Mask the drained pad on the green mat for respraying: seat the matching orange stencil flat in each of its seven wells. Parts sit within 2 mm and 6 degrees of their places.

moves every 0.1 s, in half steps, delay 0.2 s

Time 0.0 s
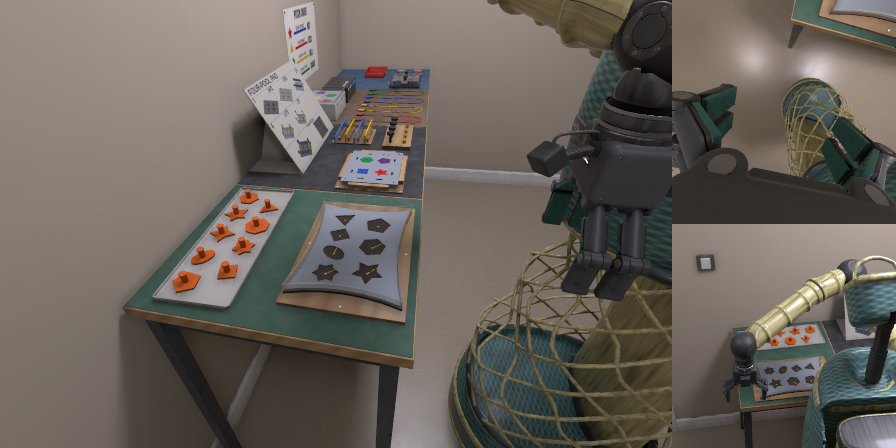C536 R566566323500600500532500595112e536483437

hold
B504500506
B513500521
B523501538
R494502498 B527501545
B524501539
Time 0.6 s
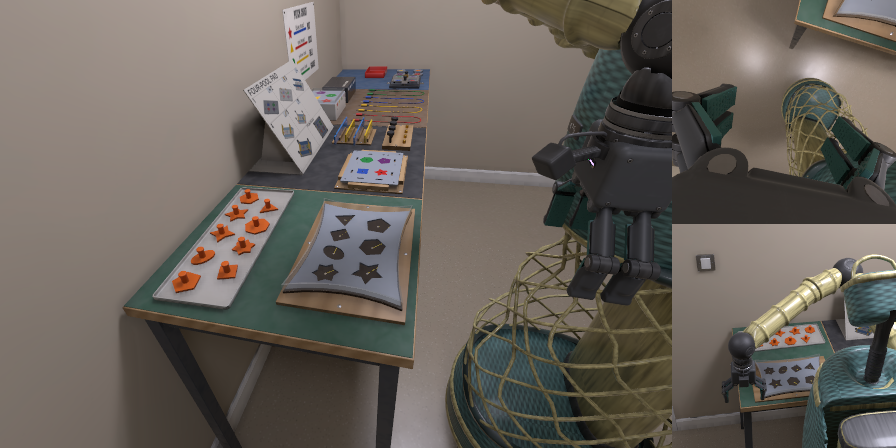C536 R565566320499600500528500596112e532483434

B516500525
hold
hold
hold
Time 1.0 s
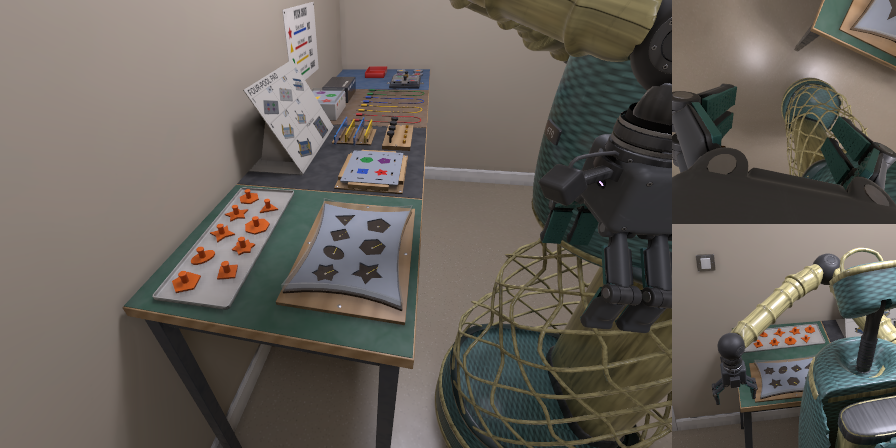C536 R563566313500600501518499598112e519483423

hold
R479504509500500500460
R457506519500500500460
R431510530499500502460
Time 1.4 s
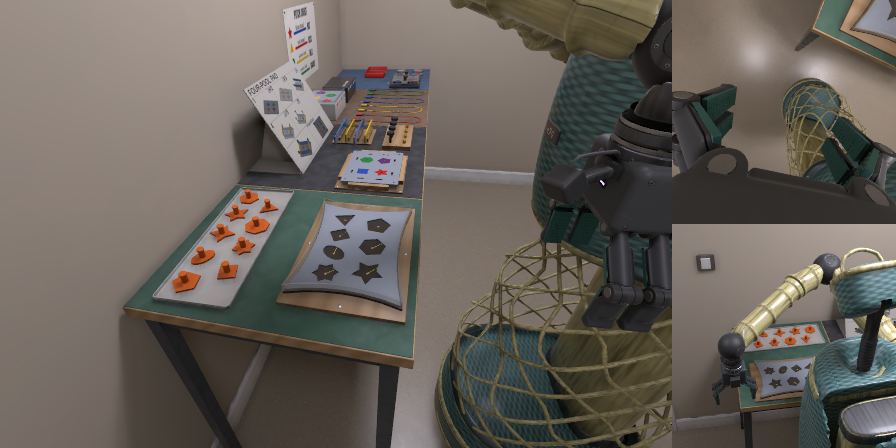C536 R561567314500600501518500598111e518483424

R410514539501500502460
R399516542501500502460
R396516544501498504473
R399516542
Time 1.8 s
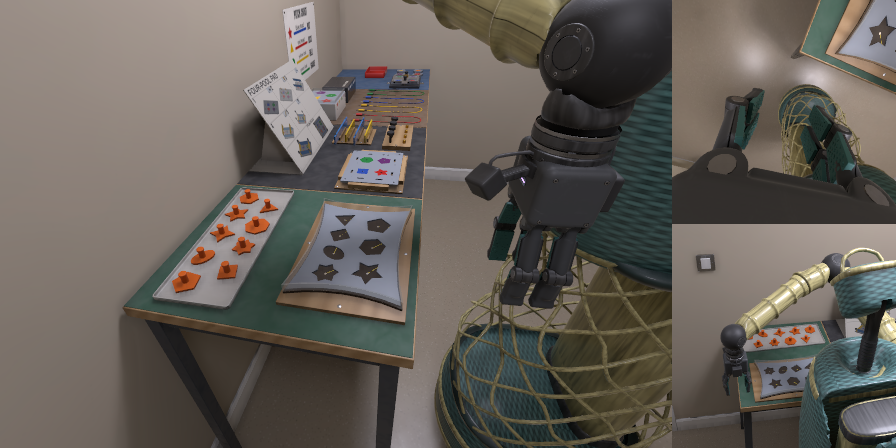C536 R543569322499600501518499598045e515487436

R399514542501500504500
R399516542501500504500
R396516544501500504500
R396516544501500504500
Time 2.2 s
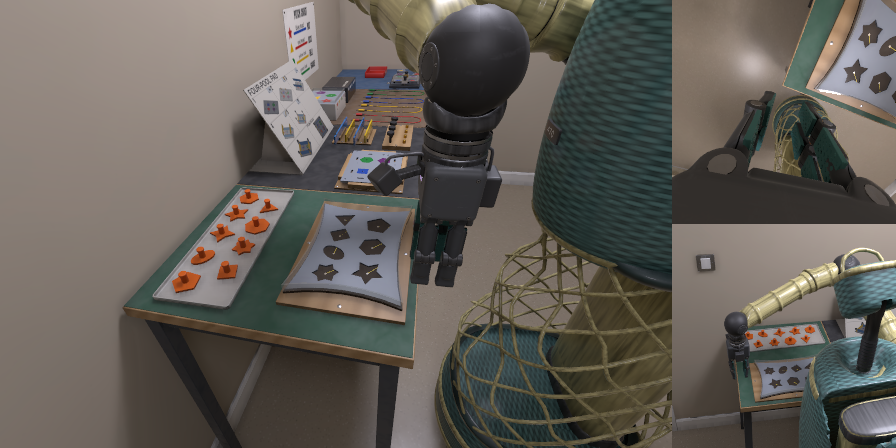C536 R521573331496600501517500598033e513491449

R399516542501498504500
R399516542500498506500
R399516542
R399518542501500504500
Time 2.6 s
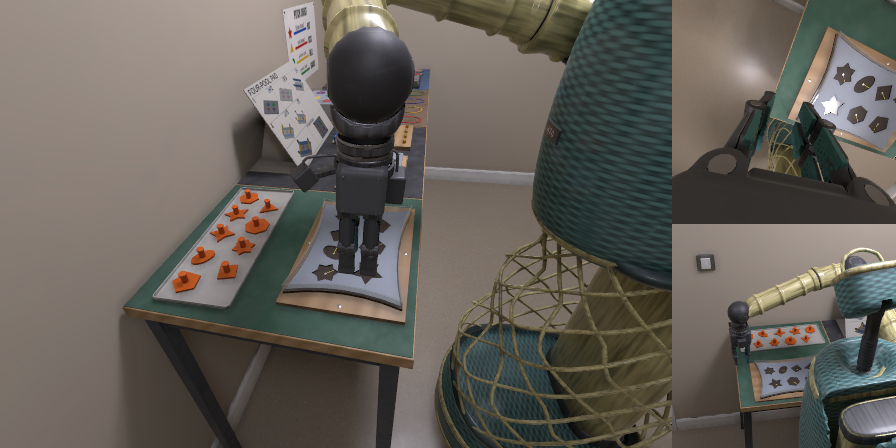C536 R498576341494600501516500599033e513495458

R399518542501500504500
R397518542500500506500
R399518540500498506500
R399520540
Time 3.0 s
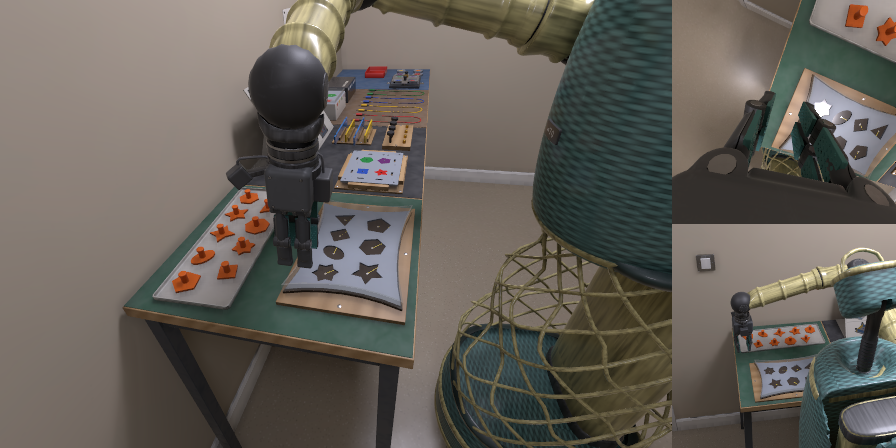C536 R475580350491600502516500599033e512499464

R399520542501500504500
R398522544500500506500
R399522542
R399522540501498504500
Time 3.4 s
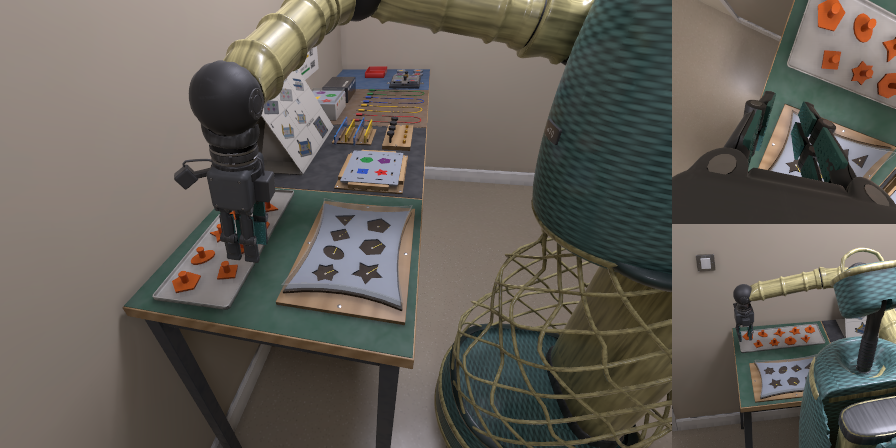C536 R456584359489599502515500599033e511503465

R397524540500498506500
R399528540500500506500
R401530541500500506500
R409536535
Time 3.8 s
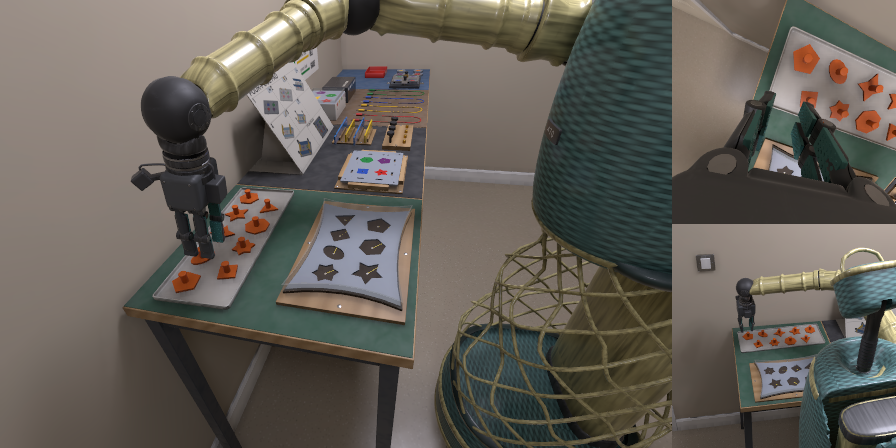C536 R434590368487599502514500599033e510510464

R421540530500500506500
R447538520
R473530509
R489518501
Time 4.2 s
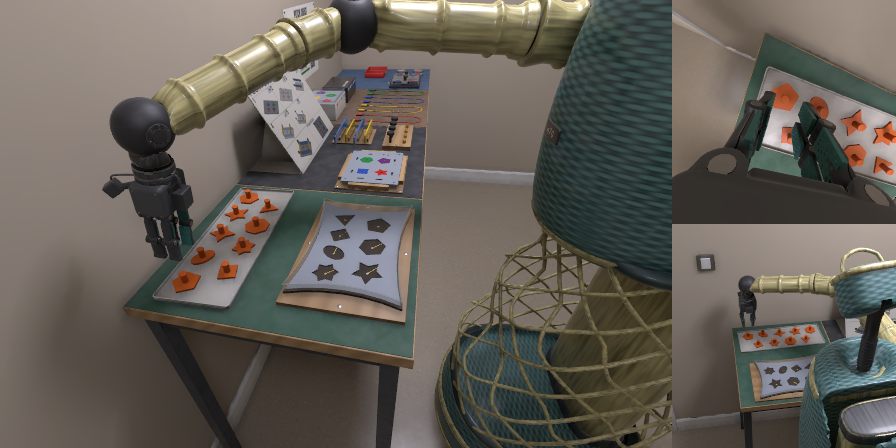C536 R415598376484599502515500599033e508518459

hold
hold
hold
hold
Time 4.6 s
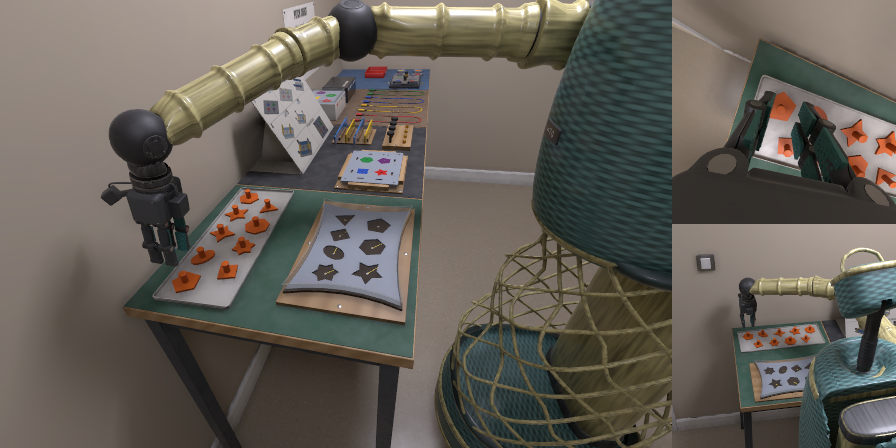C536 R413601377483599502514500599033e508522458

hold
R501498498
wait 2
R501500498
hold
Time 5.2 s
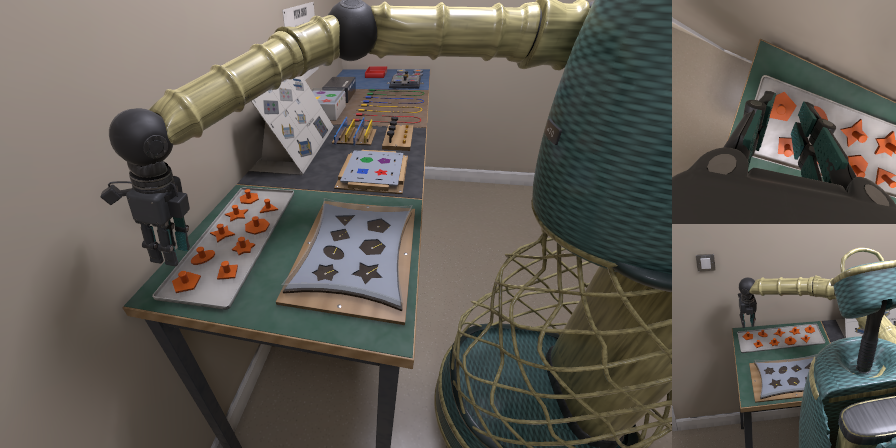C536 R413601377483599502514500599033e508521458

hold
R494518500
R489536501
R487552501
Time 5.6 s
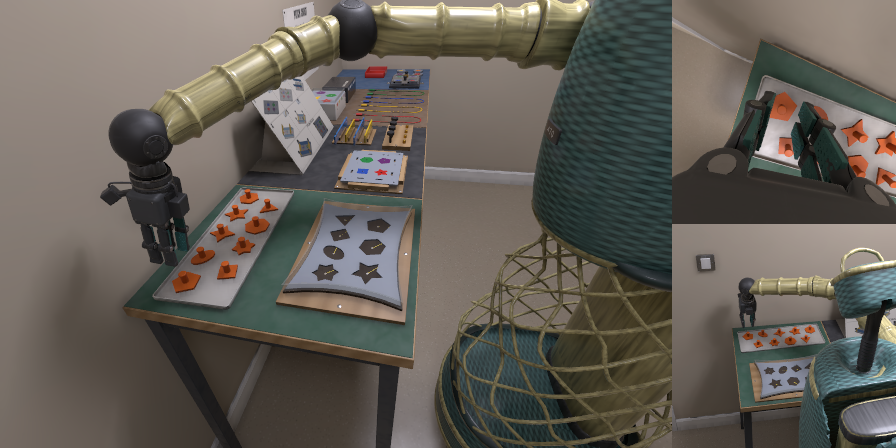C536 R412602376483599502514500599033e508522457

R489556501
R496550501
R500538500
R500526500
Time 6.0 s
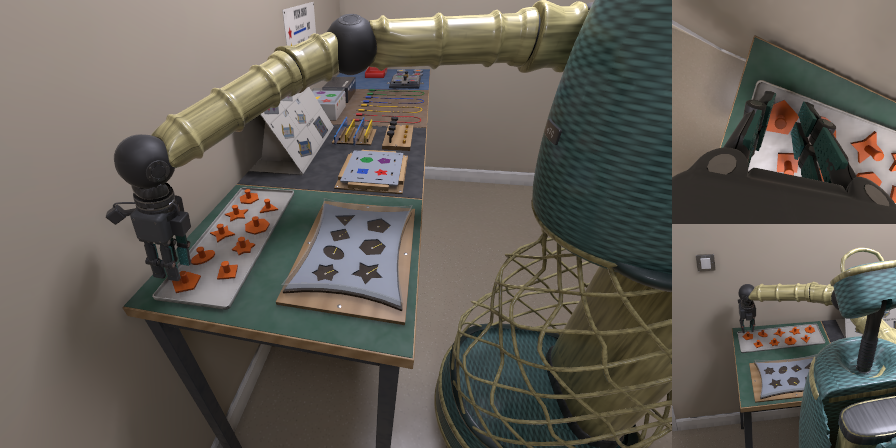C536 R410613377483599502514500599033e507530454

R500514500
hold
hold
R500500500502498501466
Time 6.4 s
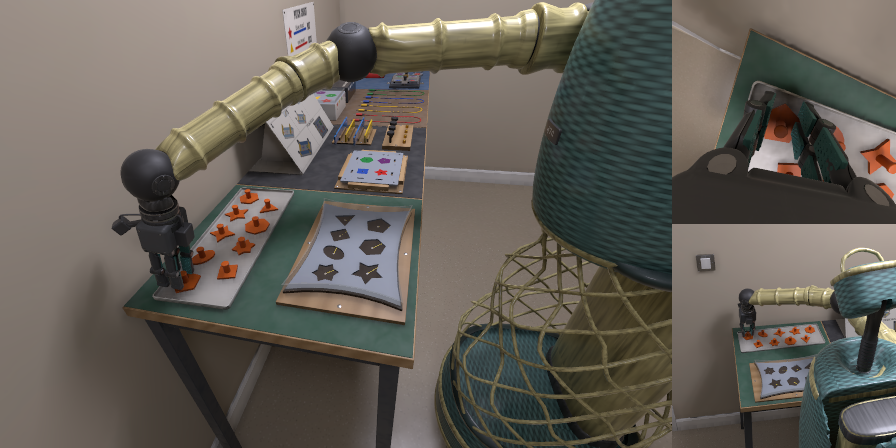C536 R410617377483599502514500599033e507532453

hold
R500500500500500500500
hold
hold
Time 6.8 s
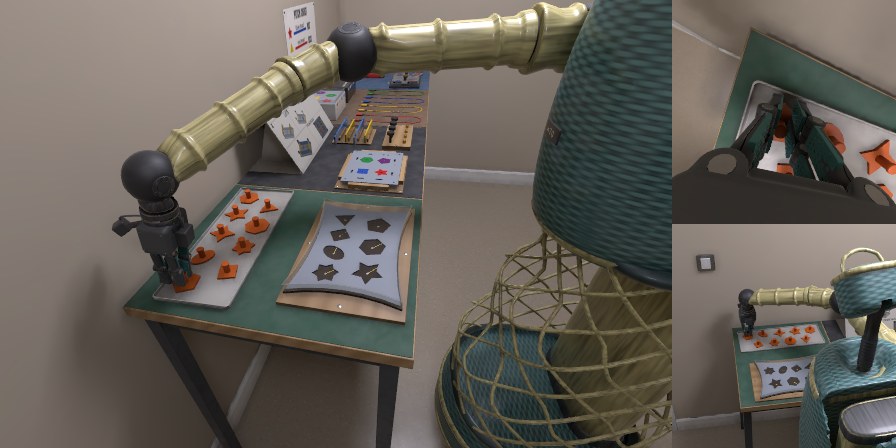C536 R410617377483598503514499599015e507532453

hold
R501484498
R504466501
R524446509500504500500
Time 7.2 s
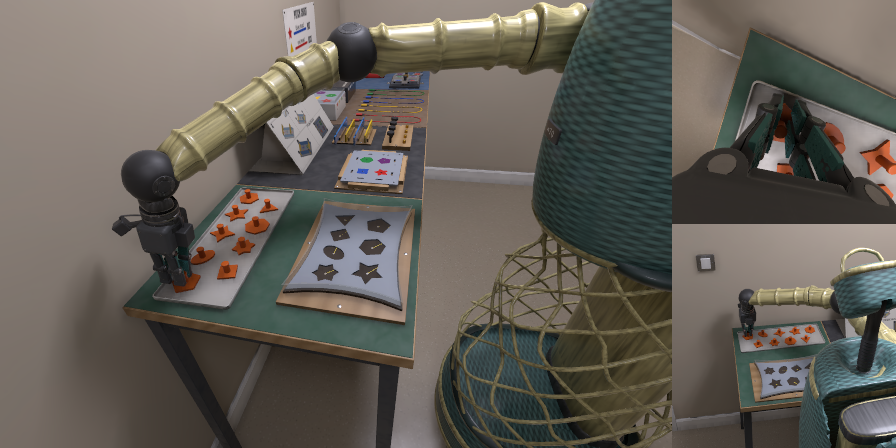C536 R410617377483598503514500599014e507532453

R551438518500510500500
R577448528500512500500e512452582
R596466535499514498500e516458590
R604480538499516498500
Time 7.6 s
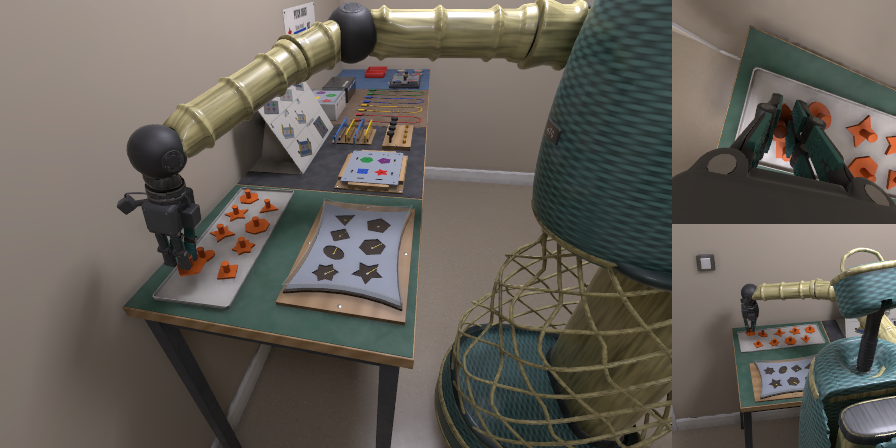C536 R420605380482598504520500598016e509521466

R606488538501516496500
R608490539501516496500
R608494539499518496500
R607498541499518496500
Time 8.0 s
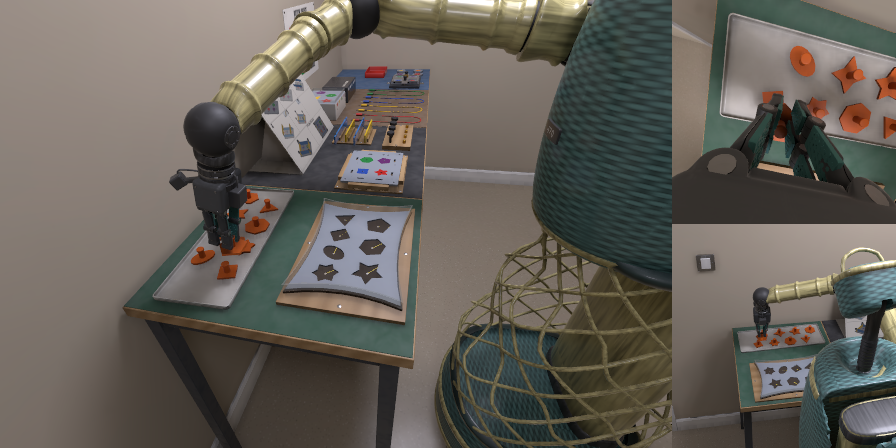C536 R443602389482598506531500595014e514512484

R607500541501516498500e528484564
R608502539501516498500e529484560
R610504537501516498500e528484554
R608504539501516496500e529486552
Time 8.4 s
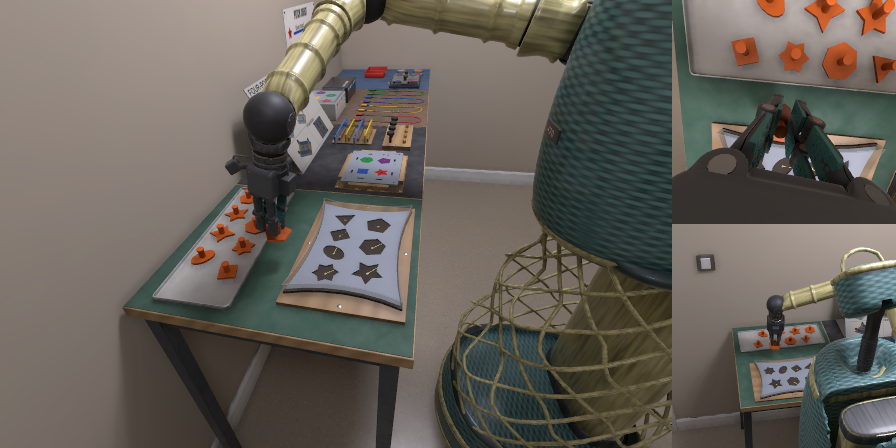C536 R463601396483598507541501591014e519508495

R608506539501518496500e529488552
R608508539501518498500e528490547
R608508539501516498500e529494545
R608510539501516498500e528498541
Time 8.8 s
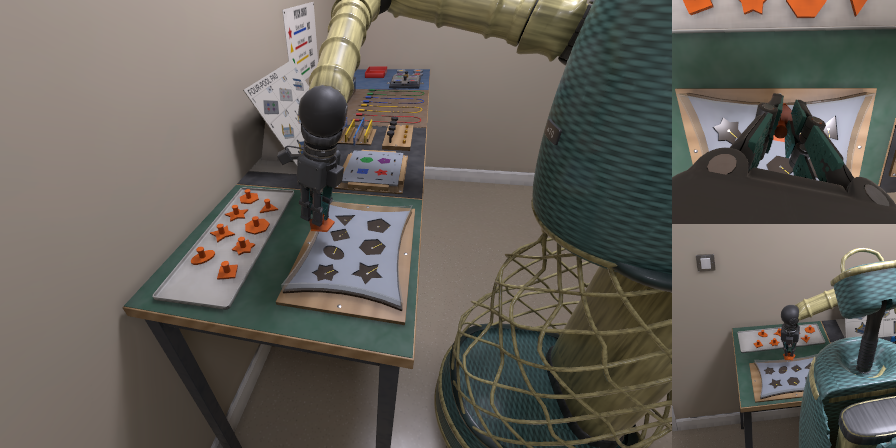C536 R486602405484598509552501585014e526504507

R604514538501516498500e526504541
R591516532501516498500
R572518524501516498500
R550518516501512498500
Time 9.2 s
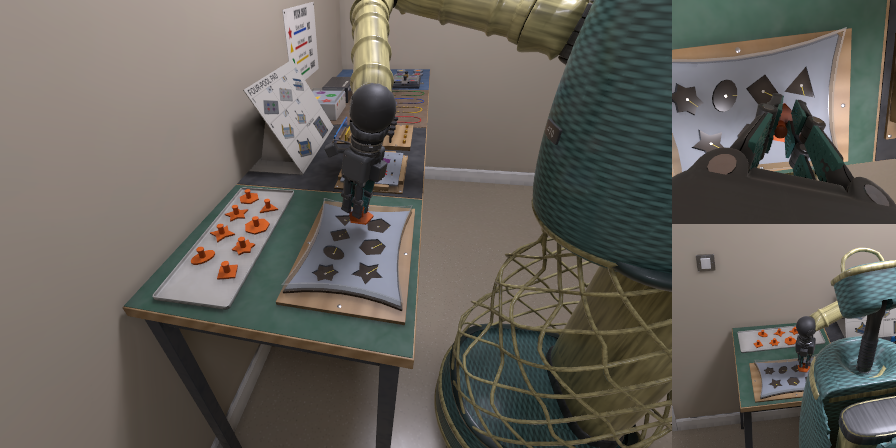C536 R508605413485598511562501578014e532504517

R529518508501508498500
R512512503
R504504501
hold
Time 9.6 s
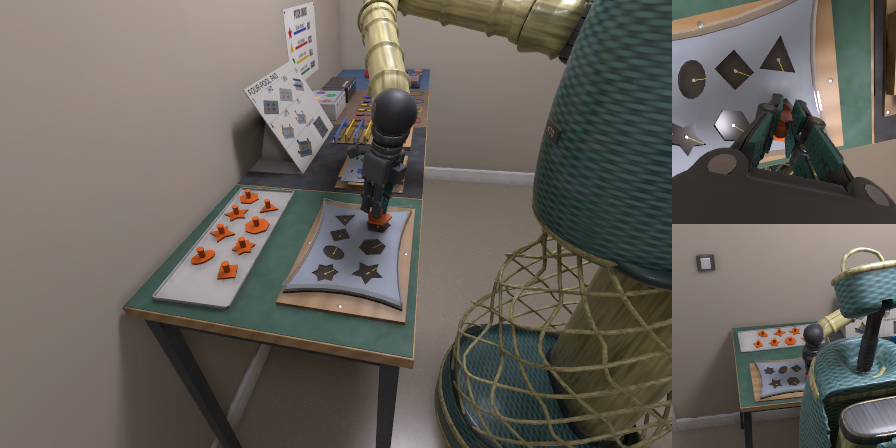C536 R518609417487598512568500573014e534506521

hold
R498510501500498500500
R495520503
R495522503
R498518501
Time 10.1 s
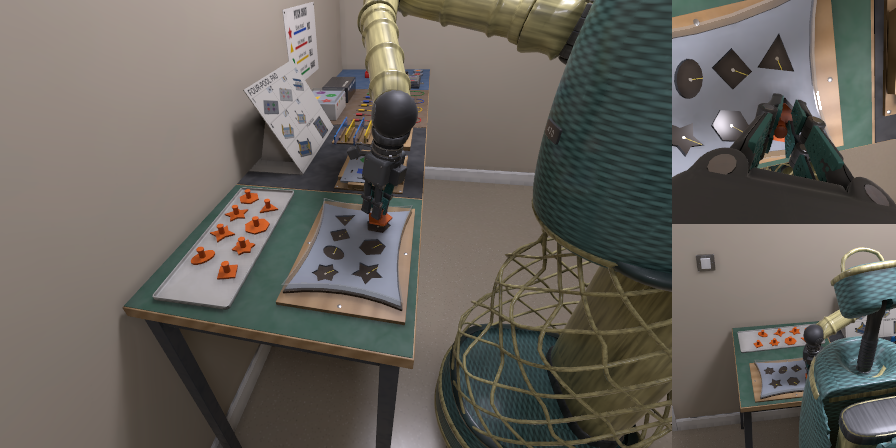C536 R517610417487598512568500574014e534507521

R500512500
R501508498
R501508498
R500508500
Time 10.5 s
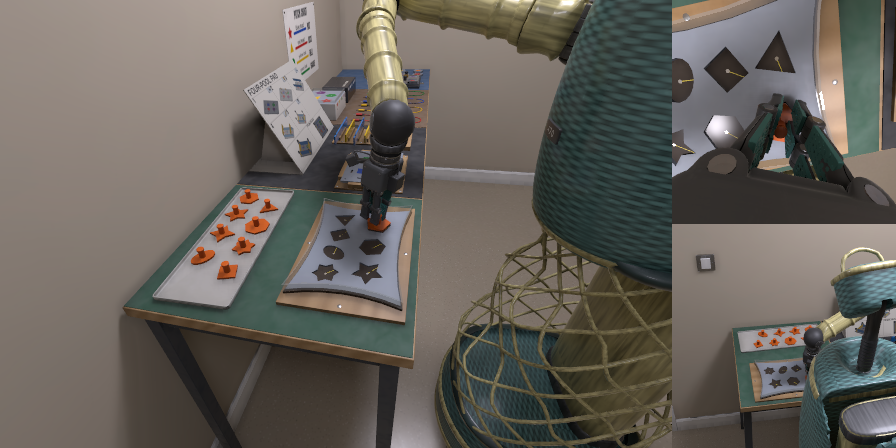C536 R517614417487598512568500574014e533508521

hold
hold
hold
hold
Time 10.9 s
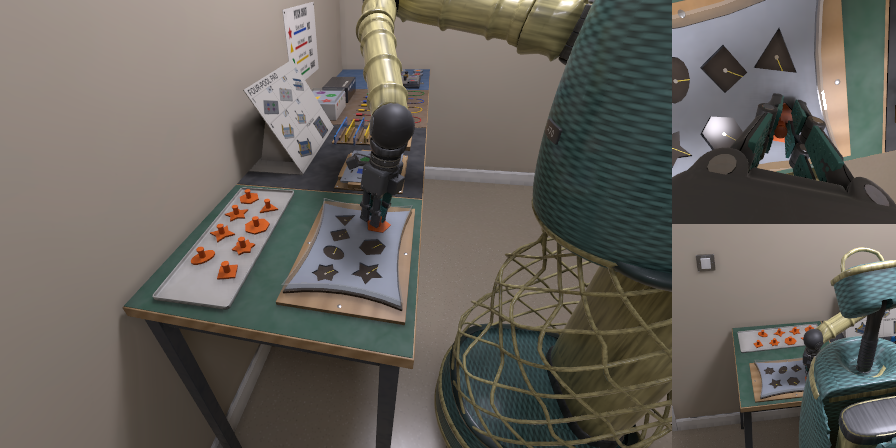C536 R517615417487598512568500574015e533509520

R500502500500500500519
hold
hold
hold
hold
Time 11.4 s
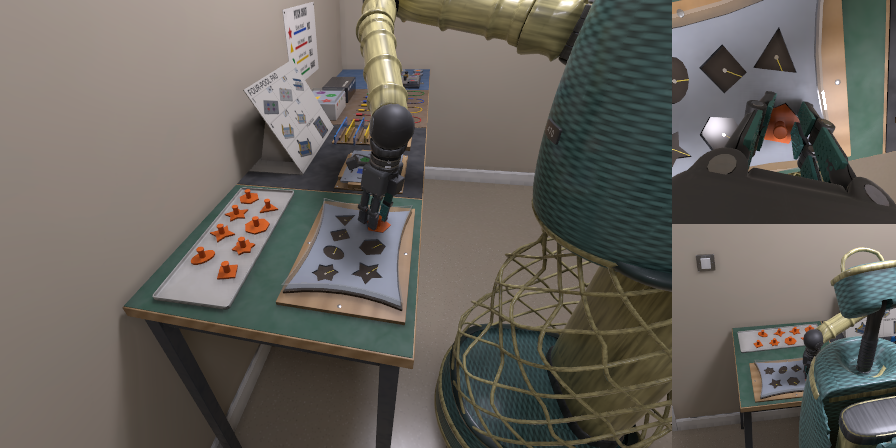C536 R517615417487598512568500574034e533509520

hold
R498480499e506494508
R494458500
R479434509
R458420517
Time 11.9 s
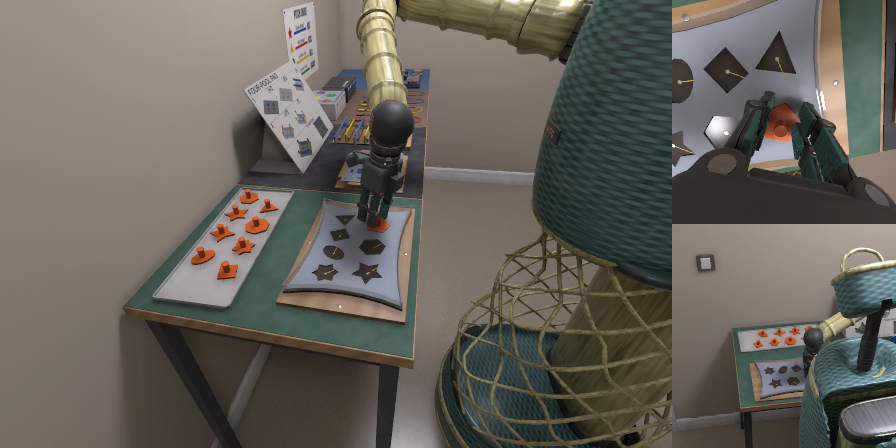C536 R516612417487598512568500574034e533509521

R430430528e529462523
R411452535e523484523
R399474540e514498516
R397488542e507504510
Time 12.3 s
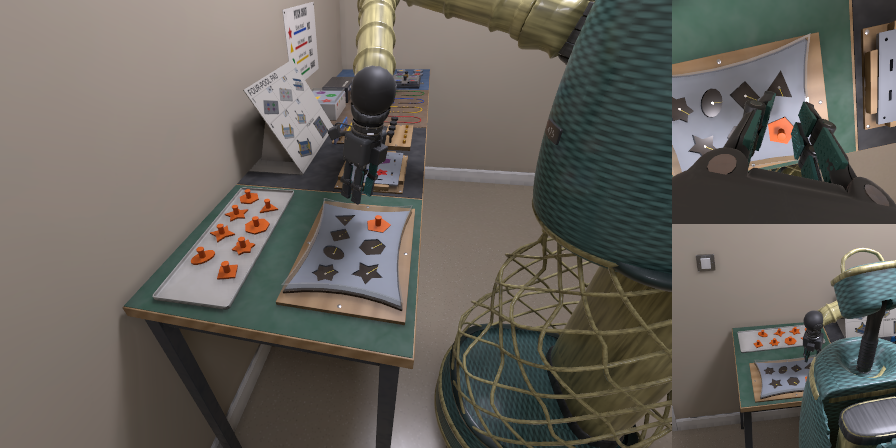C536 R505598422487598512568500574034e539500525

R395500541e501508504
R395506541e494514498
R395514541e491516495
R397520542e486520490
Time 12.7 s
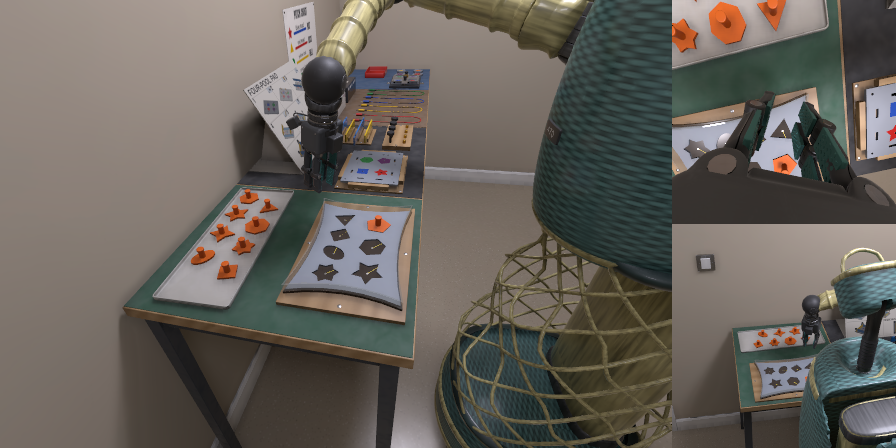C536 R482595431488599512568500574034e540500527

R397524542e483524487
R399528540e480530484
R409534537
R423538530
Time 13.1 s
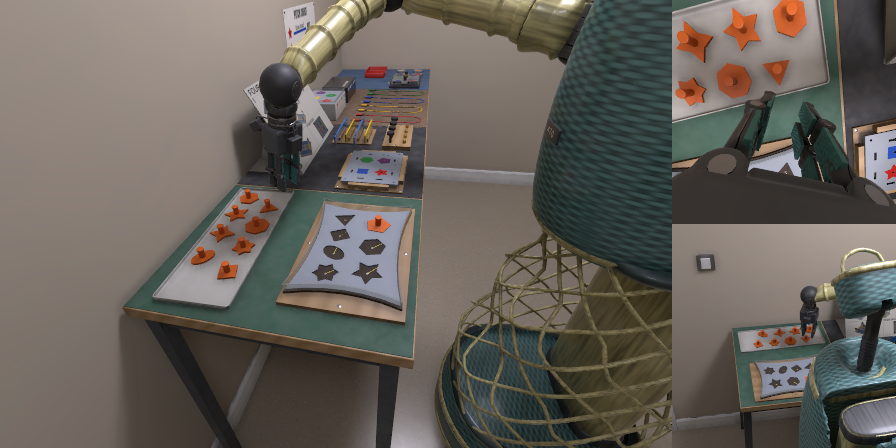C536 R457600441488599512568499574034e536507524

R449536519501502502500
R473530509
R491516504
R498506499
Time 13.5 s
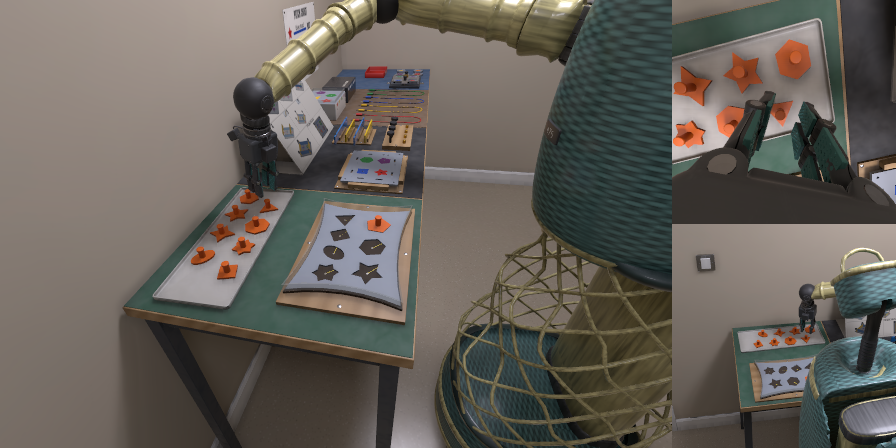C536 R445607446488599512568499573034e532512521

hold
hold
R500516500
R500530500
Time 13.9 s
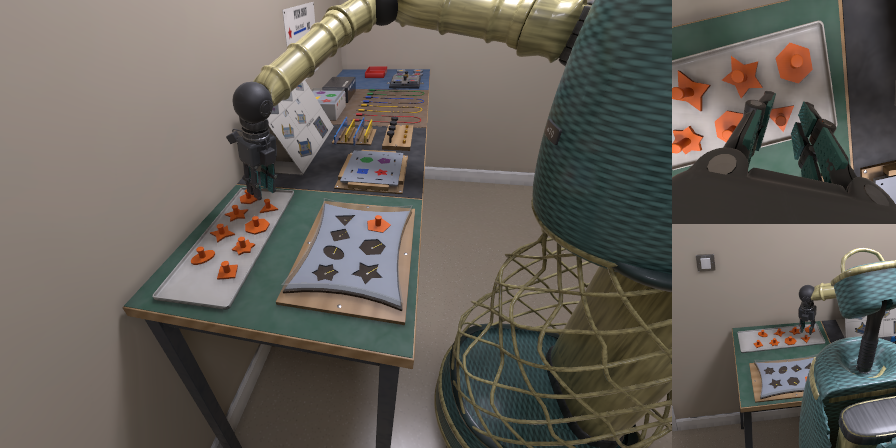C536 R445608446487598512568500573034e532512520

R500536500
R500532500
R500524500
R501516498
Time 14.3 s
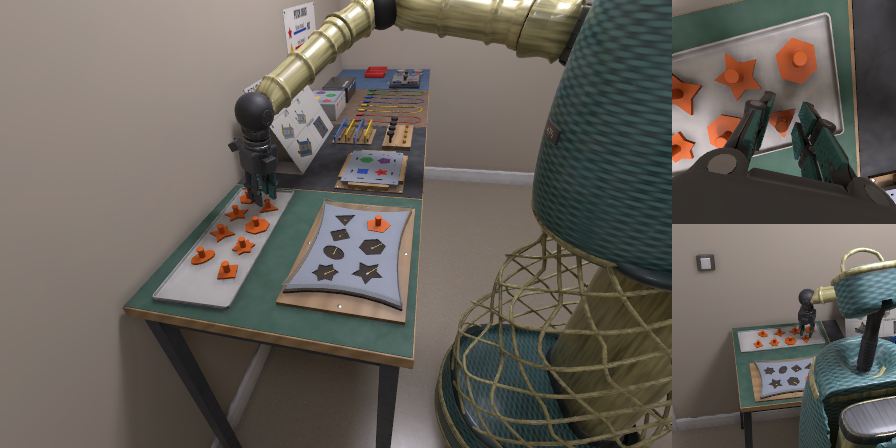C536 R444614447487598512568500573034e531515520

hold
R500502500
R500498500498500499466
hold
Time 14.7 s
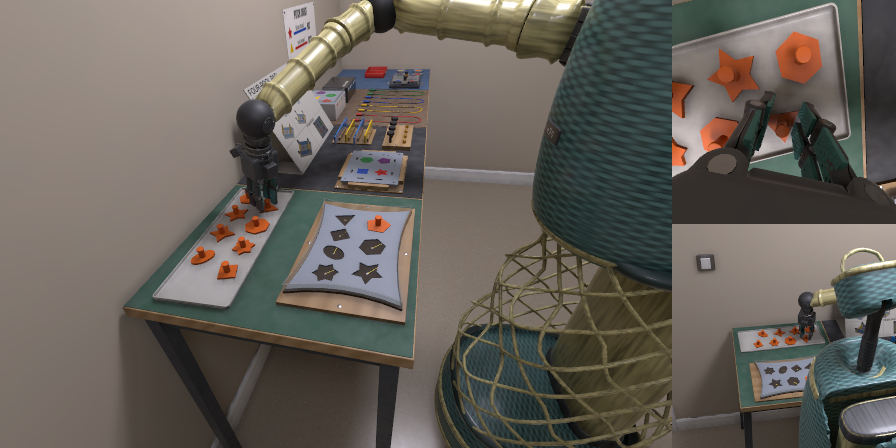C536 R444617446487598512568500573034e531517519

hold
hold
hold
hold
R500490500
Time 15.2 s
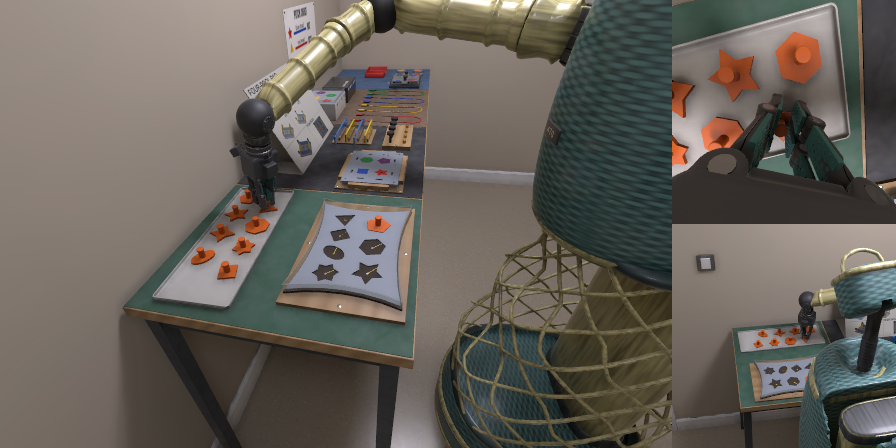C536 R444617446488599512568500573015e531517520

R502478499500498500500
R517464492500490500500
R538458482500482500500e517478519
R564462470500474500500e522478525
R587470462500468500500e525478528
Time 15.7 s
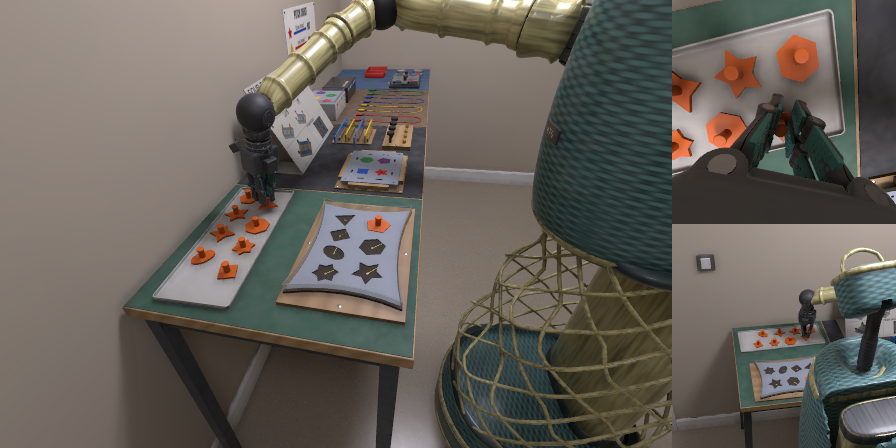C536 R446613446487599511566500575015e532514521

R599478457500464500500e527476528
R602484456501464498500e523482523
R602488454501466498500e518488518
R602494454501466498500
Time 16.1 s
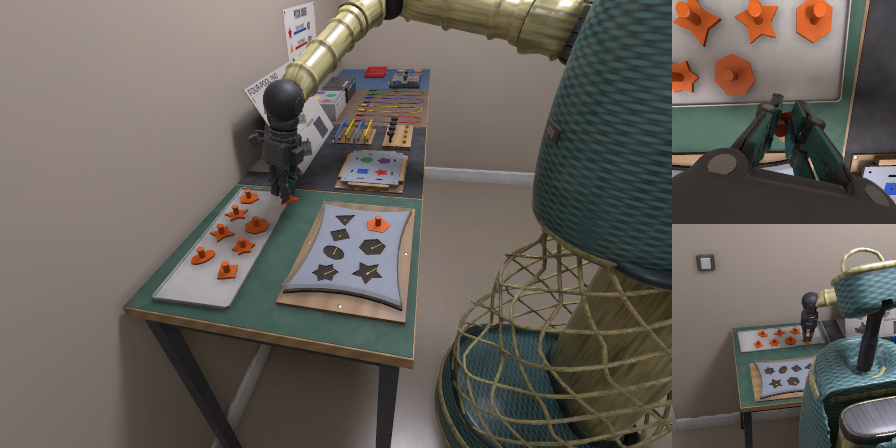C536 R466606437483598508544500590015e539508528

R592498460499464498500
R583504463499464498500
R567512469501466498500
R548518476500468500500e499510502
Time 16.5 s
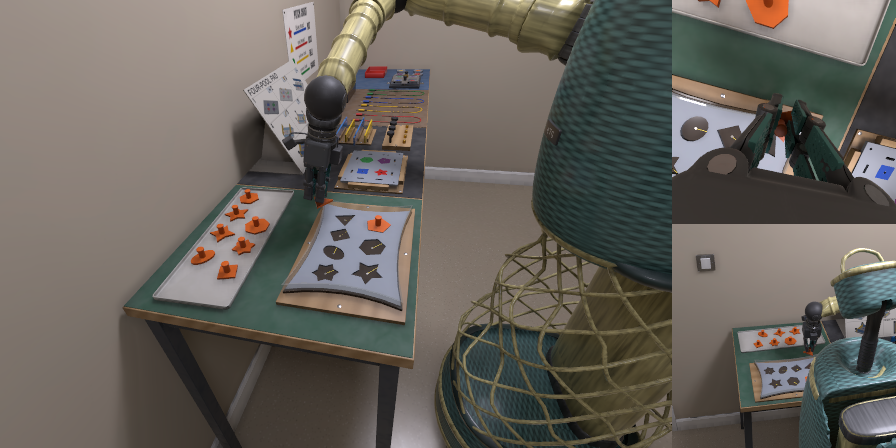C536 R487605428482598503519500598015e542506530

R530518483498476499500e499514502
R515516492499484498500e499516504
R505510497501492498500e498508499
hold
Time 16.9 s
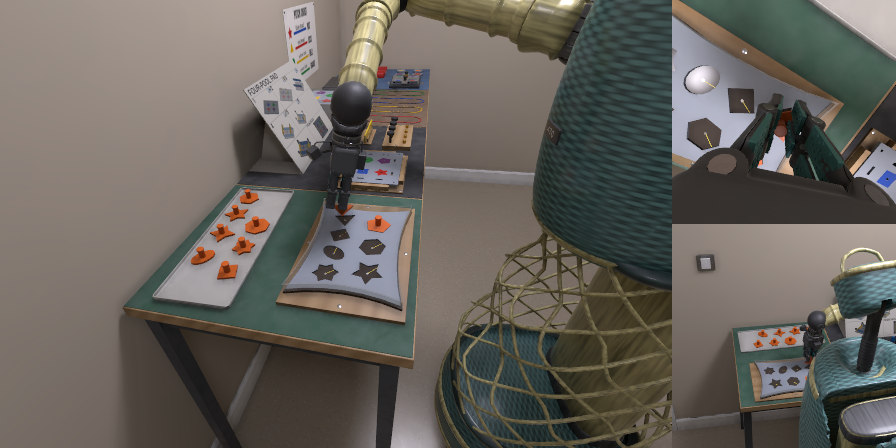C536 R496608424482598499498500600015e541508531

hold
hold
hold
hold
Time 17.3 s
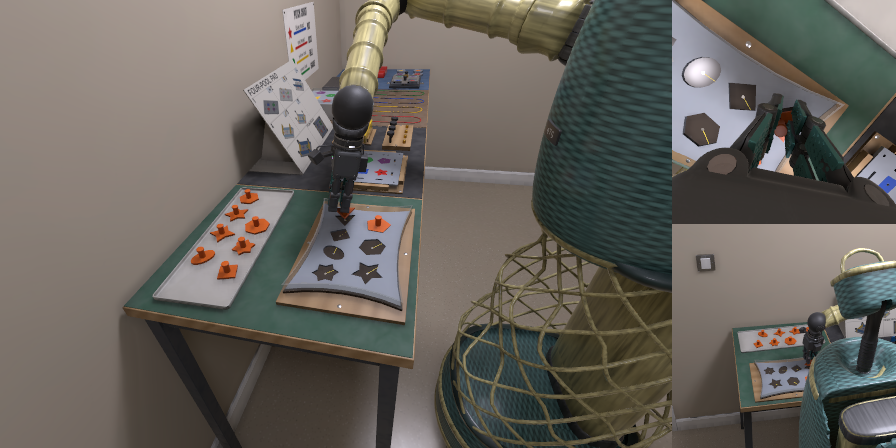C536 R496609424483599499496500600015e541508531

R498500499
hold
hold
R500500500
hold
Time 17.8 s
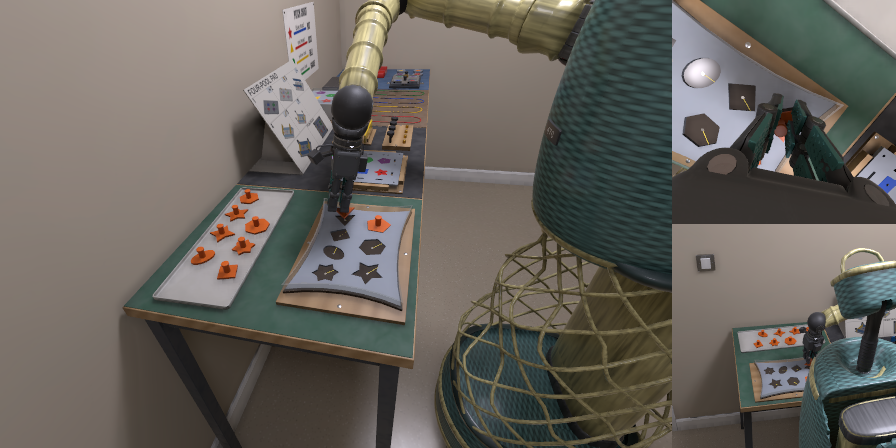C536 R496609424483599499496500600015e541508531

hold
R502510501
R502520501
R501520498
R501516498
R500512500
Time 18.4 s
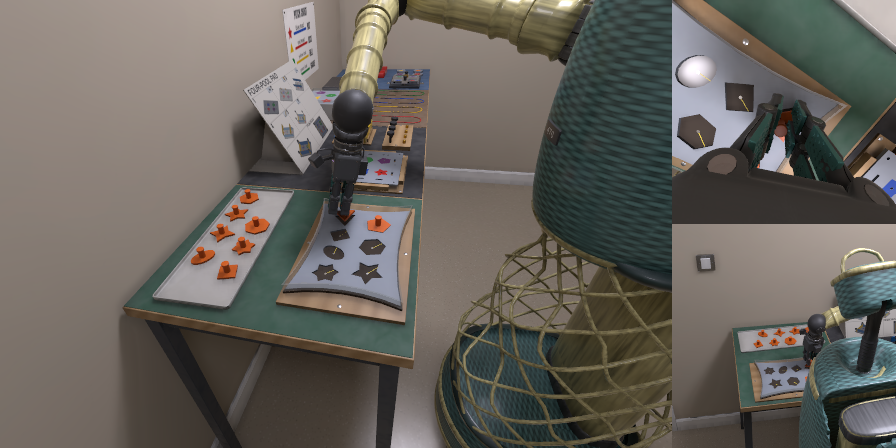C536 R496612424483599499496500600015e541509530

R500510500
R500508500
R501506498
hold
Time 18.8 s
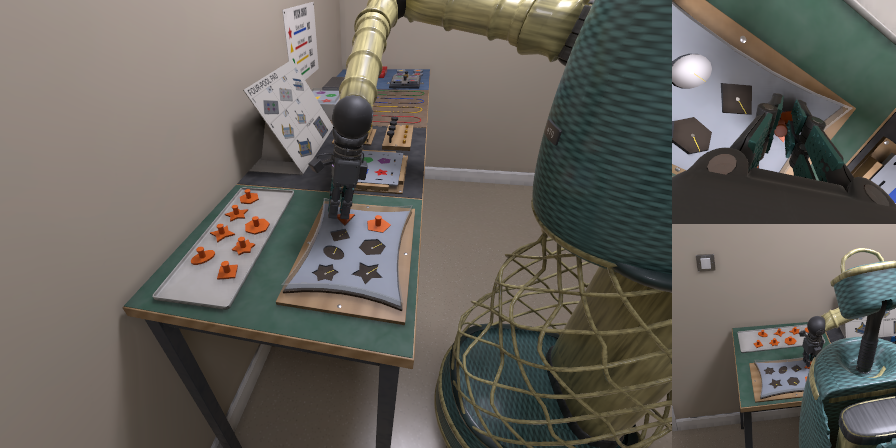C536 R496615424483599499496500600015e540511530

R502504501
hold
hold
R500500500
hold
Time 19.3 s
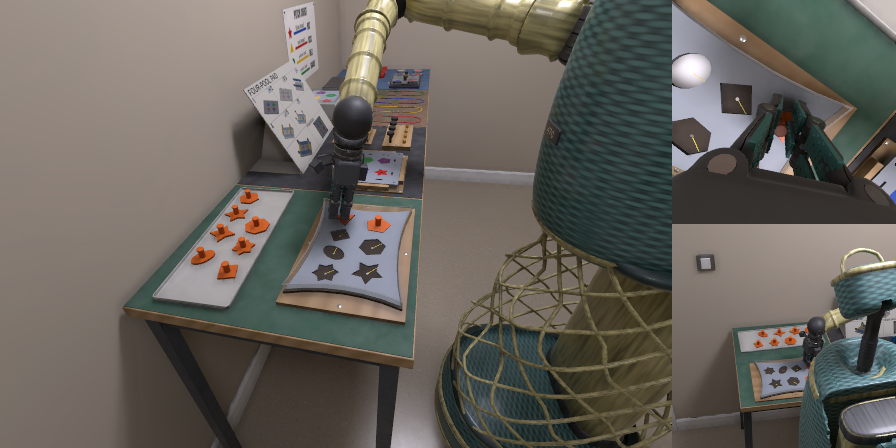C536 R496615424483599499496500600015e540511530

hold
hold
R501500498500500500519
hold
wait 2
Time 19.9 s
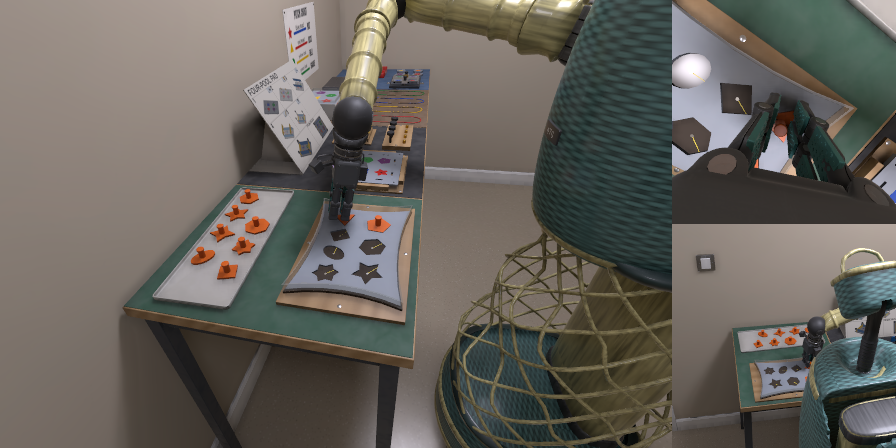C536 R496615424483599499496500600033e540511530

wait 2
R498482501
R495460503500502500500
R481434509500506500500
R461420520500508500500e521462512
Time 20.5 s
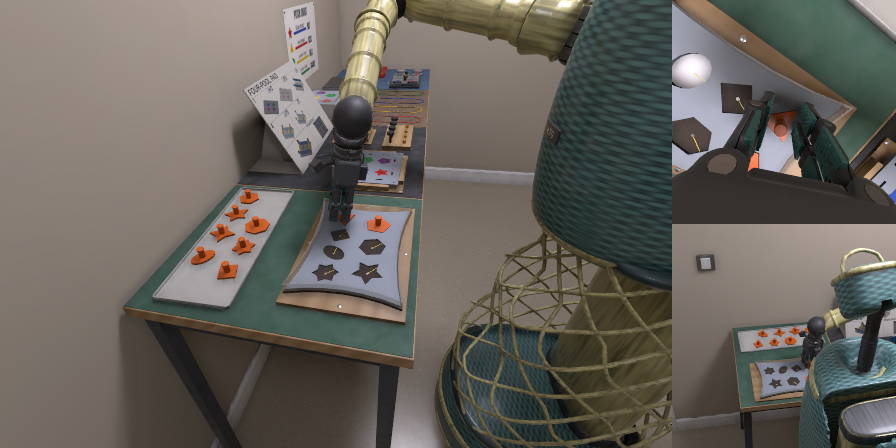C536 R496612424483599499496500600034e541508530

R434428533500510500500e521472514
R417450543500512500500e512484508
R403474548500514500500e502496501
R399490550500514500500e495506496
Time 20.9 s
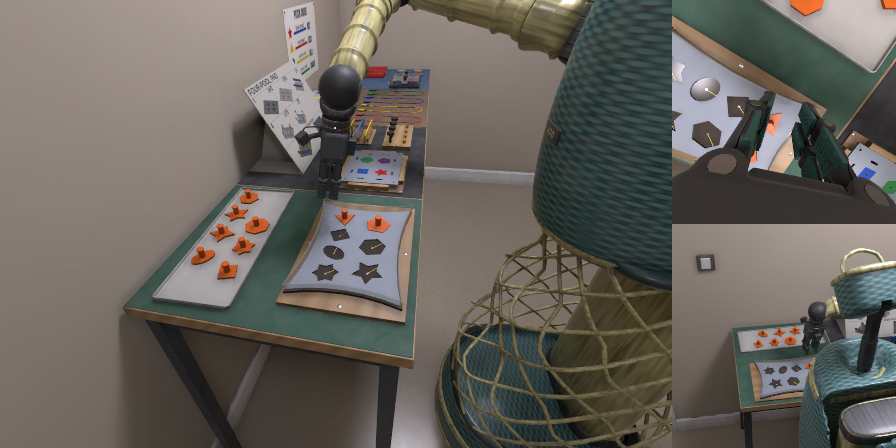C536 R488598428483598500502500600034e544502532

R398504552502512501500e490510493
R400512553501512502500e484518489
R400518551499514502500
R400522551499514502500
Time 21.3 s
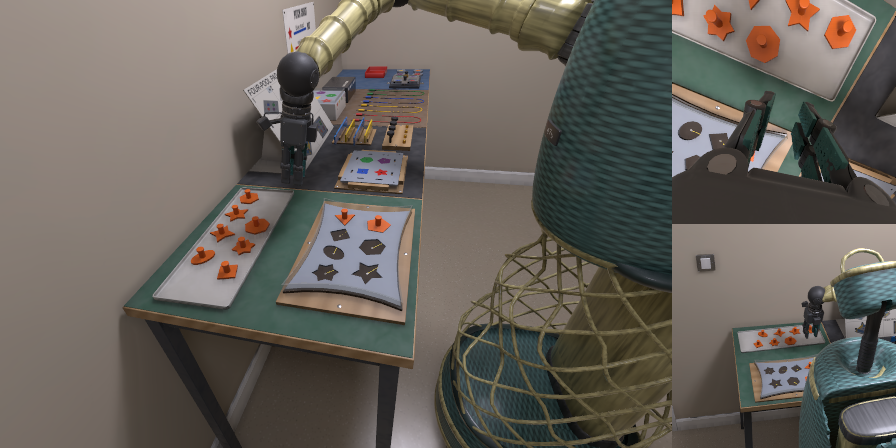C536 R466595439484599502512500599034e544503532

R402528551501512502500
R403532550501512502500
R410534545501514502500
R423536538501512502500
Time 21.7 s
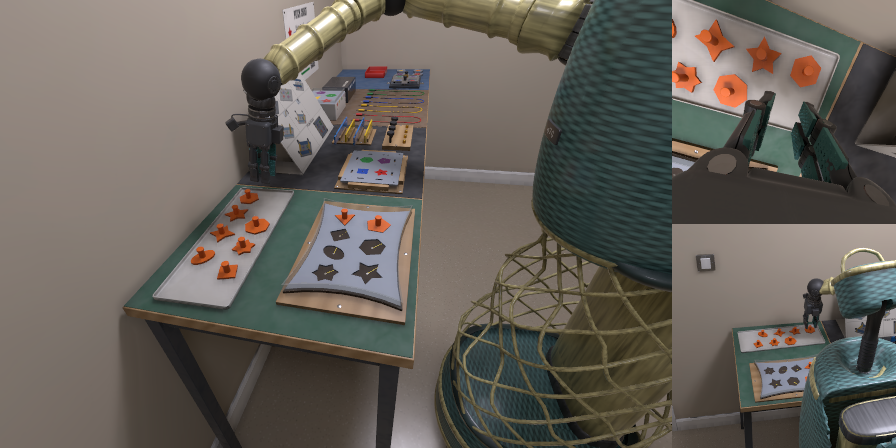C536 R445600451484599503521501598034e539508528

R449532527501508502500
R473528513501506502500
R488516505
hold
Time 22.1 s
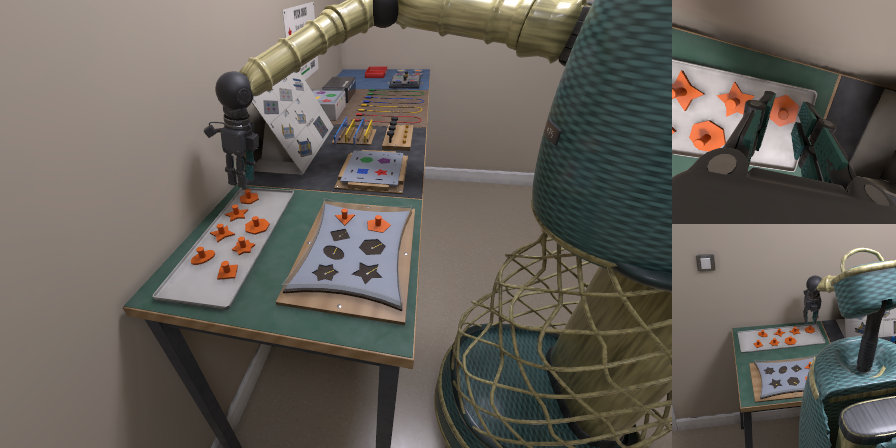C536 R428607459484599504529500596034e533514522

R501500498
R502498499500500500500
hold
R501502498
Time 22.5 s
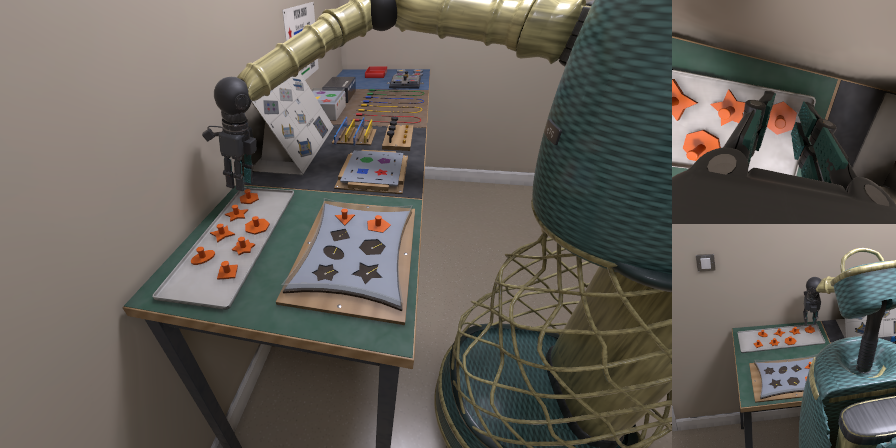C536 R427609460483598505531500595034e532515521

R501516498
R502528499
R502534501
R502530501e496520499
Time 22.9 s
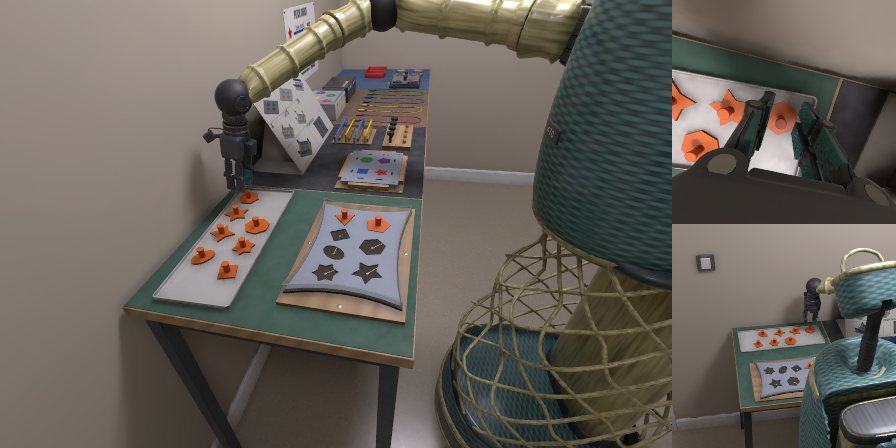C536 R427611460484599505531500595034e532516521

R502522501e496518499
R500514500e498512499
hold
hold
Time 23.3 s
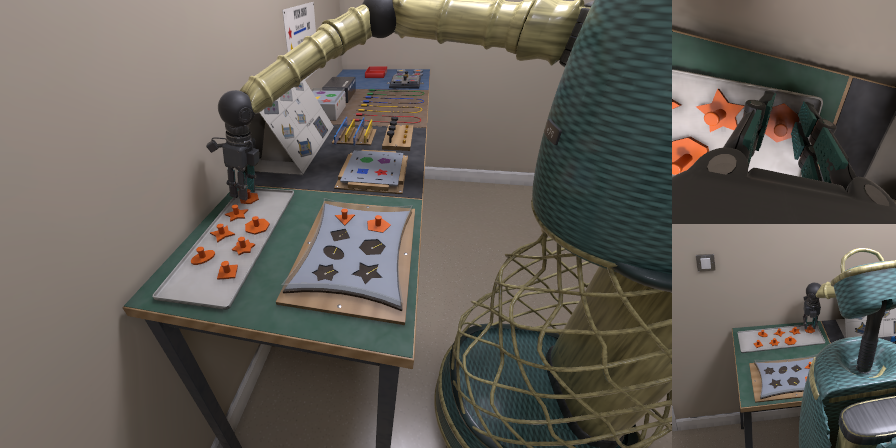C536 R427617460484599505531500595034e531520521

R501498498500500500466
hold
hold
R500500500
hold
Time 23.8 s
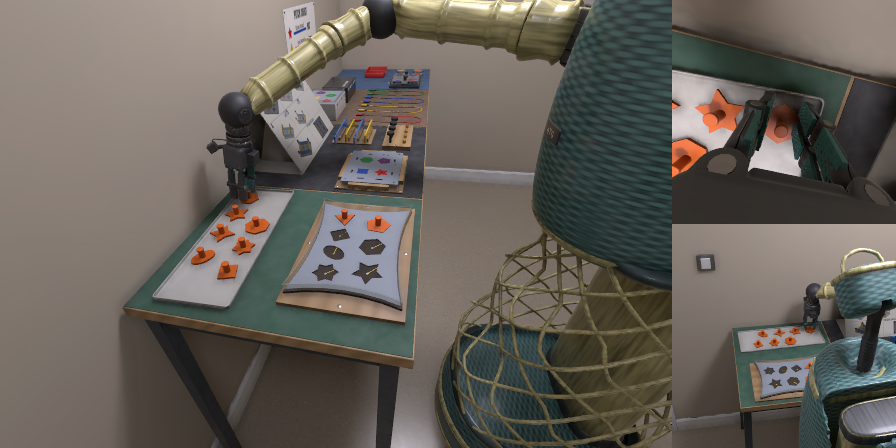C536 R427617460484599505531500595034e531520521

hold
hold
hold
hold
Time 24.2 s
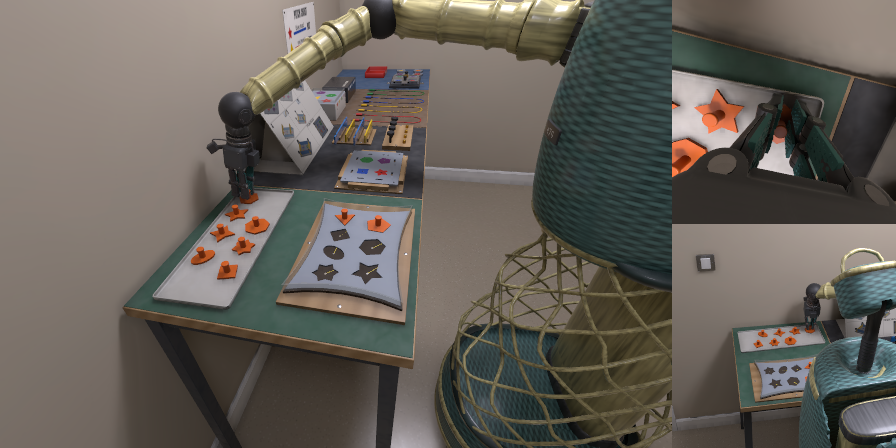C536 R427617460484599505531500595015e531520521

hold
R500484500
R505468495
R529462477500498500500
R556466456500496500500
R575472442500496500500
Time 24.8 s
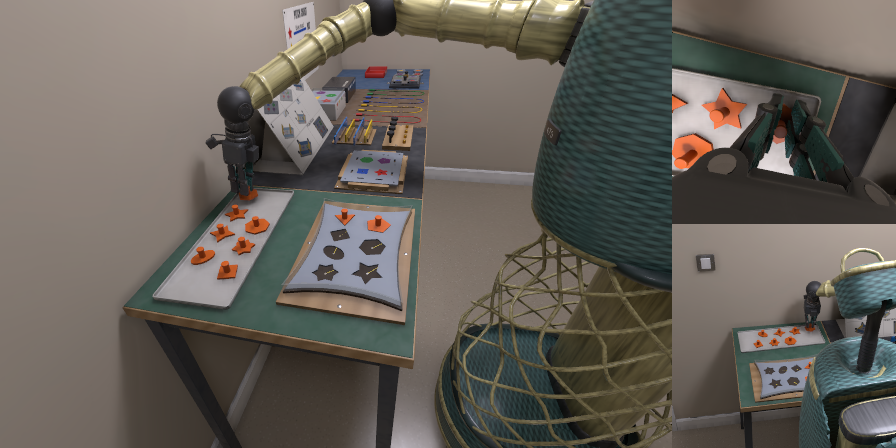C536 R430612458483598505530500595015e532517522

R585480435501494498500
R590488432501494498500
R590492430501494498500e509482507
R591492428499494498500e505488504
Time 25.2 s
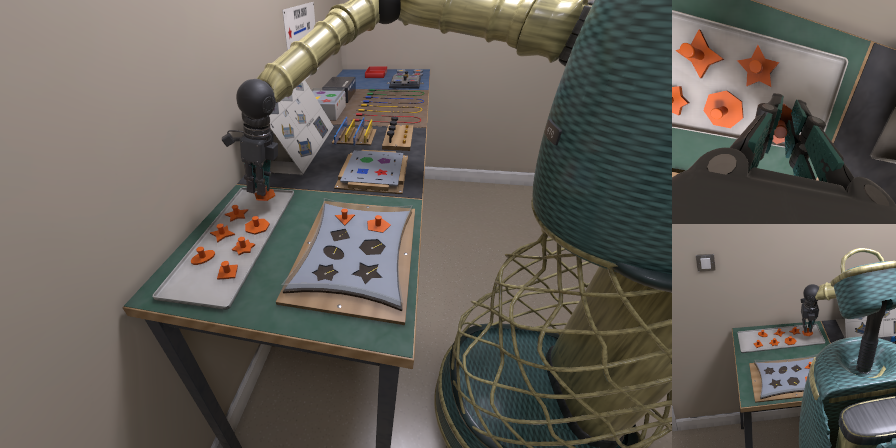C536 R447608444483598505526500596015e536510524

R591494428499494498500e499488496
R592496430501494498500e496484491
R592496430501494498500e493488488
R590496430501492498500
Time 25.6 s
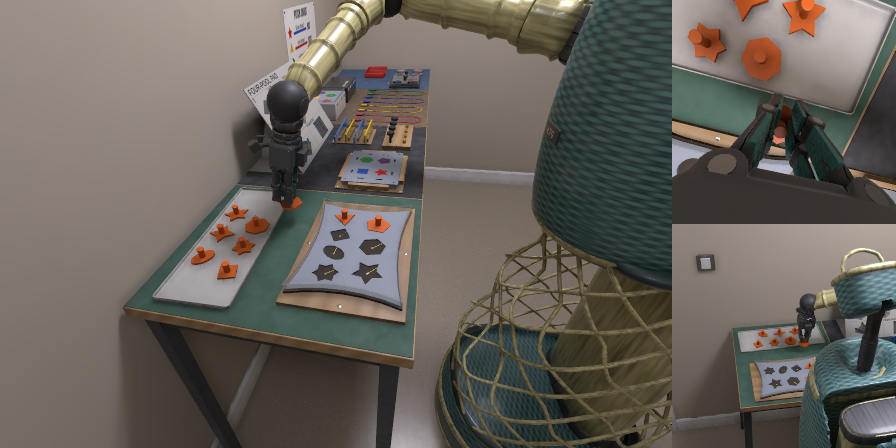C536 R464606431483598504523500597015e536508524

R590498430499492498500
R590500430498494499500
R590500430500494500500e478496467
R590502430501494498500e473502461
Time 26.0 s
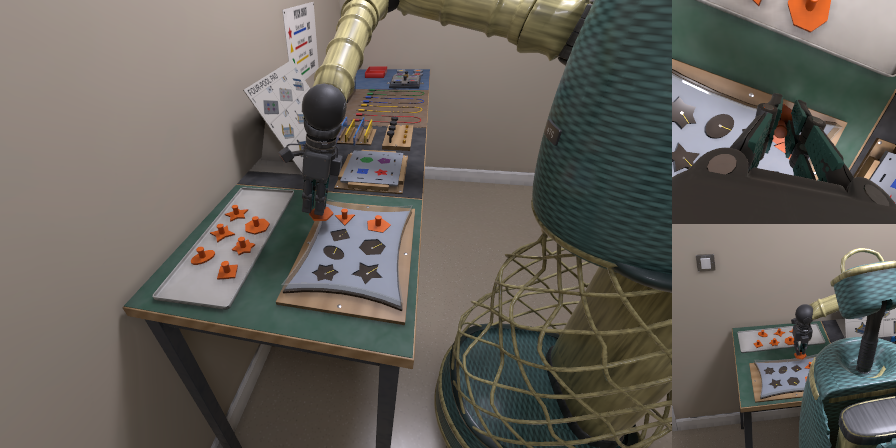C536 R487606414482598503517500599015e533504519

R585506435499494498500
R572508443499494498500
R559510454500494500500
R540512470500496500500
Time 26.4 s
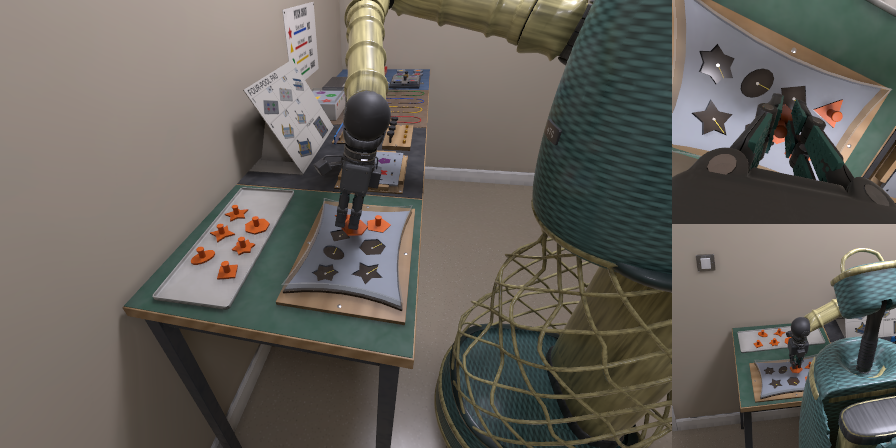C536 R503607402482598502513500599015e529504512

R521514483
R508510492499498498500
hold
hold
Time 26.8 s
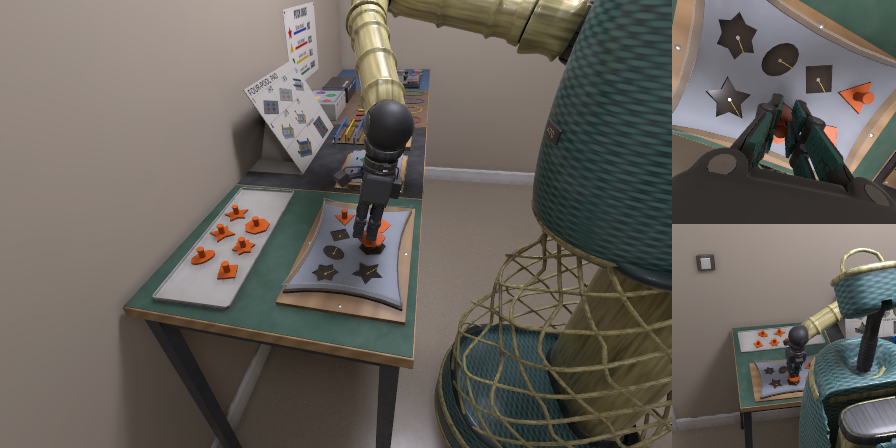C536 R511609396483598502511500599015e525505506

hold
R501508498
R501518498
R501520498e495518496
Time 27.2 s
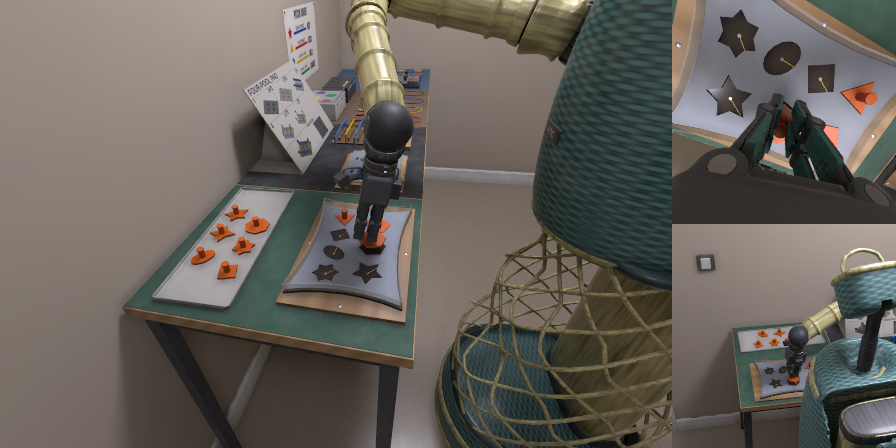C536 R511610396483599501510500600015e525505506

R500516500e497518497
R500512500
R500508500
R500508500
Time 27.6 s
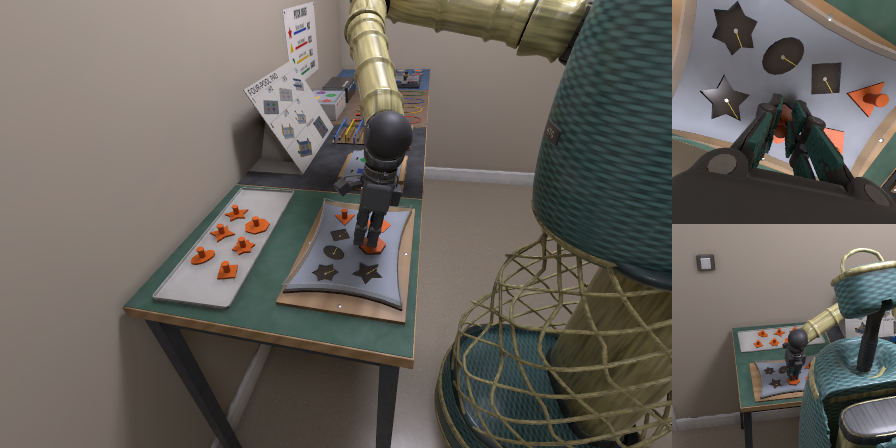C536 R511614396483599502510500599015e524508505

R500506500
R500504500
hold
hold
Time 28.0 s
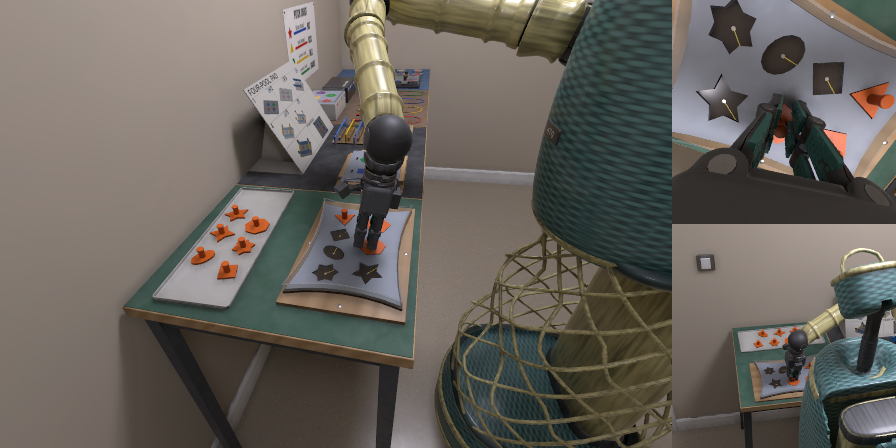C536 R511615396483599501510500600015e523509505

R500502500500500500519
hold
hold
hold
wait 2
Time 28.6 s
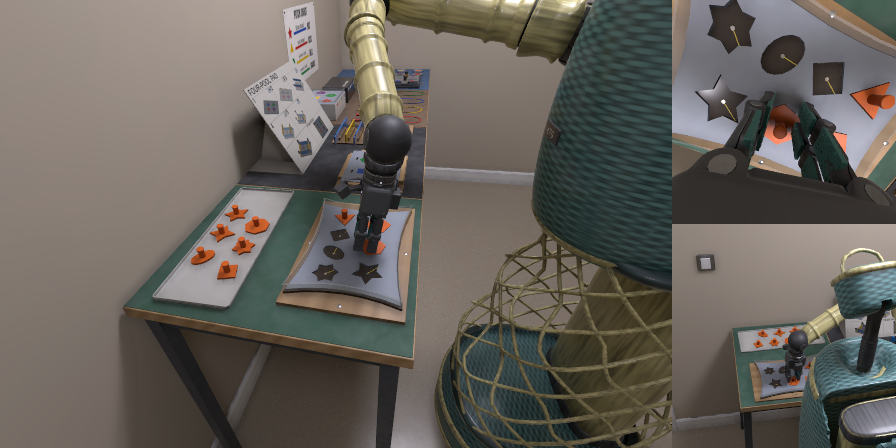C536 R511615396483599501510500600034e523509505

R498482499
R494462500
R479440502e514462510
R457426505e517460513
R427434507502498501500e513468512
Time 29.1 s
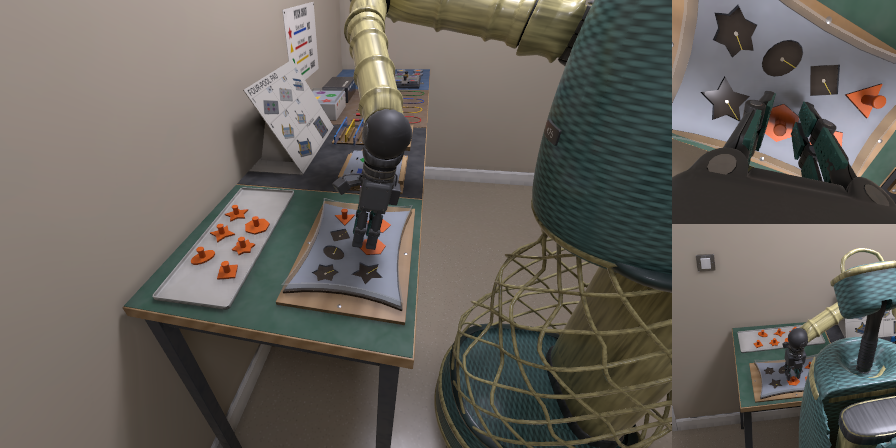C536 R509610396483599501510500600034e525504506

R406456509
R391476511500498500500
R389490512
R389500512499498502500e489520489
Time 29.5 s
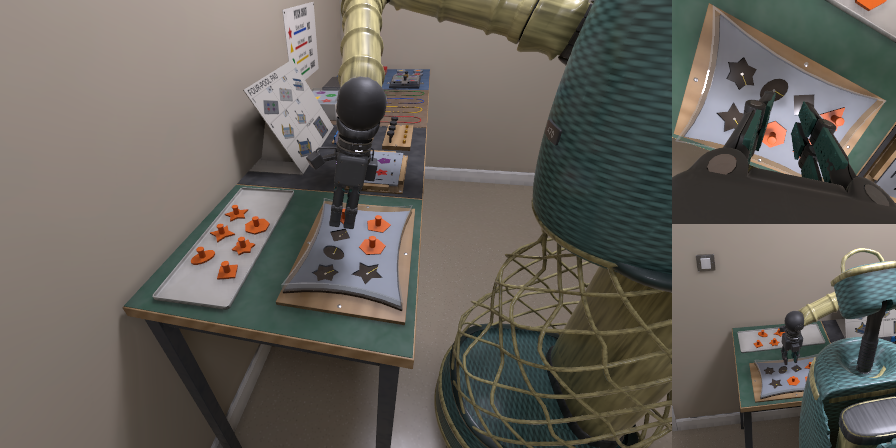C536 R496598397483599502509500600034e527500507

R389508510e485526485
R389514510499498502500e481530478
R389518510
R389522510499498502500
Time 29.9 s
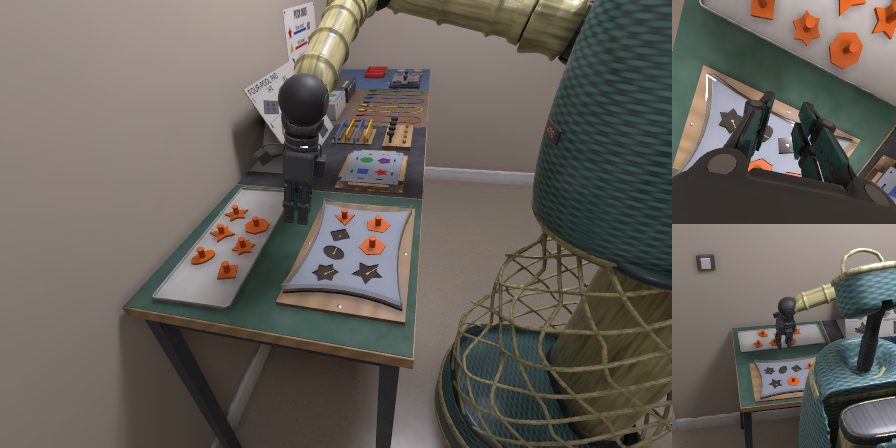C536 R468598400483599501508500600034e524505504

R393528509
R406530509501498502500
R423532507
R449528504
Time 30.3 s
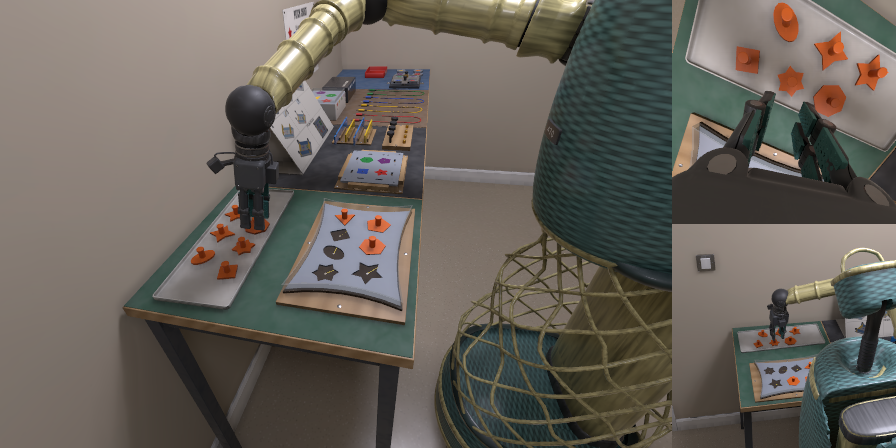C536 R447602402484599501506500600034e520510498

R475524501
R489514501499498502500
hold
R500500500499500502500
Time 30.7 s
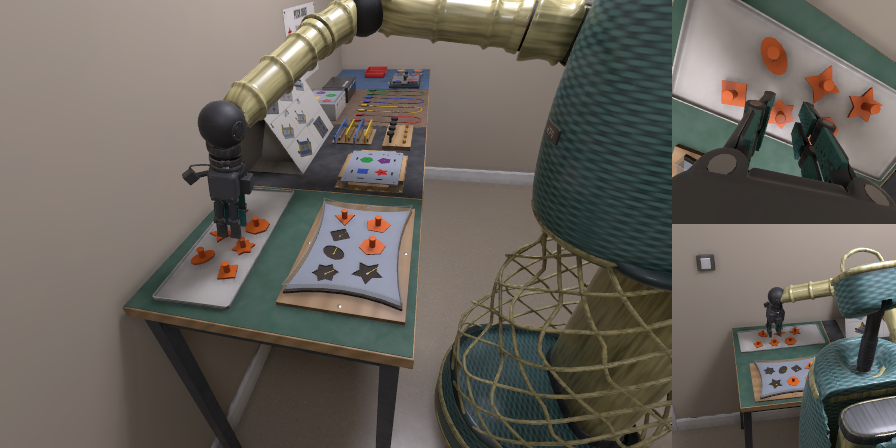C536 R435608404483599501505500600034e517516493

hold
R501502498
R501514498
R502528499
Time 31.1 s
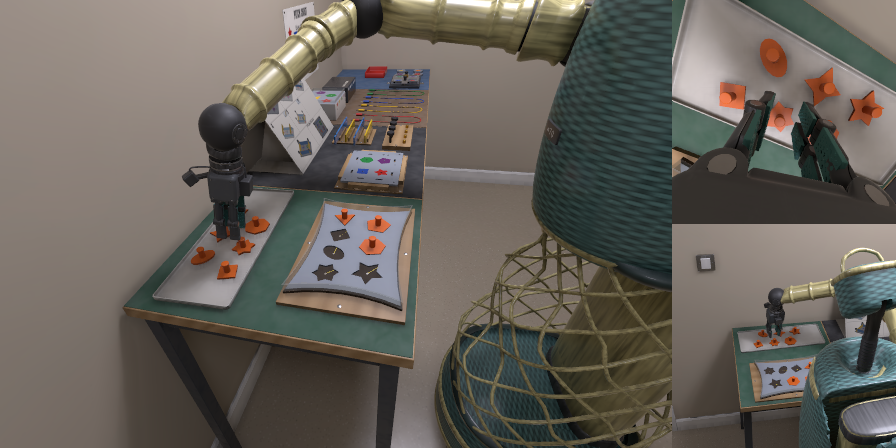C536 R435608404483598501505500600034e517516493

R502536501
R500534500
R501524498
R501514498
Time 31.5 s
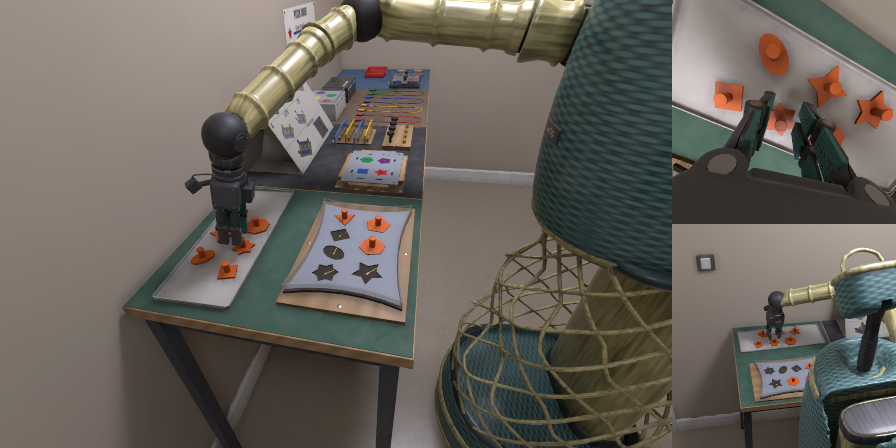C536 R435613403483598501505500600034e516518493

hold
hold
R500500500500500500466
hold
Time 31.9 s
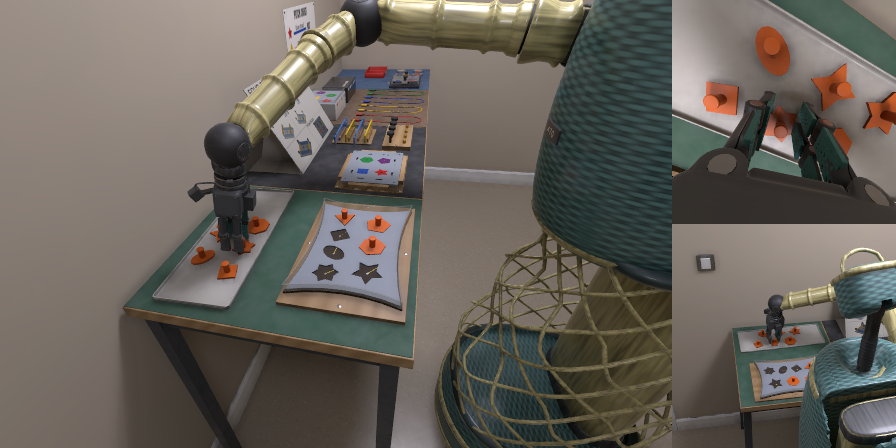C536 R435617403483598501505500600034e516520492

hold
hold
hold
hold
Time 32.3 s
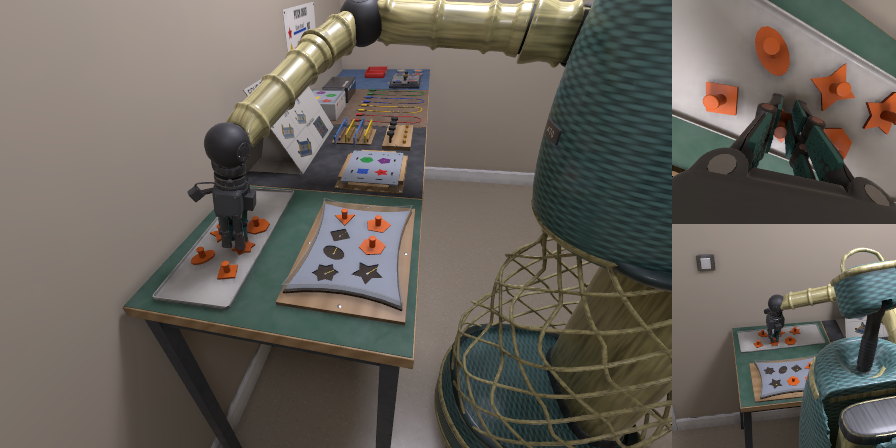C536 R435617403483598501505500600015e516520492

R501482498
R507466496
R534456483500504500500e506472508
R563456468500510500500e507466506
R585466455501514498500e506464502
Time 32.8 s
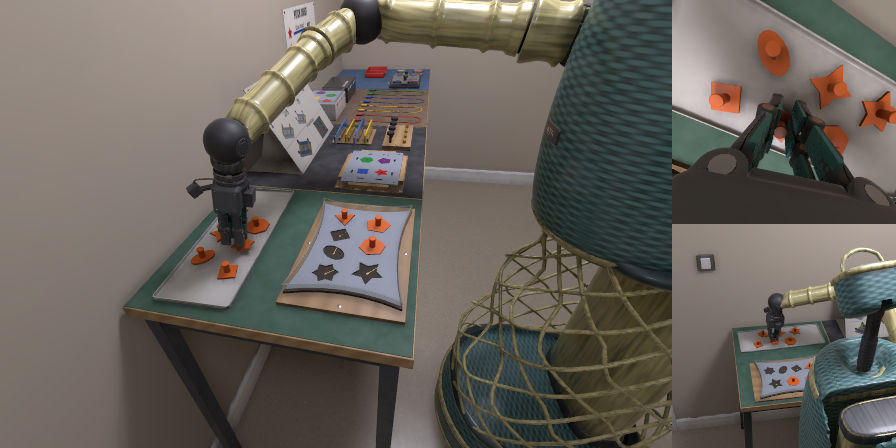C536 R435614403483598501505500600015e516518493

R595476452501516498500e503470497
R598484449501518498500e499472487
R598488449501518498500e498476485
R600494447501518498500
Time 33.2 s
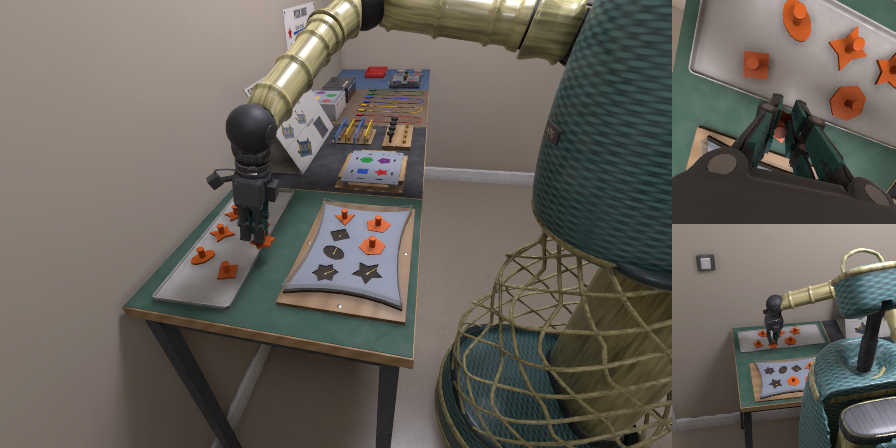C536 R452606394482598502514500599015e518511493

R600500449501518498500
R588508454501518498500
R570516464501516498500
R546522478501512498500
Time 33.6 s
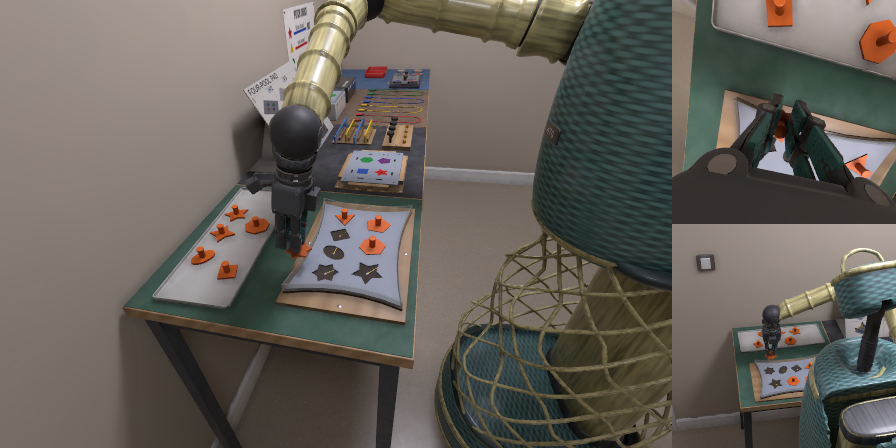C536 R476605382483598505529500596015e516505487

R522522488501508498500
R510514494
hold
hold
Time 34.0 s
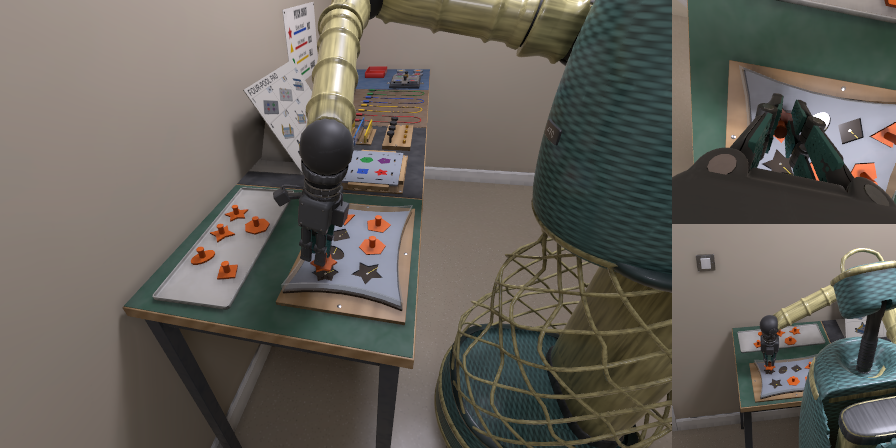C536 R484609378484598507537500593015e515506484

hold
R498508499e499512504
R498518499
R500520500499500502500
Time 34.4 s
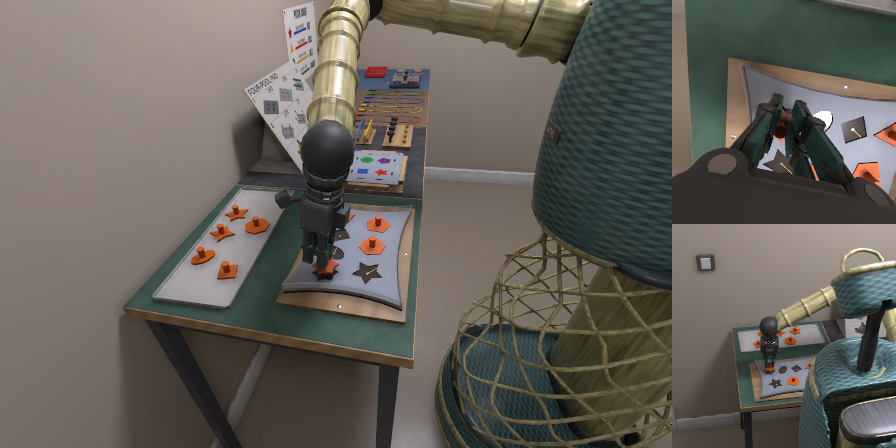C536 R485610378484599507537500593015e515506483

R500516500
R500512500
R500508500
R500508500
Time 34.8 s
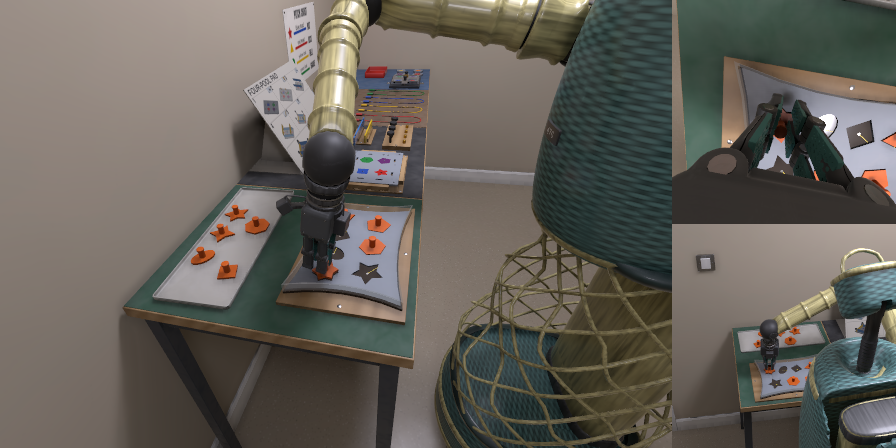C536 R485614378483598507537500593015e514510483

R501506498
R501504498
hold
hold
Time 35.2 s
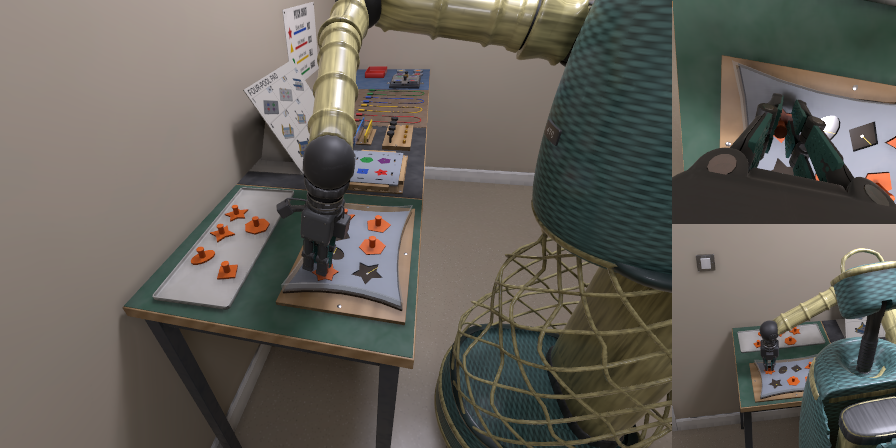C536 R485615378483598506537500593015e514510483

R500500500
hold
hold
hold
R500500500500500500519
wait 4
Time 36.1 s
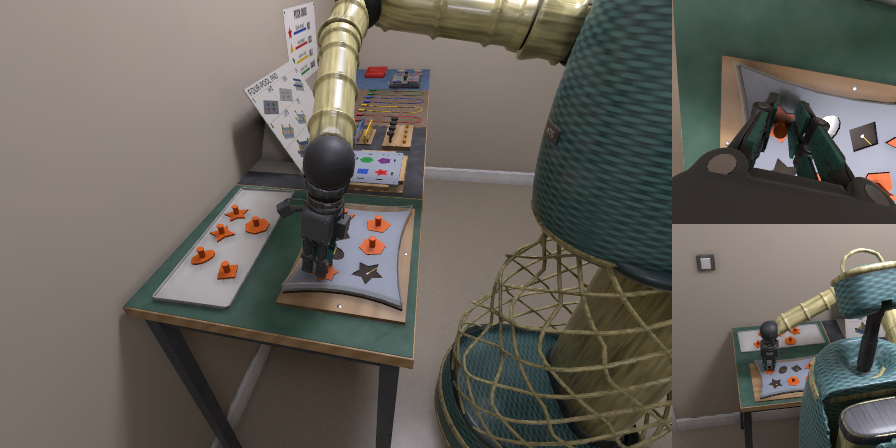C536 R485615378484598506537500593031e514510483

hold
R498482499
R494460500
R476436504
R453424505
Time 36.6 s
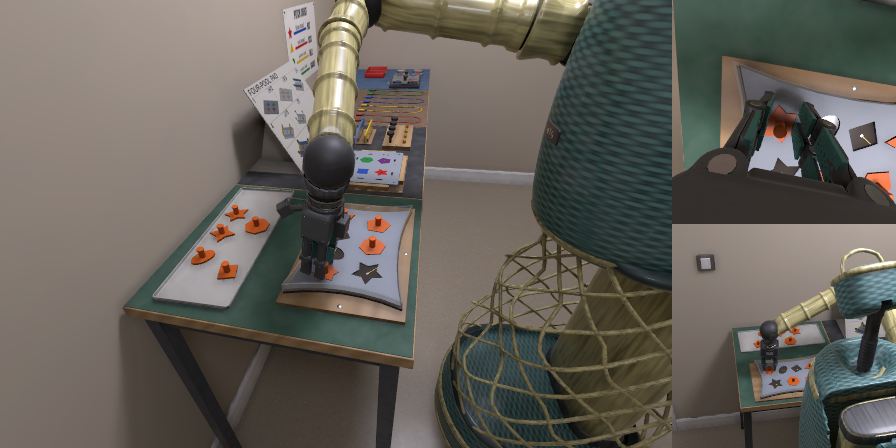C536 R484612378483598506537500593034e515508484

R423438509500502500500
R401464512e497506495
R390490513e491522487
R388506514500502500500
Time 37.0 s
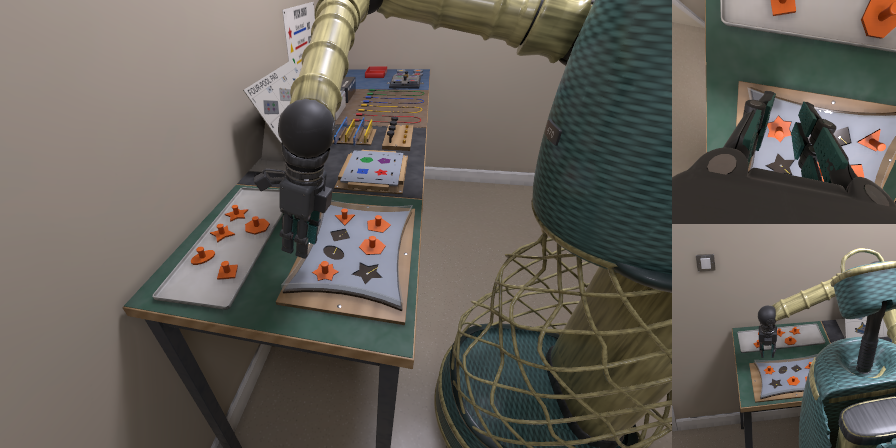C536 R474600379483598506537500593034e516502484

R390516513
R393526511
R401534512
R416538512
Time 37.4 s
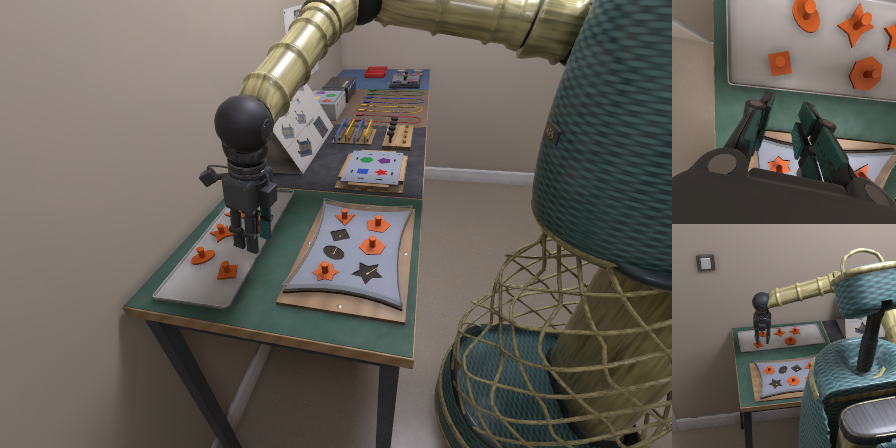C536 R447600382485599507539500592034e513510478

R444534507
R470528502
R489516501
R498506501499502502500
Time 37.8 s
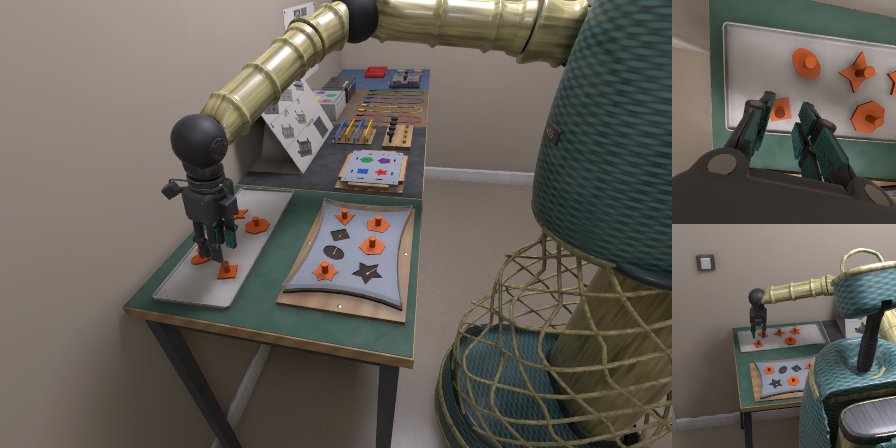C536 R432607384485599507539500592034e511517472

hold
R501500498
hold
hold
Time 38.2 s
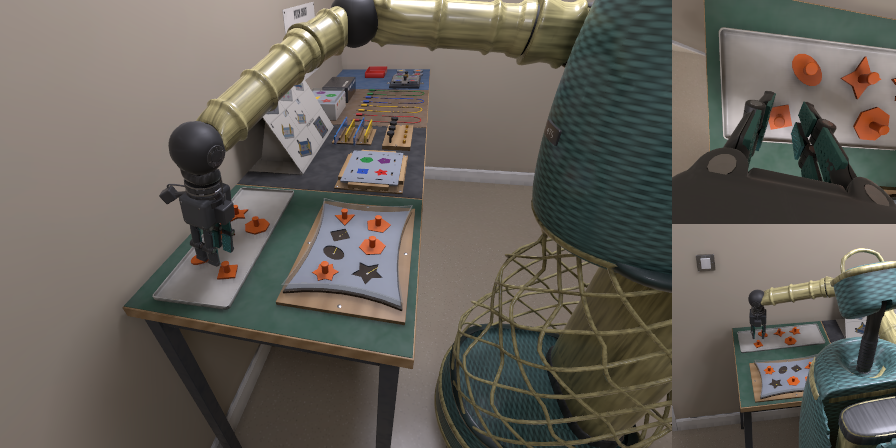C536 R431609384484598506539500592034e511517473

R501514498
R501530498
R501536498
R500530500
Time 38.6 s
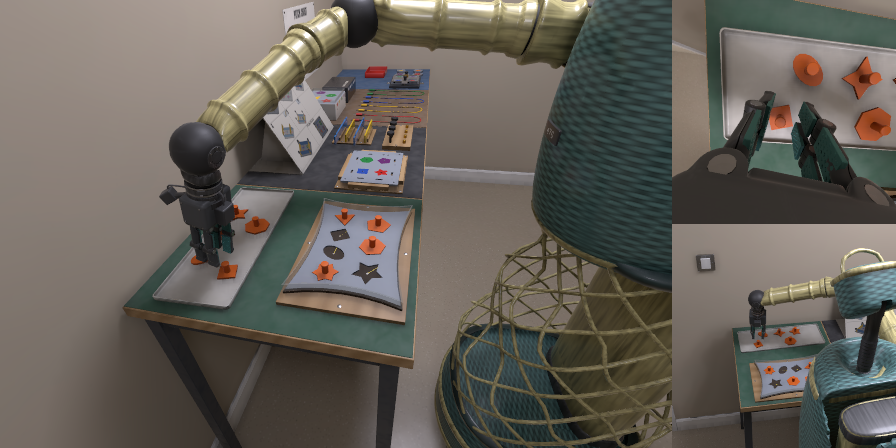C536 R431610384484598506539500592034e510518472

R500522500
R500516500
hold
hold
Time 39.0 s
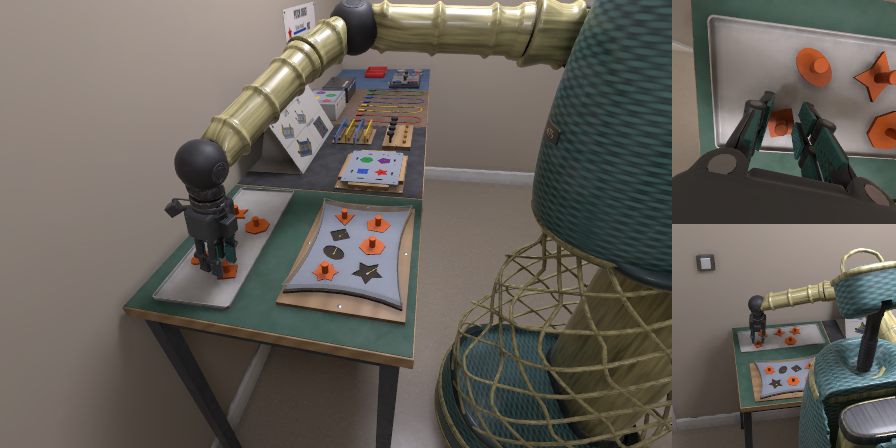C536 R431617384484598506539500592034e510522471

R502498501500500500466
hold
R500500500
hold
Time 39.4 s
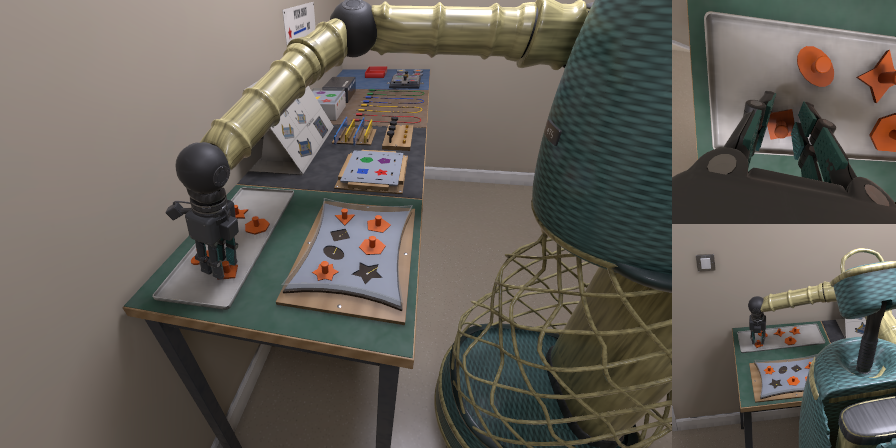C536 R431617384484598506539500592029e510522471

hold
hold
R500484500
R506468502500498500500
R532458513
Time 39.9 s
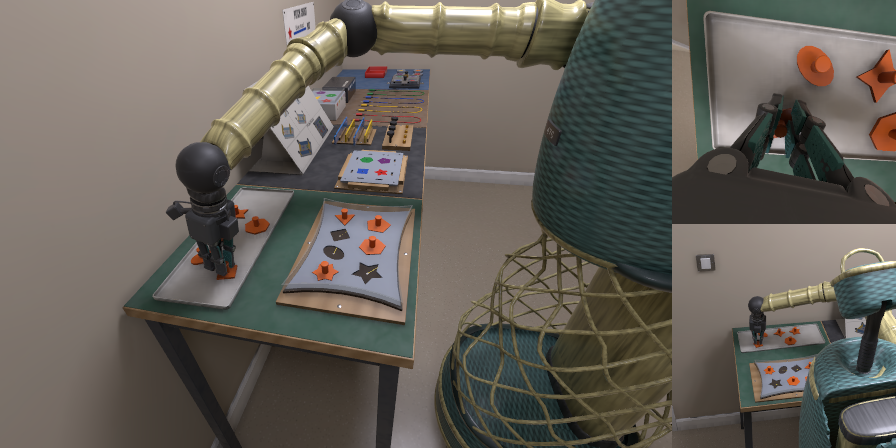C536 R431617384484598507539500592014e510522471

R564460524500496500500
R586466535500494500500
R599476538501492498500e528470578
R603482539501492496500
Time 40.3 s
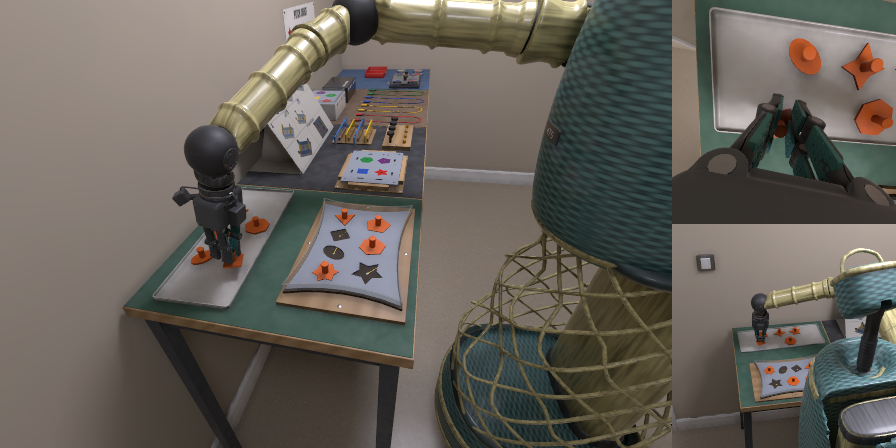C536 R440609387483598506537501593014e514513482

R605488542501492498500
R606490542501494498500
R607494541501494498500
R603496539501492496500
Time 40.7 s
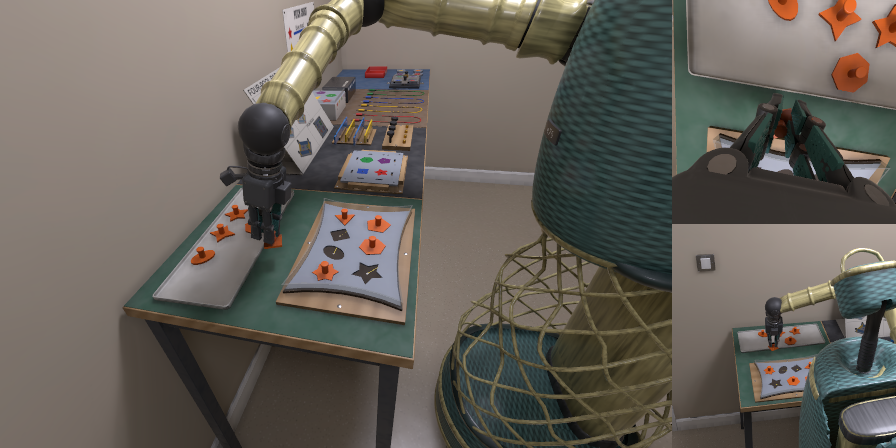C536 R462606396482598505531501595014e521507499

R601502539501492496500e533492559
R588508535501492498500
R572516526501492498500
R546520515
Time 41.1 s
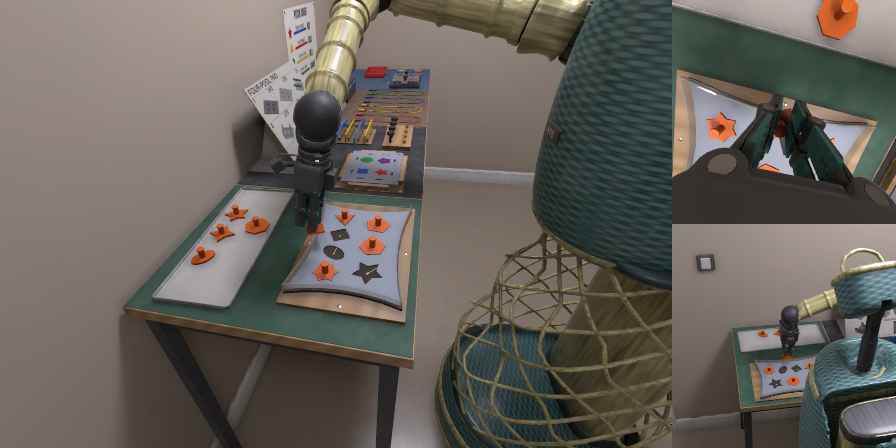C536 R482605404482598505527500596014e526504508

R523522507501498498500
R510514503
hold
hold
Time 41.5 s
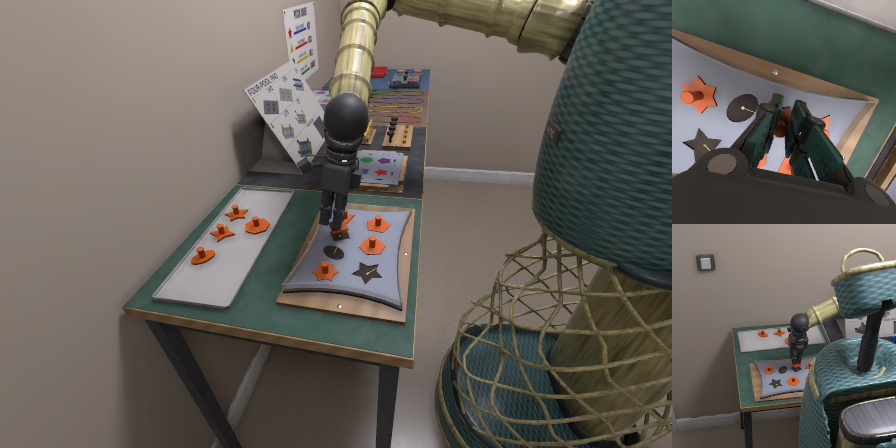C536 R493609408483598504523500597014e529505514

hold
R500510500
R500520500
R500520500
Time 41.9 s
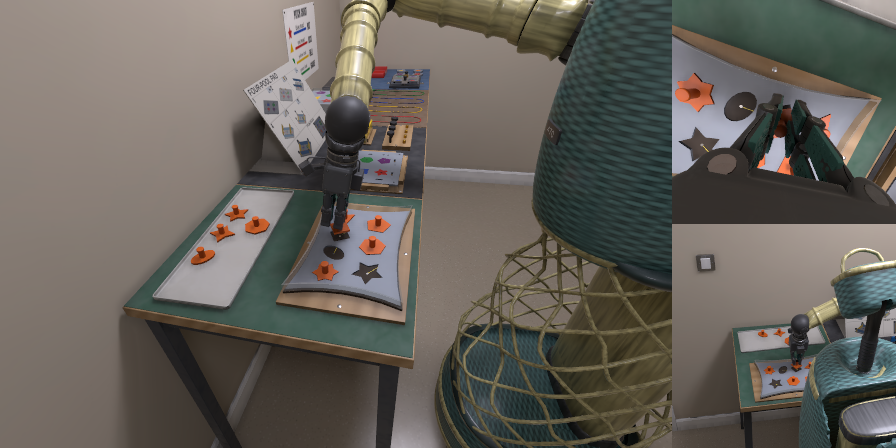C536 R493609408483599504523500597014e529505514

R500514500
R500512500
R500510500
R501508498
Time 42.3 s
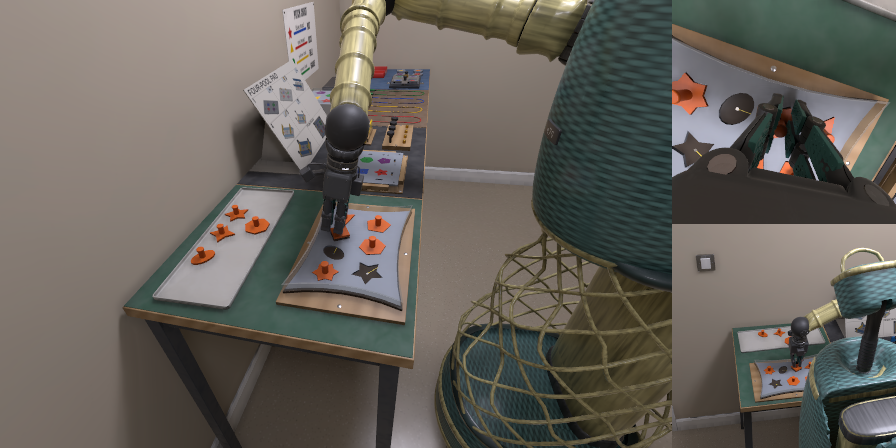C536 R493613408483599504523500597014e528507513

R501506498
hold
hold
R502502501500500500519
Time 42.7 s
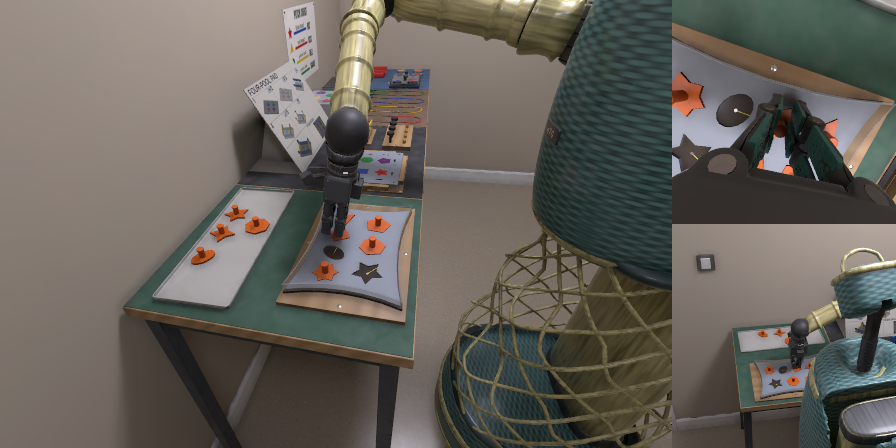C536 R493615408483599504523500597014e528508513

hold
R500502500
hold
hold
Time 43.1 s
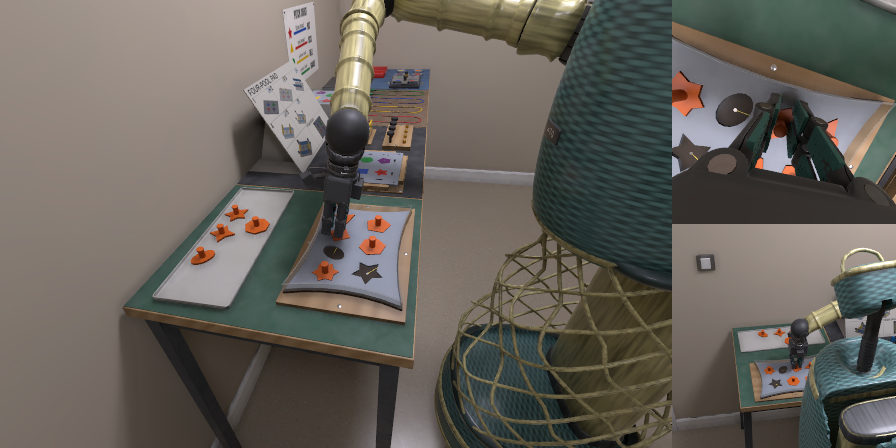C536 R493615408483599504523500597028e528508513

hold
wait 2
R500480500e505496505
R495458503
R481434509
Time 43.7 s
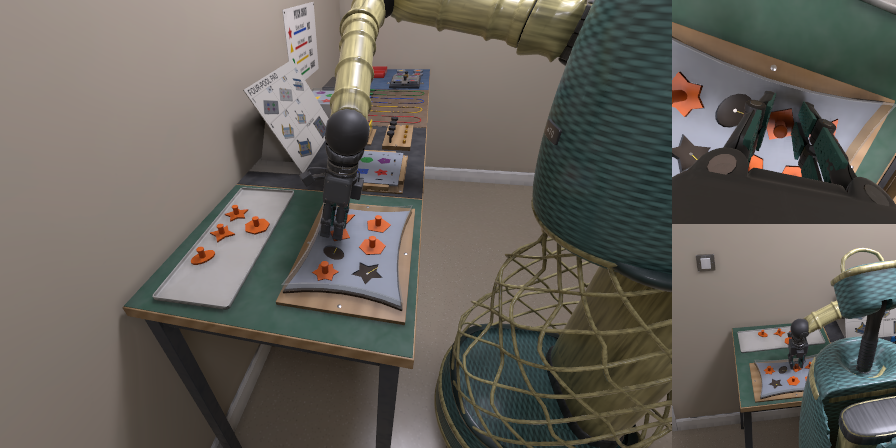C536 R493615408483599504523500597034e528508513

R462418516
R434426527
R415450536e514488516
R403474543e507506512
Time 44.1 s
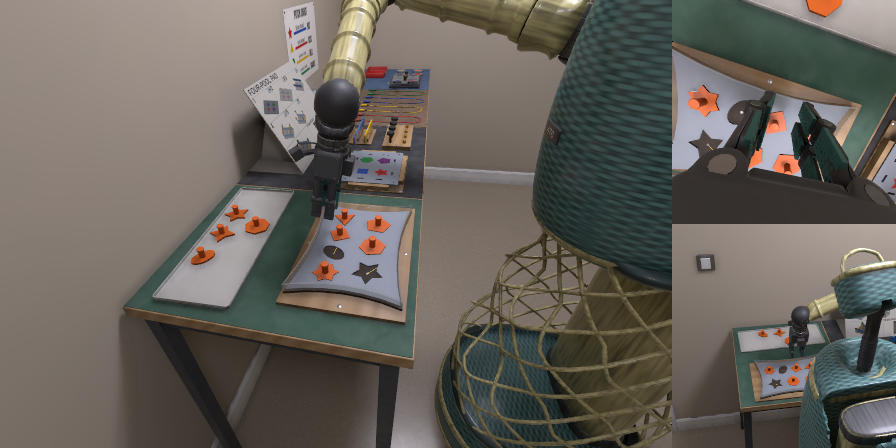C536 R485598412483598504523500597034e532499516

R398492546e499514504
R396502545
R396510544
R396516544
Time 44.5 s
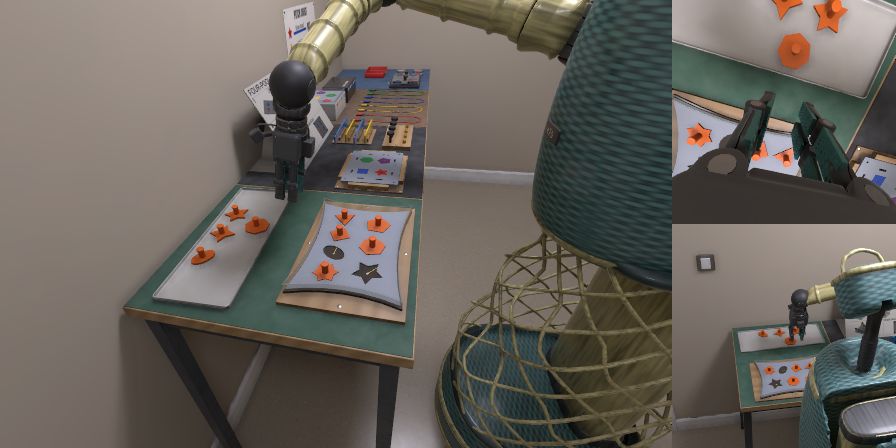C536 R465595421484599504523500597034e533501518

R398522544
R401528543
R403530543
R410534539e479542478
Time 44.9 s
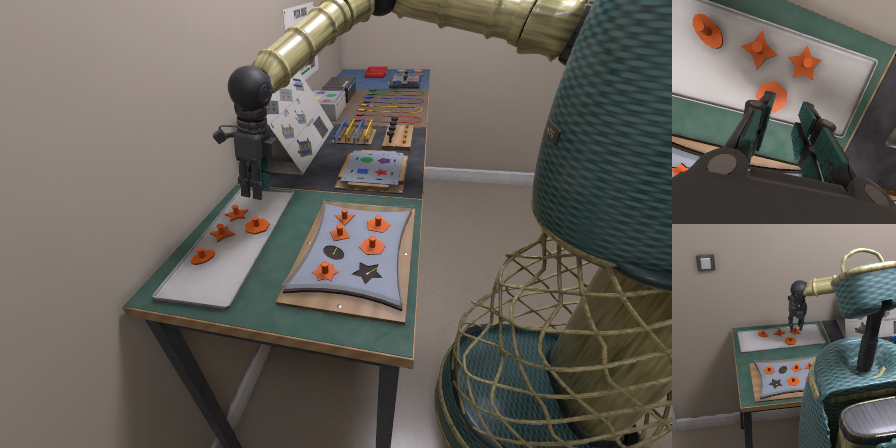C536 R443599430484599504523500597034e530506515

R422536532
R448534521
R472526511
R491514504
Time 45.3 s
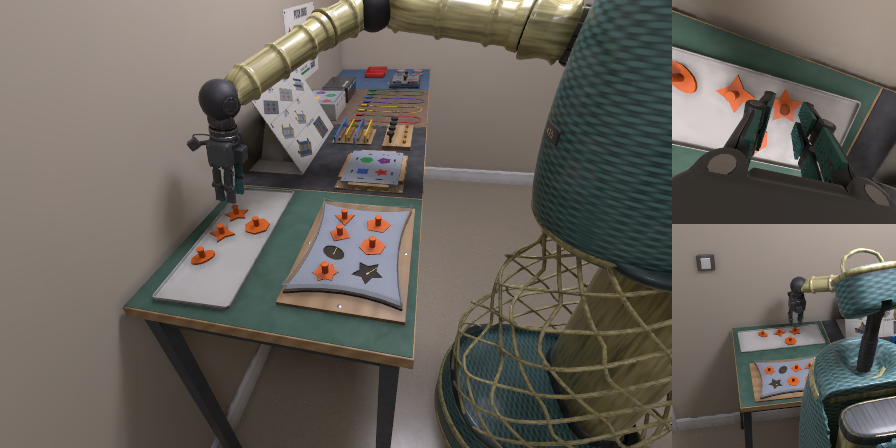C536 R424607439485599504523500597034e524516508

hold
R501500498
hold
R500502500
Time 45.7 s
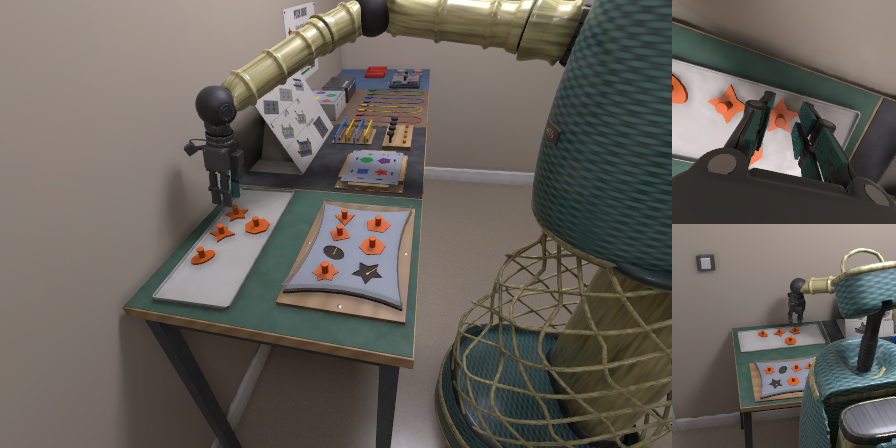C536 R423609439484599504523500597034e524517508

R500514500
R502528501
R502536501
R500532500
R501522498
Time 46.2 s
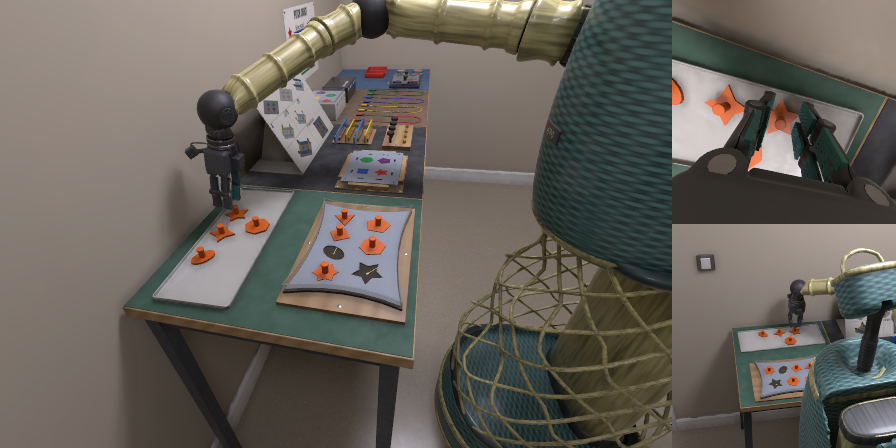C536 R423612439483599504523500597034e523519508

R501514498
hold
R500502500
R500500500500500500466
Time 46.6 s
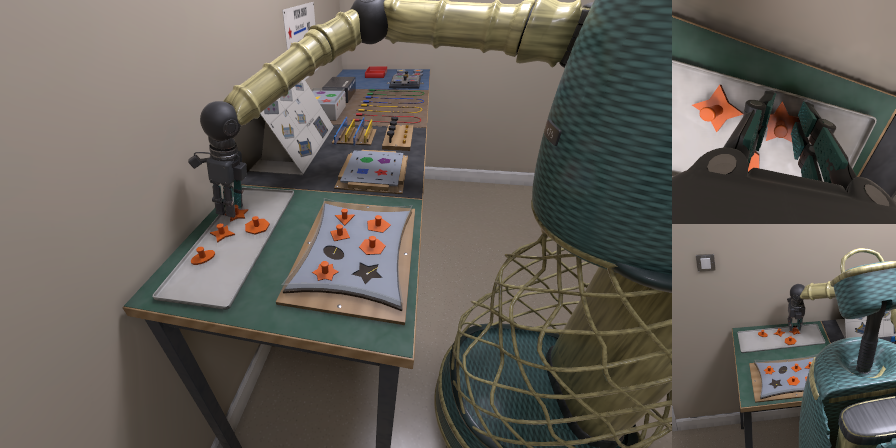C536 R423617439483599504523500597034e523521507

hold
hold
hold
hold
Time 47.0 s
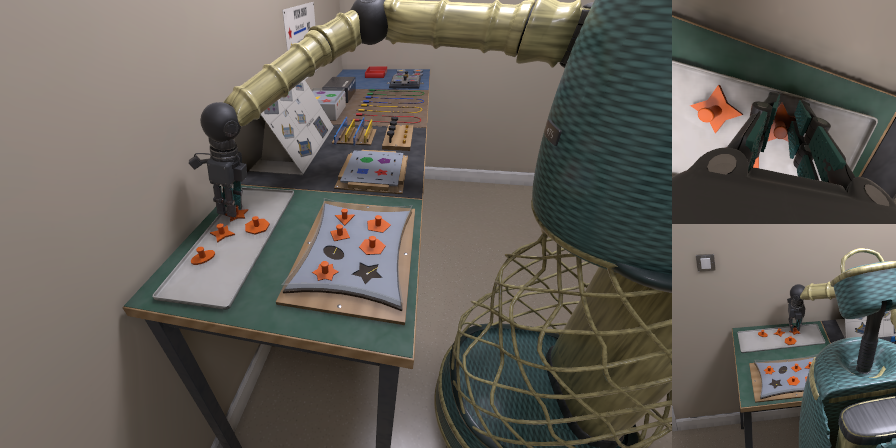C536 R423617439483599504523500597015e523522507

hold
R500482500
R505462495
R526446480500498500500
R551440460
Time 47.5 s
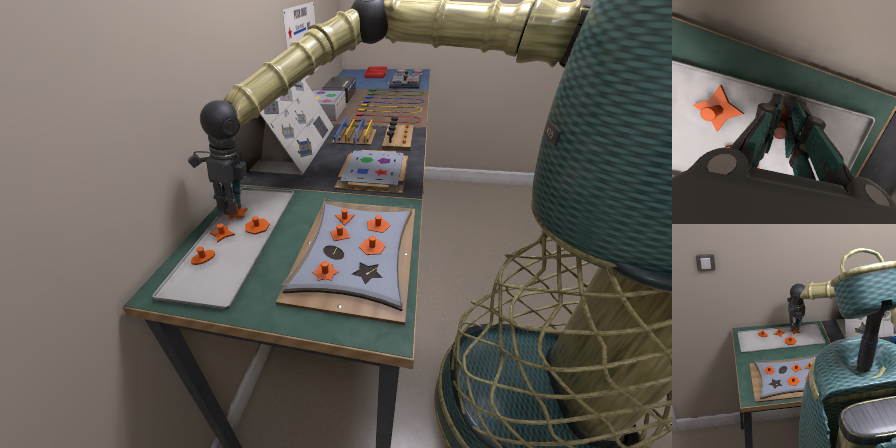C536 R423615439483599504523500597015e523521507

R572452445500498500500
R584468437500496500500
R590480432501496498500e509474507
R588486431499496498500e504482501
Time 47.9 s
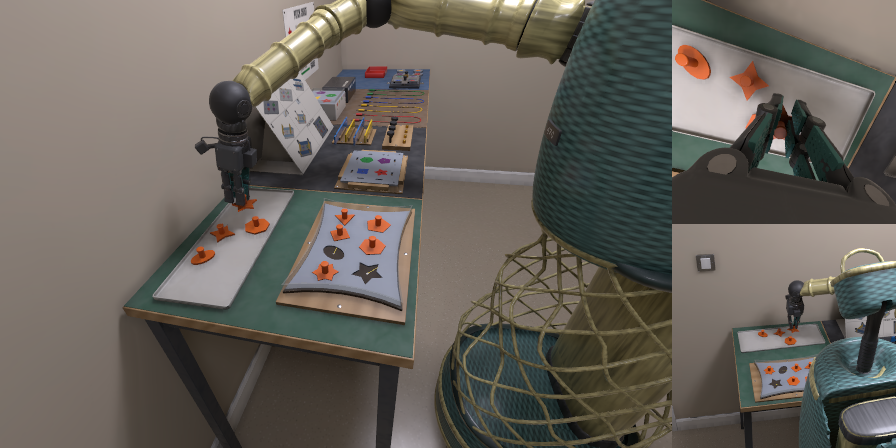C536 R435604430482598504521500598015e526512510

R588490429499496498500e500482494
R591492428501496498500e497482489
R590496430501496498500
R590498430499496498500
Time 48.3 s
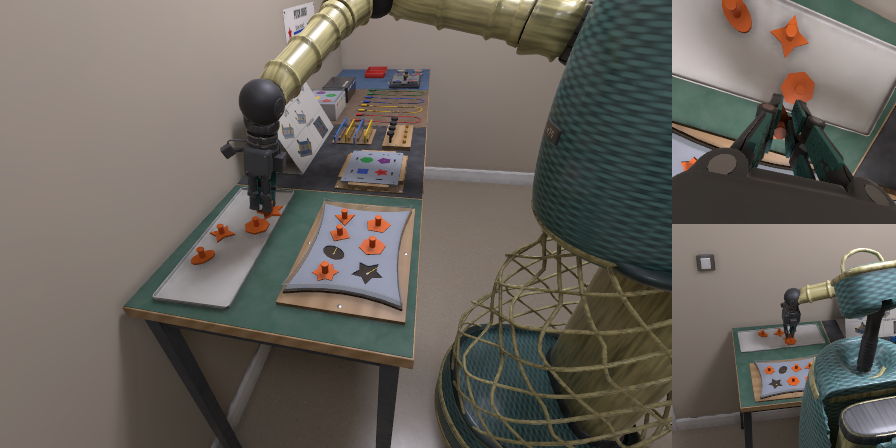C536 R454601415482598503518500598015e527507510

R590500430499496498500
R590502430
R591504428500496500500e483494464
R590506430e482498462
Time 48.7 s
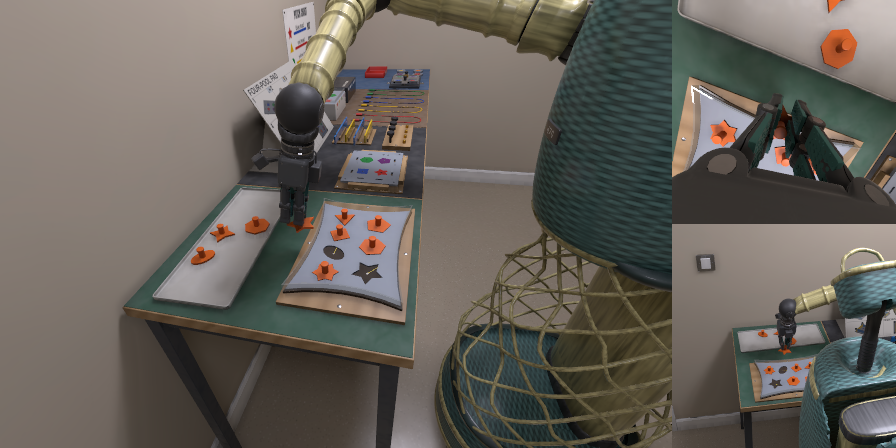C536 R474601401482598503515500599015e525503506

R590510432501496498500e479502457
R587512433501496498500e477500448
R579520439499496498500e478506446
R564524449498496499500e480514453
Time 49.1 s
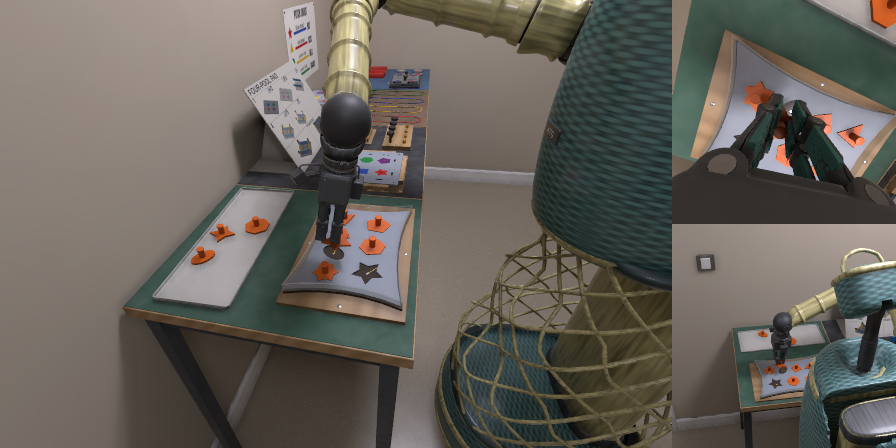C536 R496603384482598503512500599015e520502494

R542526468
R523524486501498498500
R508514494
hold
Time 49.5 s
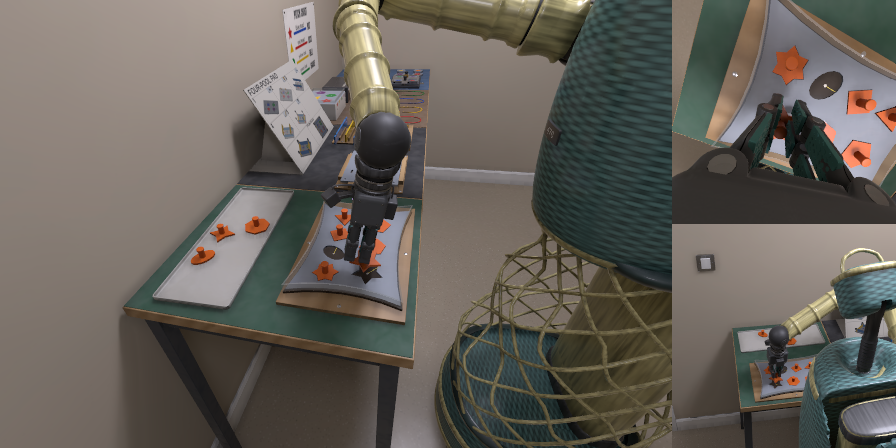C536 R506608376482598502510500599015e517504487

hold
R500500500
R500502500
R500510500
R501518498
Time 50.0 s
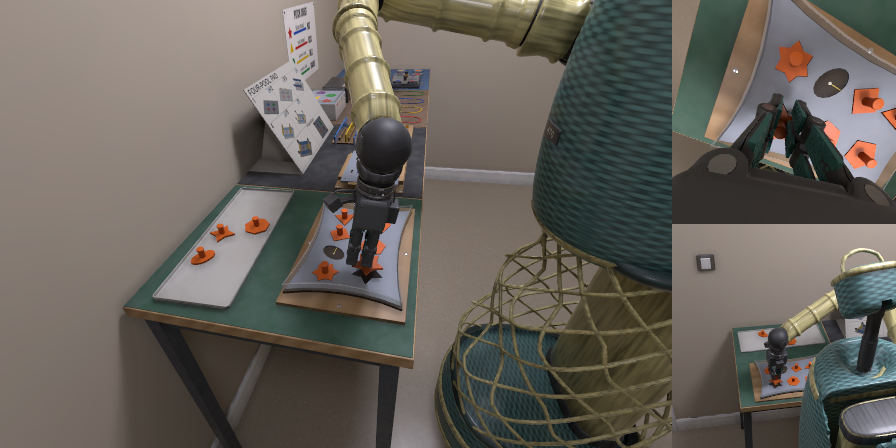C536 R506610376483599502510500600015e516505486

R501520498
R500516500499500502500
R500512500
R500508500
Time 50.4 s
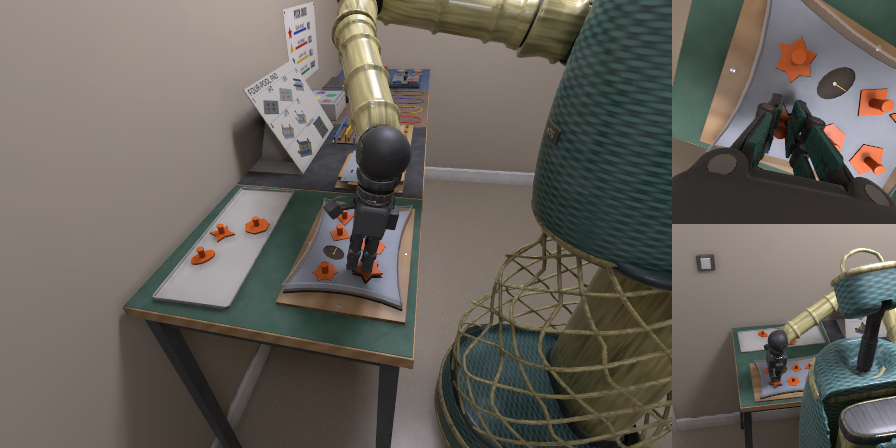C536 R506613376483598502510500600015e515507485

R500506500
R500506500
hold
hold
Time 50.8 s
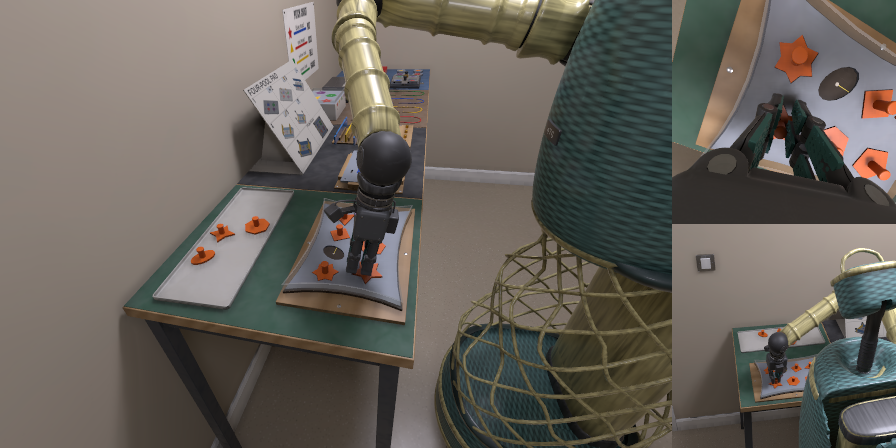C536 R506615376482598502510500600015e515508485

R500502500500500500519
hold
hold
hold
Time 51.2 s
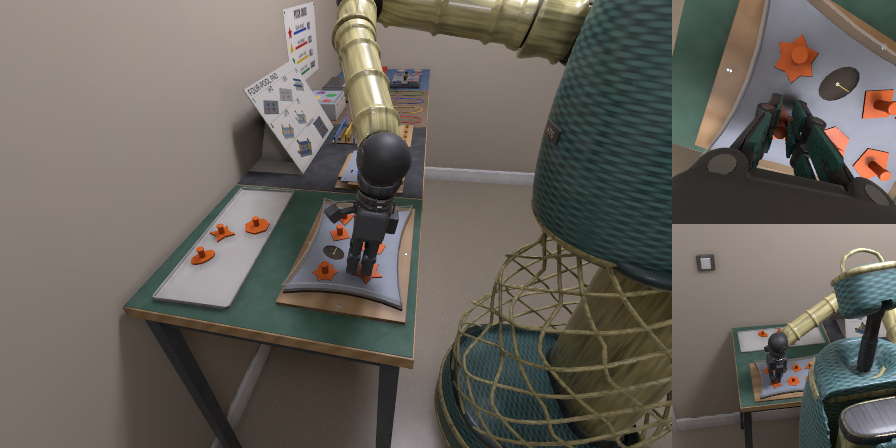C536 R506615376482598502510500600023e515508484

hold
hold
R500486500
R496470499
R484448504500498500500
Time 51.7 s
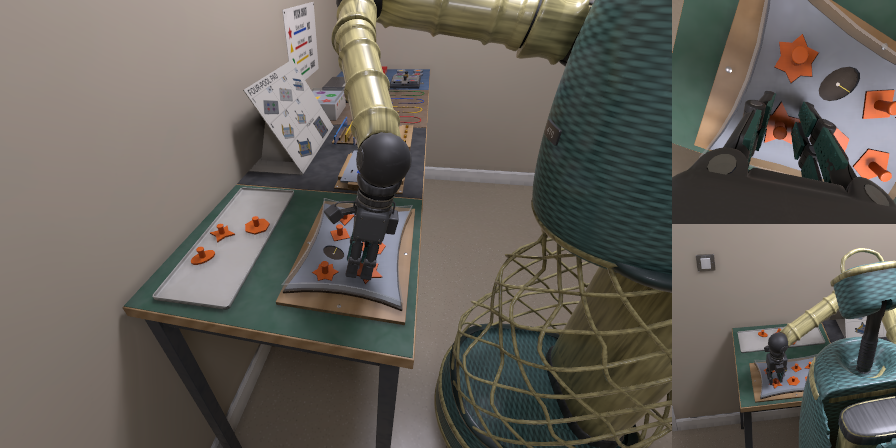C536 R506614376482598502510500600034e515507485

R467436507e514468523
R438438514500496500500e515476527
R412450519e512484524
R397466521500496500500
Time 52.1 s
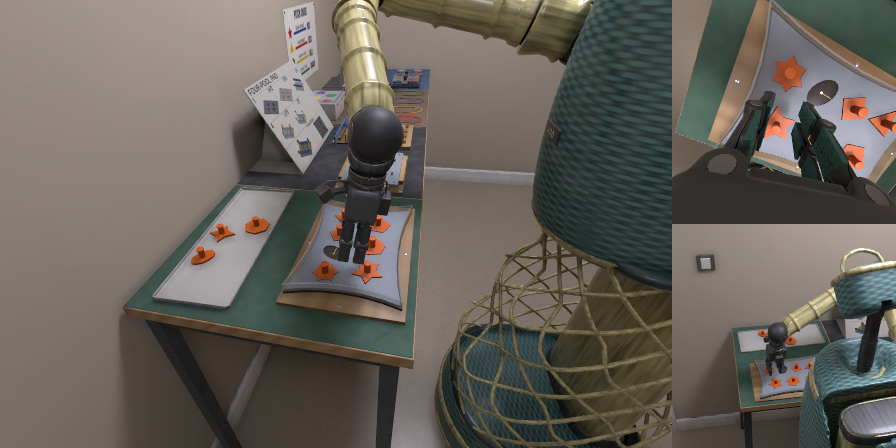C536 R498602377482598501508500600034e518501489

R392480523500496500500
R390492523500496500500
R390500523
R390506523499496502500e493528496
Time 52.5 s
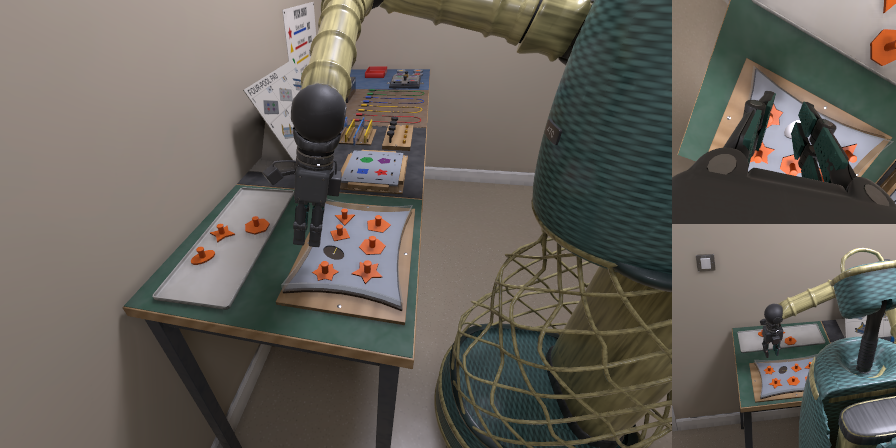C536 R475597382483599501505500600034e519501491

R392508523499496502500e490532491
R392512523499496502500e488530484
R390514523499496502500e486530477
R390518523501496502500e485534473
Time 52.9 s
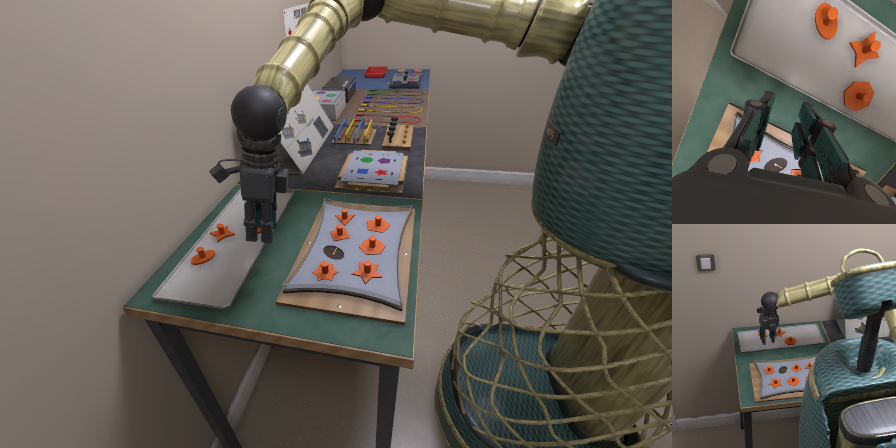C536 R451598388484599500502500600034e517507489

R392520522501496502500
R397522521
R405524519499496504500
R421524515
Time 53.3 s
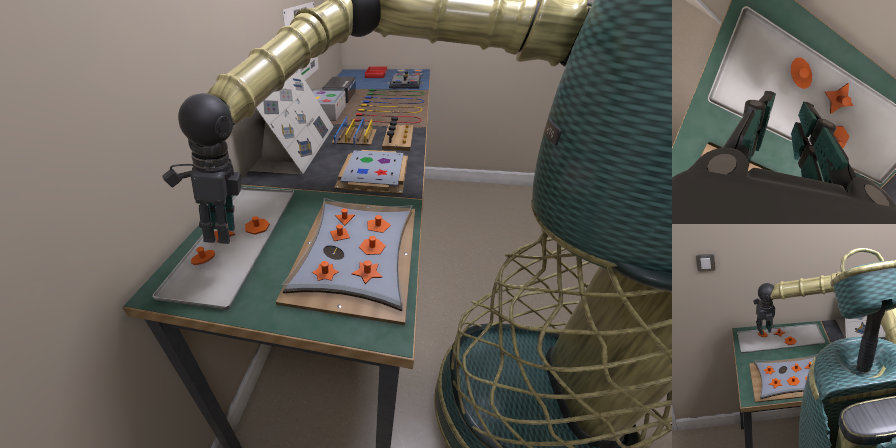C536 R428602393484599500500500600034e513515482

R439524512501496502500
R461522506
R479520502
hold
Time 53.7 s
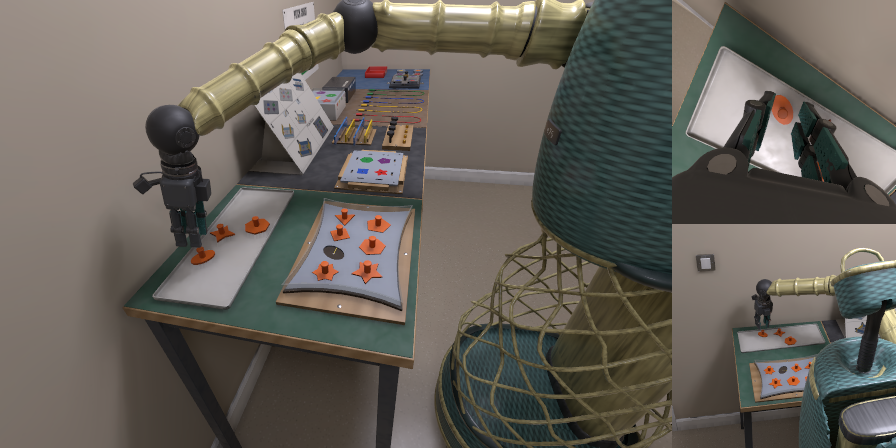C536 R414607396484599499497500600034e511522475

R498502499499500502500
hold
hold
R502516501
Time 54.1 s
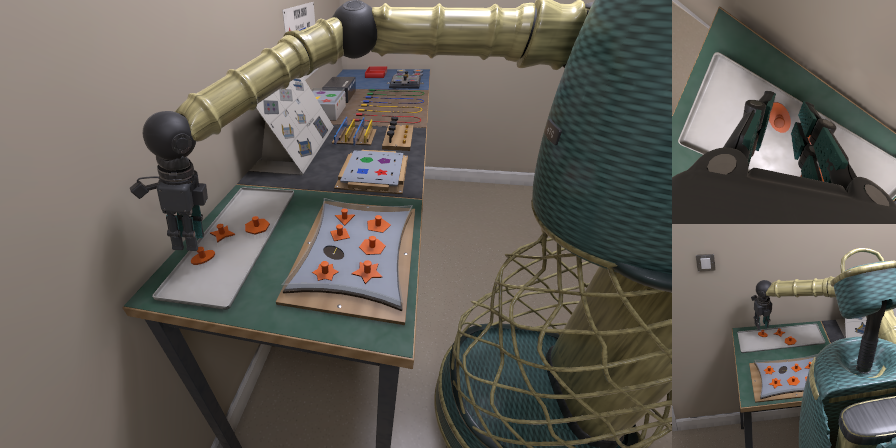C536 R413608396483599499497500600034e510523474

R504530501
R502536499
R501532498
R501522498
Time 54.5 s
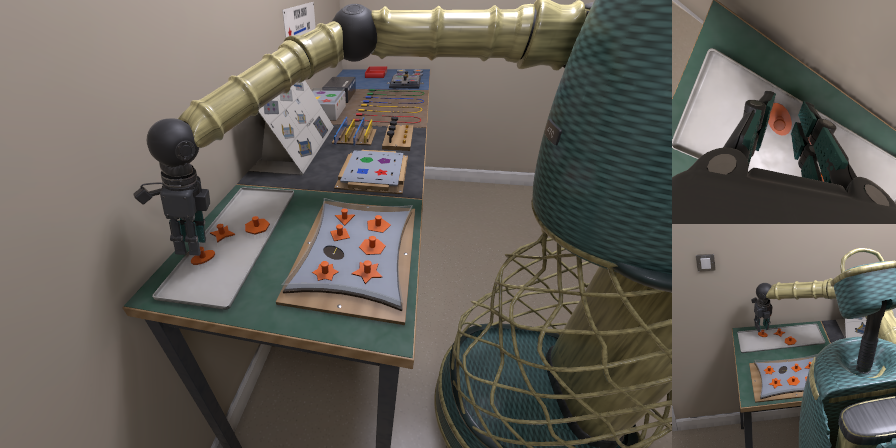C536 R413613396483599499497500600034e510525474

R500512500
R500506500
hold
R502500501500500500466
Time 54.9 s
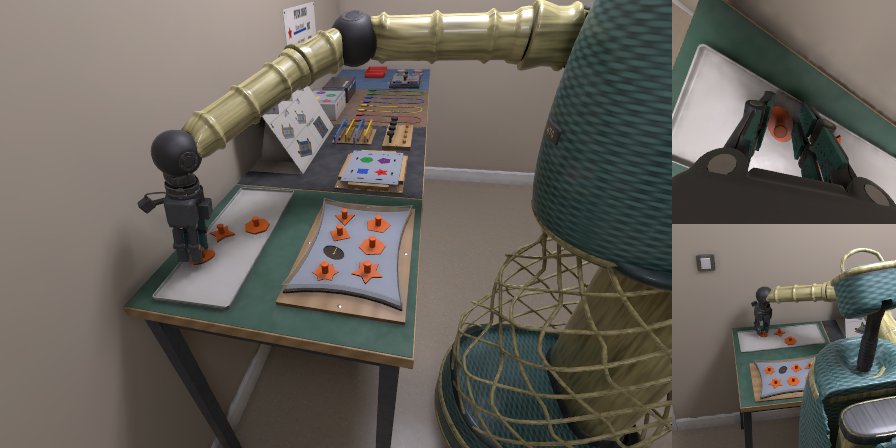C536 R413617396483598499497500600034e510528473

R502500501
hold
hold
hold
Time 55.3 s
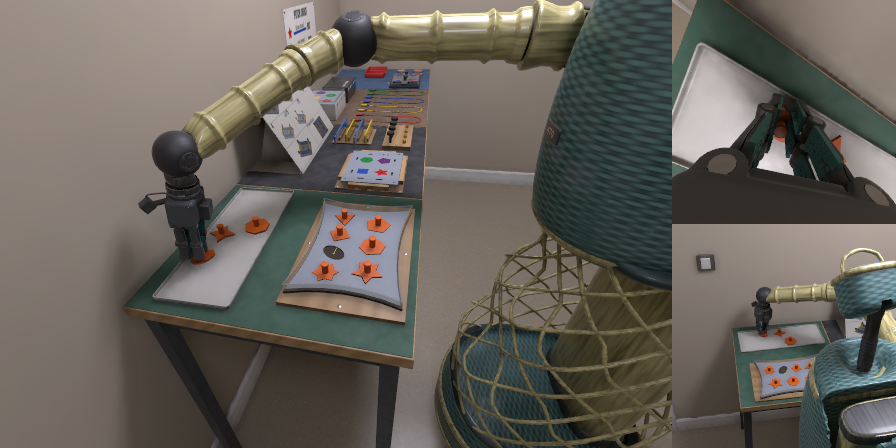C536 R413617396483598499497500600014e510528473

hold
R500494500
R500486500500502500500
R502476501500510500500
R506470502500518500500
R522470502500528500500
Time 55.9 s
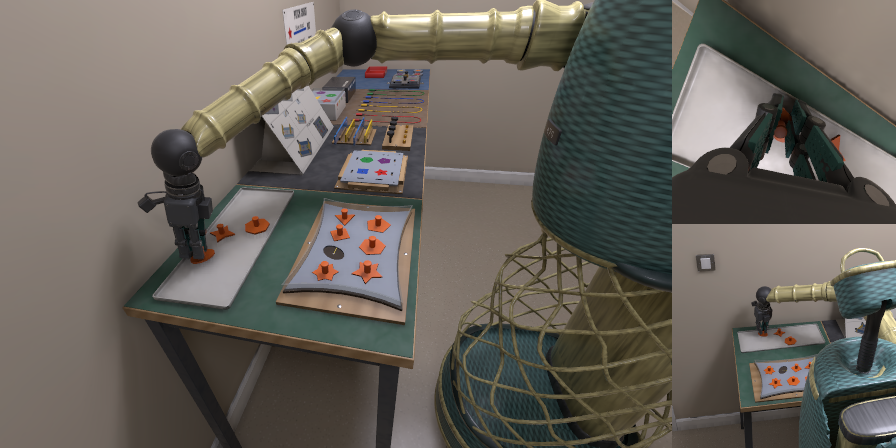C536 R413616396483598499498500600014e510526474

R541476501500534500500
R558480500501536498500
R571482499501536498500
R584484499501538498500
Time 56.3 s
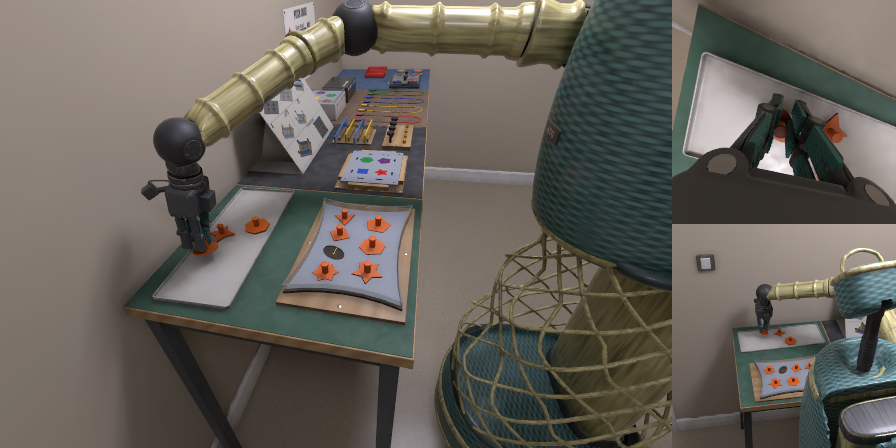C536 R419610396482598503520500598014e512519478

R592484499501536498500
R602488498501536498500
R611490496499538498500e517470536
R609490495499538496500e515474529
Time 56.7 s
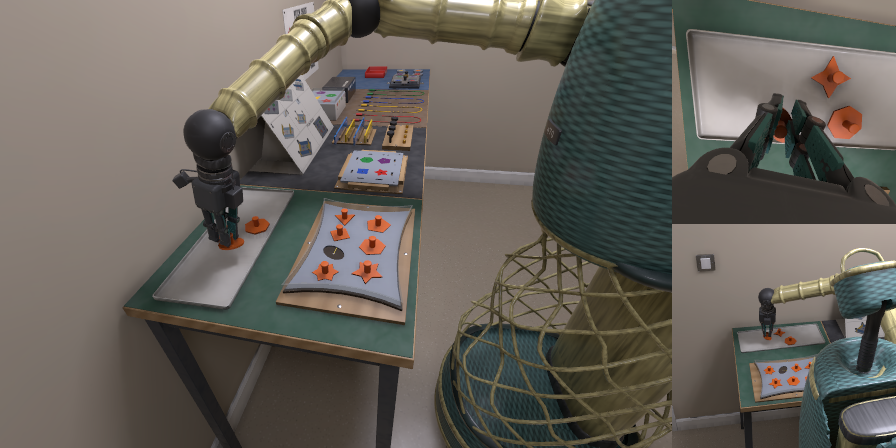C536 R438607396483598508546501589014e515510485

R604494498501536496500e512476522
R596496498501536498500
R592498497501538498500
R584498497501538496500
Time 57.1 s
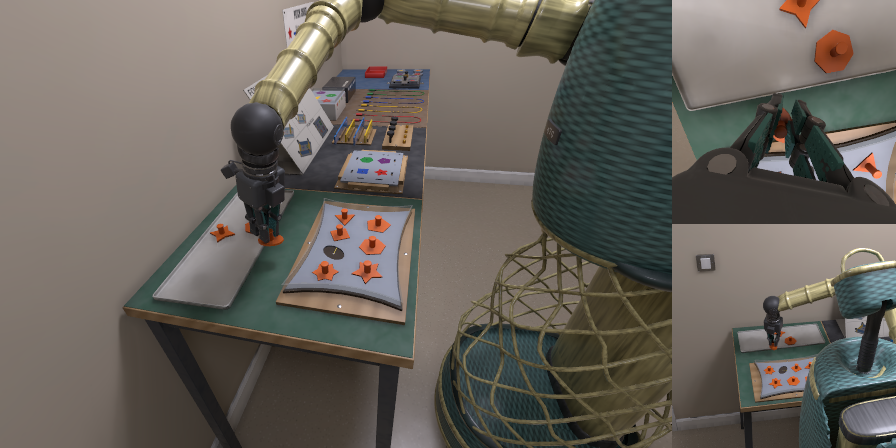C536 R461605396486598512569501572014e518504491

R576500496501536496500
R568504496501536498500
R561506498501538498500
R552508498499538498500
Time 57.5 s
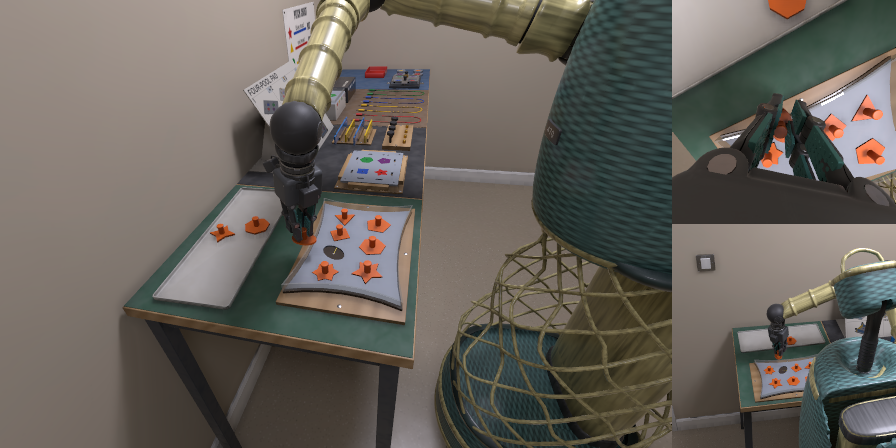C536 R477605395490598515585501553014e519501492

R544510498499536498500
R534512499501536498500e498510499
R525514499500534500500e497512497
R517514499500526500500e497510497
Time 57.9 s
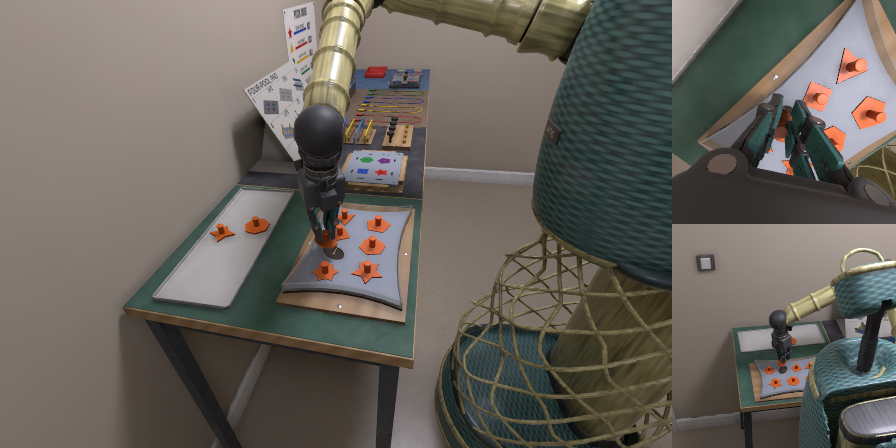C536 R488607395495599516596500528014e519501492

R508510500500516500500
hold
R500502500500502500500
hold
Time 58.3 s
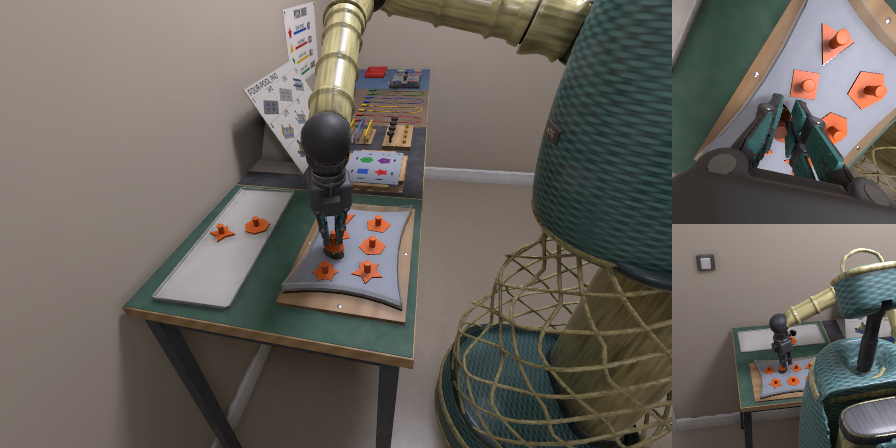C536 R492609395498598517600500508014e519503492

hold
R500508500
R500516500
R500518500
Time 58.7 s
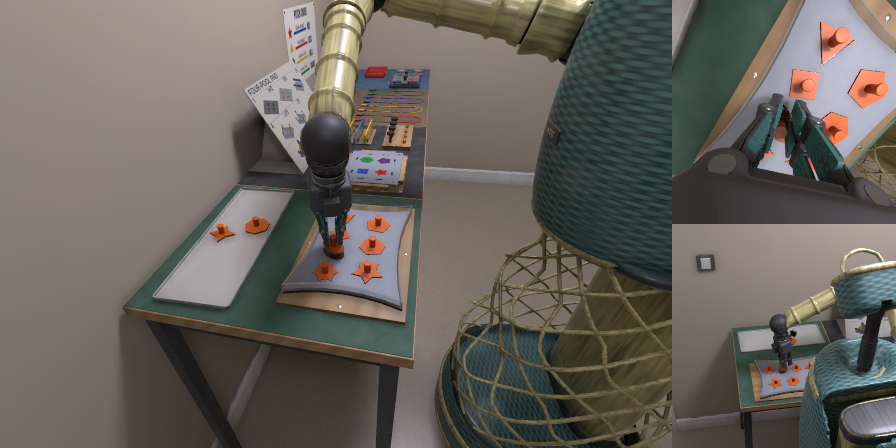C536 R492610395498598517600500507014e519503492

R498514499
R500510500
R500508500
R500508500
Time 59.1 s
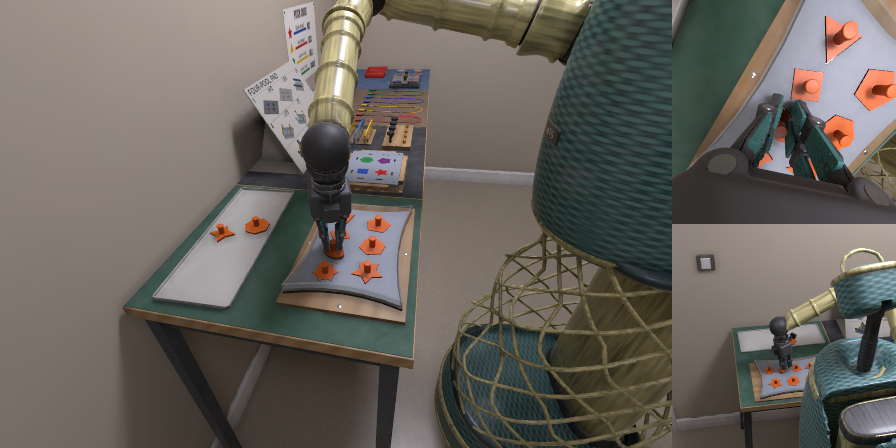C536 R492614395499598517600500507014e518505492

R500508500
hold
hold
R500500500
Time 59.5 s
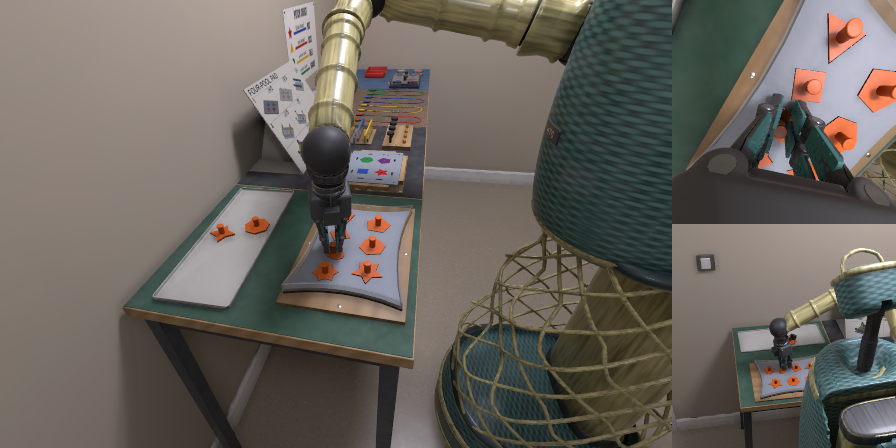C536 R492615395498598517600500507014e518506491

hold
hold
hold
R500500500500500500519
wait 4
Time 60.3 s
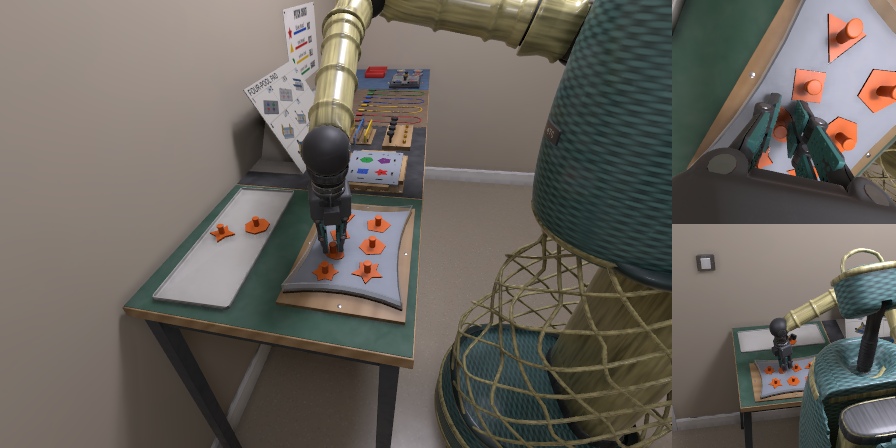C536 R492615396498599517600500507028e518506491

hold
R502484499
R507466498
R516438494
R528416489
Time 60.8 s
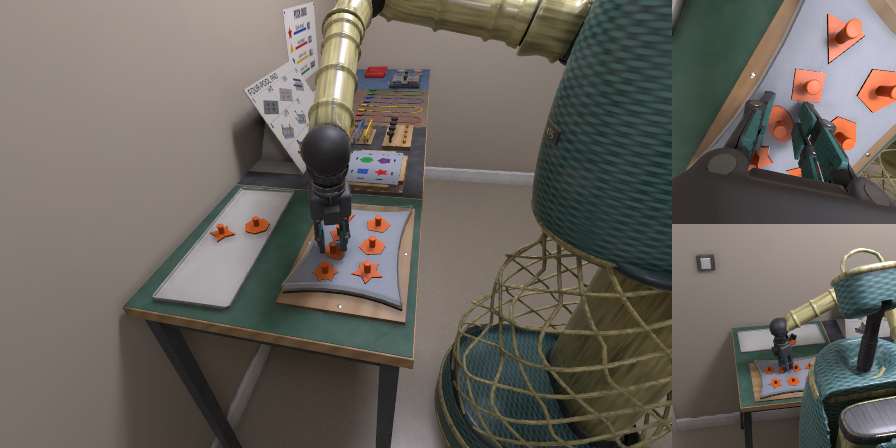C536 R492614395498599517600500507034e518505492

R544406485
R557410483
R557422483e516456502
R550438483
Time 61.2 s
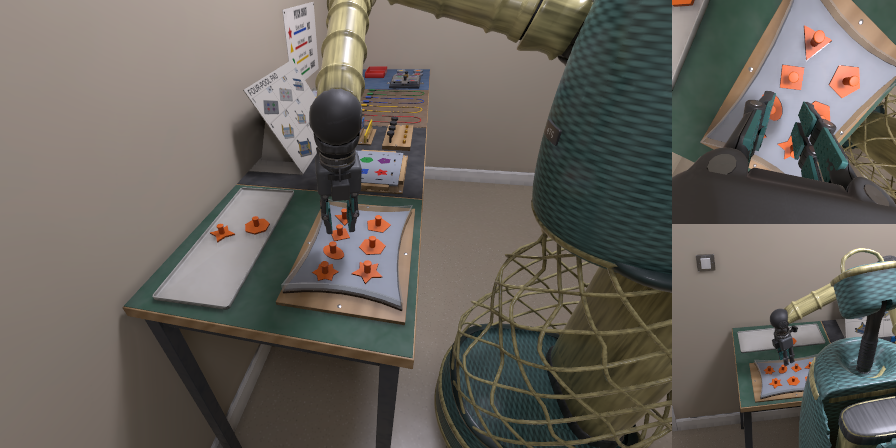C536 R498598393498599517600501507034e522494493

R537456488
R526472491
hold
R502498499
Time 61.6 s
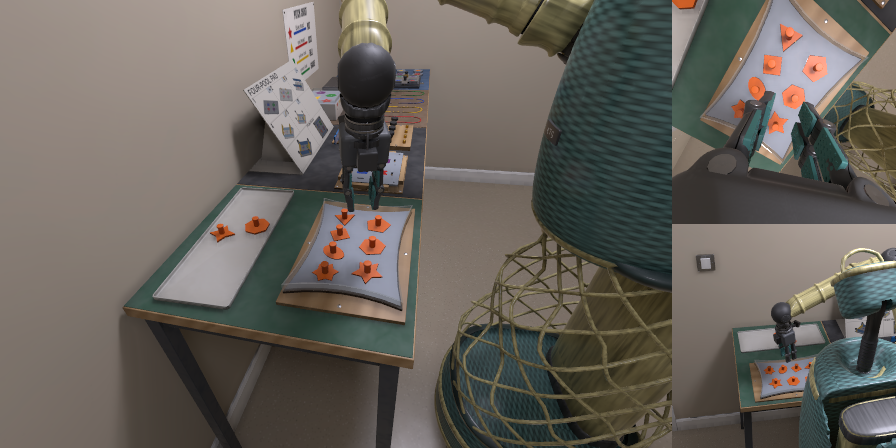C536 R509583390498599517600501507034e525485493

hold
hold
hold
hold
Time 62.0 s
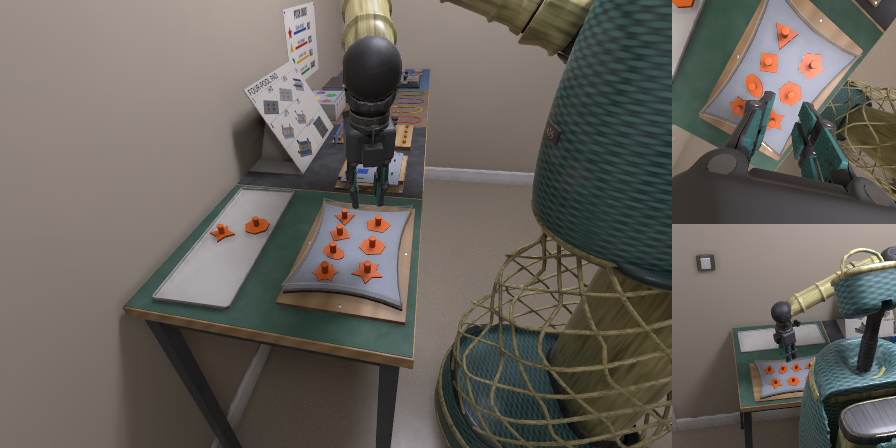C536 R510582389498599517600500507034e525484493

hold
hold
hold
hold
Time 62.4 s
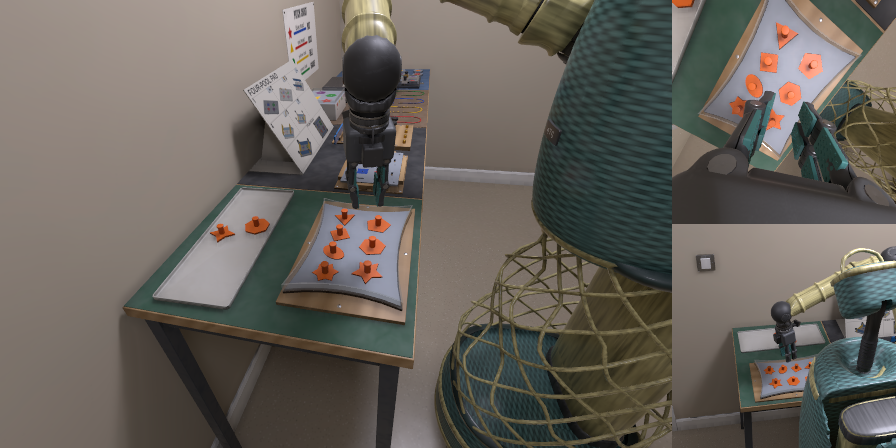C536 R510582389498599517600500507034e525485493

hold
hold
hold
hold
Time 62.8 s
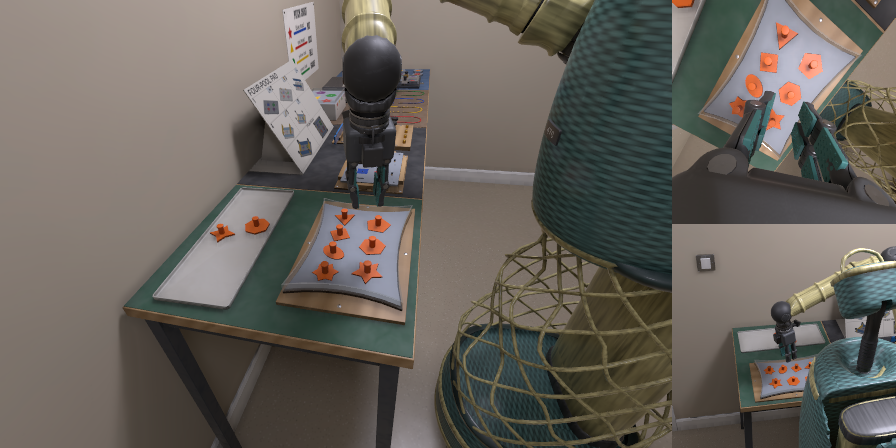C536 R510582389498599517600500507034e525485493

done
